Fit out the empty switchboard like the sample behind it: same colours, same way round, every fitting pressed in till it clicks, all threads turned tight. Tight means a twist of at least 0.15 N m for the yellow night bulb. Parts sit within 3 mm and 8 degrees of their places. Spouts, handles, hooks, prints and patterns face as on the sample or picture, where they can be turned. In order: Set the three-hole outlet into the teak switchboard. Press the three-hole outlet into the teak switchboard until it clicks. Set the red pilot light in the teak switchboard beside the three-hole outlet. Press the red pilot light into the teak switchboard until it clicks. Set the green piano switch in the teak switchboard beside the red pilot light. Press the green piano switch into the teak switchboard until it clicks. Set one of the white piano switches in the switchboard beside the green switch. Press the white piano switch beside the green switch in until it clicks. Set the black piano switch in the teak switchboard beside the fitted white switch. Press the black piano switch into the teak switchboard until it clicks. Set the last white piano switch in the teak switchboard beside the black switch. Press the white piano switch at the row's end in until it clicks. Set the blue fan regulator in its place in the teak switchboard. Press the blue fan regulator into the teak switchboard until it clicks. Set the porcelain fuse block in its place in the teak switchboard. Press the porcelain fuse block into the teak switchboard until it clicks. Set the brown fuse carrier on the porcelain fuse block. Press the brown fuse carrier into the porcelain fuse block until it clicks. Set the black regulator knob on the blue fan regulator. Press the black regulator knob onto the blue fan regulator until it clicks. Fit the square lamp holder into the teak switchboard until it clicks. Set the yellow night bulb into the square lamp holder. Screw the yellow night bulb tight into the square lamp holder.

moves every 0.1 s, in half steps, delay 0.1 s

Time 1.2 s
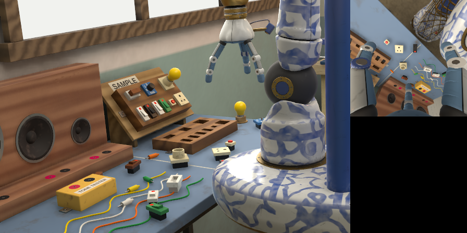C514 R538562609500600500461500408142t500418647i571541647m429541647e569472539

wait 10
R496510505500496500500t500506500i495497500m505497500
R491520507500492500500t500512500i490494500m510494500
R487528510500488500500i490494500m510494500
R486532512500486500500t500509499i491495499m509495499
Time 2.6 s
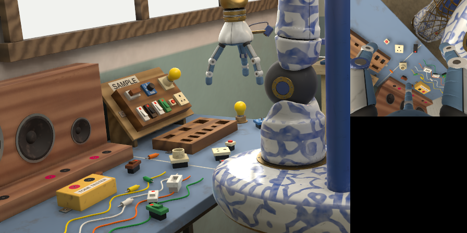C514 R537566611500600500467500406127t500428647i562536647m438536647e565471541

R483538514500484500500t500506500i491495500m509495500
R477546518500480500500t500506500i490495500m510495500
R476550520502478501500t500506500i490494500m510494500
R477552518502478501500t500507500i490494500m510494500
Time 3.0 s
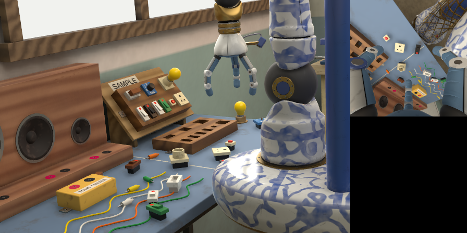C514 R532575614500600499481499402105t500436647i551530647m449530647e554472548

R477552518502478501500t500507500i490494500m510494500
R477552518500480500500t500508500i490494500m510494500
R480552515500482500500t500508500i496498500m504498500
R484552513502484501500t500509500i496498500m504498500
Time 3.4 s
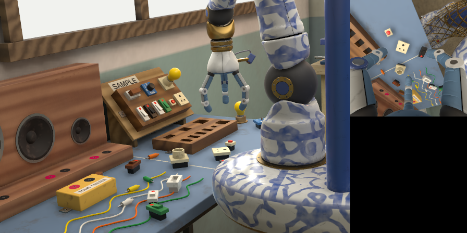C514 R527587618500600499496499400083t500445647i541523647m459523647e541475556

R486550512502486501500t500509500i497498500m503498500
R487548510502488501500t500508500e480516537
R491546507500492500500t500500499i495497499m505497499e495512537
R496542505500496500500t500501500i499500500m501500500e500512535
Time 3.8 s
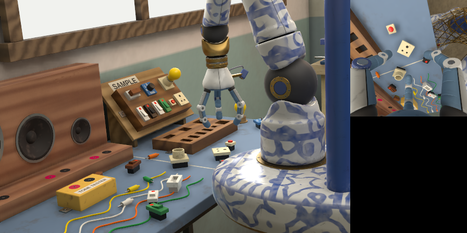C514 R524598620500600499505499400072t500454647i538522647m462522647e536479564

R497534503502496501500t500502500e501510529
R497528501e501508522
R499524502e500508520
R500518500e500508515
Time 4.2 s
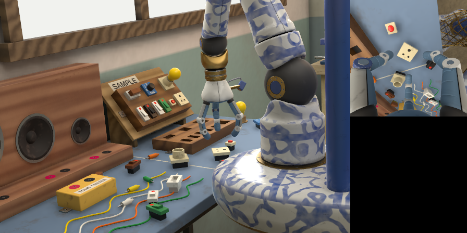C514 R524604621500600500507500400071t500456647i537522647m463522647e536481569

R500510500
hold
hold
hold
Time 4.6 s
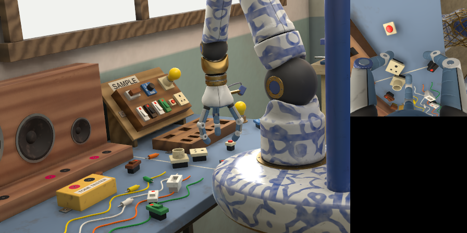C514 R524606621500600500506500400071t500456647i537522647m463522647e536481570

hold
R497500501500516500500e506500502
R493500501500536500500
R490498502500558500500
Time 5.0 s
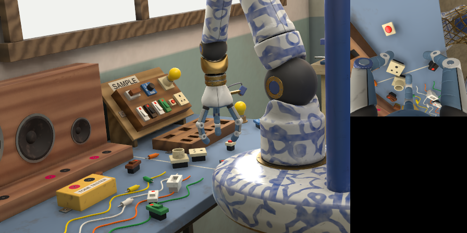C514 R523606621500600500494500400071t500456647i537522647m463522647e536481571

R486498503500576500500
R486500503500584500500
R487500505500586500500
R485500504500588500500
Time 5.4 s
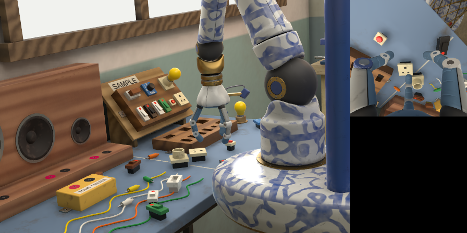C514 R520606622500600500431500427071t500456647i537522647m463522647e531482570

R485500504502588501500
R485498504502588501500
R486498503500588500500
R486500503500588500500e464512489
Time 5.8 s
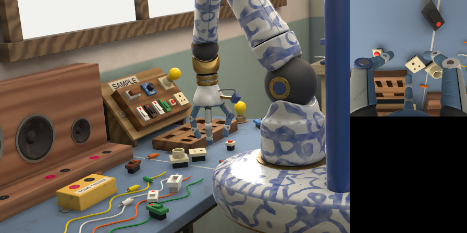C514 R516606622500600500401500486071t500456647i537522647m463522647e526484568

R485500504500588500500
R485500504500588500500
R487500505502586501500
R486500503502586501500
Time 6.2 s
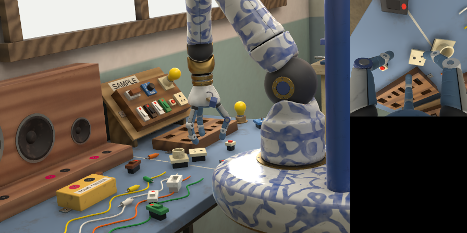C514 R513606623500600500413500550071t500456647i537522647m463522647e518487565

R486500503500588500500
R485502504500588500500e461522485
R485502504502586501500e459522484
R488504503502576501500
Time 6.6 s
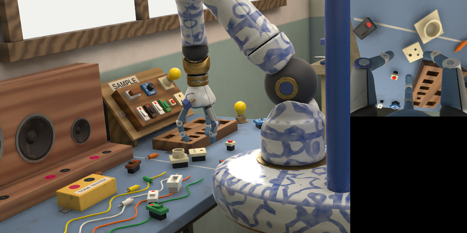C514 R510607624500600500461500592071t500456647i537522647m463522647e510491562

R490506502500566500500
R493510501500548500500
R493510501502530501500
R497506501500516500500
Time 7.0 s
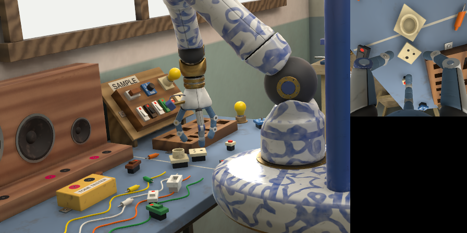C514 R508609624500600500491500600071t500456647i537522647m463522647e506494562

hold
hold
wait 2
R497518501
R495536502
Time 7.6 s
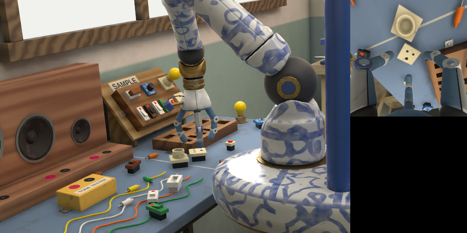C514 R508610624500600500493500600071t500456647i537522647m463522647e505496562

R495540502
R498534499
R503520499
hold
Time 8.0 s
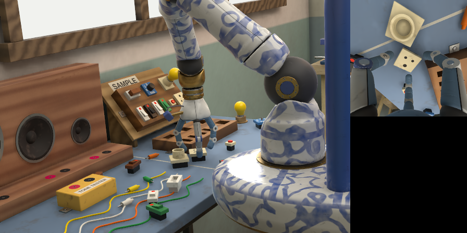C514 R507618625500600500493500600071t500456647i537522647m463522647e503499566

R500500500
Rt500503500i498498500m502498500
Rt500508500i496497500m504497500
Rt500510500
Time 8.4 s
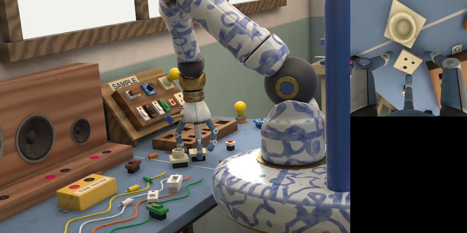C514 R507618625500600500493500600064t500461647i535520647m465520647e503499566

Rt500505500i495497500m505497500
Rt500504500i495497500m505497500
Ri495497500m505497500
Rt500506499i494496498m506496498
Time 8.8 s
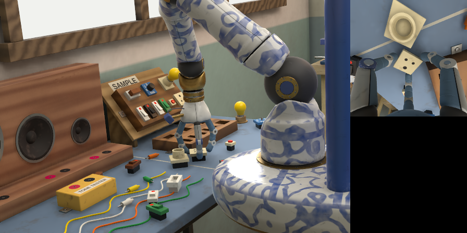C514 R507618625500600500493500600054t500465647i531518647m469518647e503499566

Rt500511497i488493496m512493496
Rt500513496i485492495m515492495
Rt500510497i488494496m512494496
Rt500507498i490495497m509496497
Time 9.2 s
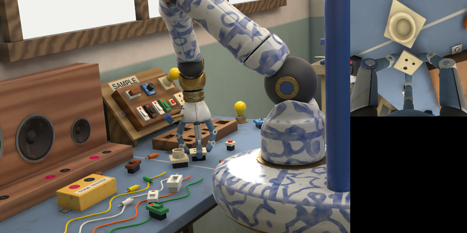C514 R507618625500600500493500600051t500468646i530518646m470517646e503499566

Rt500505499i492496498m507497498
Rt500504499i493496498m506498498
R500496500i494497498
R501480503500498500500t500504499m505498499
R503462508500490500500m506498499
R508448527500468500500t500505499i492496498m507497499e520482498
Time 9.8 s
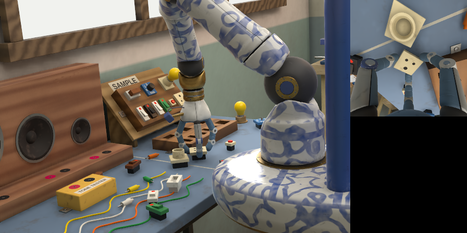C514 R508613625500600500490500600052t500468646i530518646m470517646e504497565

R515444550500446500500i492495498m508497498e528486516
R522460566500430500500e530494541
R525484574498420499500i493496498m507498498
R525496578498416499500t500504499i494497499m506498499
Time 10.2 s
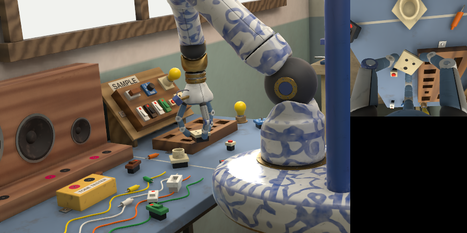C514 R511605637500600500450500587051t500468646i531517646m470517646e510496573

R525500578500416500500t500503499m505499499
R526500576500418500500i495498499m504499499
R526500576500418500500e529526558
R523500577500416500500t500502499e530528556
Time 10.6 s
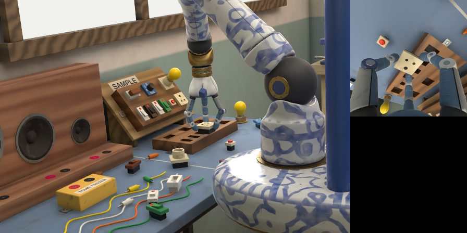C514 R517605656500600499406500534052t500468646i531518647m470518646e517501587

R524500576502416501500t500503499i494497498e535530556
R526500576502416501500i493497498m505498499e537534555
R524500576500416500500t500505499i491496498m507497498e539538556
R524500576500416500500t500506498i491496497m508496497e539544556
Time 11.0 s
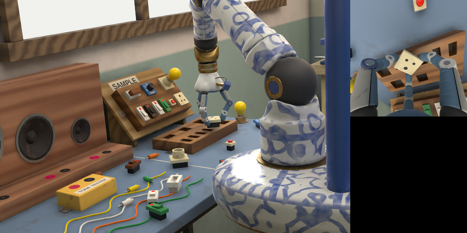C514 R523605673501600499404500470052t500468646i531518646m470518646e525509599

R522500575501420503500
R521502568501428503500m508497498
R518504555502438501500
R512508538502456501500t500506498i489494497m510496497
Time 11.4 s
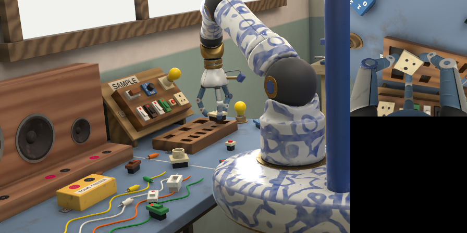C514 R527605687500600499434499425051t500469646i530518646m470518646e534520610

R507512525500474500500t500507498i488494497m511495497
R503508512500488500500m512495497
hold
R501498498503500499500m511495497
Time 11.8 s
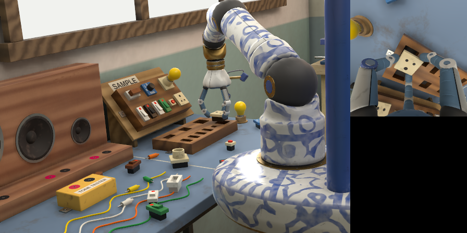C514 R528607691500600499444499417051t500469646i530518646m471518646e536524613

Rt500506498i489494497m510496497
Ri490495497
hold
Ri489495497
Rt500505499m510497498
R500500500
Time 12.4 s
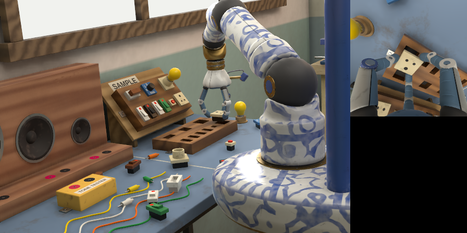C514 R528607691500600500444500417051t500469646i530518646m471518646e535523612

R502504501500498500500
R503510499500496500500i490496498
R503516499i491497498m508497498
R501518498t500504499i492497498m507498498
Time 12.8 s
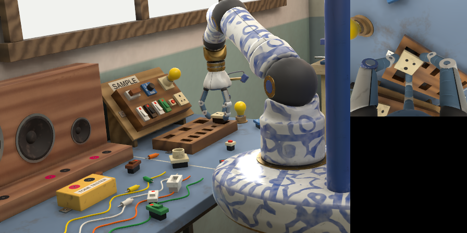C514 R529609691500600500445500416051t500469646i531518646m471518646e536524613

R500520500t500503499i492497498
R498522499t500502499i493498498m505499499
R498514499i492497498
Rt500501500i494498499m502501500
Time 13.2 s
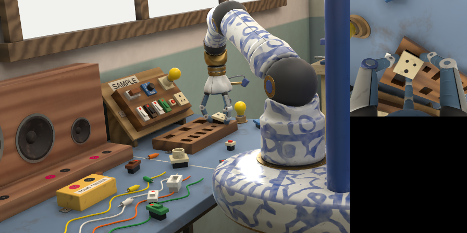C514 R529612691500600500445500416049t500469646i530518646m473516645e536525613

Rt500502500i493498499m503500500
Rt500504499i492497498m505500499
hold
Rt500503499i493497499m504500500
Ri493498499
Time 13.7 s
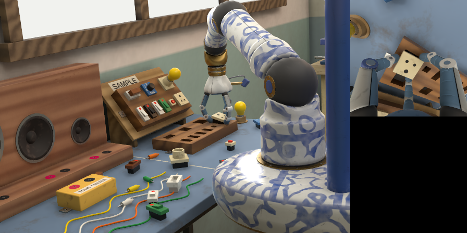C514 R529612691500600500445500416048t500470646i530518645m473516645e536525613

hold
R497504501
R497494501500500500500m503501500
R498484499t500501500i493498499
R500476500
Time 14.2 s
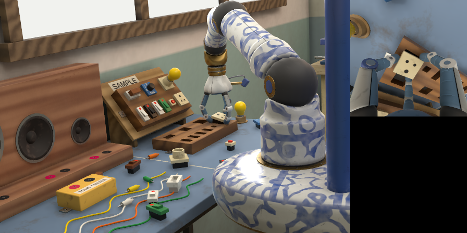C514 R529611691500600500445500416048t500470645i530518646m472517646e536525613

R500476500i495498499
R500486500t500499500i496499500m502500500
R500494500i497499500
Ri498500500m501501500
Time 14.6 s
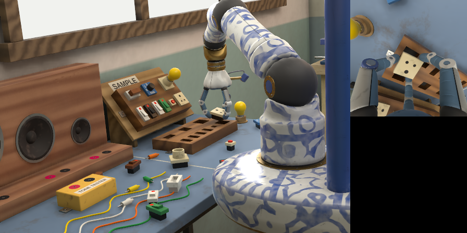C514 R529607691500600500445500416050t500469646i529518646m471517646e536523612

Ri499498499m501499499
hold
Rt500502500i497497499m503498499
Rt500504499i494497499m505497499
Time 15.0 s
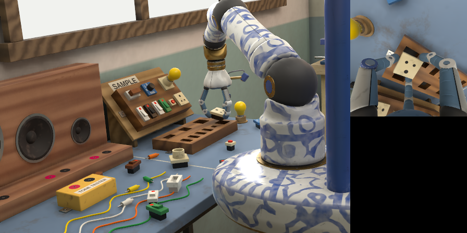C514 R529607691500600500445500416050t500468646i530517646m471517646e536523612

Rt500506498i492496498m507496498
R501498498t500504499i494497499m506497499
R511496490496500498500t500502499i496499499m504499499
R524494480493500495500t500500501i498500499m502500499
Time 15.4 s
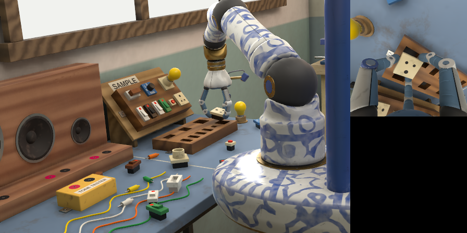C514 R530607690501600499445500416048t500470645i529516646m471516646e536522612

R544496464491500490500t500499501i499500500m501500500
R558498451488500486500m501501500
R563498444486500487500i500501500m501501500e496470483
R563502444486500487500t500499500m500501500
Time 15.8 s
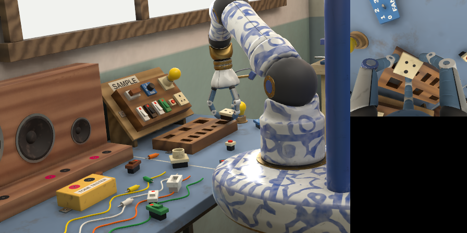C514 R540607682508599493445498416050t500469646i529517646m470517646e536516609

R551516452488500488500i501500500
R539526465491500492500m499500500
R524530480t500503500i497498500m503498500
R511528490497500497500t500499500i498499500m501499500
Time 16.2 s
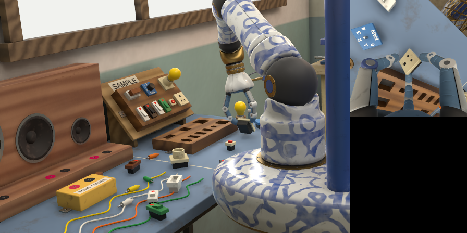C514 R550611672514598485445495417051t500468647i530517646m470518646e537515608

R504526495
R500524500
R500524500
R500522500t500497500i503502500m497501500
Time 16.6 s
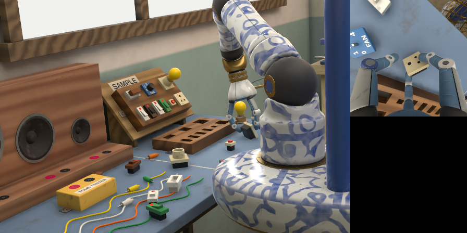C514 R551617671515598484445495417050t500467647i529516646m471517646e536518610

R500514500t500491500i508505500m492504500
Rt500489500i510506500m490505500
Rm491505501
Rm491505501
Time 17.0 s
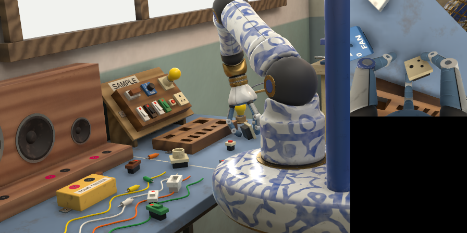C514 R551619672515598484445495417067t500457647i537521646m466520646e536518610

Rm492505501
Rm492505501
Rm492505501
R498502499502500501500m492504501
R499498497505500504500m492504501
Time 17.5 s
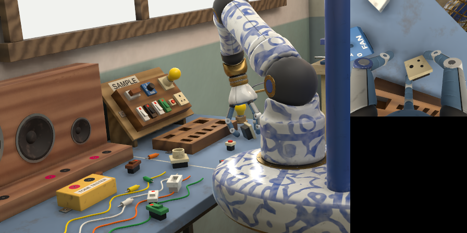C514 R551619672515598485445496417072t500456647i539522646m463522646e536518610

R499494497509498510500
R499490497515496515500
R498486495519496517500m502498500
R500488496515498515500m505497500
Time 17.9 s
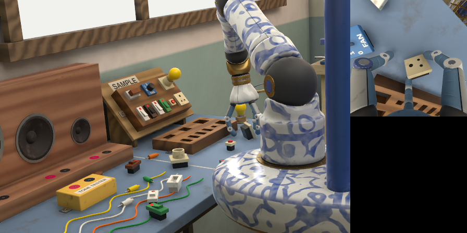C514 R550617671505600495447499415077t500456647i539522646m456525647e540510607

R498492499510498511500
hold
hold
hold
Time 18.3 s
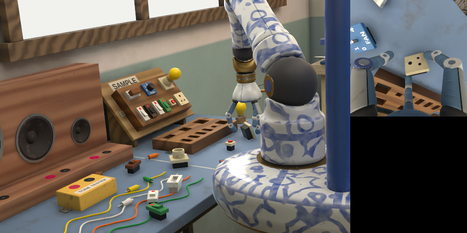C514 R550616671500600500448500415073t500456647i539522646m461523647e543507605

hold
hold
R503498499498508506500
R503496497497518512500
R508494497496530515500
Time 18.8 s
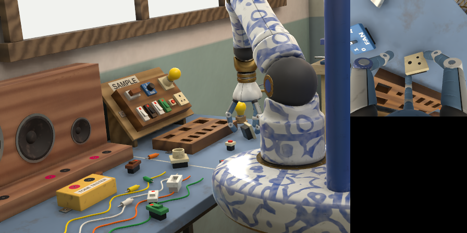C514 R550615671495600499440496420073t500456647i539522646m461522647e545507605

R509494495491540520500
R511496496488544523500e530510511
R511496494485544524500
R509498493483544523500
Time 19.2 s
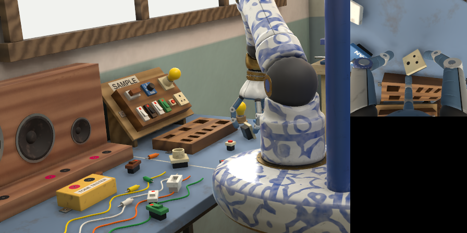C514 R552614670477597494420477445073t500456647i539522646m461522647e551508607

R511502494482542523500
R508502497481536518500
R508502497485530515500
R506502496488522512500
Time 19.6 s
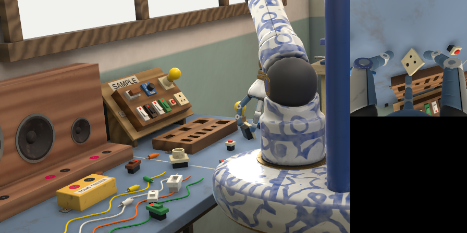C514 R553614669462592490413461471073t500456647i539522646m461522647e558512610

R503502497492514509500t500503500i498499501m503499500
R503502499496508505500t500508500i493496501m507496500
R500500500t500502500i499499500m502499500
Rt500505499i494496499m506496499
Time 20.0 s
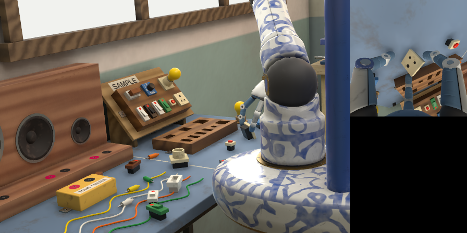C514 R554615669459590489413457476064t500461647i535520647m465520647e560513611

Rt500502500i498499500m502499500
Rt500505500i496498500m505497500
Rt500504500i496498500m504498500
Rt500501500i499500500m501499500
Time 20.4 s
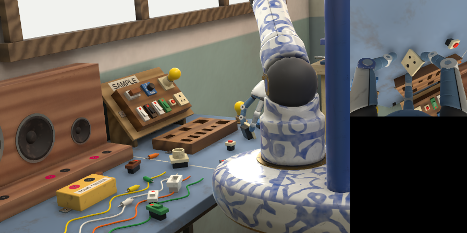C514 R554614669459590489413457476055t500465646i532518646m469518647e560513611

Rt500503499i495497499m505497499
Rt500506498i491495497m509495497
Rt500508498i488493497m512494497
Rm511495497
hold
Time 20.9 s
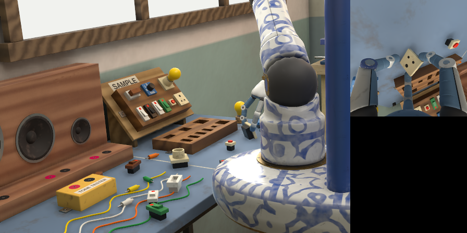C514 R554614669459590489413457476046t500472644i530514646m470514646e560513611

Rt500495502i499502501m501503501
Ri498503501
Ri498504501m502504501
hold
Ri497501500
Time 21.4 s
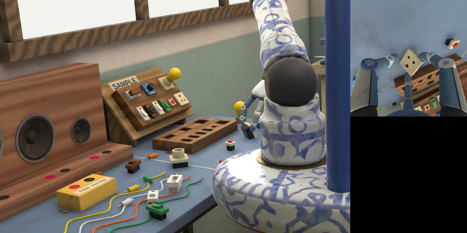C514 R554614669459590489413457476053t500467646i531518647m469518647e560513611

Ri496500499m503500499
Rm504500499
R498498499501500492500m504499499
R494496498504500485500i495499499m505499499
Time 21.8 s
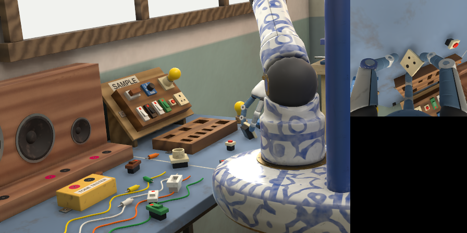C514 R554614669460591489412458476053t500467646i530518647m469518647e559512610

R488494497507500475500i495498499
R484492497508500466500
R482492497509500465500i494498499m506498499
R483492495511500465500i494498499
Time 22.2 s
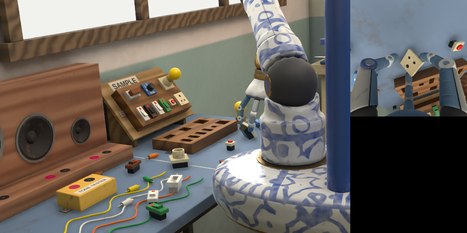C514 R552613668479597494406478474053t500467646i531518647m470518647e547506606

R485494496509500469500
R482496497507498475500
R482500497504500485500i493498498m507498498
R482504497
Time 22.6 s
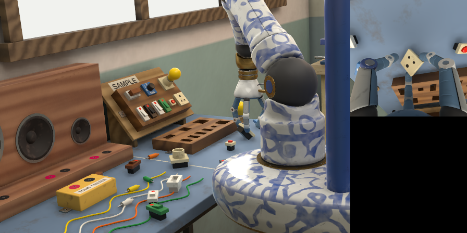C514 R548613667499600500404500473052t500467646i530517647m470517647e536504601

R485508496
R485510496m507498498
R486510496i492499498
R489512495m508499498
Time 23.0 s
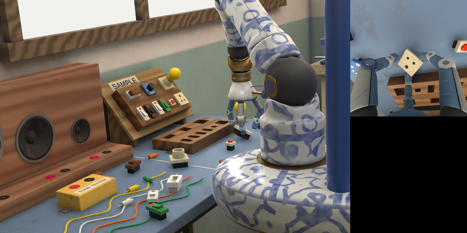C514 R545615666500600500404500474051t500467646i530516647m470516646e535505601

R491512496
R492510499
R496506500i491500499
Rm509500499
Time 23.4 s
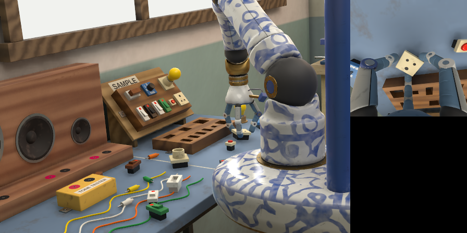C514 R543617666500600500403500474051t500467646i530516647m470516646e534506601

hold
R500500500
hold
Ri490499498m510499498
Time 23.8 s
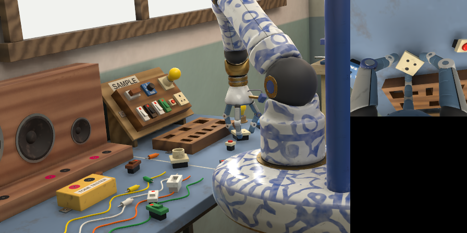C514 R543617666500600500403500474052t500467646i530517647m470517647e534506601

Rt500499500i491499498m509500498
Rt500493500i496502498m504503498
Ri497503498m503504498
Rt500495500i498503498m502504498
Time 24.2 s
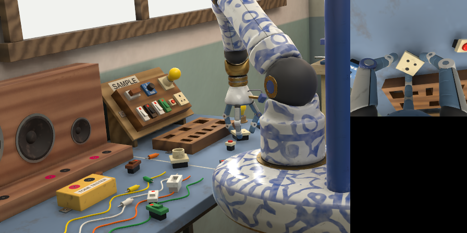C514 R543617666500600500403500474057t500462646i530519647m470519646e534506601

Rm502502499
Ri499501499m501501499
Rm501500500
Ri500501500m500499500
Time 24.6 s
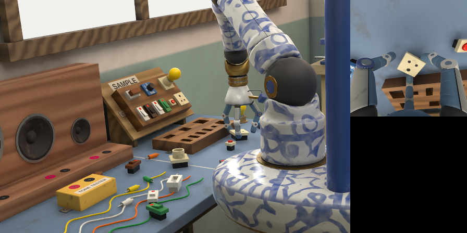C514 R543617666500600500403500474060t500461646i531521646m469521646e534506601

Ri501500500m499499500
Rm499499500
Ri501499500
Ri502499501m498500501
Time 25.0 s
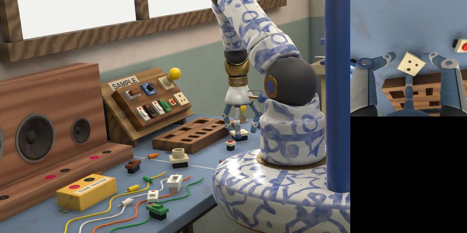C514 R543617666500600500403500474061t500461646i532520646m468520646e534506601

R492500499e489504500
R484500497t500501500i501499501m499499501
R486500498500502500500t500505500i496497500m504497500
R491500501m504499500
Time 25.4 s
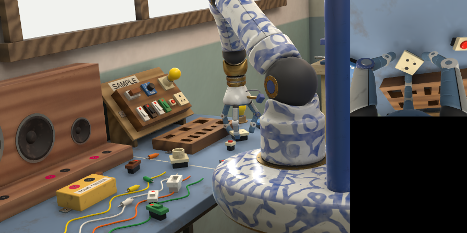C514 R541617665500600500403500475059t500462646i533519647m468517646e532506601

Rt500505500i496497500
Rt500501500m503500500
Rt500504499i492496498m508497498
Rt500509497i485492495m514494495
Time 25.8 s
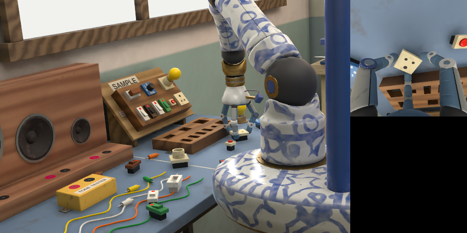C514 R541617665500600500403500475052t500466646i531517647m471515646e532506601

Rt500511496i484492494m516493494
Rt500509497i485493495m514494495
Rt500508498m513495496
Rt500507498
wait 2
R499482502500498500500
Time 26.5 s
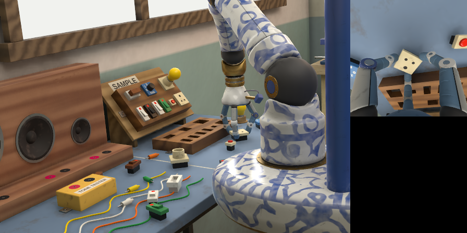C514 R540617665500600500403500475050t500467646i531516646m471514646e532506601

R497464507500494500500
R490448524498480499500
R480444546498462499500
R469460567500444500500
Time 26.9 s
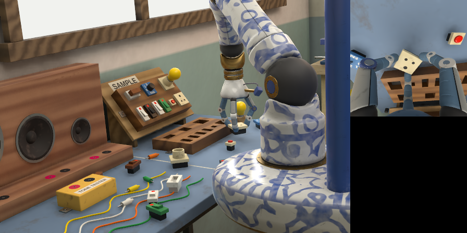C514 R538607671500600500409500460050t500467646i531516646m471514646e533505600

R466482579500436500500
R468498575500440500500
R473504562500448500500i486495496
R480508541502464501500
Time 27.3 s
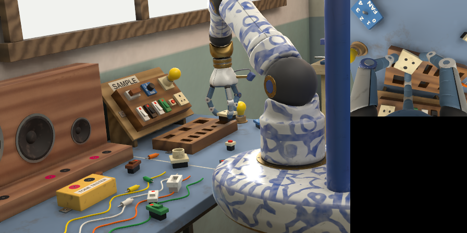C514 R531605686501600499435500424050t500467646i531516646m471514646e536517610

R487512525501478503500
R495510511
R498504504502498501500
hold
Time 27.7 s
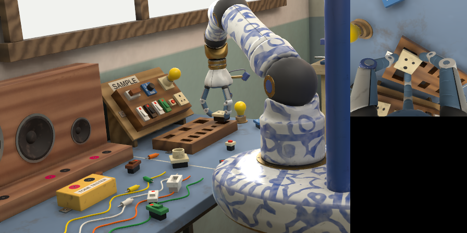C514 R530607690500600500443500418050t500467646i531517646m471514646e536522612

hold
hold
R500504500
R499510502
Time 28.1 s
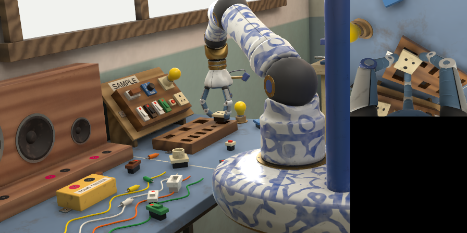C514 R530607690500600500443500418050t500467646i531517646m471514646e536521612

R501516503
R502518501
R501516498
R500514500m514496496
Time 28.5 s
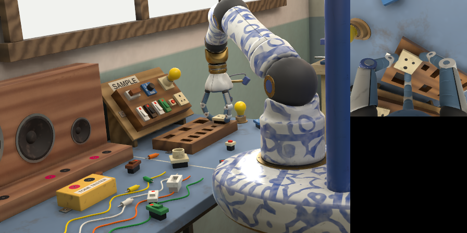C514 R530611690500600500443500418050t500467646i531517646m471514646e536523613

R500508500
hold
hold
R500502500
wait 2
Rt500503499i493497498m507498498
Rt500501500i499500500m501500500
Rt500499500i501500500m499500500
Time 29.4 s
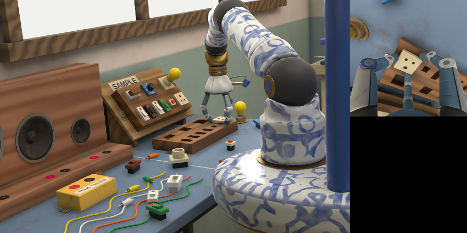C514 R530612690500600500443500418051t500467646i531517646m471515646e536524613

Rt500498500i501501500m499501500
Rt500498500i502501500m498501500
Rt500497500i502502500m497502500
Rt500495500i505504500m494505500
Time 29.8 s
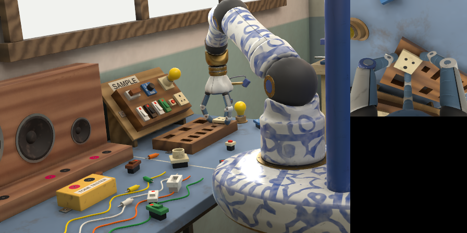C514 R530612690500600500443500418055t500464646i532517646m469515646e536524613

Ri505504501m493506501
Rt500496501i506505501m493507501
Rm494506501
R500496500
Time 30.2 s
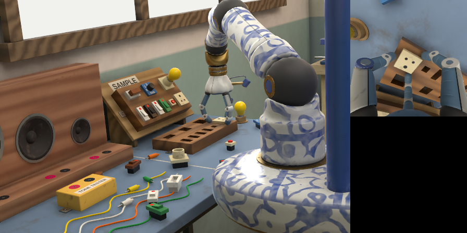C514 R530612690500600500443500418065t500460646i536521646m464520646e536524613

R500486500m497504501
R500478500t500506500i495497500m505497500
R500476500t500511500i490494500m510494500
R500482500t500512500i490494500m510493500
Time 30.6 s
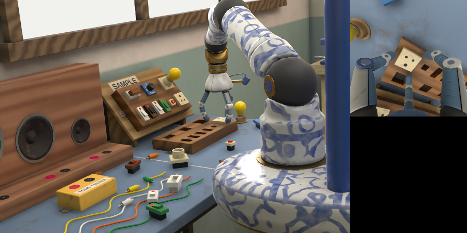C514 R530609690500600500443500418066t500462647i537521647m463522647e537522612

Rt500513500i489494500m510493500
Rt500506500i489494500m510493500
R500502500t500505500i495497500m505497500
Ri495497500m505497500
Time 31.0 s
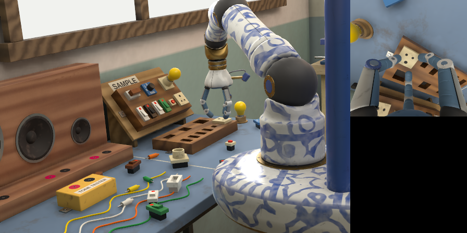C514 R530607690500600500443500418037t500475647i523514647m476514647e537522612

Rt500503499i497498499m503499499
R501500498t500503499i496498499m503498499
R501502498t500501499i498499499m502499499
Rt500499500i500499500m501499500e491504501
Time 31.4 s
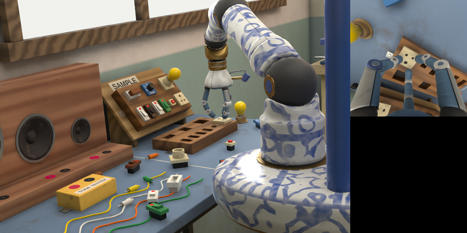C514 R530607690500600500443500418030t500478646i520512646m479512646e537522612

hold
Rt500499501
R500500500
R500506500
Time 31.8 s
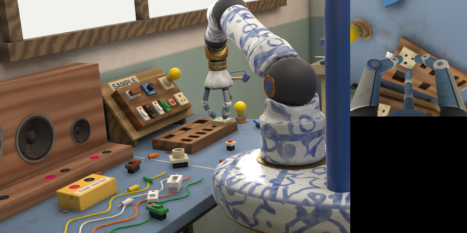C514 R530608690500600500443500418031t500476647i520511646m479512646e536522612

R500512500
R500516500
R500518500
R501526498
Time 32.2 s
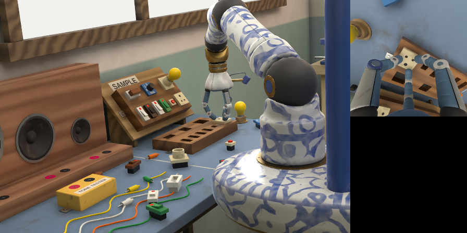C514 R530609690500600501443500418031t500477647i520511646m479512646e536523612

R501534498i500500501m500500501
R500536500
Rt500502500i499499500m501499500
R498534499
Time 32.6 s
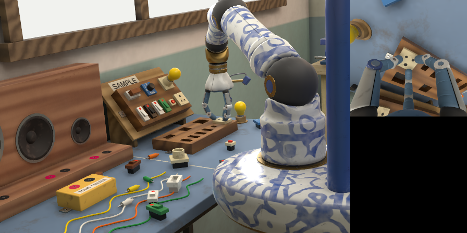C514 R530610690500600501443501418031t500477646i521512646m479512646e536523612

hold
hold
R499538497
R498540499
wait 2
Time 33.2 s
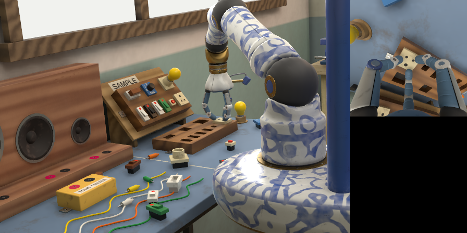C514 R530610690500600502443502418031t500477646i521512645m479513645e535523612

R499540497
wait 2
R498520495496504500500t500501500i499499501
R500500485496514500500t500498500i501500501m499500501
R502484455497542501500t500495500i504503501m496502501
R503470427500568500500t500494500m495504501
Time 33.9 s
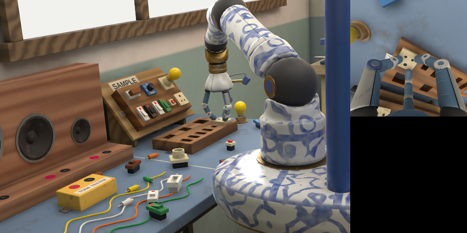C514 R530609686500600500431500427033t500476646i521512646m479512646e534518609

R503474412500584500500t500495501i504503501
R504490410497590501500
R505498408497592501500e467448440
R505498408500590500500
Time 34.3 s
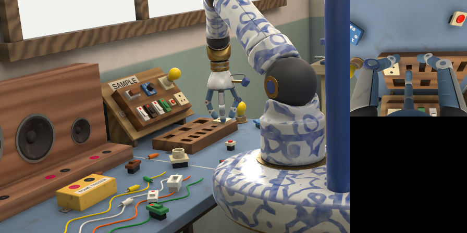C514 R531606667499600500401499484042t500471647i525515647m475515646e528503596

R503498408500590500500
R504498410498588499500
R504500419498580499500
R501502431498570499500
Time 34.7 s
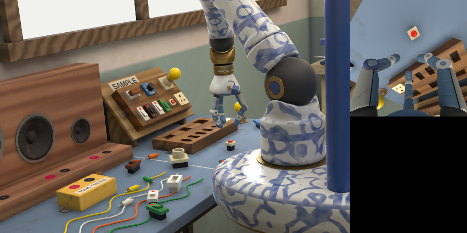C514 R532605648500600501412499547042t500471647i525515647m475515646e523494583

R502508451498550499500e480490472
R503512468498532499500e484500487
R500510485
R500504496500504500500
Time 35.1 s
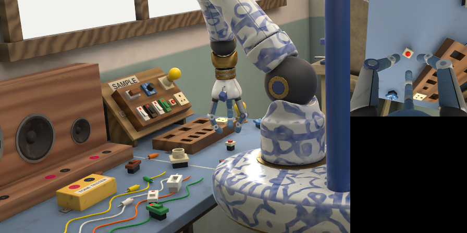C514 R532607640500600500427500569042t500471647i525515647m475515646e521492579

hold
hold
hold
R500512500
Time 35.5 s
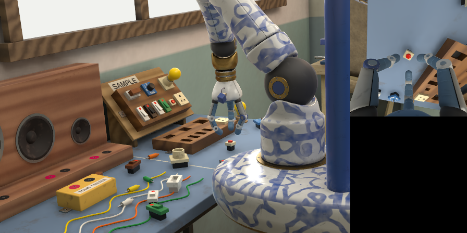C514 R532607640500600500428500569042t500471647i525515647m475515646e521492578

R500524500
R500534500
R500536500
R498532499
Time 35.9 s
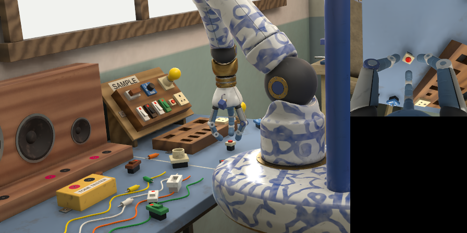C514 R532614640500600500428500569042t500471647i525515647m475515646e519495582

R500522500
R500512500
hold
hold
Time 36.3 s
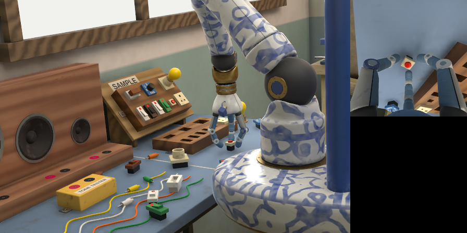C514 R532617640500600500428500569042t500471647i525515647m475515646e519497584

Rt500504500i498498500m502499500
Rt500509500i493496500m507496500
Rt500504500i498499500m502498500
Rt500507497i490495496m509495497
Rt500503500i498499500m501499500
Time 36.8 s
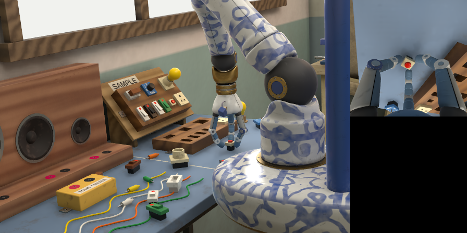C514 R532617640500600500428500569032t500477647i521512647m479512646e519497584

Rt500505500i497498500m503498500
Rt500502499i497498499m503498499
Rt500510495i485491492m515491492
Rt500517490i475486484m525486484
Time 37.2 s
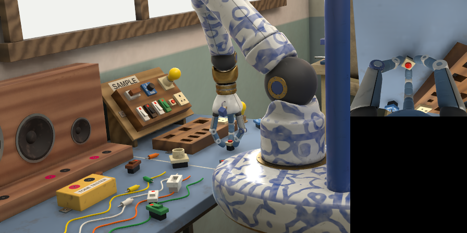C514 R532617640500600500428500569026t500480646i518511646m481511646e519497584

Rt500519490i474486483m526486483
hold
Rt500517491i475488484m525488485
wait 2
R499482502500502500500
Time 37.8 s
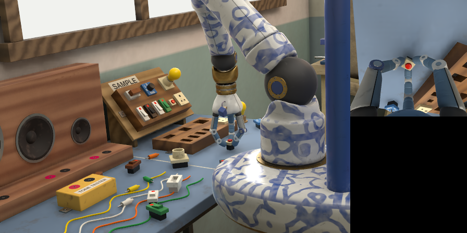C514 R532617640500600500428500569021t500483644i517509645m483509644e519497584

R499464506500508500500
R495448526500526500500
R490444548500548500500
R485460565500566500500e471532516
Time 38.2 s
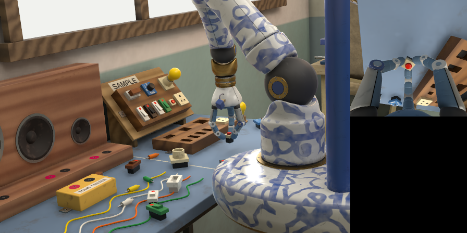C514 R531609644500600500438500578021t500483644i517509645m483509644e518496581

R483482575500576500500e466552533
R481496579500580500500i474489484m525489485e471562542
R483500580502580501500e480562546
R484500578504580502500e487564546
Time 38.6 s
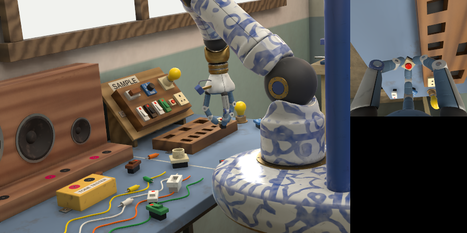C514 R527605662500600499498501600021t500483644i517509645m483509644e512508590

R483502575502576501500
R484502567502568501500
R489504556502556501500
R492508540504540502500
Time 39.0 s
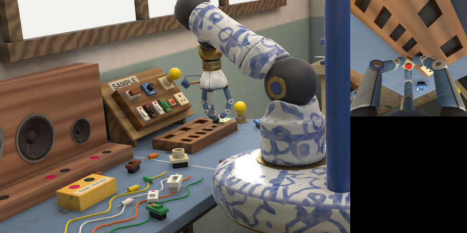C514 R523605676500600499547501588021t500483644i517509645m483509644e512521599

R495512526504526502500
R499508513502512501500m526490485
hold
hold
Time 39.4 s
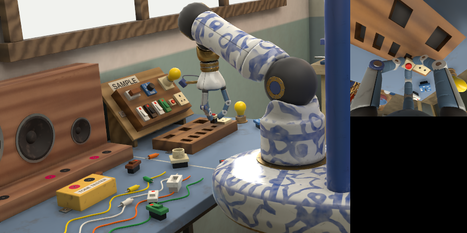C514 R523607680500600500557500582021t500483644i517509645m483510645e513524602

Rt500515492i473490483m526489484
hold
hold
R499506497
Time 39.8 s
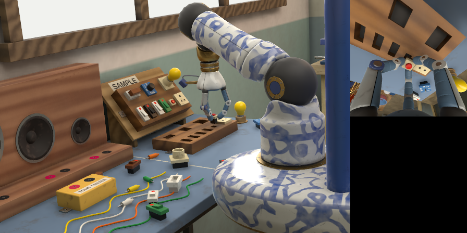C514 R523607680500600500557500582021t500483644i516509645m483510645e513524602

R498512495500498500500
R499518497
R500520500
R500522500
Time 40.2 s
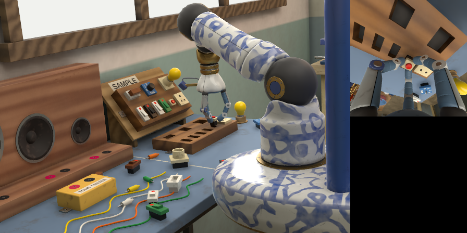C514 R523610679500600500556500583021t500483644i516509645m483510645e513525602

R500520500
R500512500
hold
R500504500t500514493m527490484
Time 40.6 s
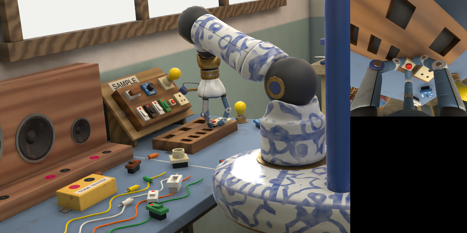C514 R523613679500600500556500583021t500483644i516510645m483510645e513526602

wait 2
Rt500507497i485494493m515494493
Rt500500499i499500500m501500500
Rt500499500i501500500m499500500
Rt500499500i501501500m499501500
Rt500498500i501501500m499501500
Rt500498500i502502500m498501500
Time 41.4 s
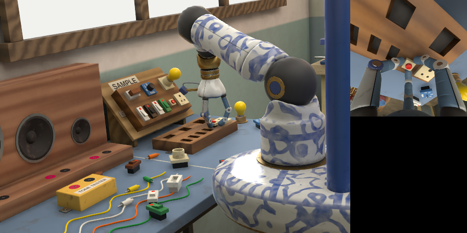C514 R523613679500600500556500583026t500480644i519511644m480511644e512526602

Rt500497500i503502500m498502500
Rt500497500m497502500
Ri503502501
Rt500497501
R500494500m498502501
R500480500i503502502
R500470500t500500502i499500502m501500502
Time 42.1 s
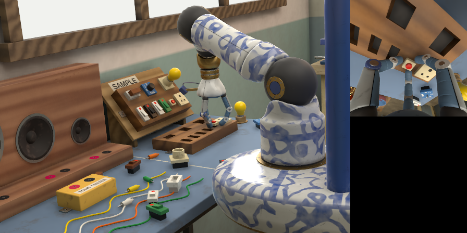C514 R523610679500600500556500583033t500477645i522513645m478513645e513525602

R500468500t500506502i493496502m506496502
R500476500t500508502i491495501m508496502
Rt500509501i490494500m509494501
Rt500505500i495497500m505497500
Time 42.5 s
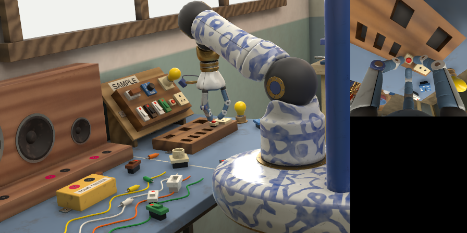C514 R523606679500600500556500583018t500484647i514509647m484509647e513523601

Rt500503500i496498500m505497500
Rt500503499i496498498m504498498
R500502500t500501500i499499500m503499500
hold
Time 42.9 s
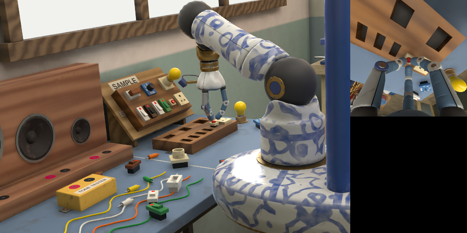C514 R523607679500600500556500583008t500488646i510506646m489507647e513523601

hold
hold
R502502501
R502508501
R500516500
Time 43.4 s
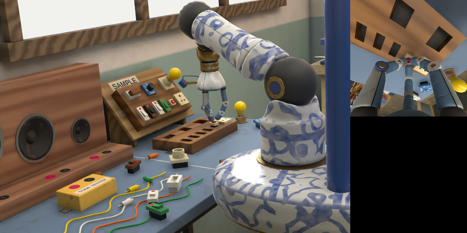C514 R523608679500600500556500583009t500487647i511506647m489507647e513524602

R500522500
R500526500e492518503
R500532500
R498536499m499501500
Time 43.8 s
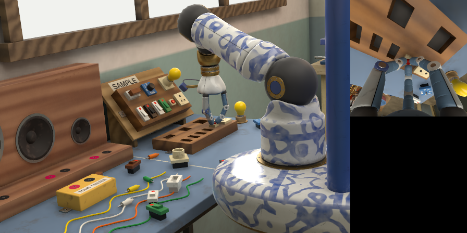C514 R523610680500600501556499583008t500487647i511505646m490505646e512526602

R498540499i500502501
R498540499t500501500i500503501
Rt500502499i498501500m501500500
Ri498500500
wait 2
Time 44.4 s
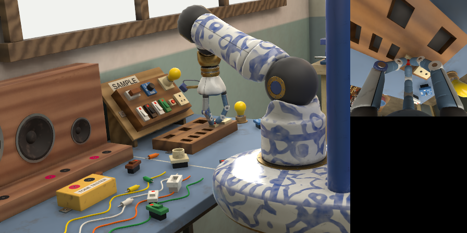C514 R523610679499600501556500583009t500487646i511505644m489506644e512526602

hold
R498516495498498499500t500501500i499501501m501500501
R496496485498496499500t500499501i501502502m499501502
R487478453498490499500t500490501i509505502m491505502
R480466420501482498500t500483501i515507501m485508501
R473474399501476498500i512506499
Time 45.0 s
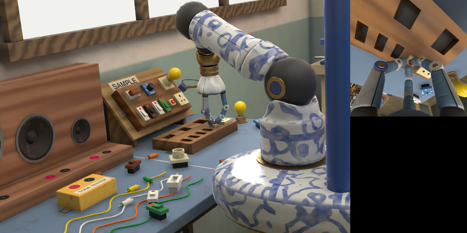C514 R520607670500600501549499587024t500479647i518510647m483510646e508517594

R471490394501472498500i508505500e466438416
R472498392499472497500e474446415
R470498392499474497500i501500500e484448415
R472500392501474498500e492450416
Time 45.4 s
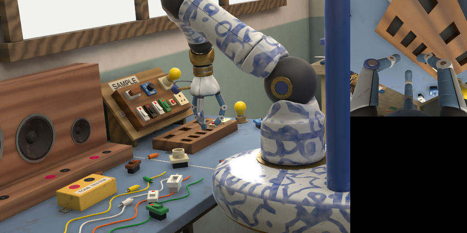C514 R514605647501600502531498595042t500471647i525515647m475514646e503504575

R472500392499472497500
R470500392499472497500
R470500392499472497500
R472498392499474497500
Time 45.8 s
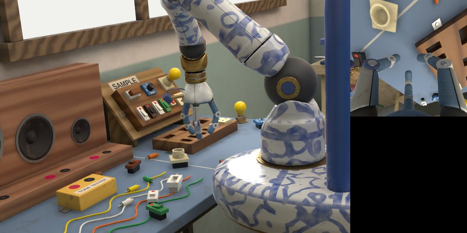C514 R509606626501600504513496599042t500471647i526514646m475515646e505493557

R471498394498474499500e521464420
R471500394498472499500
R470500392501472498500
R470500393501474498500
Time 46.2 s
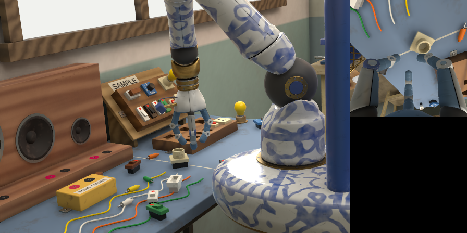C514 R503605603501600504492496600042t500471647i526514646m475515646e511486539

R471500394499474497500
R471500394499474497500
R471500394499474497500
R470500393499474497500e535492439
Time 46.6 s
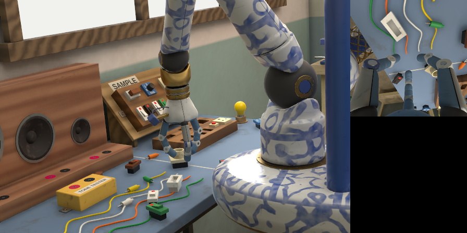C514 R496605576503600506470495595042t500471647i526514646m475515646e520482526

R470500393499474497500e534496441
R470500392499472497500e534498445
R472500392499472497500e532500451
R471500394498474499500e530502454
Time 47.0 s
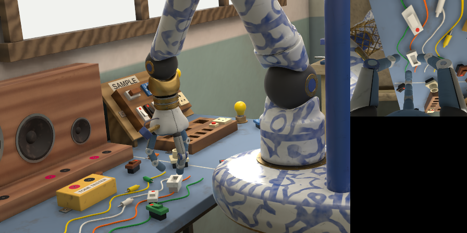C514 R490605553504600507451495587042t500471647i526514646m475515646e527482513

R471500396498474499500
R472500403499476497500
R477502416499478497500
R483508443498484499500
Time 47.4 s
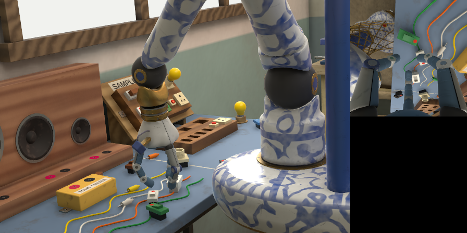C514 R485606532504600508436496577042t500471647i526514646m475515646e532484503

R491512466498492499500
R496508485
hold
hold
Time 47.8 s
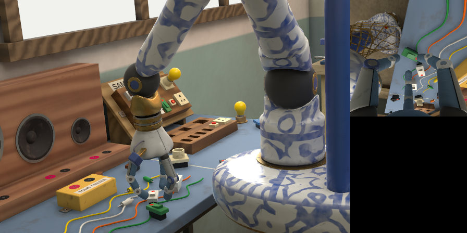C514 R483607527504600508433497574042t500471647i526514646m475515646e531485501

R500500500
hold
R500500500500498500500
hold
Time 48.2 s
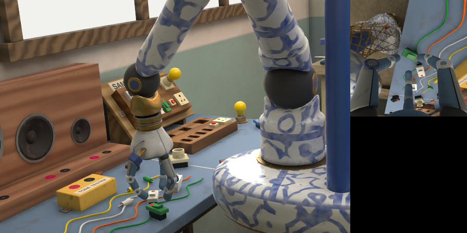C514 R483607527504600508433497574042t500471647i526514646m475515646e531485501

hold
R501512498
R503526497
R503534499
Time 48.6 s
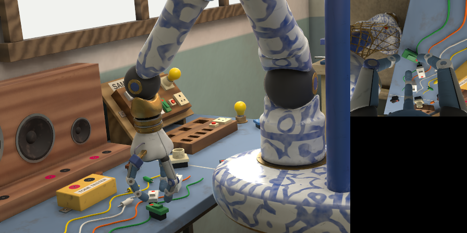C514 R484611526504600508433497574042t500471647i526514646m475515646e529486501

R502536501
R502530501
R500522500
hold
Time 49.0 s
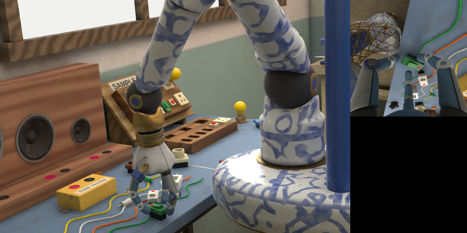C514 R484617527504600508433497574042t500471647i526514646m475515646e524489500

R500502500
hold
Rt500506500i495498500m504498500
Rt500511500i490495500m509495500
Rt500504499i496498499m504498499
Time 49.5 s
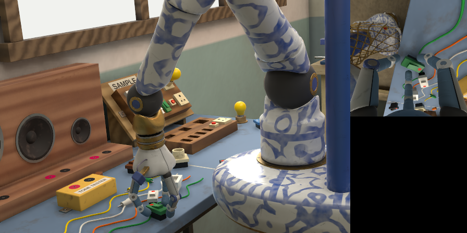C514 R484617526504600508433497574038t500473647i524514646m476514646e524489500

Rt500511495i486492494m514492494
Rt500503500i498499500m502499500
Rt500501500i499499500m501499500
Rt500508497i488494495m511494495
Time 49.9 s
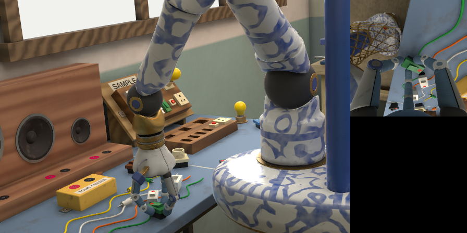C514 R484617527504600508433497574026t500480646i519511646m481511646e524489500

Rt500517491i477487486m523487486
Rt500520489i473485482m527485483
Rm525487484
hold
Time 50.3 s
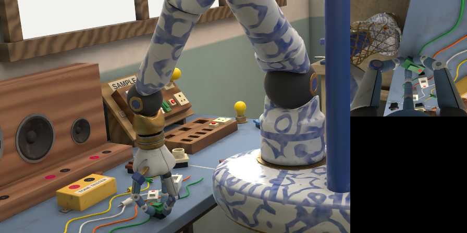C514 R484617527504600508433497574021t500482645i517509645m483509645e524489500

hold
R500480500
R500456504
R507436525500498500500e545468522
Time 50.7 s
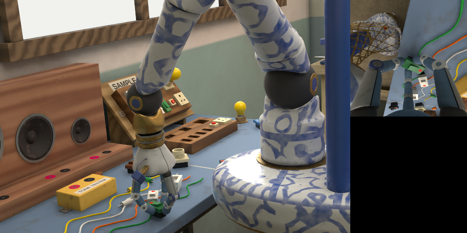C514 R484614527504600508433497574021t500482644i517509645m483509645e528487501

R513430551e547462538
R519450578500496500500e528468551
R525478598e503478554
R527494605501496498500t500517491i474487483m525489485e487486551
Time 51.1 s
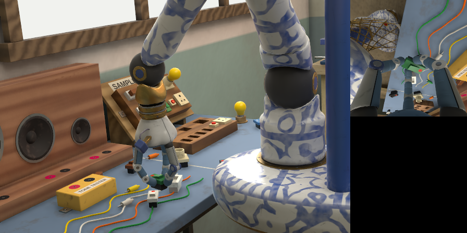C514 R488602542503600507431497572021t500482644i517509645m483509645e534480511

R529498606503494499500e481492549
R529500606503494499500e480494548
R529500606503496499500e475498548
R529500606501496498500e472502549
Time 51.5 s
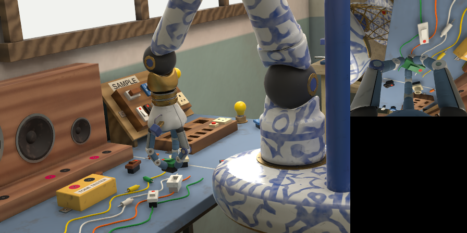C514 R493602565503600507428497570021t500482644i517509645m483509645e529478523

R529502606501494498500e470506550
R530502608i473488482m525489484e466508553
R528500608503496499500e467510556
R528500608502494501500e467512557
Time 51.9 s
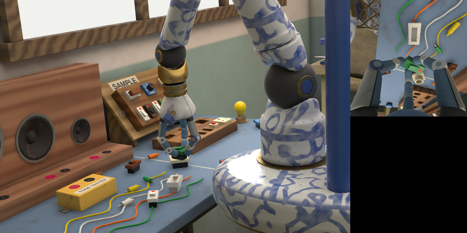C514 R499602585503600507426497567021t500482644i517509645m483509645e523479535

R529500606502494501500e470516561
R529500606503496499500
R529500606503496499500
R528500603500496500500
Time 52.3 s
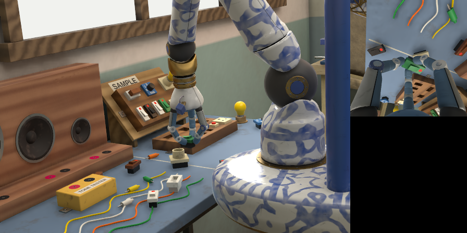C514 R505602612503600508423497564021t500483644i517509645m483509645e517483549

R528500603500496500500
R527500605502496501500
R527500605502494501500e485534570
R529500604
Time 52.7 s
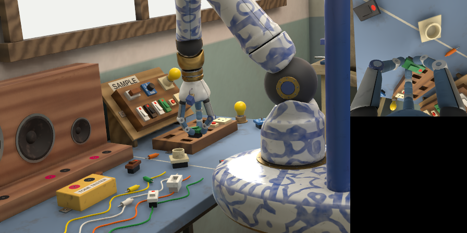C514 R511602635502600507421497561021t500483644i517509645m483509645e513490566

R528500603503496499500i473488482m526490484
R528500603503494499500
R526500602502494501500
R524506591502496501500
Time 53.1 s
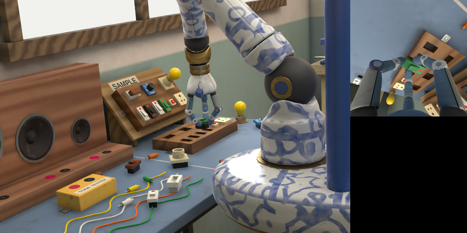C514 R517602657502600508419497558021t500483644i517509645m483510645e514499582

R519512573
R510520548502498501500
R503524523e496524520
R501516507
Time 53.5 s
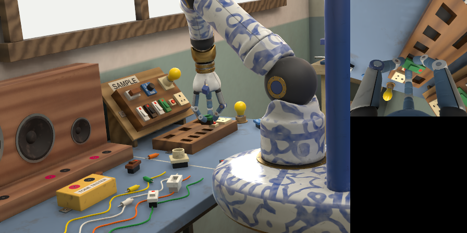C514 R520606669502600508418497557021t500483644i517509645m483510645e515507591

hold
Rt500516492i472488482
hold
hold
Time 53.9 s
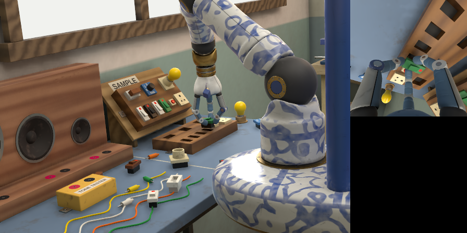C514 R520607669502600508418497557021t500483644i517509645m483510645e515507592

R500504500500500504500
R500508500499498508500
R500514500
R498520499
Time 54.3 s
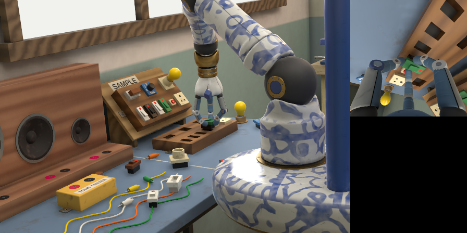C514 R520609669498600508418494556021t500483644i517510645m483510645e516507593

R500522500t500515492i471488481m527490483
R502520501
R500516500i472489482m527490484
hold
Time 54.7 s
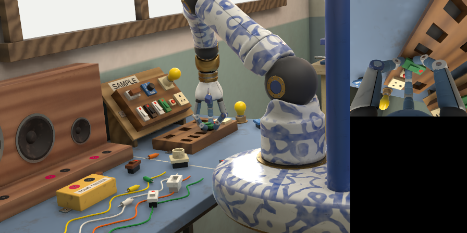C514 R519612669498600508418494556021t500483644i517509645m484509644e516509594

hold
hold
hold
R500494500
R500482500
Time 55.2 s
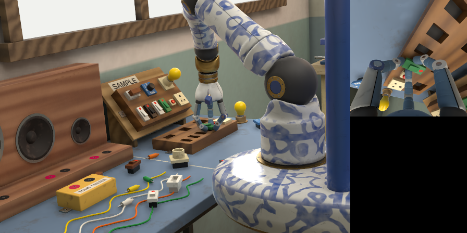C514 R519612669498600508418494556021t500483644i517510645m483510645e516508594

R500474500t500514493i470489481
R500472500
R500484500
hold
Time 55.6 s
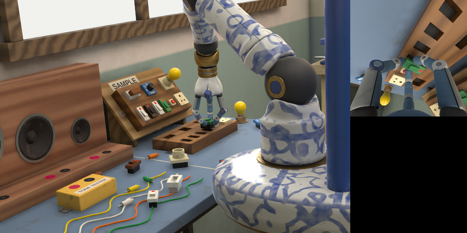C514 R519607669498600508418494556021t500483644i517510645m483510645e517506592

hold
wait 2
R500506500497500501500
R500512500
R502516501
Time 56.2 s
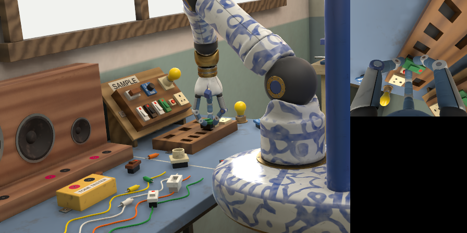C514 R519609669498600507418495556021t500483644i517510645m483510645e517507593

R500518500
R498518499500498500500
R500518500
R500516500500500500500
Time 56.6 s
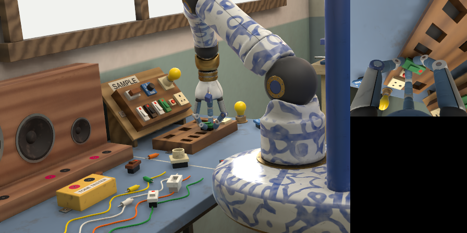C514 R519612669498600507417494556021t500483644i517510645m483509644e517508594

Ri472489482m528491483
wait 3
Rt500507497i484494492m515495493
Rt500501500i499500500m501500500
Rt500499500i501500500m499500500
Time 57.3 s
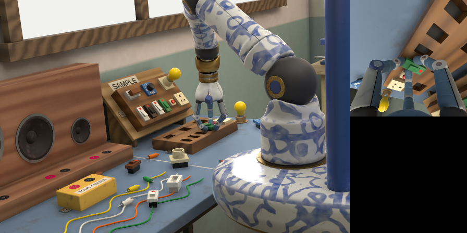C514 R520612669497600507417494556023t500482645i518510645m482510645e517509595

Rt500498500i501500500m499501500
Rt500497500i501501500m499501500
hold
Rt500497501
hold
R500496500t500497501i501501501
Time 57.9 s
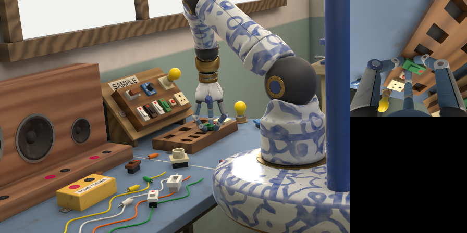C514 R519612669498600507417494556025t500481644i519510644m481511645e517509595

R500482500
R500470500t500499500
R500466500t500501500
R496476500498490499500t500499500
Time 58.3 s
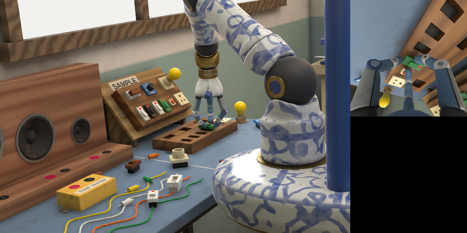C514 R519607669498600507417494556028t500479645i520511645m481511645e518506593

R491492501497472497500t500497502i501501501m499501501e499504502
R487500499495460496500i502501501m498501501e498510506
R486502498493456497500t500497501
R485502500493454497500m498501501
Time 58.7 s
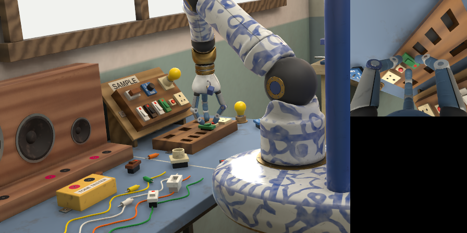C514 R517606668499600503405498532032t500476646i521512646m479512646e518507594

R487502501494454498500t500499500
R489508500496466498500
R496516500498484499500
R500522500
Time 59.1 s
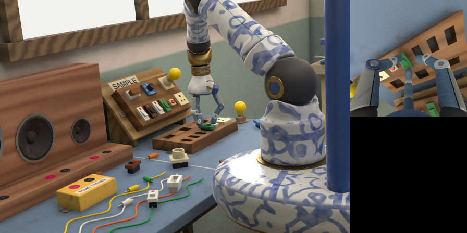C514 R515608668500600500400500508034t500475646i522512646m478512646e519509596

R500524500
R499532497t500499501
R499538497
R499536497m498501502
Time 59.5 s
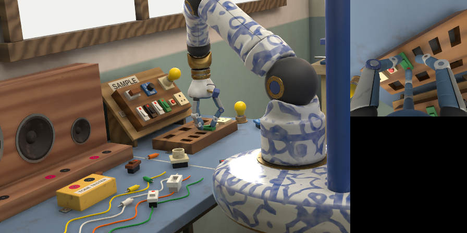C514 R515610669500600501400500508032t500476645i522512646m479513645e518510596

Rt500497502m497501502
Rt500498501i498499499m499499501
Rt500499501m500499501
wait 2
R501510498497504503500i501500500
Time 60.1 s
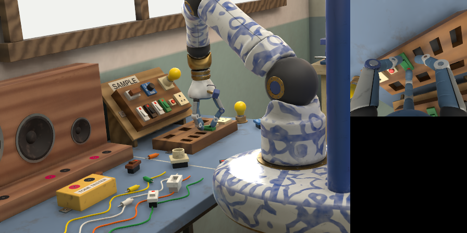C514 R515610669501600502400501508031t500477644i520511645m479513644e518510596

R508490501497512503500
R534466506497538501500t500497501i502501500m498500501
R565448511500564500500t500496501i503502501m497501501e513484499
R581464515502580501500t500495501i504503501m496502501e514494508
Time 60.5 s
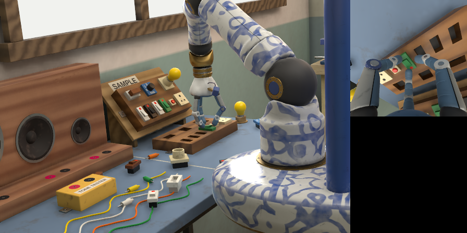C514 R523604670500600500406500534034t500474646i522512646m478513646e520508596

R586486517502588501500e516506518
R588498518500590500500e518514523
R589500516500590500500e519518526
R589500516500590500500e521520527
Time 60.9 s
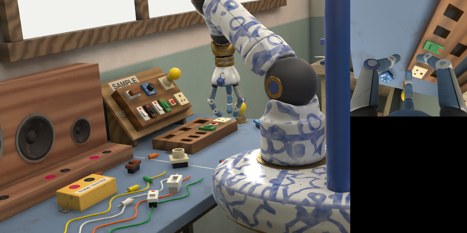C514 R539602673500600500441500581041t500471647i524514646m476514647e524510600

R589500516502590501500e525522528
R589500516502590501500
R588500518501590498500
R588500518501590498500
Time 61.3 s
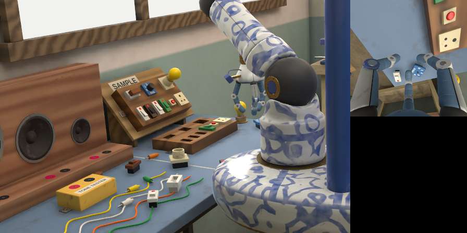C514 R558602677499600500506500600041t500471647i525514646m475514647e530515607

R586502517500588500500
R579506514502580501500
R566512513503568499500e528532525
R541520507501544498500
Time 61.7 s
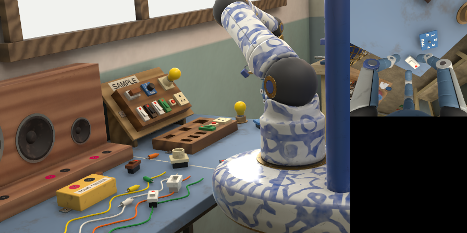C514 R576603681499600500564501577041t500471647i525514646m475514647e539522613

R518528503501520498500
R506518501
R502506501
R500500500500500500500
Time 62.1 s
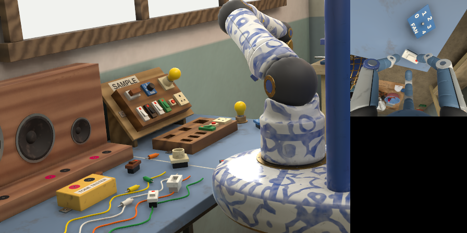C514 R581607682500600500575500567041t500471647i525514646m475514647e540525614

hold
hold
R498512499
R498524499
R498534499
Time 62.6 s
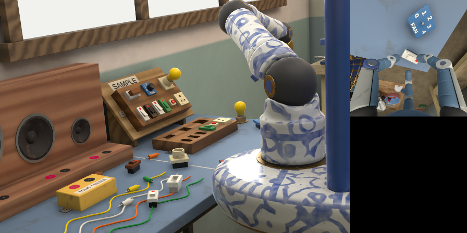C514 R580609682500600500575500567041t500471647i525514646m475514647e540526615

R500538500
R500532500
R500522500
R500512500
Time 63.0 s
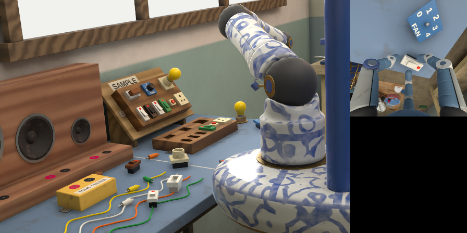C514 R580617682500600500575500567041t500471647i525514646m475514647e540529616

hold
hold
Rt500503500i498499500m502499500
Rt500509500i493496500m507496500
Rt500503499i497498499m503498499
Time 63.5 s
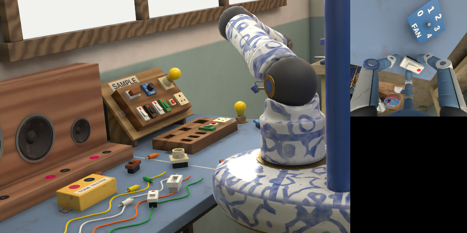C514 R580617682500600500575500567039t500472647i524514646m476514647e540529616

Rt500510496i487493495m513492495
Rt500503500i498499500m503498500
Ri501500501m500500501
Rt500504498i493496497m507496497
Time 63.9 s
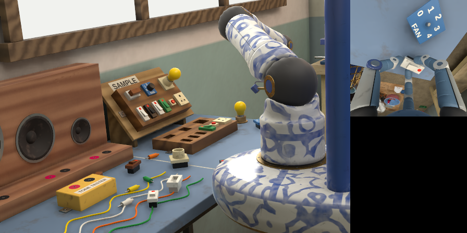C514 R580617682500600500575500567028t500478646i519511646m481511646e540529616

Rt500513493i481489489m519490489
Rt500519489i472484482m527485482
Ri474486483
Ri475487484m525488484
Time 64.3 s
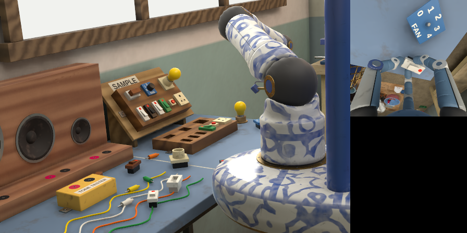C514 R580617682500600500575500567021t500481644i517509644m483508645e540529616

Ri475488484
hold
R498496499
R498480499500498500500
R494460498500494500500
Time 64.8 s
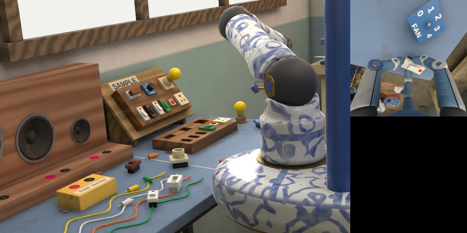C514 R580617682500600500574500567021t500481644i517509644m483508645e540528616

R475442492500482500500
R454432487500466500500e469454471
R431446479500448500500e454456465
R415470474498432499500t500516492i475489484m526489484
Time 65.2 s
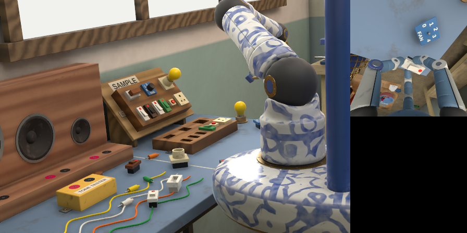C514 R571603679500600501555499583021t500481644i517509644m483508645e533519610

R405488472497426501500
R403496473497424501500
R402500471498424499500
R402500471498424499500
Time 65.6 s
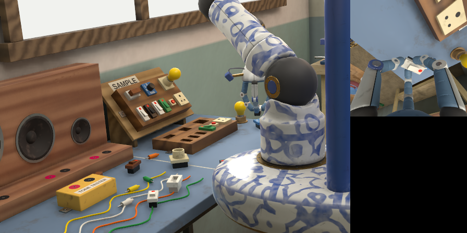C514 R552602673500600500508500600021t500482644i517509645m483509645e524511601

R402500471499424502500
R403500472499426502500e469482465
R403500472498426499500i474489484m527490484
R405500472498428499500
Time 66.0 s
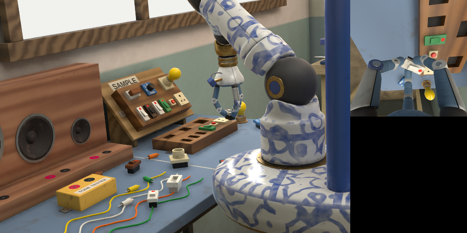C514 R531602667500600500453500588021t500482644i517509645m483509645e517506592

R418506478499436502500
R434514481499448502500
R459520489499470502500
R483524495500488500500
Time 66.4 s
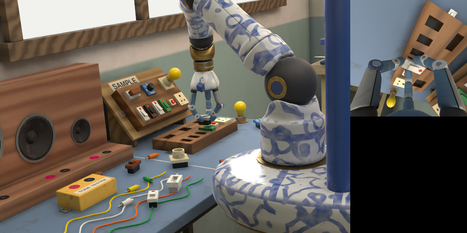C514 R514605662500600500419500559021t500482644i517509645m483509645e514505589

R496516498
hold
hold
R502500501
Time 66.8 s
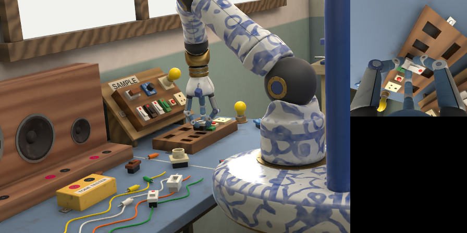C514 R513607661500600500418500557021t500482644i517509645m483509645e514506590

hold
Rt500515493i473490483m527490483
hold
hold
R501504498
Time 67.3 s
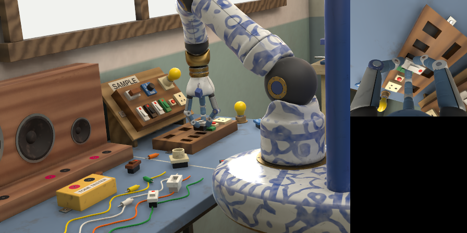C514 R513607661500600500418500558021t500482644i517510645m483509645e514506590

R500510496
R500516496
R501520498
R500522500
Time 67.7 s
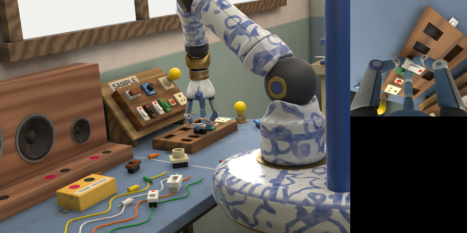C514 R513611661500600500418500558021t500482644i517509644m483509645e513507590

R500518500
R500514500
hold
hold
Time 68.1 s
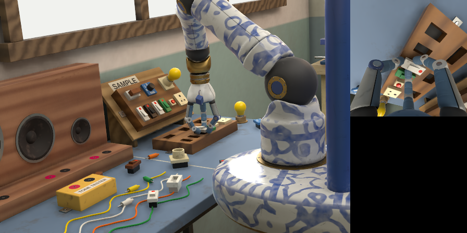C514 R514612661500600500418500558021t500482645i517509644m483509644e513508591

hold
Rt500514493m528491484
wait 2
Rt500507497i485495493m515495493
R500506500500500500500t500501500i499500500m501500500
Rt500499500i501500500m499500500
Rt500499500i501501500m499501500
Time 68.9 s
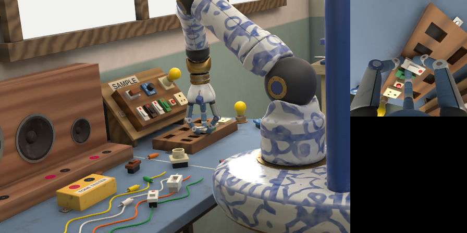C514 R514612661499600501418499558024t500480645i519509645m483509644e513508591

Rt500498500i501501500m498501500
Rt500498500
hold
Rt500498500i500501500m497502501
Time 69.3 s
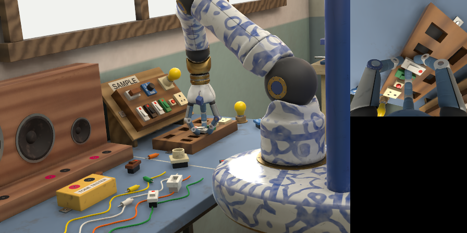C514 R514612661500600501418499558026t500479645i520510644m483509643e513508591

R500496500
R500480500m496502502
R499468502t500496502i502503502m495504504
R500468500i502503502m497503502
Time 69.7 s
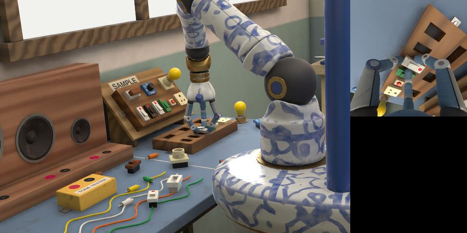C514 R513608661500600501418499558032t500476646i521512645m478512646e514506590

R496478498500490500500e499492493
R492490499500472500500i501501501e500496496
R487500499500458500500
R487502499498454499500
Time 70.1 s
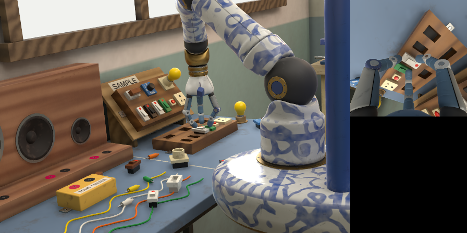C514 R512606661499600500407499537036t500474647i523513647m477513646e514505589

R486502498498454499500m500499500
R486502498500452500500
R490508498500464500500
R496516498500484500500
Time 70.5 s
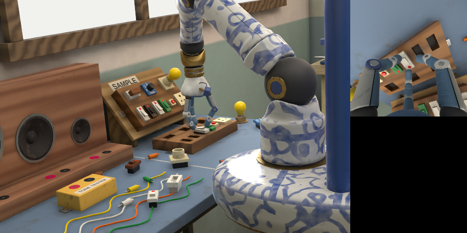C514 R509607660500600500400500509036t500474647i523513647m477513646e516505590

R500524500
R501526498
R501534498
R499542497m499500502
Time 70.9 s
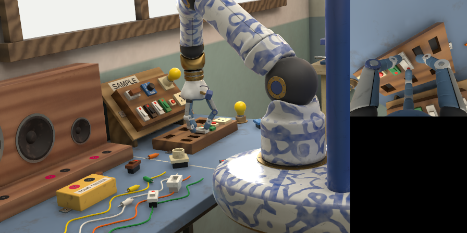C514 R510610660500600501400500508034t500476645i523513647m479513645e516506591

R498538499t500500501i497498499m500500501
hold
hold
hold
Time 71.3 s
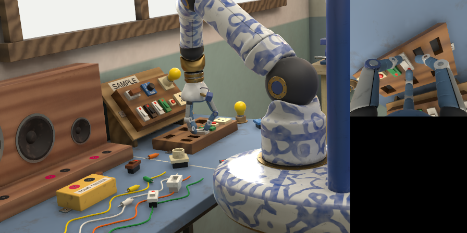C514 R510610660501600502400501509032t500476644i520512646m479514644e515506591

R497516497
R500494489i501500500
R509470463497496503500t500498501i502501500m499499501e506464470
R521448437499494502500t500496501i504502501m498501501e514440447
R527458416500492500500t500495501i505503501m497502501
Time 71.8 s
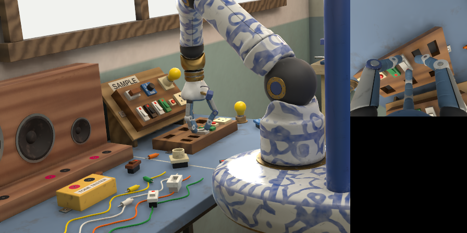C514 R511606655500600500400500506033t500475646i521512646m478513646e517499584

R533484403498490499500m497502501
R535496398498490499500t500498500
R535498398498490499500i501501500
R535498398498490499500m499500500
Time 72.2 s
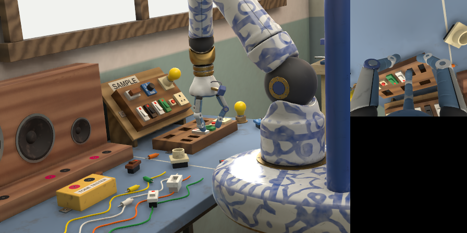C514 R519602632500600501400500498042t500471647i525514647m475515647e524486571

R533500397498490499500
R533500397498490499500
R534500399498490499500
R531506409498490499500
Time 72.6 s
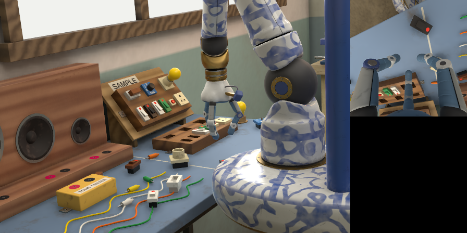C514 R527602610500600501400500490042t500471647i525515647m475515647e536477558

R525512426498492499500
R515520454
R506526481
R502518494498500499500
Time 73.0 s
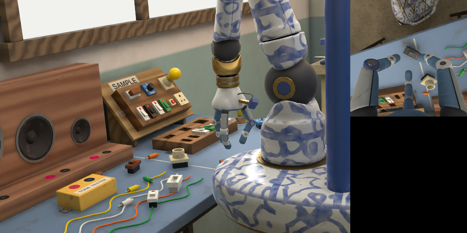C514 R530606599500600501401500486042t500471647i525515647m475515647e539475555

hold
hold
hold
hold
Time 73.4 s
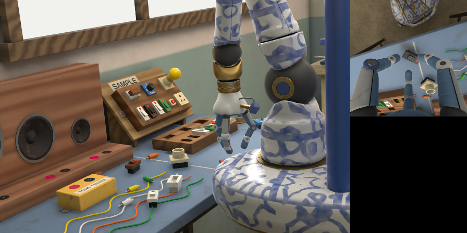C514 R530607599500600500401500486042t500471647i525515647m475515647e538476556

R500512500
R502526501
R502534501
R500536500
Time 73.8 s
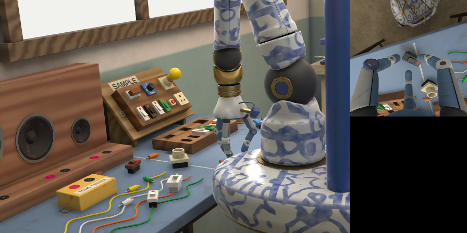C514 R531613599500600500401500487042t500471647i525515647m475515647e535478560

R500530500
R500522500e484512522
R501512498
hold
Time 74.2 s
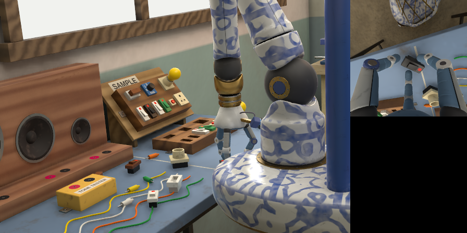C514 R531617599500600500401500486042t500471647i525515647m475515647e532480565

hold
Rt500503500i497498500m503498500
Rt500509500i492495500m508496500
Rt500503499i496498499m503498499
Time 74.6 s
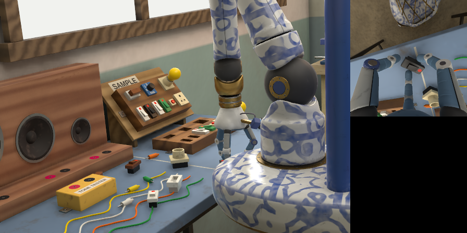C514 R531617599500600500401500487033t500476647i521512647m479513647e532480565

Rt500510496i487492494m513492494
Rt500503500i497498500m503498500
Ri502501501m498501501
Rt500503499i494497498m506497498
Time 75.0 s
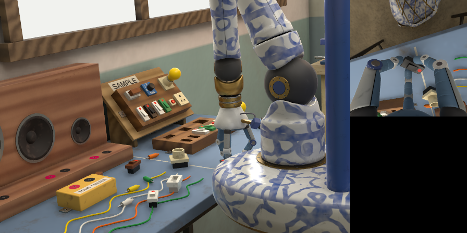C514 R531617599500600500401500487028t500479647i519511647m480511646e532480565

Rt500512494i481490490m518490490
Rt500519489i473485482m527485482
Rm525486484
hold
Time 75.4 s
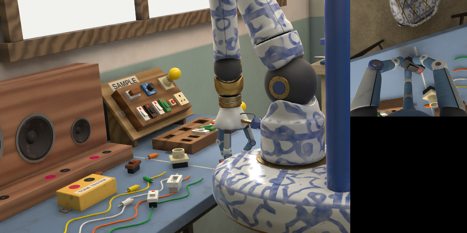C514 R531617599500600500401500487021t500482644i517508645m482508645e532480565

Rm525488485
Ri476488485
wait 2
R498478506
R494454513500504500500
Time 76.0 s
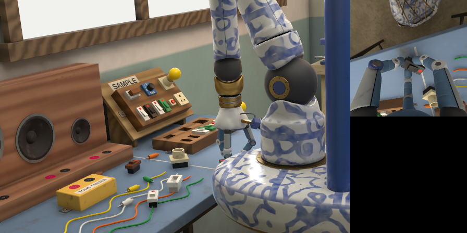C514 R531617599500600500401500487021t500482644i516508645m482508645e532480563

R485444535500514500500
R474446565500526500500
R464466589498534499500
R460488598500538500500
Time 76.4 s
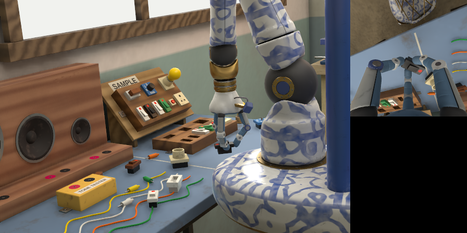C514 R526605609500600500400500500021t500482644i516508645m482508645e531479561

R456500603502540501500
R458500604502542501500
R458500604502542501500
R458502602502540501500e450560550
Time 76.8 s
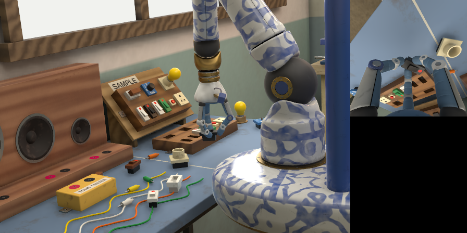C514 R517604631500600499405500531021t500482644i516508645m482508645e518490572

R462502593502536501500e458558547
R466502579502530501500t500516492i476488484m526489484e470552544
R478508556502522501500
R487514536502514501500
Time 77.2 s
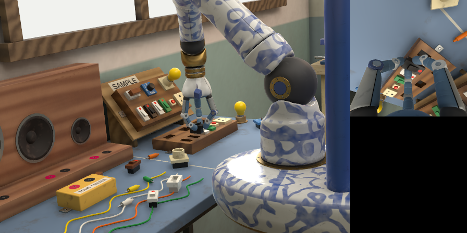C514 R509605650501600499415501553021t500482644i517508645m483509645e511501582

R493510517
R498504504
hold
R500500500502500501500
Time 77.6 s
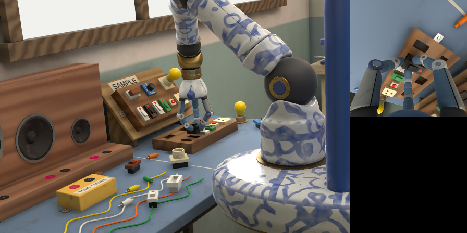C514 R508607653500600499418501557021t500482644i517508645m483509645e510503583

R500500500
hold
hold
R499504497500502500500
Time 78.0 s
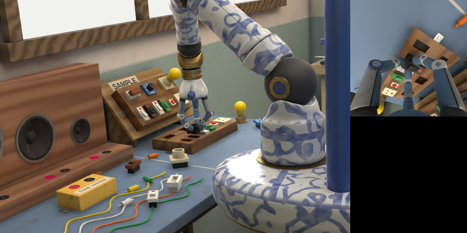C514 R508607653500600500418500557021t500482644i517508645m483509645e510503583

R499510497
R499518497
R501520498
R500520500
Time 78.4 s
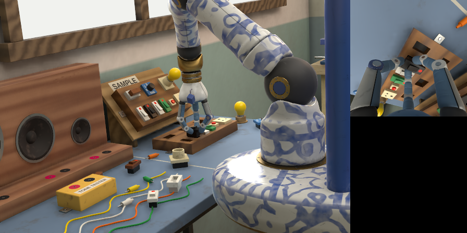C514 R508611653500600500418500558021t500482644i517508645m483509644e510504584

R500520500
R500516500t500516492i475490485m525489485
hold
hold
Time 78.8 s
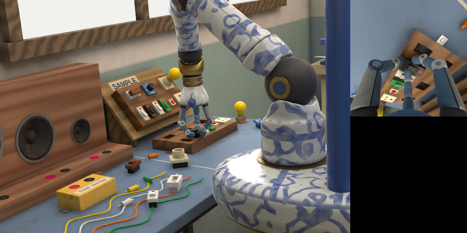C514 R508612652500600500418500558020t500481644i517506644m483508644e510505584

hold
hold
Rt500508496i486496494m513495494
Rt500501500i499500500m501500500
Rt500499500i501500500m499500500
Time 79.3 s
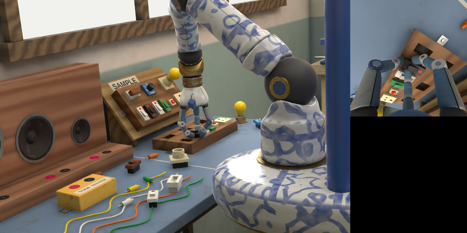C514 R508612652500600500418500558021t500481644i517507644m483508644e510505584

Rt500499500i501501500m499501500
Rt500498500i501501500m498501500
hold
Rt500499500m498502501
hold
R499494502t500499500i501501500m498502501
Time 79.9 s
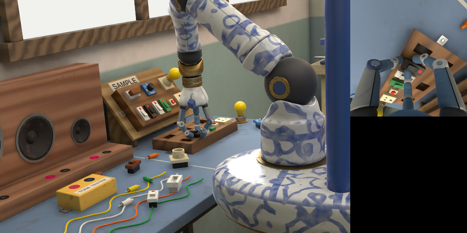C514 R508612652500600500418500558025t500478645i519507644m482508643e509505584

R499480502i501502500
R500468500t500501500i499501500
R500466500i498500499m501500500
R496476500500490500500t500500501i500501501m500501501
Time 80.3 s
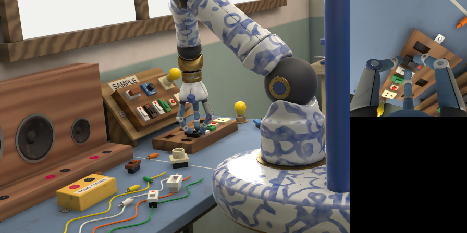C514 R508607653500600500418500558027t500479645i519508644m480510644e511503583

R492490499500472500500t500497501i502503501m499502501
R490500498498458499500i502504502m498502502
R488502497498454499500t500497501i502503502m498502502e503500503
R487502499500452500500e502498501
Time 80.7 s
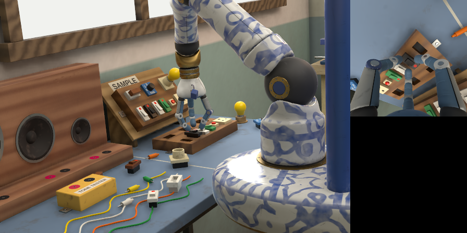C514 R505606652500600500404500529033t500475646i521512646m478512646e512502583

R486502498499452502500e506498502
R492506499500464500500
R496516500500484500500i500501500m500501500
R498522499
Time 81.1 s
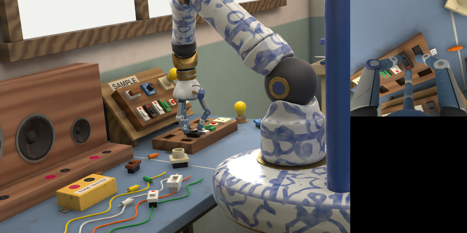C514 R504608652500600500400500508034t500475646i522512647m478512647e512502584

R500526500
R501532498
R499538497t500499501m498501501
R499538497
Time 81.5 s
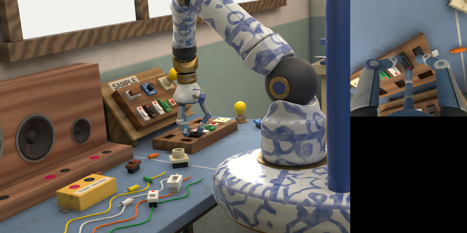C514 R504610652500600501400500509033t500476645i522513647m479513645e512503585

Rt500497501i499499499
Rt500498501i497498499m500499501
hold
hold
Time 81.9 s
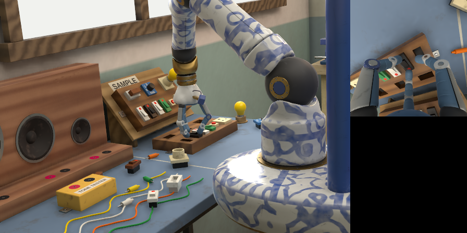C514 R504610652501600502400500509032t500476644i520512646m479513644e512503585

R498512495t500499502i501500500
R497490488497504501500
R493466460497514501500t500498501i502501500m499500501
R492448433499524502500t500497501i504502500m498501501
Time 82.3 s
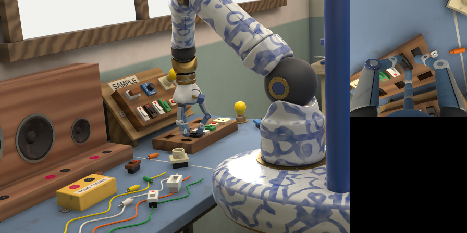C514 R503607648500600500401500513033t500475646i521512646m478513646e512500581

R491462414499532502500t500496501i505503501m496502501
R488486401499538502500
R486498396498540499500e496466424
R485498393498540499500
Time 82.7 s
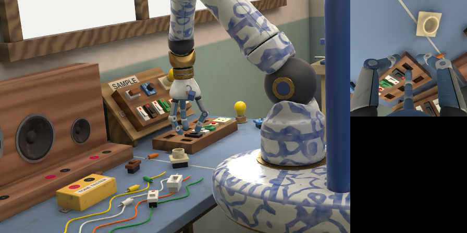C514 R500602625500600501409499542042t500471647i525514647m475514647e513490565

R484498395498542499500
R483500397498542499500
R481500398500540500500
R479500397500540500500
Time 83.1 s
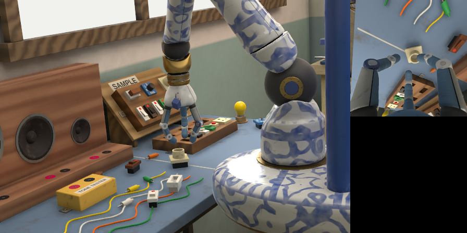C514 R497602605500600501424499565042t500471647i525514647m475514647e516484549

R477500397498542499500e515484430
R474500398497542501500e514490432
R472500399499542502500
R469500400500542500500
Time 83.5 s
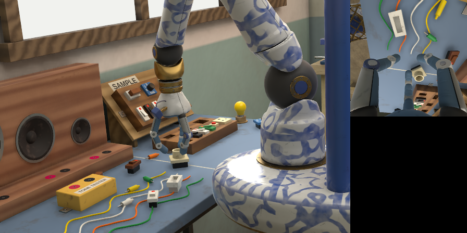C514 R491602580500600501452499587042t500471647i525514647m475514647e520481534

R465500400498542499500
R462500401497544501500
R464500402499544502500
R463500404499542502500
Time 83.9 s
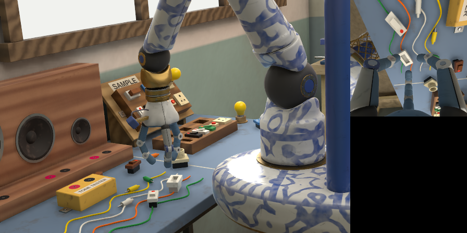C514 R484602561500600501478499598042t500471647i525514647m475514647e523481520

R467506414499538502500
R473512432497532501500e496520448
R483520458497520501500e485520465
R492526483e481514488
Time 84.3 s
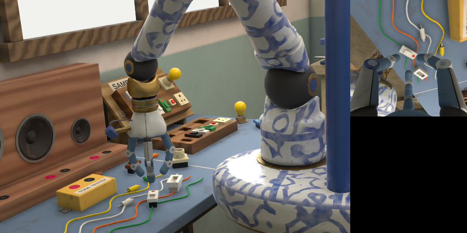C514 R478606545500600500502500600042t500471647i525514647m475514647e523485509

R497518497e487506501
R500506500500500500500
hold
hold
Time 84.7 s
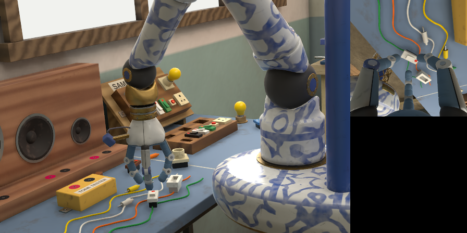C514 R478607545500600500502500600042t500471647i525514647m475514647e521486508

hold
R501512498
R503524497
R503532497
R503536499
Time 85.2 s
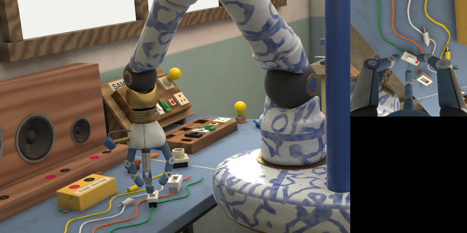C514 R478611545500600500502500600042t500471647i525514647m475514647e518488508

R500532500
R500522500
R500512500
hold
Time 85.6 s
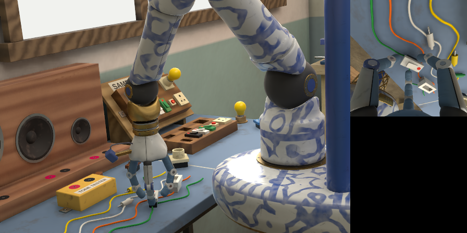C514 R479617544500600500502500600042t500471647i525514647m475514647e514490509

hold
Rt500503500i497498500m502499500
Rt500509500i492496500m507496500
Rt500503499i496498499m503498499
Rt500510496i487493494m513493495
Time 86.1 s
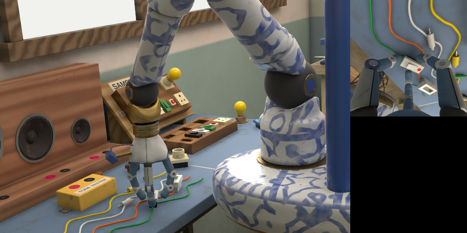C514 R479617544500600500502500600031t500477647i520512647m479512647e514490509

Rt500504500i497498500m503499500
Rt500503501i500500501m500500501
Rt500504498i492496497m507496497
Rt500513493i480489488m519489489
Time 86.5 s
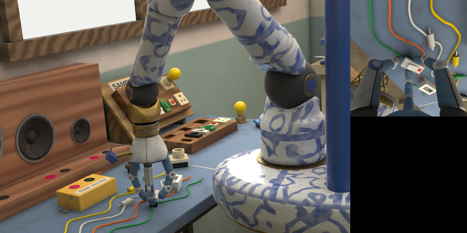C514 R479617544500600500502500600027t500479646i519511646m481511646e514490509

Rt500519489i472484481m527484482
Ri474486483m526486483
Ri475487484
Rm526488484
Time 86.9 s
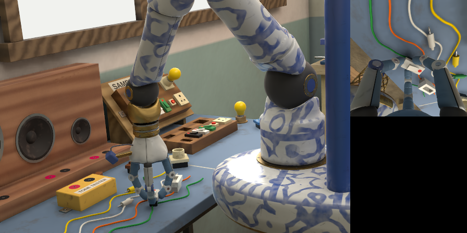C514 R479617544500600500502500600021t500481644i516508645m482509645e514490509

hold
R500496500i475488484m526489484
R501478503
R503456508500498500500
R509436530500492500500
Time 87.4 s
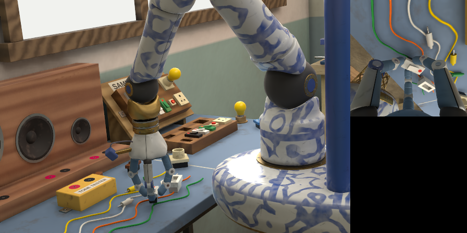C514 R479612545500600500501500600021t500482644i516509645m482509645e518488509

R515430556500484500500
R519452582500476500500
R523478599501472498500e490490554
R525492609501470498500e474500556
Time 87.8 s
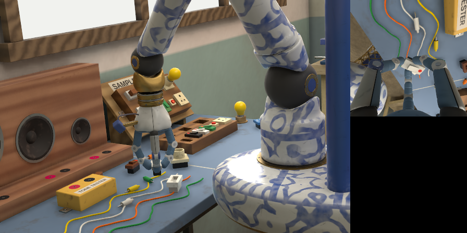C514 R483602565499600500482500598021t500482644i516509645m482509645e522482520

R528498608501470498500
R528500608501470498500
R526500607501470498500t500516492i474489484m526489484
R528500608501470498500
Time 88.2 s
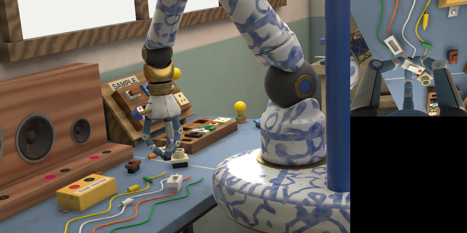C514 R488602585500600499463501593021t500482644i516509645m482509645e516483534

R528500608502470501500
R526500607502470501500e478520567
R526500607500470500500e478524567
R526500607500468500500e483524571
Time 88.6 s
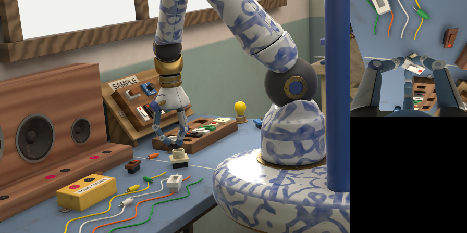C514 R494602612500600499440501580021t500482644i516509645m482509645e511487550

R529500606502468501500
R529500606503470499500
R527500605503470499500i474490484m527490484
R523504595500474500500
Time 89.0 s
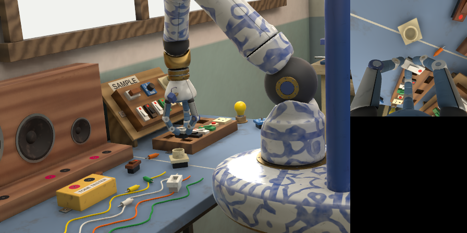C514 R500602635500600500423500564021t500482644i516509645m482509645e510493567

R519512578500478500500
R512522549502486501500
R506526522502494501500
R502516505
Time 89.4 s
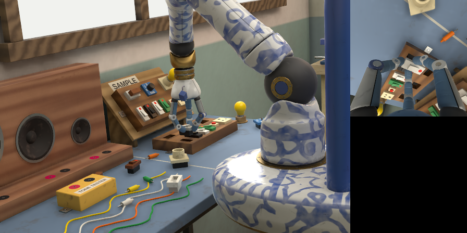C514 R503607644500600499418501557021t500482644i516509645m482510645e510499577

hold
R500500500502500501500
R500500500t500515492i473489483m528490483
hold
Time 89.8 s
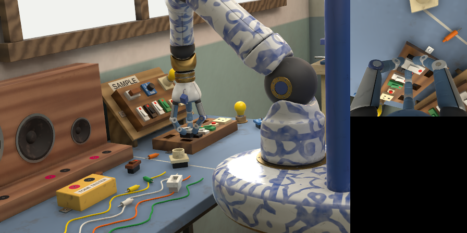C514 R502607644500600500418500557021t500482644i516509645m483510645e510499577

hold
R498504499
R498510499
R498516499
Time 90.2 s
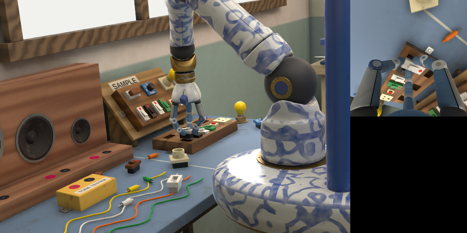C514 R502609644500600500418500557021t500482644i516509645m483510645e510500577

R501518498500498500500e492510503
R501520498t500514493m528489482e492510503
R500518500e496508505
Re498506506
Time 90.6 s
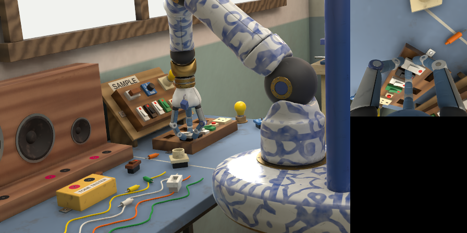C514 R502612644500600500417499556021t500482644i517509645m483510644e508501578

R500510500i472490483m527490484
hold
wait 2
Rt500507497i485495493m515495493
Rt500501500i499500500m501500500
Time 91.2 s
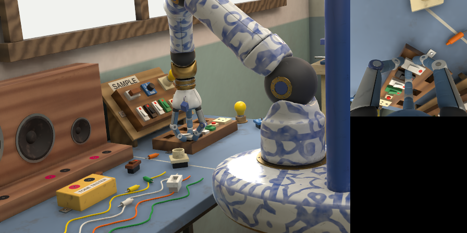C514 R502612644500600500417499557022t500482644i517509645m483510644e508502579

Rt500499500i501500500m499500500
Rt500499500i501501500m499501500
Rt500498500i501501500m499501500
hold
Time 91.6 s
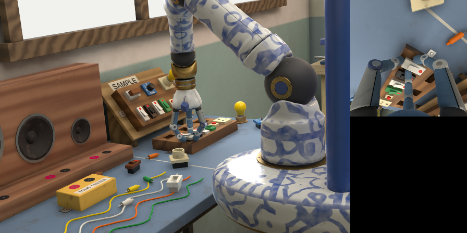C514 R502612644500600500418500557026t500479645i519509645m482510644e508502579

hold
Ri500501500m498501501
R497494501
R497480501t500500499i500502500m498502501
R500470500t500501499i499501499m500501500
R502468501i499500500m501500500
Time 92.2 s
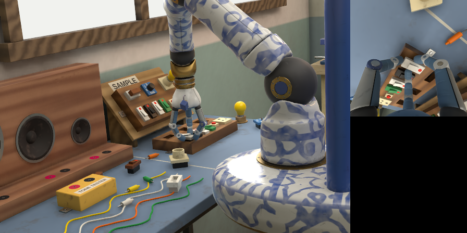C514 R502609644500600500417500556028t500479644i519511645m480512645e509500577

R498478499500490500500t500498501i502501501m500500501
R490492498500472500500t500497502m499501502
R487500499500460500500t500496502i503502501m498501501
R487502499498454499500i502501501m498501501
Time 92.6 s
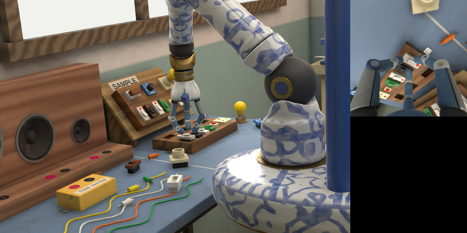C514 R501606644500600501410499545030t500477646i520512646m479512646e511498577

R487502499498454499500e500502504
R486502498500454500500
R489508500500466500500t500499500
R497516501500484500500
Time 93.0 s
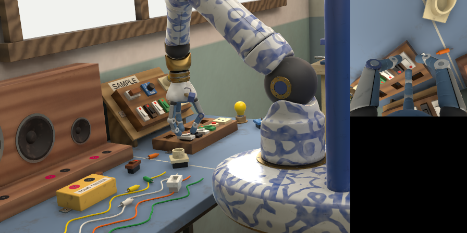C514 R498607644500600500401500510034t500475646i522513647m478513647e511498578

R500522500
R501524498
R499530497t500500501
R499536497t500499501i499500500
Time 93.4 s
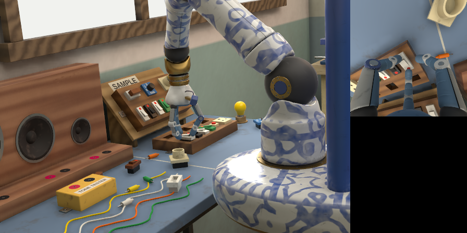C514 R498610644500600501400500508034t500475646i522513647m478513645e511499579

R498536499t500500501i497499499m501499500
hold
Rt500499501
hold
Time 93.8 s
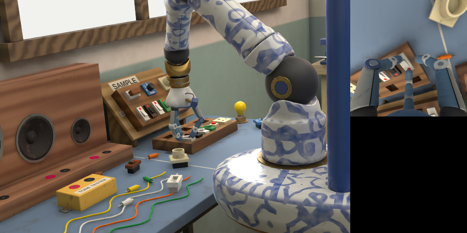C514 R498610644501600501400501509032t500476645i520512646m478514645e510500579

hold
hold
R500512500
R507492505497504501500t500498502i502501500m500499502
R528472521497516501500t500492502i509504501m493503502
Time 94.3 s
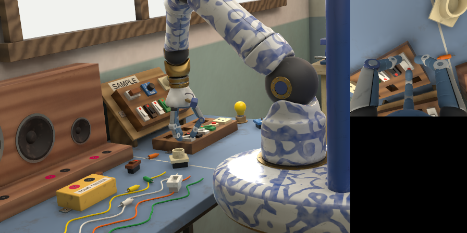C514 R498610644501600500400501510032t500475646i519512646m479513645e511500579

R551454539499528502500t500484501i516509501m485508501
R567466553501536503500i515508501
R575488558499542502500t500490500e517516538
R582500563500544500500i505503500
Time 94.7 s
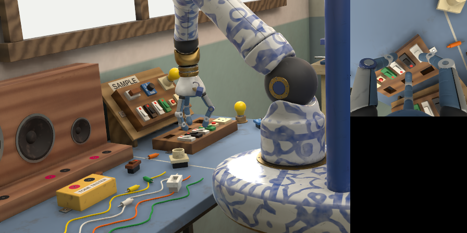C514 R512603655500600500406500535064t500459647i534520647m465520646e516500585

R582500563500544500500
R581500561500544500500
R581500561503544499500
R581500561503544499500
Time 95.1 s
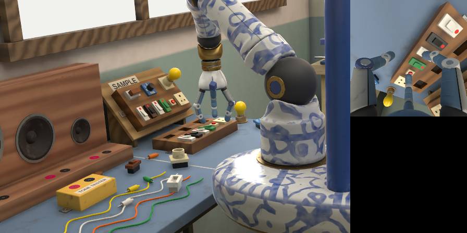C514 R530603669500600500423500564067t500458647i536521647m464521646e521507596

R582500561500544500500
R580502563500542500500
R580502563503542499500
R580500563503544499500e547554548
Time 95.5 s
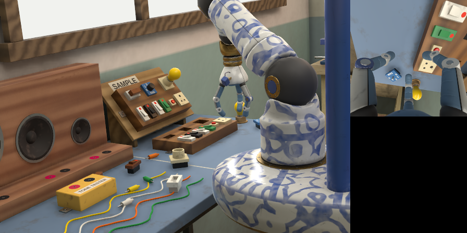C514 R545603681500600499444501583067t500458647i536521647m464521646e530516607

R579502560502542501500e554558547
R567510553502536501500
R554516543502530501500
R533522525502518501500
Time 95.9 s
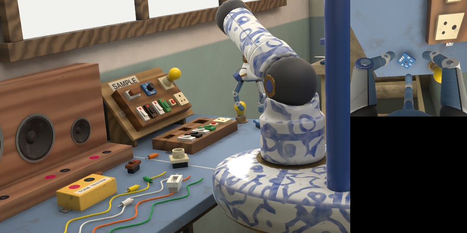C514 R562605694500600499474501597067t500458647i536521647m464521646e543529617

R513524510
R503516503503502499500
hold
hold
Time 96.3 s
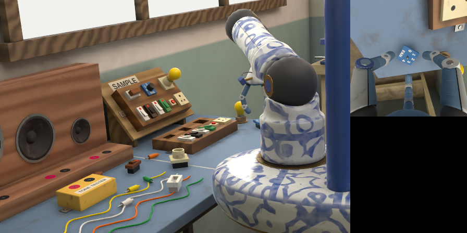C514 R564609695500600500477500597067t500458647i536521647m464521646e544532618

hold
hold
R500518500
R500536500500502500500
R499540502
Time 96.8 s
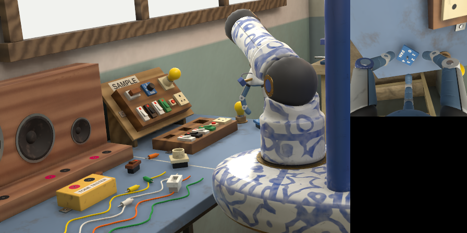C514 R564613695500600500478500598067t500458647i536521647m464521646e544533618

R500530500
R500518500
R500506500
hold
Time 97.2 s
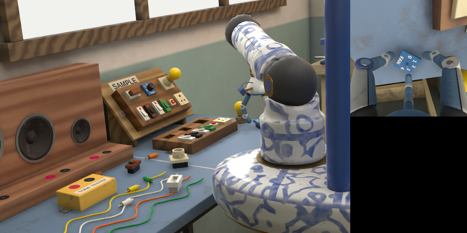C514 R564617696500600500478500598067t500458647i536521647m464521646e544536619

Rt500503500i497499500m502499500
Rt500505500i495497500m504498500
Rt500505500
Rt500505500i495497500m504498500
Rt500505500i495497500m504498500
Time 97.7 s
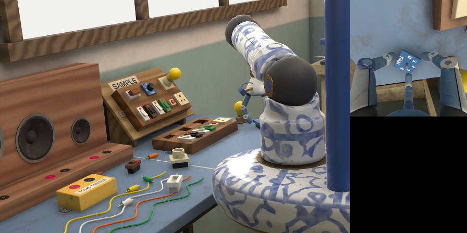C514 R564617696500600500478500598059t500463647i532519647m467519646e544535619

Rt500505500m504498500
Rt500501500i499500500m501499500
Rt500505499i493496498m506496499
Rt500510497i487492495m512493496
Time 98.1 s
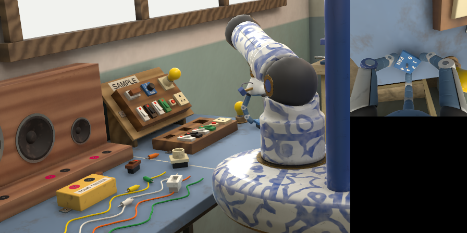C514 R564617696500600500478500598053t500466647i529517647m469518647e544535619

Rt500513495i483490493m517490494
Rt500512496i485491494m516492494
Rt500510497i486493495m514493495
Rt500509497
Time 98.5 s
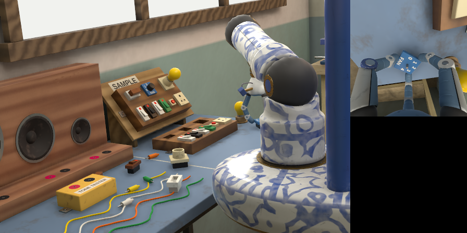C514 R564617696500600500478500598049t500468646i528516646m471517646e544535619

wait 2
R498482499
R494460498500498500500
R476440494500492500500
R456432490500486500500t500510497i485492495m515493495
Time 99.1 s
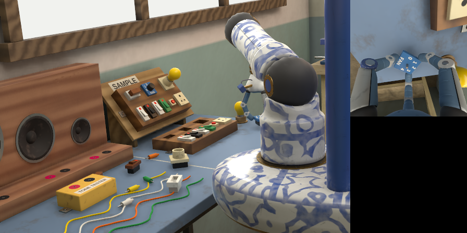C514 R562609695500600500476499597049t500468646i528516646m471517646e543531617

R434448482498478499500
R415470479498472499500e446472473
R405486477500470500500e442478473
R404494476500470500500e446482473
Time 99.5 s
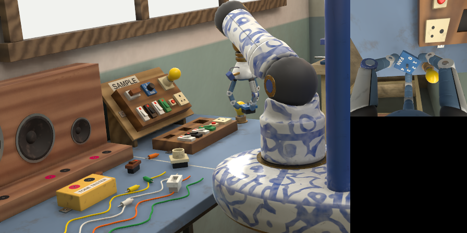C514 R547602691500600500460500592049t500468646i528516646m471517646e532523611

R404500474497468501500e453488473
R404500476498468499500
R404500476500470500500i485493495
R402500475499470502500
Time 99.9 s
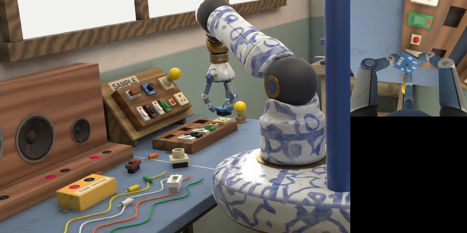C514 R523602685500600500437500578049t500468646i528516646m471517646e522521606

R404498474499468502500
R407500478500470500500
R419506481500474500500
R435514483499480502500
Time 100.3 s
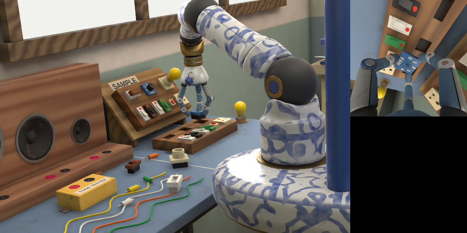C514 R504602680500600500421500562049t500468646i528516646m471517646e515521602

R463522491499488502500
R485524496500494500500
R496516498
hold
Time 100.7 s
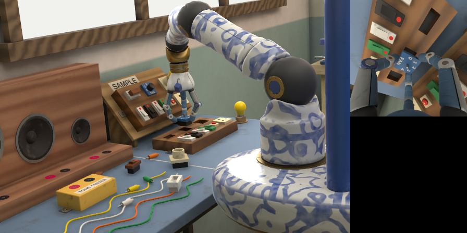C514 R498606679500600500418500557049t500468646i528516646m471517646e513524601

hold
hold
hold
R499504497
R499510497500498500500i485494495m515494495
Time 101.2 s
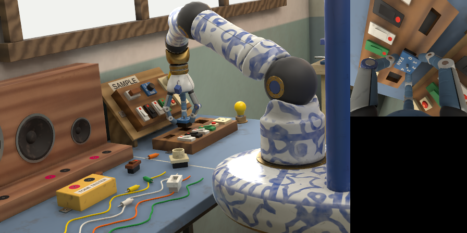C514 R498607678500600500418500557049t500468646i528516646m471517646e513524601

R499516497
R501518498
R500518500
R500516500
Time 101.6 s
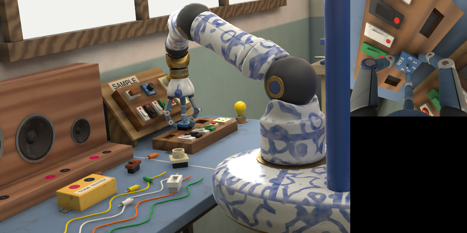C514 R498611678500600500417500556049t500468646i528516646m471517646e512525601

R502510501
hold
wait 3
Rt500504499i492497498m507497498
Rt500499500i499500500m501500500
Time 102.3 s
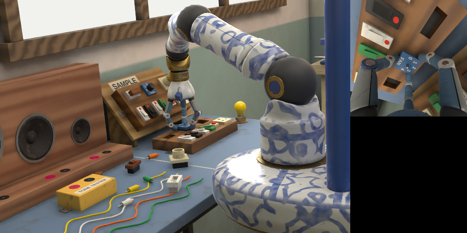C514 R498612678500600500417500557050t500468646i528516646m470518646e512525602

Ri501500500m499500500
Rt500499500i501501500m499501500
Rt500498500i502501500m499501500
Rt500497500i503502500m498502500
Rt500494500i505503500m496503500
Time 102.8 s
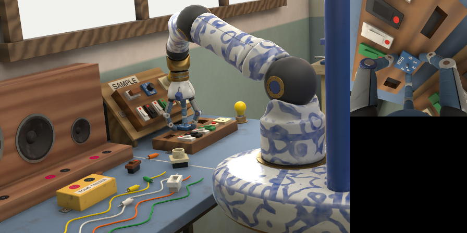C514 R498612678500600500418500557054t500465646i530517646m468518646e512525602

Ri506504500m495503500
Ri506504501m495503500
Ri505503501
R498494499i504503501m499500500
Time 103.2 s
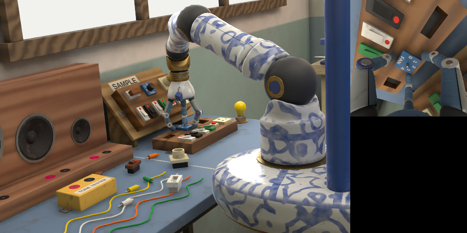C514 R498612678500600500418500557066t500460646i535520646m463522646e512525602

R498484499m502499500
R500476500t500505500i495497500m504497500e496494494
R502476501t500511500i490494500m509494500
R500484500t500511500i490494500m510494500
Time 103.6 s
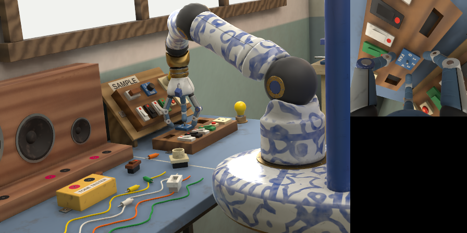C514 R498608678500600500418500557059t500465646i533520647m467519646e512524601

Rt500511500i489494500m510494500
Rt500504500i490494500m510494500
Rt500504500i495497500m504498500
R500502500t500503500i495497499m504498500
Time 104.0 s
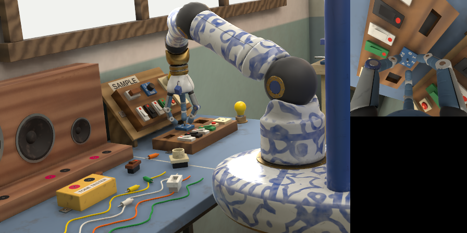C514 R498607678500600500417500556035t500474646i522513647m478513646e512524601

Rt500502500
Rt500502500i497498499m503498499
R500500500t500500501i500499500m501500500
Rt500502499i498499499m502499499
R499502502t500501500i500500501m500500501
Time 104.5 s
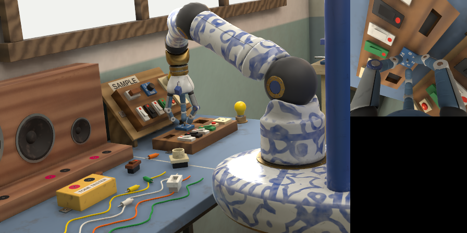C514 R498607678500600500417500556029t500477646i519511646m480512646e512524601

R501506503t500502499i498499499m502499499
R502514501
R501518498t500500501i501500500m500500501
R501520498t500499501i501501501m499500501
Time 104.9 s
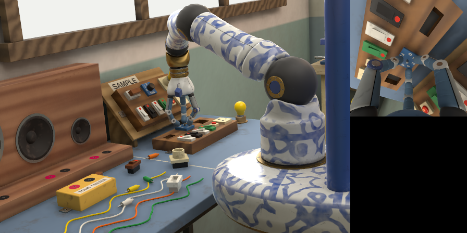C514 R498609678500600500417500557027t500478646i518511645m481511646e512525601

R500524500
R500532500t500501500i499499500m501499500
R500536500
hold
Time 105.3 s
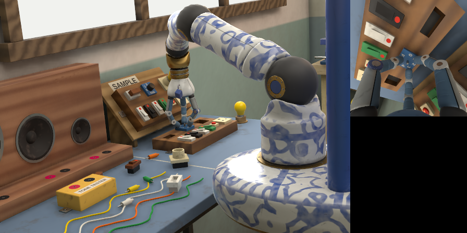C514 R498610678500600501417499556027t500479645i518511645m481512645e512525602

R499534502
hold
hold
R499514497t500500501i500499501
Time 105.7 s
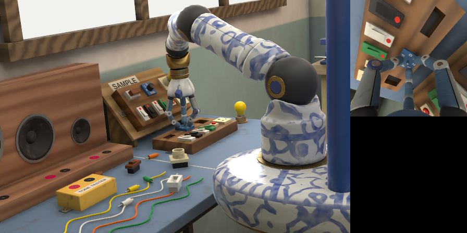C514 R499610678500600500417500556027t500479645i518511645m481512645e512526602

R498494490t500498501i502501501m498500501
R496470463500496500500t500490501i509504501m492504501
R493448434500492500500t500485501i513507501m487507501
R492460412500492500500
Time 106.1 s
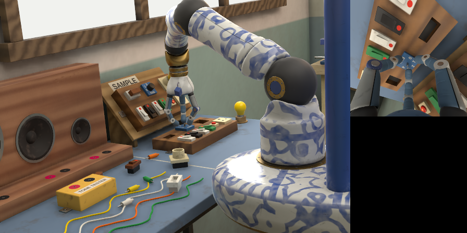C514 R498604671500600500416500554041t500471647i524514646m476514647e510516595

R492484401500490500500e481430422
R490496396498490499500i503502500
R489498393498490499500
R491498394498490499500
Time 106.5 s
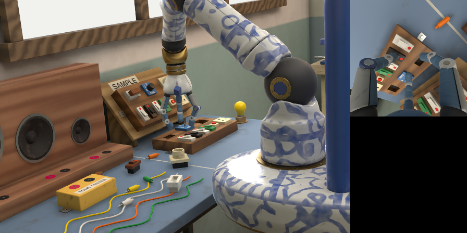C514 R495602646499600501412499547056t500464647i531518647m468518647e508502578

R491498394498490499500
R491498394498488499500
R490500396498488499500
R490500396498490499500e515464435
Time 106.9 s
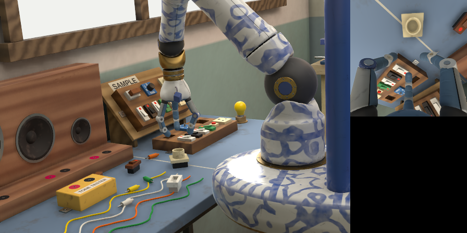C514 R494602626499600501408499540056t500464647i531518647m468518647e511491563

R490500396498490499500e518468434
R489500393498490499500e524468439
R490500396498490499500
R490500396498490499500
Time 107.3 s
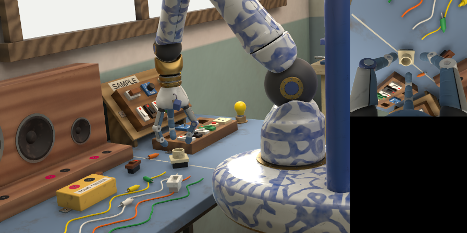C514 R492602603500600501406499533056t500464647i531518647m468518647e517483549

R490500396498490499500
R490498396498488499500
R491500400498488499500
R490506411500492500500
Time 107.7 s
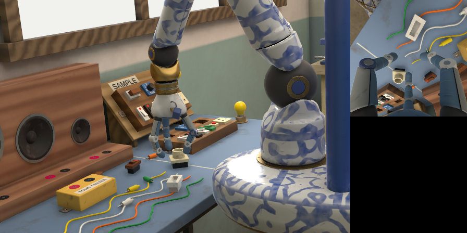C514 R490602580500600500403500525056t500464647i531518647m468518647e525478539

R492512427500494500500
R496520455497496501500
R499526482497498501500
R500518496
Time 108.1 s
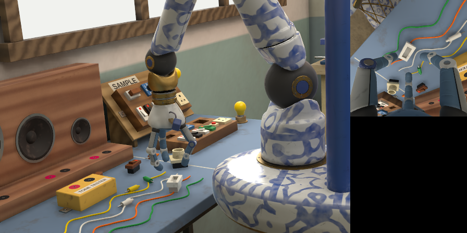C514 R489607569500600500402500522056t500464647i531518647m468518647e524479536

hold
hold
hold
hold
R500510500
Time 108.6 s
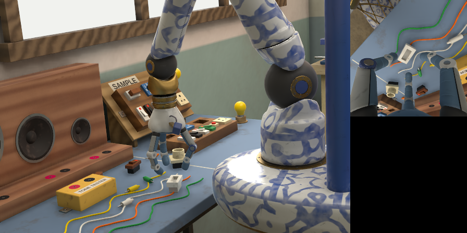C514 R489607569500600500402500522056t500464647i531518647m468518647e524479536

R501524498e475512498
R503532499
R503534499
R502528501
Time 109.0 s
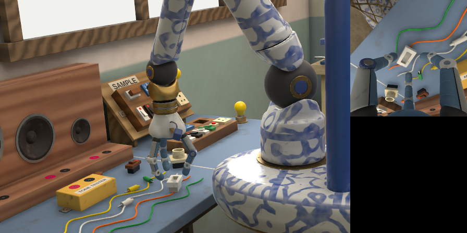C514 R489614569500600500402500522056t500464647i531518647m468518647e518482537

R500520500
R500512500
hold
hold
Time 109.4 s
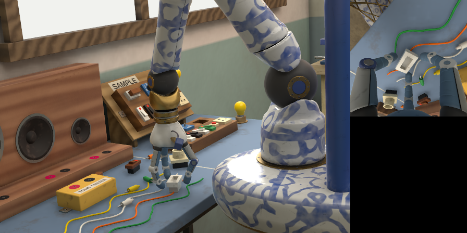C514 R489617569500600500402500522056t500464647i531518647m468518647e515483538

Rt500504500i498499500m503498500
Rt500506500i496497500m505497500
hold
Rt500506500i496498500m505497500
Rt500505500i496498500m505497500
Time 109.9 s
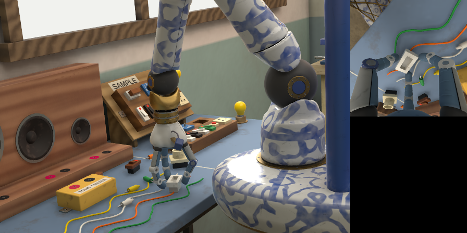C514 R489617569500600500402500522046t500470647i528516647m473516647e515483538

Ri496498500
Rt500503499i498499499m503498499
Rt500508497i492495497m509494496
Rt500512495i488492494m514491493
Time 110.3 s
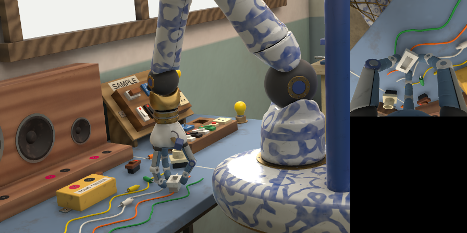C514 R489617569500600500402500522041t500472647i525515646m475515647e515483538

Ri489493495m513491494
Rt500513495i490492495m511492495
Rt500512496i493493498m507492497
Ri494493498m506492497
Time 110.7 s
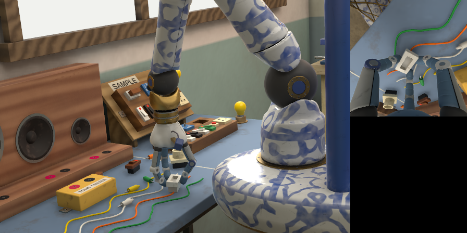C514 R489617569500600500402500522032t500473647i519514644m483514644e515483538

R500494500t500511496i497494499m504492498
R499476502t500510497i498494499m502492499
R501456509t500509497i500495499m500493499
R499438532500504500500t500508497i501495499m499494499
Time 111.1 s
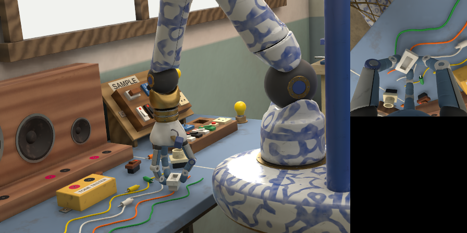C514 R489613569500600500402500522033t500473647i519514645m482514645e520481537

R496430559500508500500t500507498i503496500m498495500
R496452585501510498500t500506498i504497500m497496500
R497478603501512498500i500498500m501497499
R495494613501514498500e450528540
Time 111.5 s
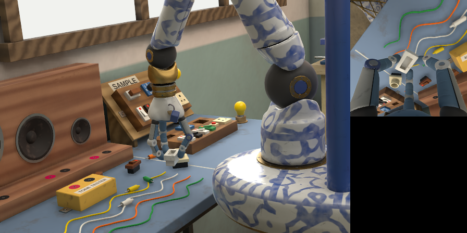C514 R489602584500600500404500528035t500472647i520514645m480514646e522480542

R497498614500514500500e448534545
R496500611500514500500t500507498i499497499m501496499
R496500611502514501500
R496500611502514501500
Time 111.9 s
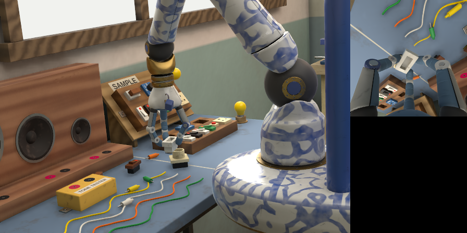C514 R487601608500600499407501538034t500472647i520514645m481514645e511488553

R496500611502514501500
R496500611502514501500
R496500611502512501500
R496500611502512501500e479556569
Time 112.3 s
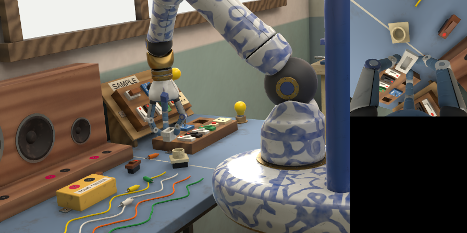C514 R486601633500600499412501547034t500472647i519514645m481514645e505498569

R497500610502514501500
R495506598502512501500t500506498i500497500
R495512583502510501500m500496500
R497520553504508502500
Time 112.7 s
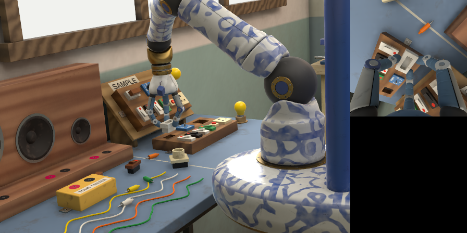C514 R485602657501600499417501556034t500472647i520514645m481514645e504512584

R499526523
R498518506i501498500m500497499
Rt500505498
Ri502498500m499497499
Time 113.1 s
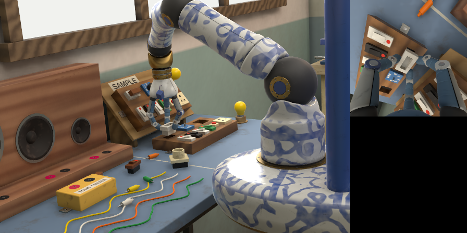C514 R485606661500600500418500557034t500472647i520514645m481514646e503515587

hold
Rt500506498i500497499m501496499
Rt500509497i497495498m504495498
Rt500510497i495494498m506494498
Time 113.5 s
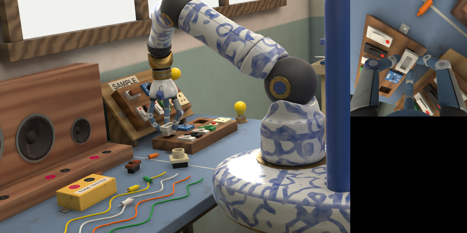C514 R485606660500600500418500557034t500472647i520514645m481514645e503514587

hold
R500500500m504494498
R499504502498500499500t500508497i498496498m502494498
R501510503496500500500t500507498i500497499m500495499
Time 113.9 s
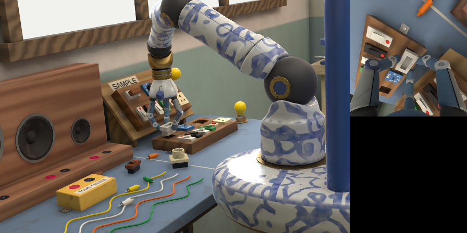C514 R485607661500600500418500557033t500473647i519514645m482514645e503515587

R501516503t500506498i501498500m499496500
R500518500t500505498i502498500
R501518498t500506498i501497500
R500516500m500497499
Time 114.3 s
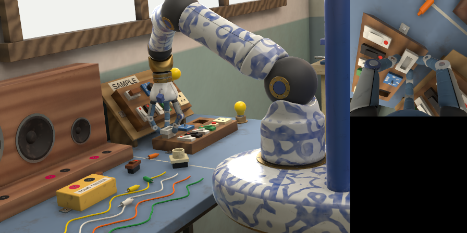C514 R485610661500600498418501557034t500472647i520514645m481514646e503517589

R500510500i499497500m501496499
Rt500507498
Ri499496499m502496499
hold
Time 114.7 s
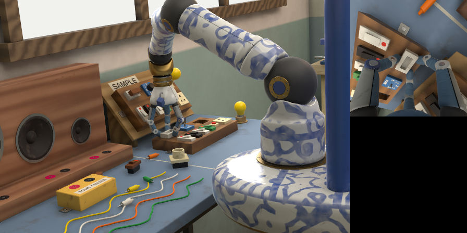C514 R485612661500600498418501557034t500472647i520514645m481514645e503518589

Rt500506498i500497499m501496499
Ri501498500m500497499
hold
hold
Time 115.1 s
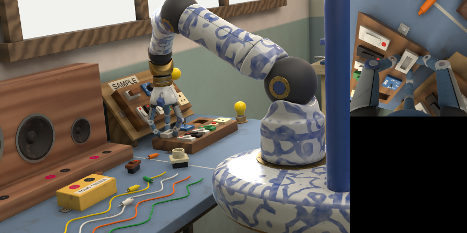C514 R485612661500600498418501557034t500472647i520514645m481514645e503518589

Rt500503499i500499500m500498500
Rt500499500i499500500m500500501
Ri501500500m499500500
Rt500498500i502500500m499501500
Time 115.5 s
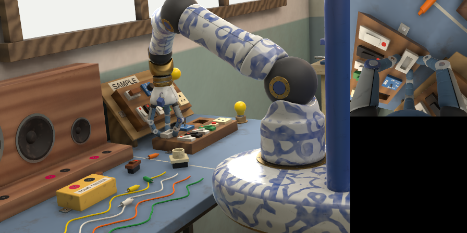C514 R485612661500600498418501557035t500471647i520515645m481515646e503518589

Rt500498500i503501500m498501500
Rt500497500i503501500m497501500
Rt500495500i507503501m493502501
Ri506502501m492502501
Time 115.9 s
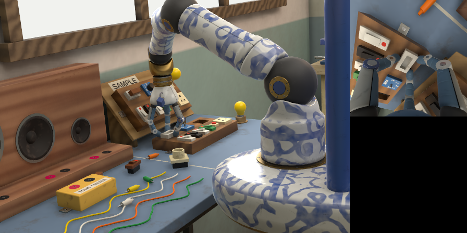C514 R485612661500600498418501557042t500468647i523516645m478516646e503518589

Rt500498500i506501501
Rm496501500
R500494500
R500482500503498499500
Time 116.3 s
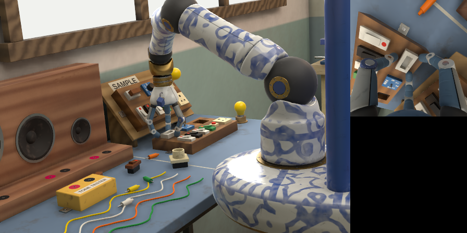C514 R485612661500600498418501557051t500465647i528517646m472518646e503518589

R500476500i501500500m499500500
R501476498
R503482499t500506499i496497500m504497500
R506492496i496498500m508495500
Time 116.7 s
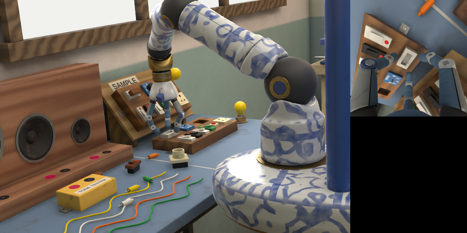C514 R485607661500600500417500556051t500466647i529517646m471517646e504515587

R507498494t500506499i496498500m503497500
R509500495t500505500i496498500m503498500
R509502495t500504500i496498500m503498500
R509502493i496498500
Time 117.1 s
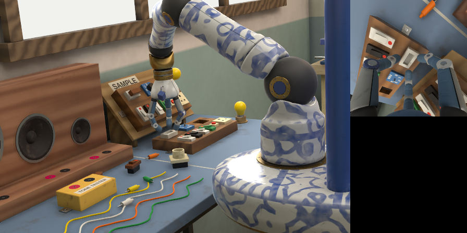C514 R487607660500600500418500557039t500473646i524514646m476514646e504513586

R509502493i498498499m503498499
R509502493i499499500m501499500
R506504496t500502499i498498499m502499499e494500493
R503512497i498499500
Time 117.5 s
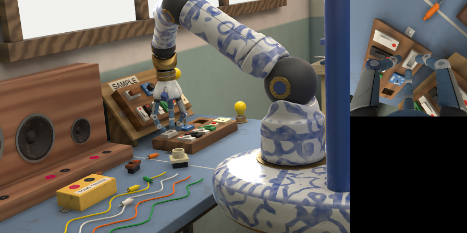C514 R489607658500600500418500557033t500475646i521512646m479512646e504512585

R500518500t500501500i499500500m501500500
R500522500i499500500m501500500
R500528500
R500534500
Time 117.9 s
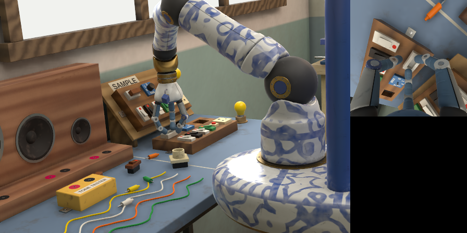C514 R489609658499600500417499556031t500476646i521511644m480511645e503513586

R501534498
hold
R503534497
hold
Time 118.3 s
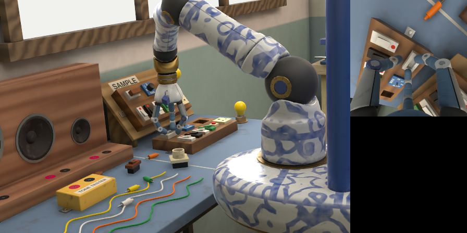C514 R488610658498600501417498556030t500476646i521510643m480510644e504513586

hold
R500512496497498497500m501501502
R493492486497492497500
R473474462499470497500t500498501i502502503m499502502
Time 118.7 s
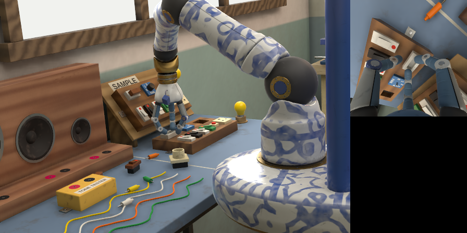C514 R488609657499600500416499554030t500476646i520511645m479511645e504512585

R453462436500446500500i503502502m498503502
R441472420502432501500t500498500m498502501
R434490415501428503500e495464446
R434500411501426503500
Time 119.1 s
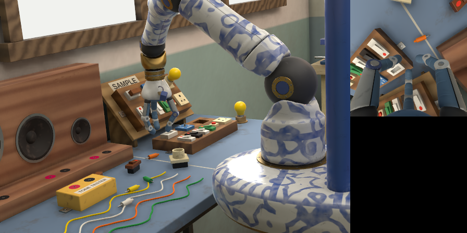C514 R474604639497600501400497503035t500474646i522513647m478513647e503503574

R436500411502424501500
R433498413502424501500
R433500413502424501500
R434502411504426502500
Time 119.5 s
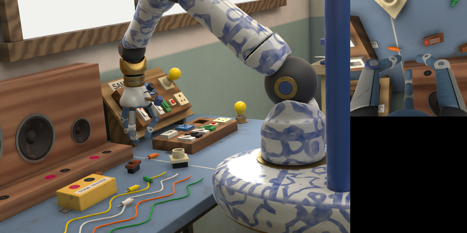C514 R462604622496600501411497454036t500474646i522513647m478513647e504497565

R433500413503426503500
R433500413504426502500e494494467
R434500415506426502500e491498466
R441506420504434502500
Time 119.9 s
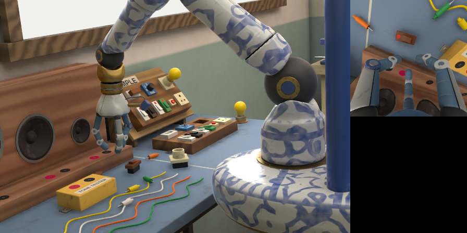C514 R446604600493600502456499410036t500474646i522513647m478513647e503496557

R451512436504446502500
R468522462502466501500
R486526483499484502500
R495518496499496502500
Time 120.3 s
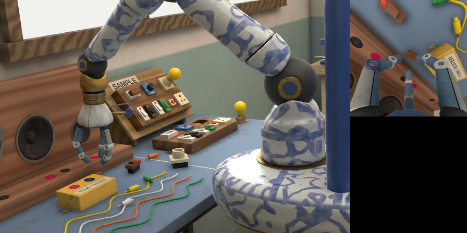C514 R440608593492600502476500403036t500474646i522513647m478513647e500498556

hold
hold
R500500500500500500500
hold
hold
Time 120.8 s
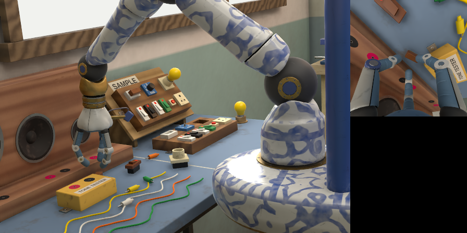C514 R440609593492600502477500403036t500474646i522513647m478513647e500498556

hold
R502518501
R501538498
R501542498
R502534501
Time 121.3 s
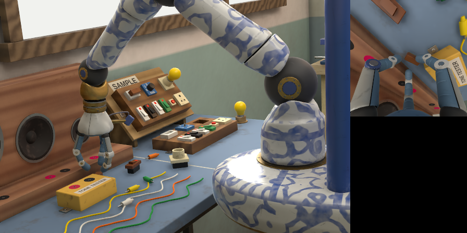C514 R440615592492600502477500403036t500474646i522513647m478513647e497501557

R502518501
R500506500
hold
Rt500502500i497498500m502498500
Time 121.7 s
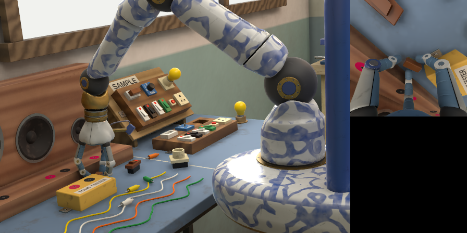C514 R440617592492600502476500403036t500474646i522513647m478513647e496502557

Rt500508500i492495500m507496500
Rt500505500i497498499m503498500
Rt500507498i491495496m509495496
Rt500501500i497498500m502499500
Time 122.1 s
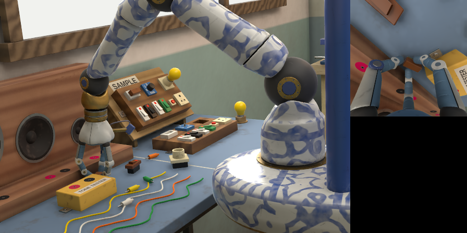C514 R440617593492600502476500403024t500480646i517510646m483510646e497502557

Rt500504501i497498501m503498501
Rt500500501i499500500m501500500
Rt500509496i488493493m513493493
Rt500517490i478488485m523487485
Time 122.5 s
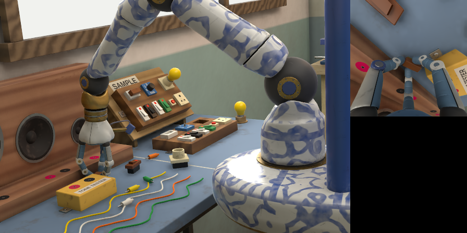C514 R440617593492600502476500403018t500483646i515508646m485508646e497502557

Rt500520488i475486482m525486482
Ri475487482
Rt500517490m524487483
hold
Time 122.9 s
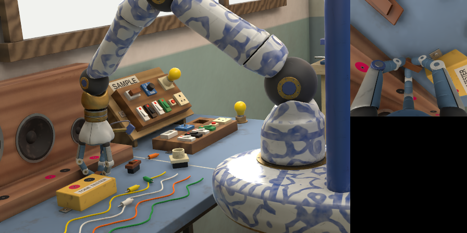C514 R440617593492600502476500403015t500485644i514507645m486508645e496502557

hold
R504480502
R507460505
R520440519500504500500
R533430536500506500500
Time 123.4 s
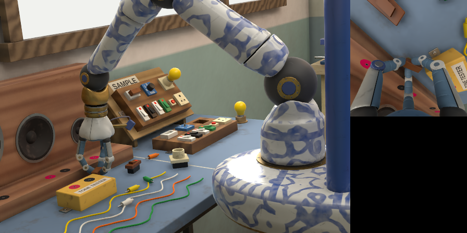C514 R441612593491600502476500403015t500485644i514507645m486508645e500498557

R545446556500508500500e533472510
R554470573500512500500
R556488583498512499500
R560496584499512497500
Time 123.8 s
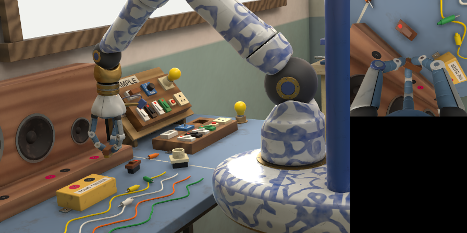C514 R453602609491600502468499405015t500485644i514507645m486508645e507494562

R560500584501514498500
R558500584500514500500
R560500584500512500500
R559500586503512499500e510512537
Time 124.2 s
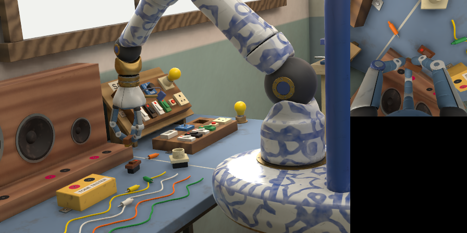C514 R464602625492600503460499408015t500485644i514507645m486508645e511495572

R558500584503514499500e509516539
R556500583500514500500e512518542
R560498584500512500500i475488483
R557500581500512500500
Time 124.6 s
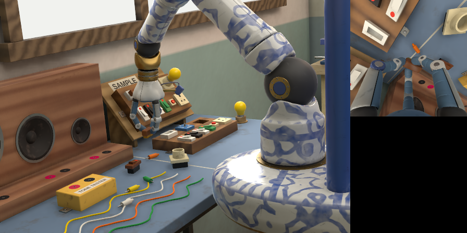C514 R478602647493600504450500413015t500485644i514507645m486508645e514499581

R550500571502512501500
R541502561502510501500
R529508543500506500500
R517512527500504500500
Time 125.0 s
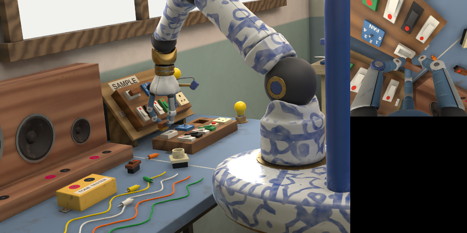C514 R487603660493600504444499417015t500485644i514507645m486508645e517504589

R508508512
R501502503i475489483m525488483
hold
hold
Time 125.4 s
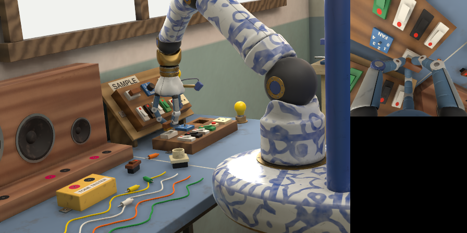C514 R488604661493600505443500418015t500485644i514508645m486508645e517505591

hold
R502506501500502500500
R502514501
R502520501500502500500
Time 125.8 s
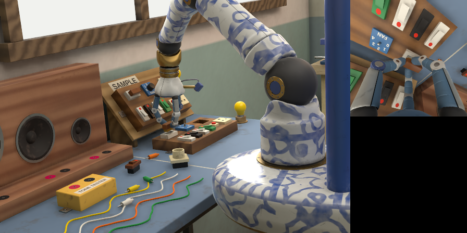C514 R488605662493600505443500418015t500485644i514508645m486508645e517505591

R500520500
R500514500
hold
hold
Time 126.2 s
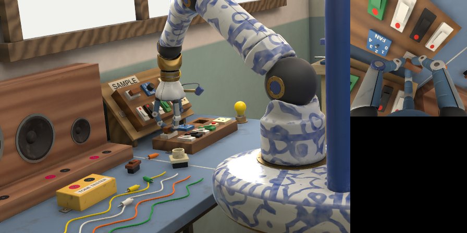C514 R488608662492600505442499419015t500485644i514507645m486508644e516506592

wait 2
Rt500509496i486494493m513494493
Rt500501500i499500500m501500500
Rt500499500i501500500m499500500
Rt500499500i501501500m499501500
Rt500498500i501501500m499501500
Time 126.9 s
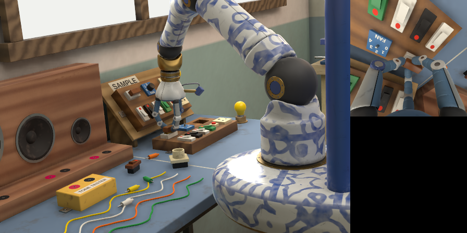C514 R488608662493600505442500419019t500483645i516508645m484508645e516506592

Rt500498500i502502500m499502500
Rt500497500m499502500
Rt500499500i501502500
hold
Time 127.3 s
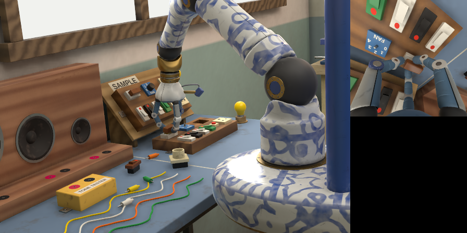C514 R488608662493600505442500418023t500480645i518509645m483510645e516507592

hold
R500490500
R500476500
R500468500t500501502i502502502m501499502
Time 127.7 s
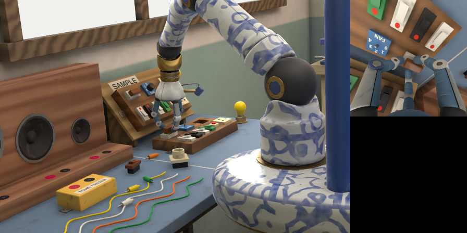C514 R488605662493600505442500419024t500481645i518510645m482510645e517505591

R500468500
R498476499t500502501i502501501
R499490497499500497500t500505500m504498500
R497500497497500497500t500505500m505497500
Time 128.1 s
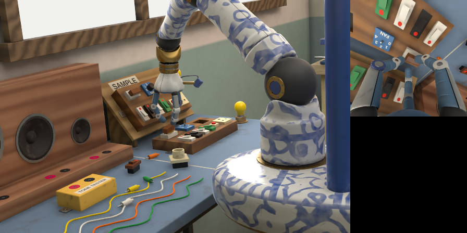C514 R488601661494600504442500418022t500484647i520512647m484509647e517504590

R496502498497500497500t500505500
R496500498497500497500t500505500m505497500
R497500497t500505500m505497500
R497502497499500497500t500505500m505497500
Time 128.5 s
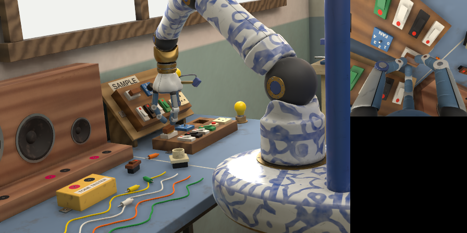C514 R487601661496600503442500419014t500490647i520512647m490506647e516505590

R497500497497500497500t500505500m505497500
R497500497497500497500t500505500m505497500
R497502497499500497500t500503498i495498498m505497497e486508496
R497502497499500497500t500514492i481490491m518490487e486508496
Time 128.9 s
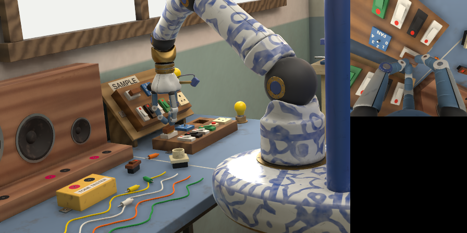C514 R487602660498600501442500418009t500493647i520511646m493504648e514506590

R495500496497500497500t500503499i496498500m503498499e493506501
R498504499i500500502
R500514500t500500501i503501504
R500520500i499499502
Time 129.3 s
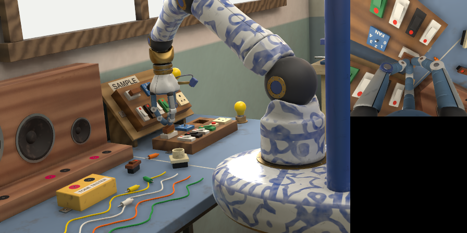C514 R486603660499600500442500418004t500494647i514508646m494505648e513507590

R501526498
R501530498t500502499i496498500
R502532496i496497500
R502536496i496497500
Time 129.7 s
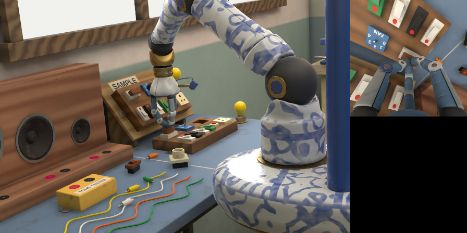C514 R486604660499600501442500419001t500494647i511506647m494504647e513508591

Ri496497500
R501536498497500497500i495497500
hold
Ri495497500
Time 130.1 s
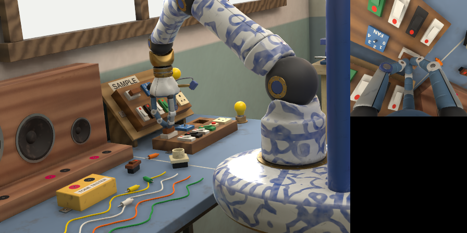C514 R486604660499600501442500418001t500493647i509505647m493503647e513509591

R503536499i495497500
Ri494497500m501500500
R503528499
R503514499t500507497i492496496m509496496
R512496492t500519488i478487483m524487482
R530474480t500530478i466480467m536480466
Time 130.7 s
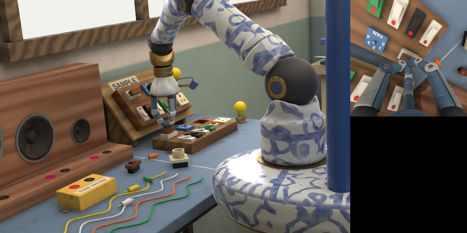C514 R487604659500600500442500419000t500494647i506504647m494504647e514507590

R543460471t500532474i464479462m538478460
R546466468t500531475i465479463m537478461
R538480473t500531476
R528488480
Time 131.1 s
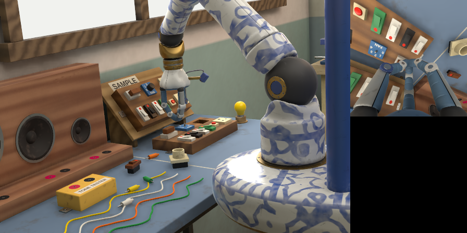C514 R496597653500600500442500418000t500496646i505504646m495504646e519497584

R519492486
hold
Rt500525481i470482471m531481469
Rt500520486i476486480m525485478
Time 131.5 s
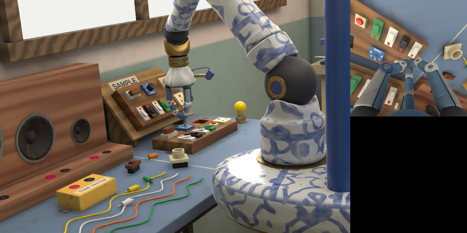C514 R499596651500600500442500418000t500496646i505504646m495504646e520495583

Rt500513491i483490487m518489486
Rt500507495i491495494m511494493 B500498500
Rt500501499i499500499m503499498 B499494500
Rt500501499m503499498 B498488500
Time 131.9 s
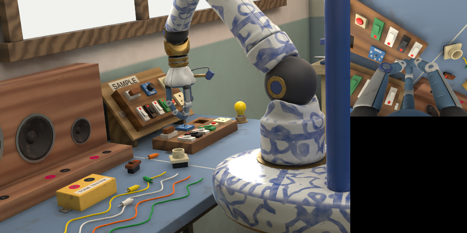C514 R499596652500600500442500418000t500494646i507505646m494505647e521495584

Rm503499498 B497481500
B497474500
B496468499
B495463499
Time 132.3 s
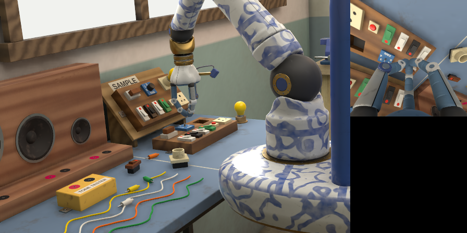C514 R505596661500600500442500419000t500493646i507505646m494505647e526495593

B495458500
B495454500
B494452499
Rm504498498 B493450499
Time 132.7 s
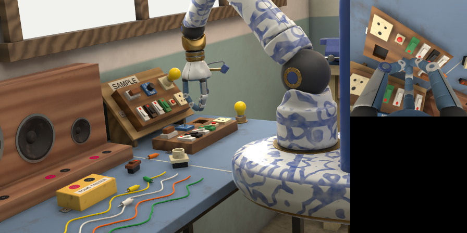C514 R516596681500600500442500419000t500493646i507505646m494505647e536495610

Ri497499498 B493449499
B493448500
B494448500
Ri496499499 B494449499
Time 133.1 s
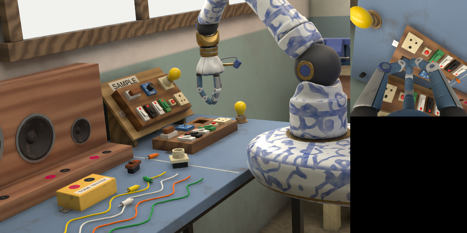C514 R527596698500600500442500419000t500493646i507505646m494505647e548495630

B494452499
B494455500
B495459500
B495464499
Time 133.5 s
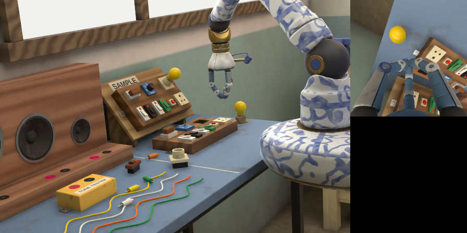C514 R537596716500600500442500419000t500493646i507505646m494505647e559495647

B496469499
Rt500503498 B497475500
B498481500
B498488500
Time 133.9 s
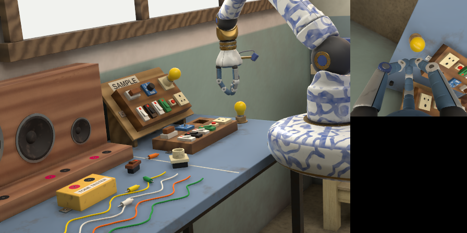C514 R543596726500600500442500419000t500493646i507505646m494505647e564495657

Rt500503499 B499495500
hold
Rm505498498
Ri496499498
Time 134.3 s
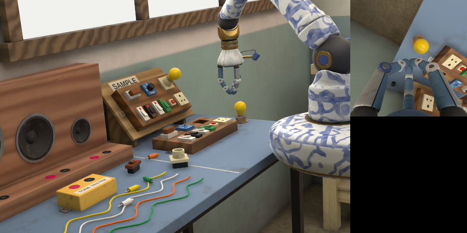C514 R544596727500600500442500419000t500494646i507505646m494505647e565495658

hold
hold
R495482502
R486466507501502503500t500501499i497499499m503498498
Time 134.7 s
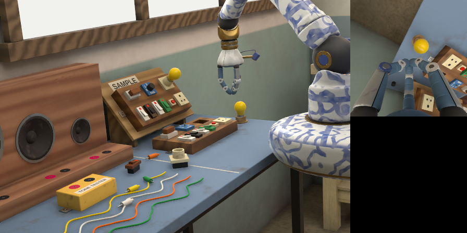C514 R543595727500600500442500419000t500494646i507505646m494505647e565495658

R460468522504504506500t500494500i502502500m497502499
R432480537504504510500t500484500i511507500m487507500
R418492546506506511500t500480500i515510500m484510500
R414498549507506514500i513508501m486508501
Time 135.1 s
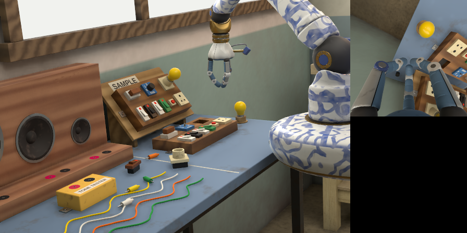C514 R531590734494600503439499421020t500480646i514510646m485510646e563499661

R413502548507506514500t500493500
R413506548507508514500i504501500
R416516545507506514500m499500500
R421528543505506513500i501499500
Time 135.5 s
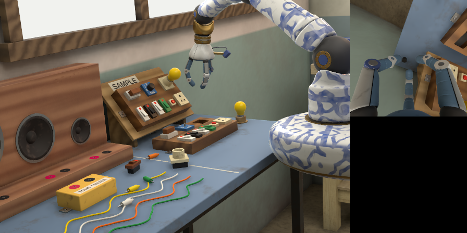C514 R512591744485599508435497424037t500473646i522514647m478514647e557512669

R430546538505504513500
R441560532504502510500
R456562523504502506500i500499500m500499500
R467562516503502503500
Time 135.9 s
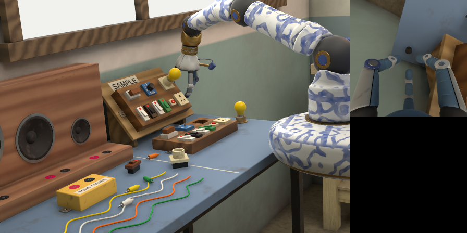C514 R498604751480597511433494426037t500473646i523514647m477514647e553528676

R480550511
R491536507
R497518503
hold
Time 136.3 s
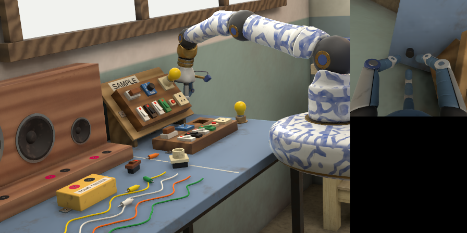C514 R496611752479597511433494426037t500473646i523513647m477513647e552537678

R500500500
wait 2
R501518498
R501536498
R500540500
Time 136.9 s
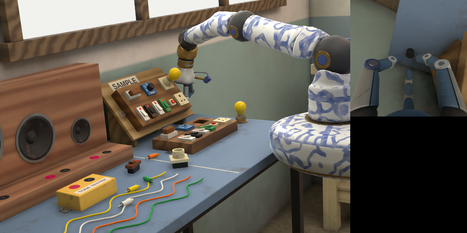C514 R496613752479597511433494426037t500473646i523513647m477513647e552538678

R502532501
R500518500
R500506500
Rt500502500i498499500m503498499
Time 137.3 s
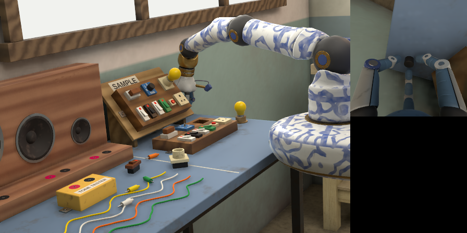C514 R496619752479597511433494426036t500473646i522513646m477513647e552540678

Rt500507500i493496500m505497499
Rt500511501i492495501m505497500
Rt500506500i497498500m504497500
Rt500505500i497498500m504498500
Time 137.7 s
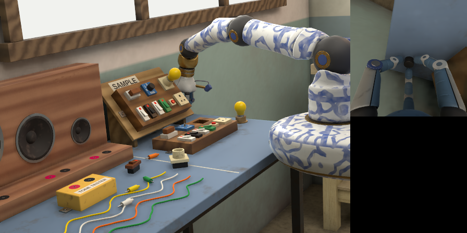C514 R496619752479597511433494426022t500482647i515509647m482511647e552540678

Rt500501500i500499500m502498500
Rt500504498i495497498m504498498
Rt500507497i491494496m508495496
Rt500510495i489493494m511494494
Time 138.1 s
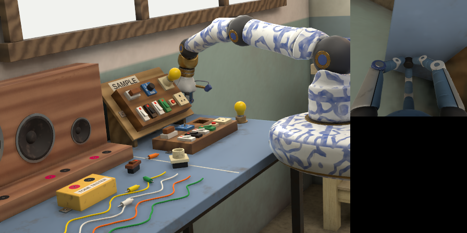C514 R496619752479597511433494426019t500483646i515509646m483510646e552540678

Rm510494495
Rt500507497i492495496m508495496
Rt500505498i493496497m506496497
hold
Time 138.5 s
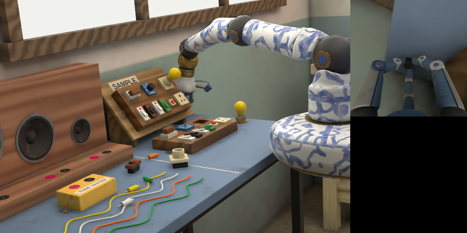C514 R496619752479597511433494426018t500484646i514508646m484510646e552540678

R501496498
R505480498
R509458493e497460486
R518430488
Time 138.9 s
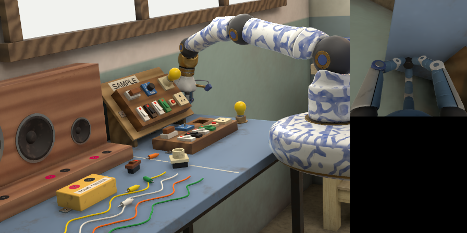C514 R497615752479597511433494426018t500483646i514508646m484510646e552535677

R524410480
R532402470
R534404460t500507497i491495495m507494496
R537412448500498500500t500508497i490494495m509494496
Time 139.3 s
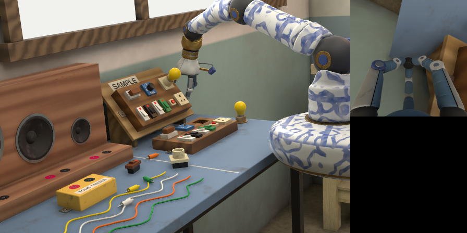C514 R503595746478597512433494426018t500483646i514508646m484510646e555515669

R541422439
R546438426498498499500m509494495
R546454415
R546472406498496499500e535428426
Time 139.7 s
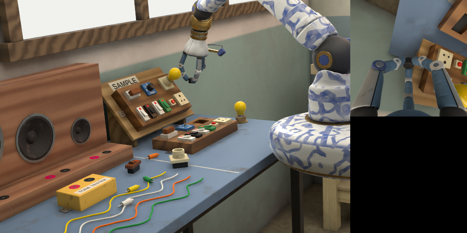C514 R513581730477597512434494425018t500483646i514508646m484509646e563494655

R546486402
R540494400497496497500
R534498399497496497500
R520500396498496499500
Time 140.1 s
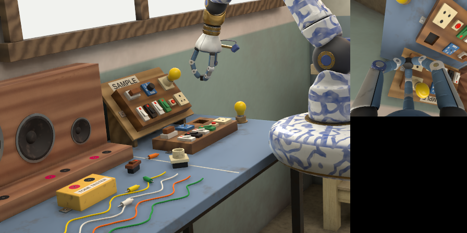C514 R521579711478597511436494423018t500483646i514508646m484509646e573482639

R506500394498494499500
R479500400499494497500
R454504409499494497500
R433516426498494499500t500507497i492495496m507496497
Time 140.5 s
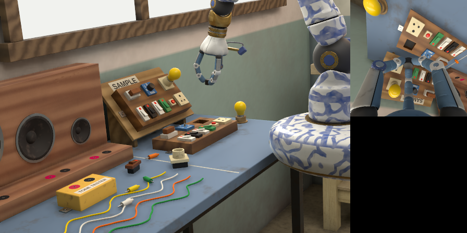C514 R520579689478597510439494421018t500483646i514508646m484509646e578477629

R426532445498494499500t500506497i494496497m505497498
R432554465
R446572479499498502500m506496497
R461576490499498502500t500507497i492495496m508495496
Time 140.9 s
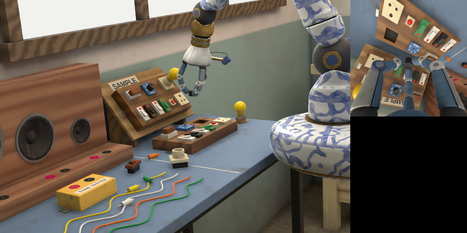C514 R504591678478597509442494419018t500483646i514508646m483510646e567481630

R472572499t500508497i491494495m509494496
R484556502i490494495
R490538502
R497520503t500507497i492495496m507495497
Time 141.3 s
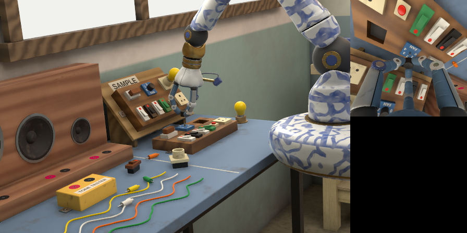C514 R499603677478597508442494419018t500484646i514508646m484509646e559487634

R499506502t500506497i494496497m506496497
hold
hold
hold
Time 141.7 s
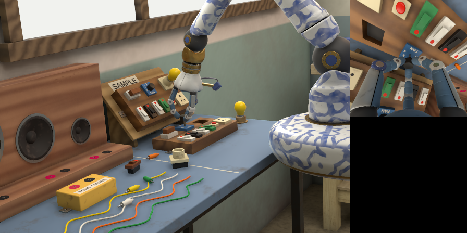C514 R499604678477597508442494419018t500483646i514508646m483510646e559487635

R503502497
R504506495
R504510495
R503516497
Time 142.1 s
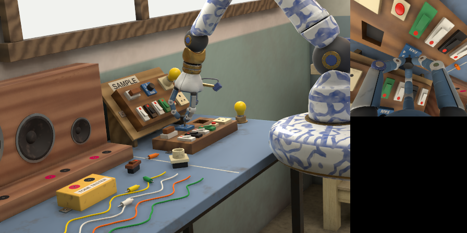C514 R500605677477597508442494419018t500483646i514508646m483510646e559487635

R501516498
R500514500
R500510500
hold
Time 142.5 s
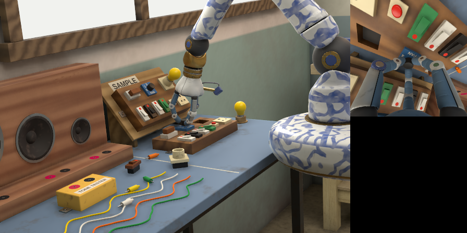C514 R500608677477597508442494419018t500483646i514508646m483510646e557489636

hold
hold
hold
Rt500503499i497498499m503498499
Rt500499500i499500500m501500500
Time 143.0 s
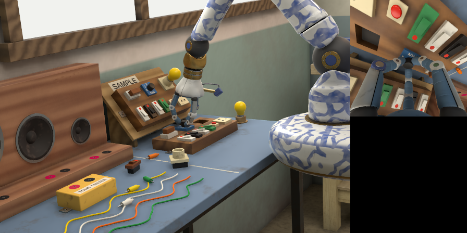C514 R500608677477597508442494419018t500483646i514508646m483510646e557489636

Ri501500500m499500500
Rt500498500i501501500m499501500
Rt500498500i502501500m498501500
Rt500497500i503502500m497502500
Rt500497500i503502500m497502500
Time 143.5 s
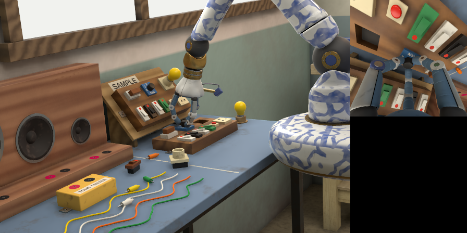C514 R500608677477597508442494419024t500480647i516510646m481511646e557489636

Rt500497500i504502500m498501500
hold
Rt500498500
R500496500499500497500t500499500i502501500e493500491
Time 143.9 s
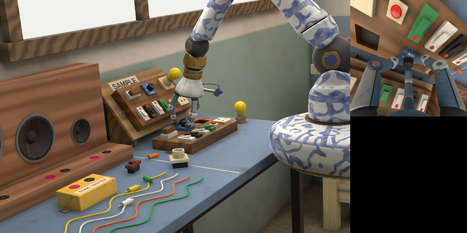C514 R500608677478597508442494419030t500477647i519511646m479512646e557489636

R500494500499500493500
R498490499497498488500t500505500i496498500m504498500
R497484501493500482500i496498500
R499480502491500479500t500505500m504498500
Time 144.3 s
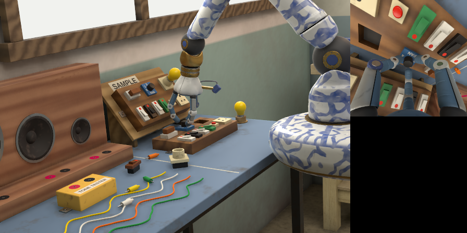C514 R500606677486599505442496419025t500480647i518511646m481511647e554490634

R497482501493500480500t500505500i496497500m504498500
R497486501494500482500t500505500i496497500m504498500
R498490499495500487500t500505500m504498500
Rt500505500i496498500m504497500
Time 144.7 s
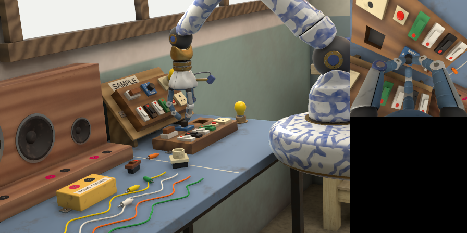C514 R500603677500600500442500419014t500486647i513508646m486508647e550493633

R499498502499500497500t500505500i496498500m504497500
R499500502t500505500i496498500m504497500
R499502502t500505500i496498500m505498500
R499502502t500505500i496497500m505498500
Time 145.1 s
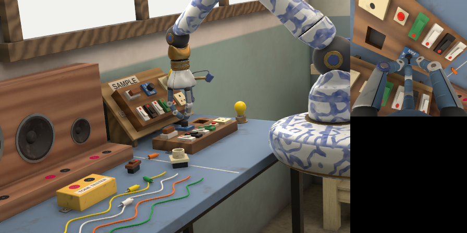C514 R500603677500600500442500419003t500492647i509505647m491505647e550494634

R499502502t500505500i496497500m505498500
R497502501i495497500m505497500
R497502501t500503499i497498499m503498499
R499506502t500506497i494496496m506496496
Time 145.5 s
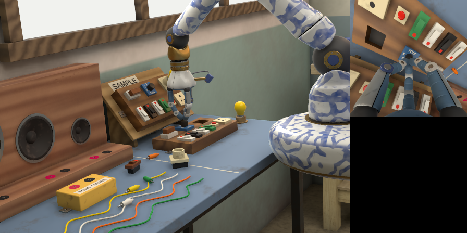C514 R499604677500600500442500419000t500494648i507504648m493505648e549494634

R500512500t500505497i494497496m506496496
R500518500t500506497i494496496m506496496
R500522500i494496497
R500530500t500517490i480488486m520488486
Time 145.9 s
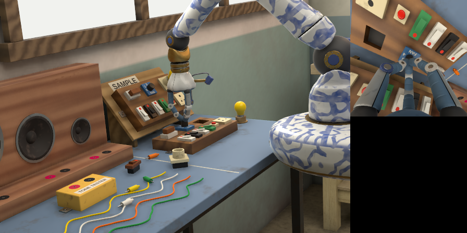C514 R500605678500600500442500419000t500494647i507504647m493505647e549495635

R500538500t500527481i468481472m532480472
R499540497t500533474i462478461m538477461
Rt500532475i463478462
Rt500531476i464478463
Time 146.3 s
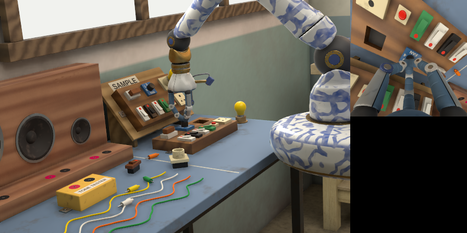C514 R500605678499600501442500419000t500496646i505504646m495505646e548495635

Rm536477463
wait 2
R497518492t500528479i467480467m533479467
R497496486t500516490i479486484m521486484
R494470458498502499500t500496499i500499498m499499498
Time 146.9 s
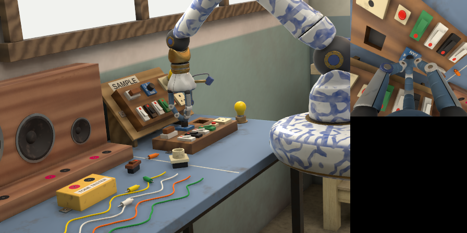C514 R499605677500600500442500419000t500496646i505504646m495504646e549495634

R493448434499504502500t500483501i513506501m487506501
R493462413500506500500t500481500i517510501m483509501
R490486400500506500500t500478501i519512501m481511501e513478443
R489498393500504500500
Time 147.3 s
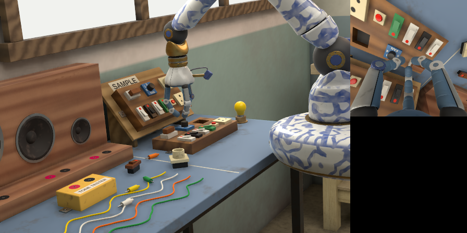C514 R498598659500600500439500421029t500476647i519511647m481511647e554488623

R491500392500506500500
R490500394500506500500
R490500394498506499500
R490500396498506499500i501500500
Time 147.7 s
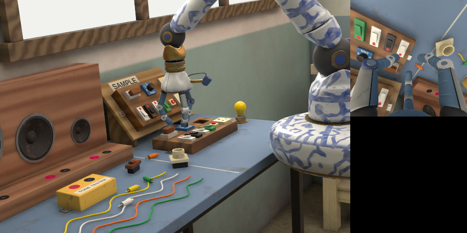C514 R496598635500600501435500424045t500469647i526516646m474515646e556486613

R491502398
R491506407500504500500
R493512423499504502500
R495522455
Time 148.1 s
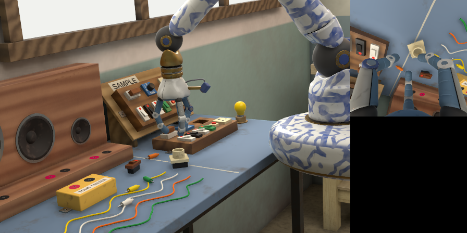C514 R494600614500600501433500426046t500469647i527516646m474515646e557486605

R497526481498502499500
R498518495
hold
hold
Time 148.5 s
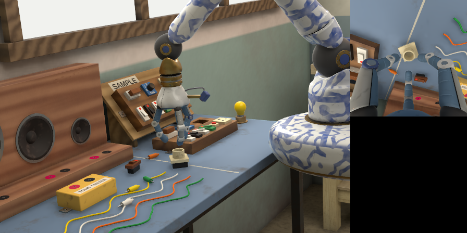C514 R494603613500600500432500427046t500469647i527516646m474515646e554487604

hold
hold
R503510499
R505524498e490508492
R503534499e484514491
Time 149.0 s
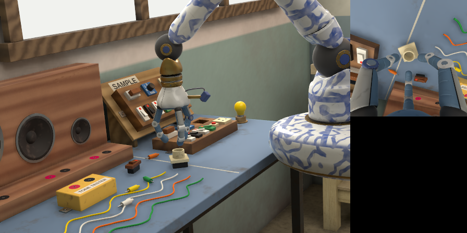C514 R494605613500600500432500426046t500469647i527516646m474515646e553488603

R500536500e480516496
R501534503
R502526501
R501514498
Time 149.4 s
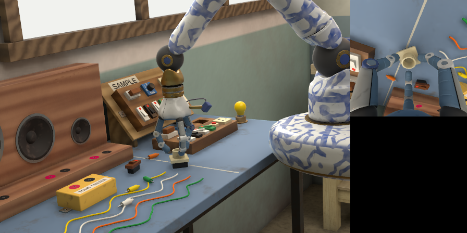C514 R494612613500600500432500427046t500469647i527516646m474515646e550491603

hold
hold
Rt500503500i498499500m502499500
Rt500509500i493496500m507496500
Rt500504500i498499500m502499500
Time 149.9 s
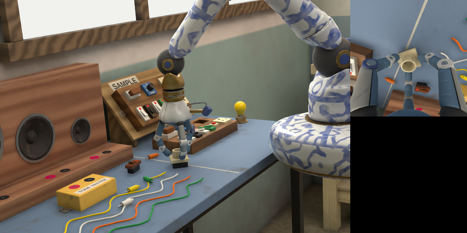C514 R494613612500600500432500426041t500472647i525515646m475514646e549492603

Rt500505498i494497498m506497498
Rt500502500i499499500m501499500
Rt500505500i497498500m503498500
Rt500503501
Rt500503500i497498500m503498500
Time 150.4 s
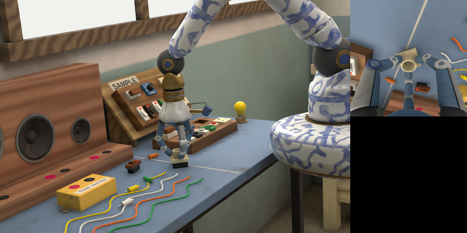C514 R494613612500600500432500426031t500478647i521512646m479512646e549492603

Ri499500500m501499500
Rt500506498i494497498m506496498
Rt500510496i489494495m511493495
Rt500511495i487492493m514492493
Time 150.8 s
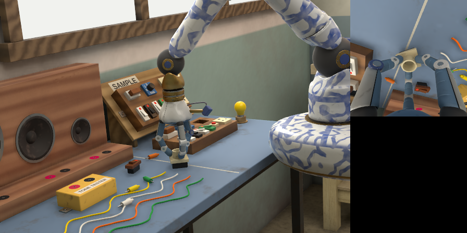C514 R494613612500600500432500426029t500479647i520512646m480512646e549492603

hold
Ri488492494
Rt500508496i491494496m511494495
Rt500507497i493495497m508495496
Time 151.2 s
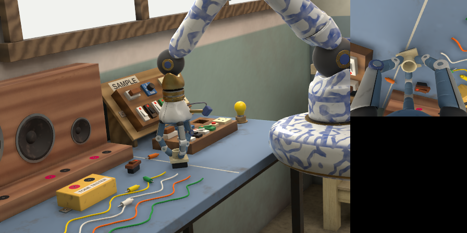C514 R494613612500600500432500426028t500479646i519512646m480511646e549492603

hold
R499496502
R501478503500498500500
R503454508
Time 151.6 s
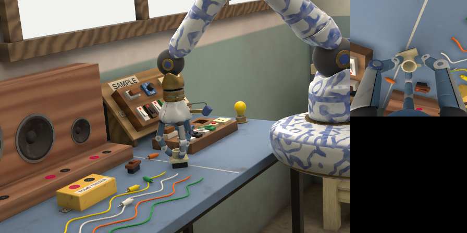C514 R494612613500600500432500426028t500479646i520512646m480511646e550491603

R507432525500494500500
R511420546500486500500
R517436574500478500500t500508497i491494496m510494496
R523462594500474500500t500509496i489493495m511493495
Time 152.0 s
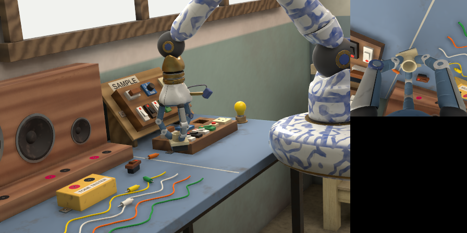C514 R496598620499600500438500421028t500479646i520512646m480511646e559484609

R526484604501472498500t500510496i488493494m513493494
R524494608501470498500e501498539
R524498608501470498500
R526500609500470500500
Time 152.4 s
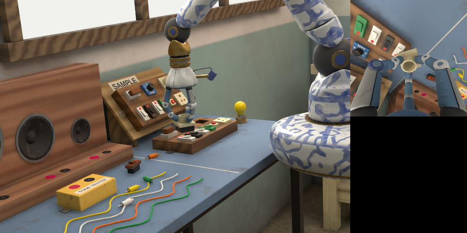C514 R502594646500600500459500409028t500479646i520511646m481511646e561483618

R529500607500470500500
R527500607501468498500
R524500608503468499500
R526500609502470501500
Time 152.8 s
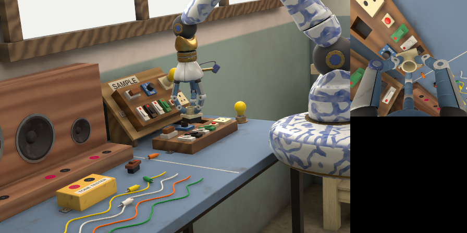C514 R507595666500600500479500402028t500479646i520511646m481511646e560485630

R527498607500470500500
R526502604500470500500e494522552
R521516589500474500500
R517532568502480501500
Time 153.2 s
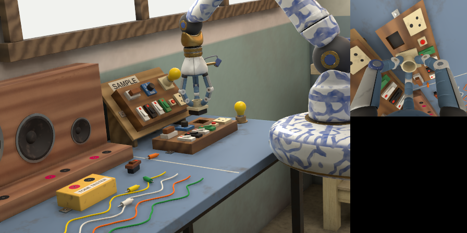C514 R513596692500600499504499400028t500479646i520511646m481511646e559490642

R510536539
R502532516502496501500
R501520503
Rt500507497i493495497m508495496
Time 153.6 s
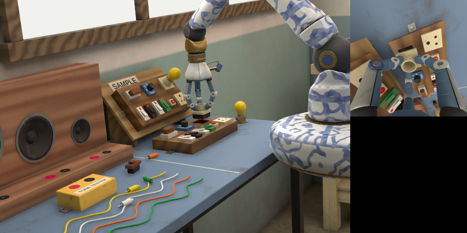C514 R514602697500600500509500400028t500479646i520511646m481511646e557493647

hold
hold
Ri492495497
hold
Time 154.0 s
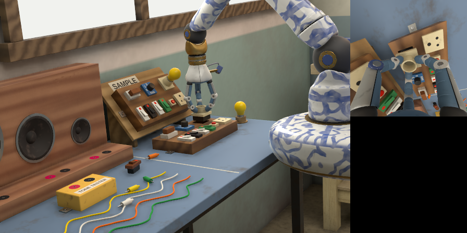C514 R514603697500600500509500400028t500479646i520512646m480511646e557493647

hold
R497502503500498500500
R493506506500494500500
R494512504
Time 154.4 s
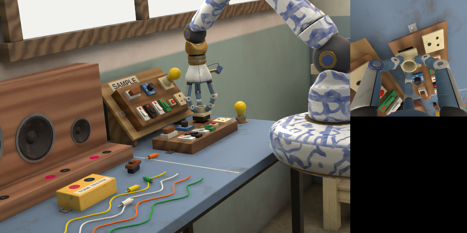C514 R513603697500600500510500400028t500479646i520512646m480511646e557494647

R498518499
R501518498
R500518500
R500512500
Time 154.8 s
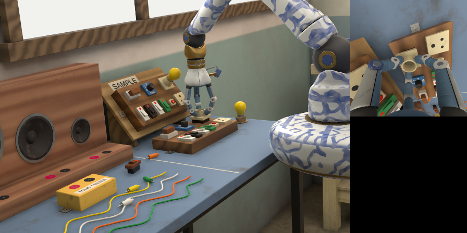C514 R513607698500600500511500401028t500479646i520512646m480511646e555496649

hold
hold
hold
hold
R500508500t500511495i486492493m514492493
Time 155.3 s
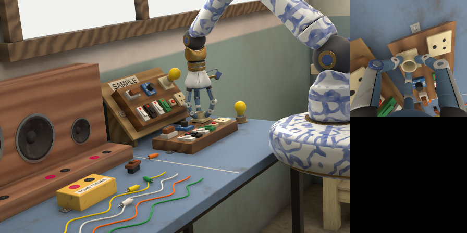C514 R513608698500600500511500401028t500479646i520512646m480511646e555496649

R500516500t500516493i480488489m519488490
R500520500
R500526500t500519491i476486486m523486487
R500532500t500522488i473484483m527484483
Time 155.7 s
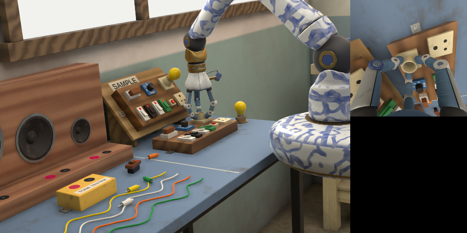C514 R513609698499600500511501401027t500480646i519511645m481511645e555497650

R498536499t500524487i470483481m529483481
R498538499
hold
hold
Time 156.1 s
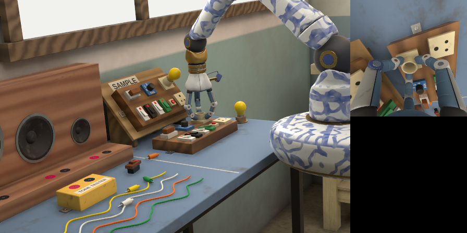C514 R513610698499600501511501401026t500481645i519512644m482512644e554497650

R499526497t500512495i484490493m516490493
R499516497t500499500i499500500m501500500
R498508499i500501500m499500500
R500502500t500499500i501501500m499501500
Rt500499500i501501500m498501500
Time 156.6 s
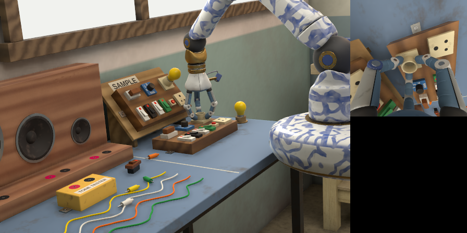C514 R513610698500600500511500401030t500479645i522513645m480513645e555497650

R500498500i499500500m500501500
R501482498t500492501i505503501m494503501
R506462500i504502501m496502501
R524440499500504500500t500489501i509505501m491504501e525468478
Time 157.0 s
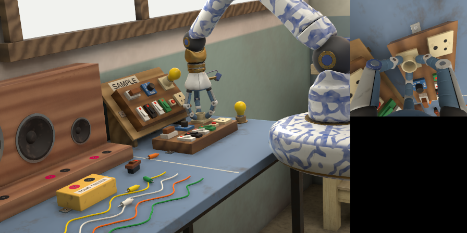C514 R513607698500600500511500401036t500475646i523514645m478514645e557495648

R546432500500506500500i505503501m494503501
R568446498500508500500i504502501m495502501
R589468500498510499500
R597486506498512499500t500499500
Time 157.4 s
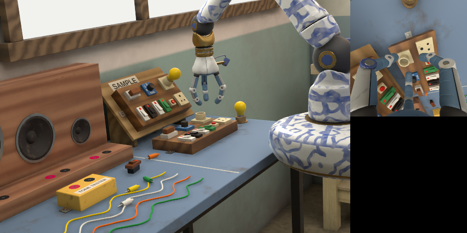C514 R528594698499600500505500400052t500466646i530517647m471517646e567486643

R597496517499514497500m499500500
R583500539499516497500
R566500560500518500500
R544500571500516500500
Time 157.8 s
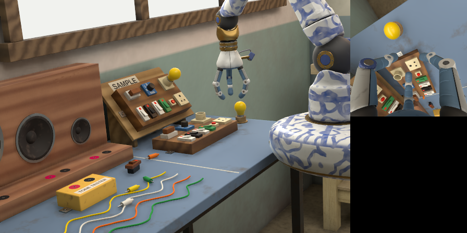C514 R544594704500600500495500400053t500465646i530517647m470517646e574484646

R524502567501512498500
R510510550501510498500e483524530
R505514530e485518520
R503510514
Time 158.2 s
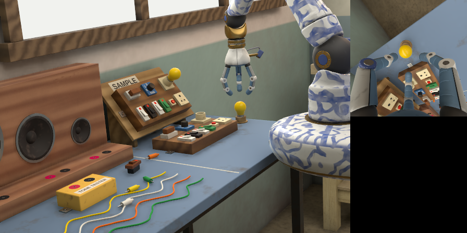C514 R549595716500600500486500401053t500465646i530517647m470517646e572488653

hold
hold
hold
hold
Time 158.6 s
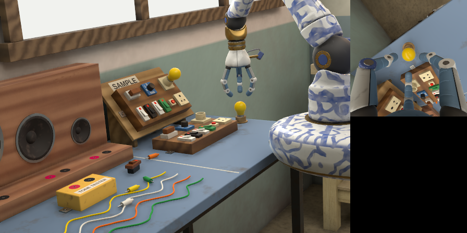C514 R549596717500600500486500401053t500465646i530517647m470517646e571489653

R498516499
R498532499
R498542499
R500544500
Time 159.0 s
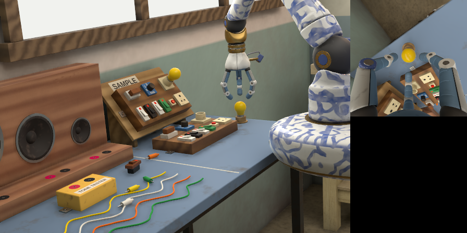C514 R549602717500600500486500401053t500465646i530517647m470517646e570491656

R500540500
R500532500
R500518500
hold
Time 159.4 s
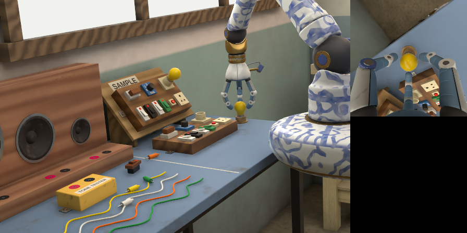C514 R549609717500600500486500401053t500465646i530517647m470517646e568494659

hold
Rt500502500i497498500m502499500
Rt500508500i493496500m507496500
Rt500511500i490494500m510494500
Rt500502500i497498499m503498499
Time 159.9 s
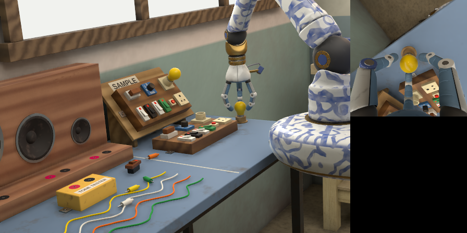C514 R549609717500600500486500401045t500470646i526515647m473515646e568494659

Rt500505498i492495497m508496497
Rt500509497i488493495m512493495
Rt500511496i486492494m513492495
hold
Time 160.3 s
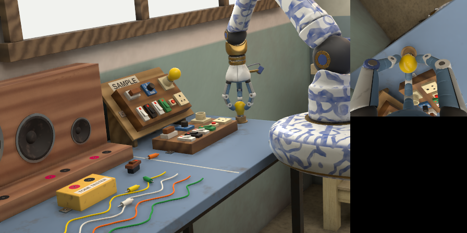C514 R549609717500600500486500401034t500474646i521512646m478512645e568494659

hold
R500486500i488493495
R500474500
R500470500
R500472500
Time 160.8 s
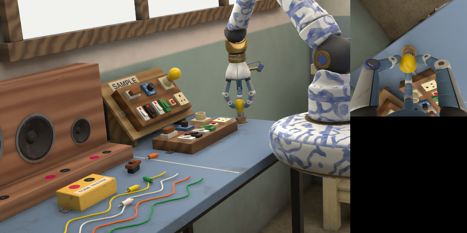C514 R549605717500600500486500401034t500474646i521512646m478512645e570492657

R498468499
R492458494
R472446484500494500500
R451442473500488500500
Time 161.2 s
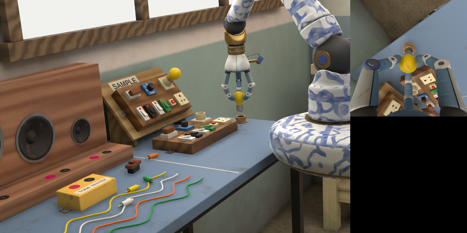C514 R547597717500600500487500401034t500474646i521512646m478512645e571488653

R429460462498482499500
R415482455498478499500e471502475
R409496453500478500500
R412500452500478500500
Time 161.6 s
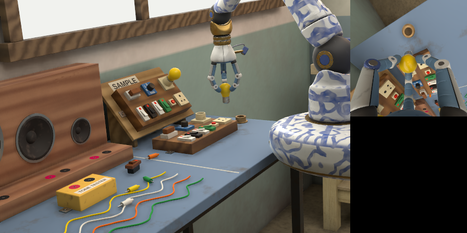C514 R529590706500600500503500400034t500474646i521512646m478512645e567487647

R422500458500480500500
R432502465499482502500
R454508474499488502500
R474514485500494500500
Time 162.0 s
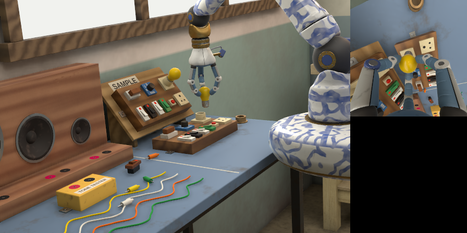C514 R515590699500600500515500401034t500474646i521512646m478512645e561489645

hold
R496502498499498502500
hold
hold
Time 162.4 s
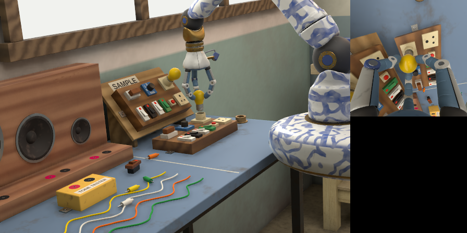C514 R513592698500600500517500402034t500474646i521512646m478512645e561490645

hold
R501504498
R502510494
R500516494
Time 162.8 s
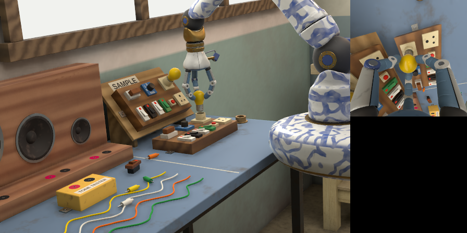C514 R513593697500600500517500402034t500474646i521512646m478512645e560490645

R501520498
R500520500
R500518500
R500510500
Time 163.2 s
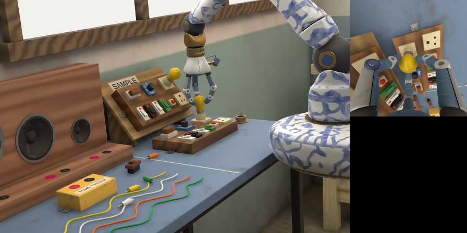C514 R513597697500600500517500402034t500474646i521512646m478512645e559491646

hold
hold
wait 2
R498502499500542500500
R498502499500584500500
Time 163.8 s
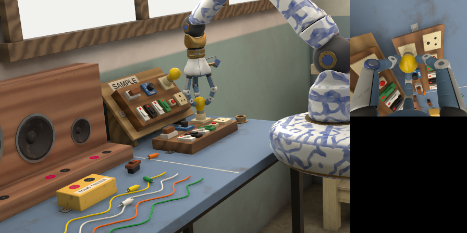C514 R513597697500600500505500400034t500474646i522512646m479512645e559492645

R498502499500600500500e475506477
R500502500500600500500
R500502500500600500500
R500500500500600500500
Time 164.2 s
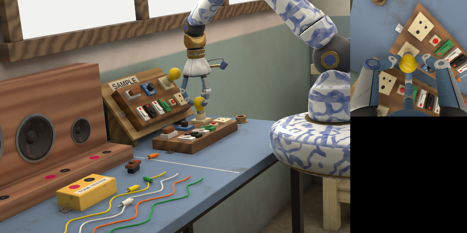C514 R513598697500600500430500429034t500474646i521512646m479512645e554493641

R500500500500602500500
R500500500502600501500
R501500498502600501500e475512477
R501500498500600500500
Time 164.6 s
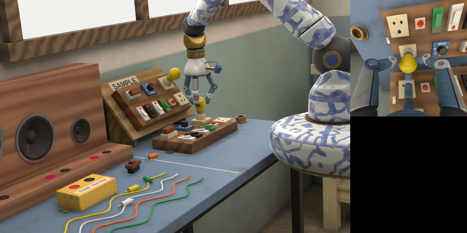C514 R513598697499600500401499488034t500474646i521512646m478512646e550494637

R501500498500598500500
R503500499500598500500
R501498498500600500500
R501498498500600500500e476516479
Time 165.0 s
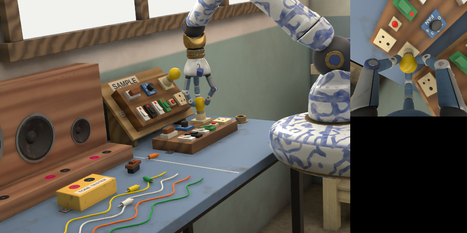C514 R513598697500600500425500566034t500474645i521513646m478513646e546497633

R501498498502598501500t500508497i489491494
R501498498502598501500
R501498498499600502500
R501498498499600502500e476522479
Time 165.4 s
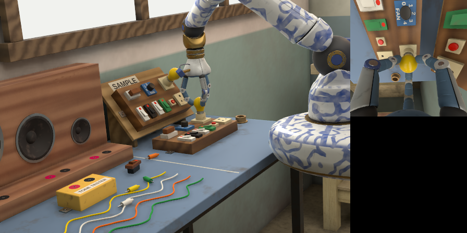C514 R513598697500600500481500598034t500474645i521512646m478513646e541501629

R501498498502598501500
R500498496502592501500t500506498i491494496m509493496
R499498497500558500500t500502500i497498499m503498499
Rt500499500i501500500m499500500
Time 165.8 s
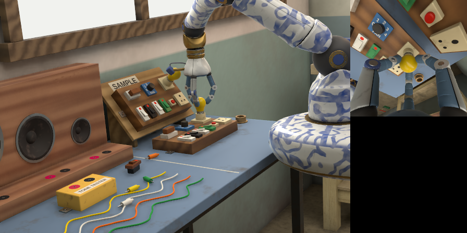C514 R513598697500600500541500591034t500474646i522512646m479514646e537505625

R499498497500502500500t500498500i501501500m498500500
Rt500498500i501501500m498500500
Rt500497500i502501500m498500500
Rt500495500i505502500m496502500
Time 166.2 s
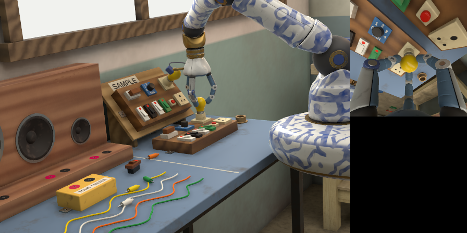C514 R513598697500600500542500591039t500472646i524514646m476515646e537505625

Ri506503500m495502500
R502500501t500496501i504502500
hold
R500500500500494500500
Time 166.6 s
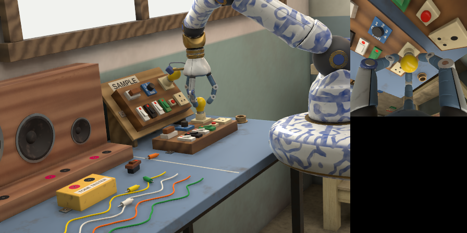C514 R513598697500600500542500591050t500467646i529516646m471517646e537505625

R500500500500458500500
R500500500498420499500
R500500500498404499500e519482517
R500500500498402499500
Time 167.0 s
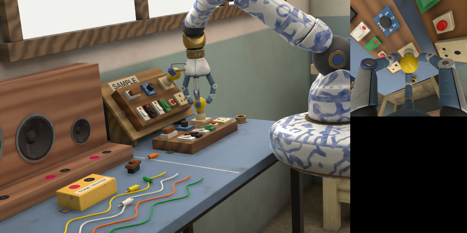C514 R513598697500600500485500599050t500467647i529516646m471517646e540502628

R501500498498402499500
R502500501500402500500
R502498501500400500500e519486517
R500498500498400499500
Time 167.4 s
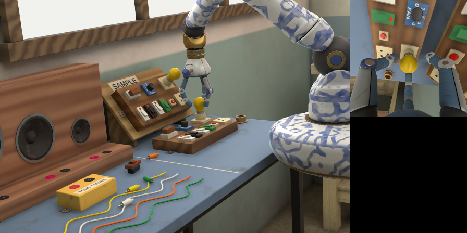C514 R513598697500600500428500569050t500467647i529516646m471517646e545498632

R498500499498402499500
R500500500500402500500
R500500500500400500500
R500500500499402497500e515492517
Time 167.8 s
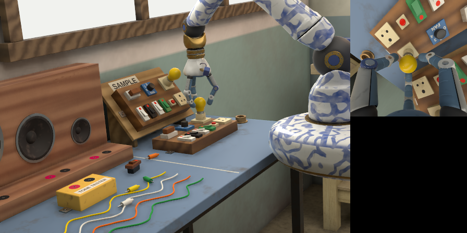C514 R513598697500600500400500501050t500467647i529516646m471517646e550495636

R502500501499402497500
R500500500498402499500
R500500500500400500500
R500500500500400500500e517492516
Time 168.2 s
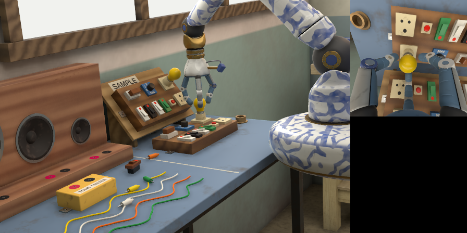C514 R513598697500600500426500433050t500467647i529516646m471517646e554493640

R500500500498402499500
R500500500498402499500
R500500500500402500500
R501498498500408500500
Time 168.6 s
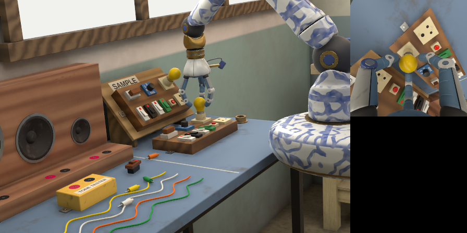C514 R513598697500600500500500400050t500467647i529516646m471517646e557492645

R500500500500442500500
R500500500
hold
R500500500500500500500t500503500i498499500m502499500
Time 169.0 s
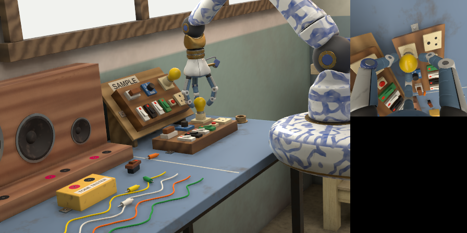C514 R513598697500600501517501401050t500467647i529516646m471517646e559491646

R500500500t500508500i493496500m507496500
Rt500501500i498499500m501499500e495502496
Rt500505498i493496498m506496498
Rt500501500i497499500m502499500
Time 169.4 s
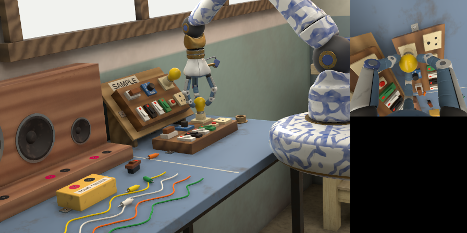C514 R513598697500600500517500401041t500471646i525514646m475514646e559492645

Rt500500501i496498500m503498500
Rt500498501i502501501m502499501
Rm503498501
Rt500504498i496498498m503499499
Rt500507498i492496498m505497498
Rt500508498i491495497m506497497
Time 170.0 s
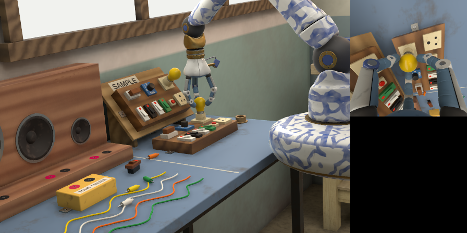C514 R513598697500600500517500401036t500472646i522513646m479512646e559492645

Rt500507498i491495497m507496497
Rt500507497i491494496m508495496
hold
Rt500507498
Rm507496497
hold
R500500500500508500500
R500500500500542500500
R500500500499578502500
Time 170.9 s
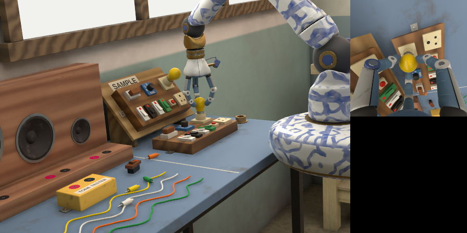C514 R513598697500600500504500400035t500473646i522513646m479512646e558492645

R500500500499596502500
R502500501500600500500t500509497i489493495m509494496
R502500501500598500500t500510497i488493495m511494496e477508477
R501500498500598500500t500510496i487492494m512493495
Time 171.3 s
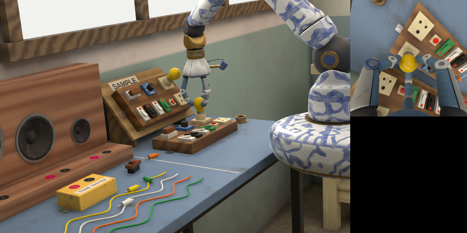C514 R513598697500600500429500429034t500473646i521514646m479512646e554493641

R501500498500600500500
R501500498500600500500
R501498498502598501500i489491495
R501498498502598501500
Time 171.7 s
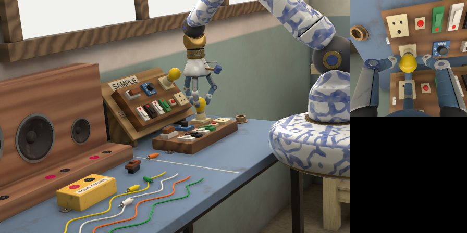C514 R513598697500600501400500497034t500474646i520513646m479512646e550495637

R501500498500598500500e474514478
R501500498500600500500
R501498498500600500500
R502498496500600500500
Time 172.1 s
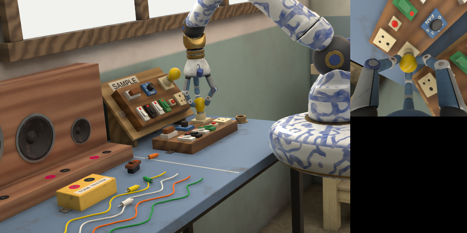C514 R513598697500600500419500559034t500474646i521513646m479513646e545498633

R502500496502598501500
R502500496502598501500e477518477
R499498497499600502500
R499498497499598502500
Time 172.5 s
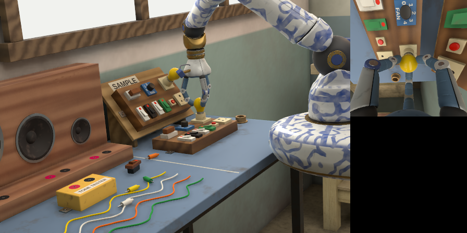C514 R513598697500600500490500600034t500475645i521513646m479513646e540501629

R499500497502598501500e476522479
R499500497502592501500t500506498i491493496m509494496
R499498497500558500500t500502500i497498499m503498499
Rt500499500i501500500m499500500
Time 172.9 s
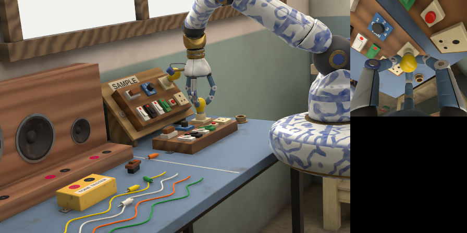C514 R513598697500600500541500591034t500474646i521514646m479514646e537505625

R499500497t500499500i501501500m499500500
Rt500498500i501501500m498500500
R499500497500500500500t500497500i502501500m498501500
R500500500t500494500i506502500m494502500
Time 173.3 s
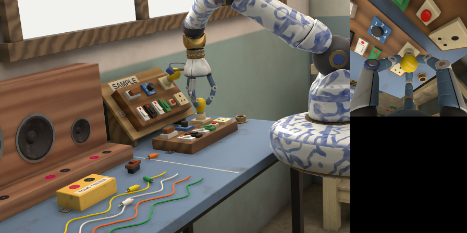C514 R513598697500600500542500591040t500472646i524516647m476515647e537505625

Ri507502500m494503500
Rt500496501i505501500m495502500
Rm498501500
R500500500500492500500
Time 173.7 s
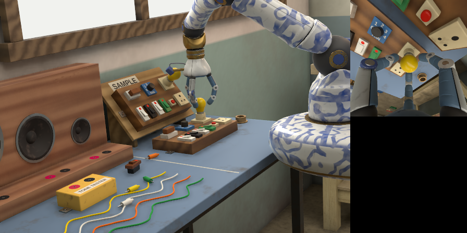C514 R513598697500600500542500591051t500467647i529517647m471517647e537505625

R500500500500458500500
R500500500500422500500e515484511
R503500499498404499500
R500500500498402499500
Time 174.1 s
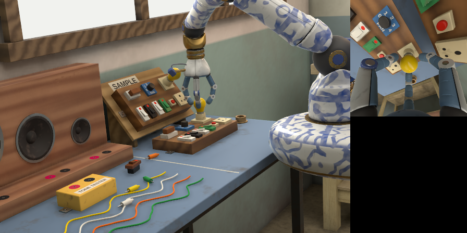C514 R513598697500600500494500600051t500467647i529517647m471517647e540502628

R500500500498402499500
R500498500500400500500e520484515
R500498500500400500500
R500500500499402497500
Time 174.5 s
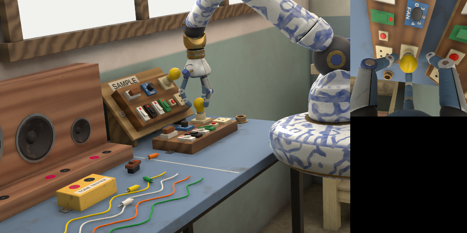C514 R513598697500600500422500562051t500467647i529517647m471517647e544498632

R500500500499402497500
R500500500498400499500
R500500500498402499500e519488517
R502500501500402500500
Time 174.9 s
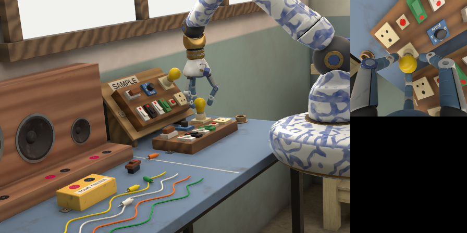C514 R513598697500600500400500492051t500467647i529517647m471517647e549495636

R500500500500402500500
R500500500498402499500
R500500500498402499500e517494516
R500500500500400500500
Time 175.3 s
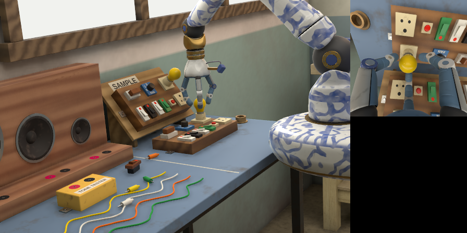C514 R513598697500600500432500426051t500467647i529517647m471517647e553493640

R501500498500400500500
R500500500498402499500
R500500500498402499500
R500498500500408500500t500503500i497499500m502498500e514496513
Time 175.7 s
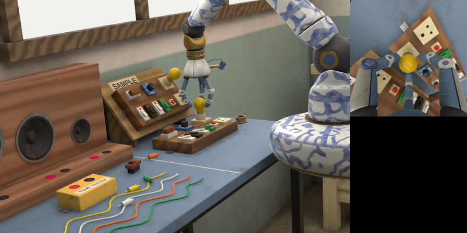C514 R513598697500600500491500400051t500467647i529517647m471517647e557492645

R500498500500442500500t500505500i492496500m507495500
R501500498500480500500t500505500i491495500m509494500
Rt500505500i495497500m504497500
Rt500503500i499499500m504498500
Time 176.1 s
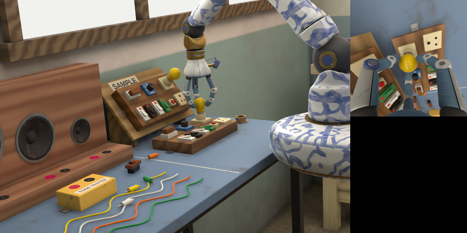C514 R513598697500600500517500402038t500471647i523513647m477513647e558492645

Rt500504498i496497498m503498498
Rt500507497i491495496m508496496
R500500500t500508497i490494496m509495496
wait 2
R500500500500542500500
R500500500500582500500i491494496
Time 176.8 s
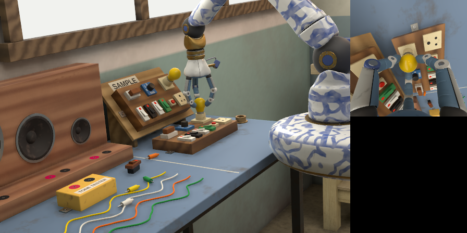C514 R513598697500600500504500400035t500473646i522513646m479512646e558492645

R500500500502598501500
R500500500502600501500t500509497i489493495m510494496
R502498501500598500500t500510496i488492494m511493495
R502498501500598500500t500511496i487492494e477508477
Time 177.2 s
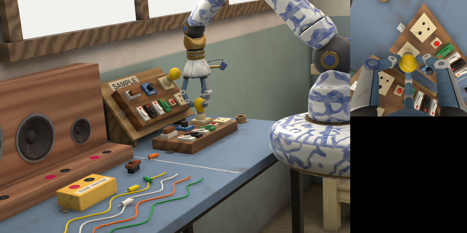C514 R513598697500600500436500423035t500473646i521513646m479512646e554493642

R501500498500600500500m512493494
R501500498502600501500
R503498499502598501500i489492495
R503498499500598500500
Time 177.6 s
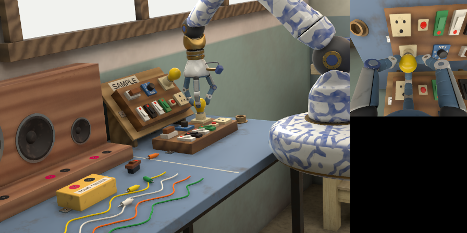C514 R513599697500600500401500488034t500474646i521513646m478512646e550495637

R501498498500600500500e476514479
R501498498502600501500
R501498498502598501500
R501498498499598502500
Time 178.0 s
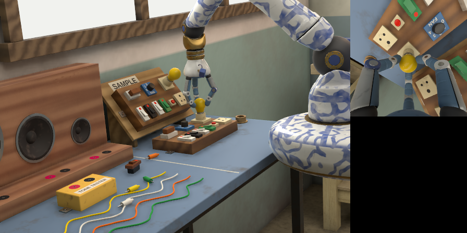C514 R513599697500600501419500559034t500474646i521513646m479513646e545498633

R501500498499600502500e476518479
R501500498502600501500
R499498497502598501500t500509497i489491495m512491495
R499498497500598500500
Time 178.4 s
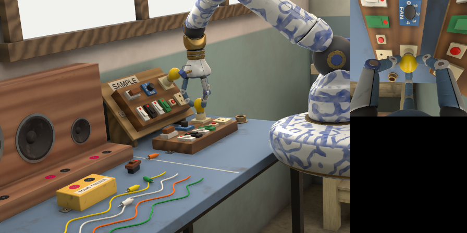C514 R513599697500600501472499596034t500474646i521513646m479513646e540502629

R499500497500600500500
R499500497502592501500t500506498i491493496m509493496e480522481
R500498496501558503500t500502499i497498499m503498499
Rt500499500i500501500m499500500
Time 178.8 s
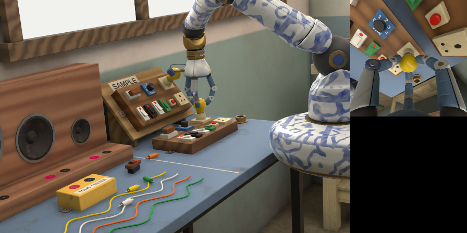C514 R513599697500600501542499591034t500474646i521513646m479513646e537505625

R499500497i501501500m499500500
Rt500497500i502501500m498500500
Rt500497500m498500499
Rt500494500i506502499m495502499
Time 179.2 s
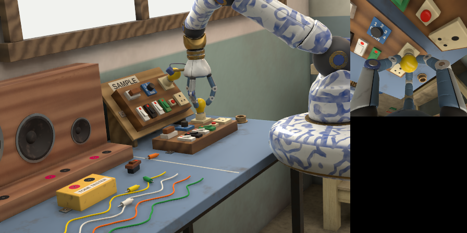C514 R513599697500600500542500591039t500473646i523515647m476515647e537505625

Ri506502500m494502500
Rm495502500
Rm498501501
R502500501498494499500
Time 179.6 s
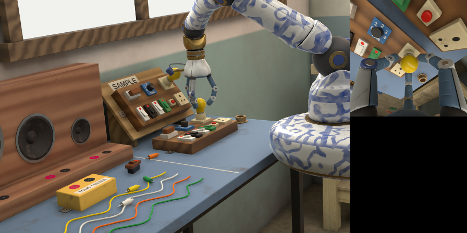C514 R513599697500600500542500591050t500467646i528517646m471517646e537505625

R502500501499460497500
R500500500500424500500t500499501
R500500500500408500500e516482513
R500498500498406499500
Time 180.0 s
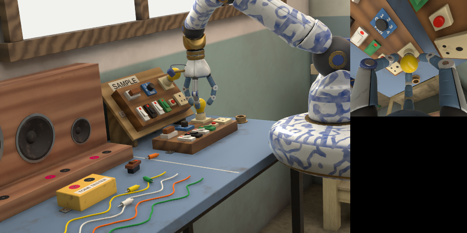C514 R513599697500600500505500600050t500467646i529517647m471517647e539502628

R498500499498404499500
R500500500500404500500
R502500501500406500500
R500500500499406497500e515488515
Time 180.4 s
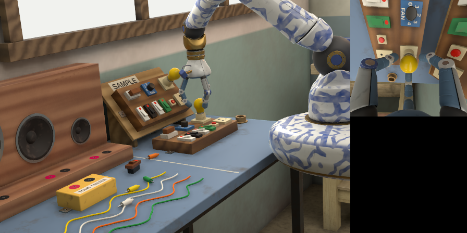C514 R513599697500600500438500578051t500466647i529517647m471517647e544498632

R500498500499404497500
R500500500500404500500
R502500501500406500500
R500500500498412499500t500504500i498498500m503498500e515492515
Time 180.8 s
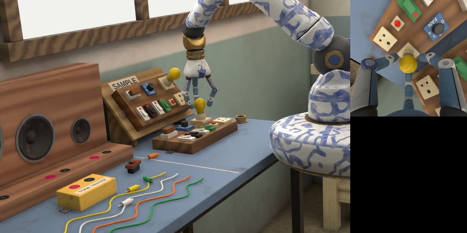C514 R513599697500600501400500509051t500466647i529517647m471517647e548495636

R498500499498444499500t500506500i493495500m505497500
Ri491495500
Rt500506500i496498500m505497500
Rt500506500i496498500m505497500
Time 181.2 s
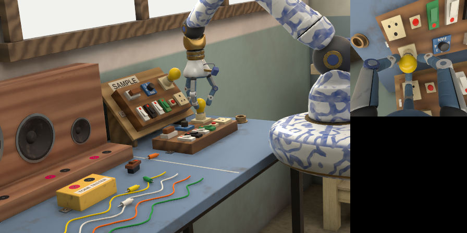C514 R513599697500600500401500484039t500471647i523513647m475514647e549495637

Rt500503499i497498499m503498499
Rt500506498i492495497m507496497
Rt500508496i490494495m510494495
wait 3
Rt500508497
Ri490495496
R500498500500506500500t500511496i488493495m512493495
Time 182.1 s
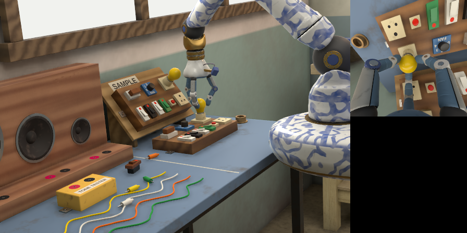C514 R513599697500600500401500484035t500473646i521512646m477513646e549495637

R500498500500542500500t500516493i481489490m519489490
R500498500502580501500t500517492i480488489m520488489
R500498500502596501500t500518492i478488488m522487488
R501498498502600501500t500520491i476487486m524485486e477514477
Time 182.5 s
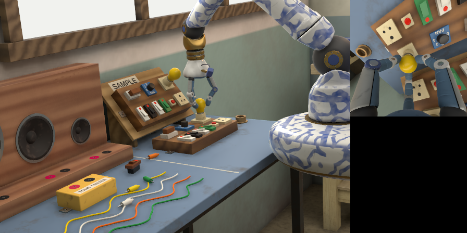C514 R513599697500600500406500533034t500475646i520512646m478514646e547497635

R500498500500600500500
R500498500499600502500
R501498498501602503500t500518492
R501498498502602501500i475489486m522483487e476520475
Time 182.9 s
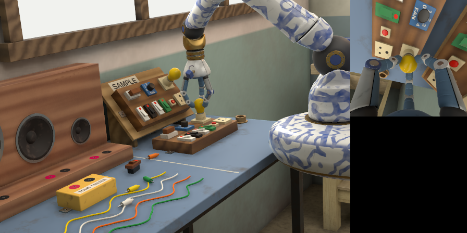C514 R513599697500600500455500589032t500476645i522509646m480516646e542500631

R501498498502600501500i474490486m520480487
R502500501502600501500i472495487m517476487
R504500502500602500500i473499487m515471486
R504502500500596500500i474504489m511468487e477524482
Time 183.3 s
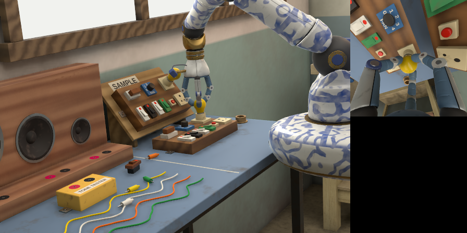C514 R512599697500600500527500596029t500478644i520499643m488524644e537505627

R507500499500560500500t500514494i475510491m507465488
R508500497501522498500t501513495i477515493m504464490
R509500495501506498500t501511495i479514494m502466491
Rt501511496i481511494m501468492
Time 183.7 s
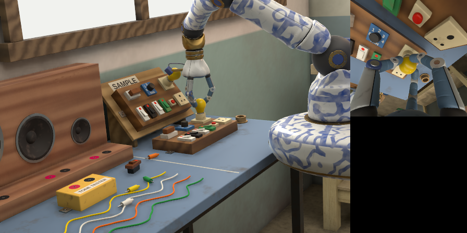C514 R512599698499600500551500586028t500478645i518504644m489524644e535507625

Rt501509496i488500495m502476494
Rt500504499i498495499m502495499
Rt500502500i504492501m500502500
Rt500501499i504493500m499503500
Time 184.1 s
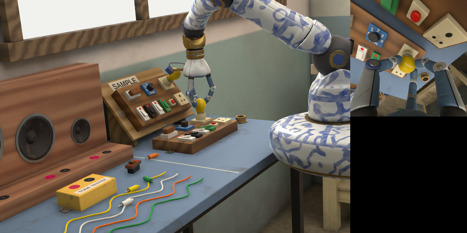C514 R513598698499600501553500585031t500475646i514515645m489523644e536506625

Rt500500499i504494500m498502500
Rt500499499i502494499m497502500
Rt500494500i505499499m492501501
Rt500489501i510501500m487498502
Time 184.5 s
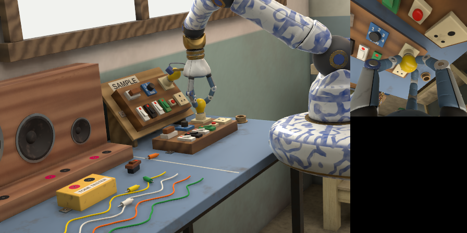C514 R513599697500600500553500585036t500474645i521513646m487525644e535507624

Rt500491501i512503500m487497502
Rt500496501i509504501m490495502
R502496501i503503501m493495501
R503480499i499502501
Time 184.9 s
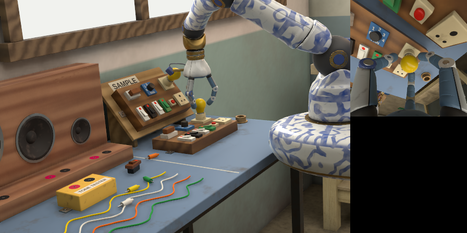C514 R513599697500600500552500585053t500465646i532516646m474521646e535506625

R504458495m497497500
R508432486
R512420471
R519436441
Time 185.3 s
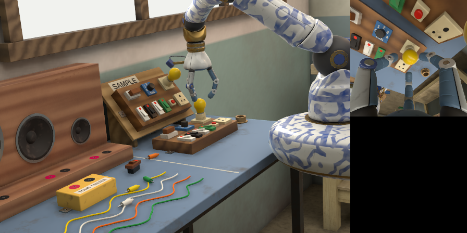C514 R515586694500600500552500585053t500466646i530517647m470517647e541499620

R523460414e543456425
R527476401e548460418
R525482400
R524486408
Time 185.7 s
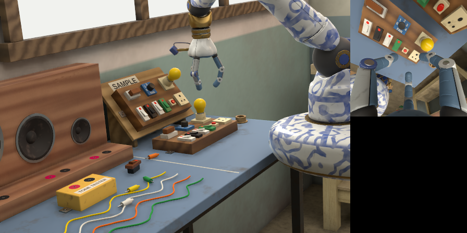C514 R520579676500600501552500585053t500466646i530517647m470517647e552489603

R520488422
R515492443498500499500
R510494461
R504498480
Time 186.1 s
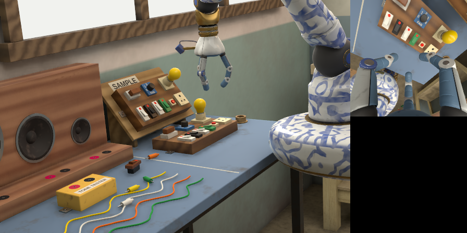C514 R524577661499600500552500585053t500466646i530517647m470517647e561485594

hold
R500500500
hold
hold
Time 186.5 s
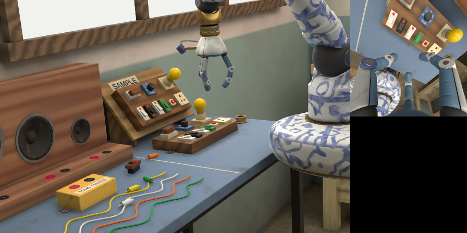C514 R524577660500600500552500585053t500466646i530517647m470517647e562485594

hold
hold
hold
hold
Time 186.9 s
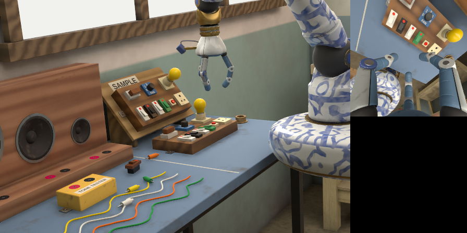C514 R524577660500600500552500585053t500466646i530517647m470517647e562485594

hold
hold
hold
hold
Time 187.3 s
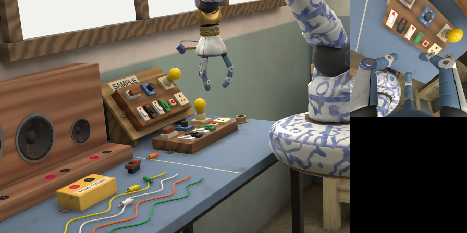C514 R524577660500600500552500585053t500466646i530517647m470517647e562485594

done
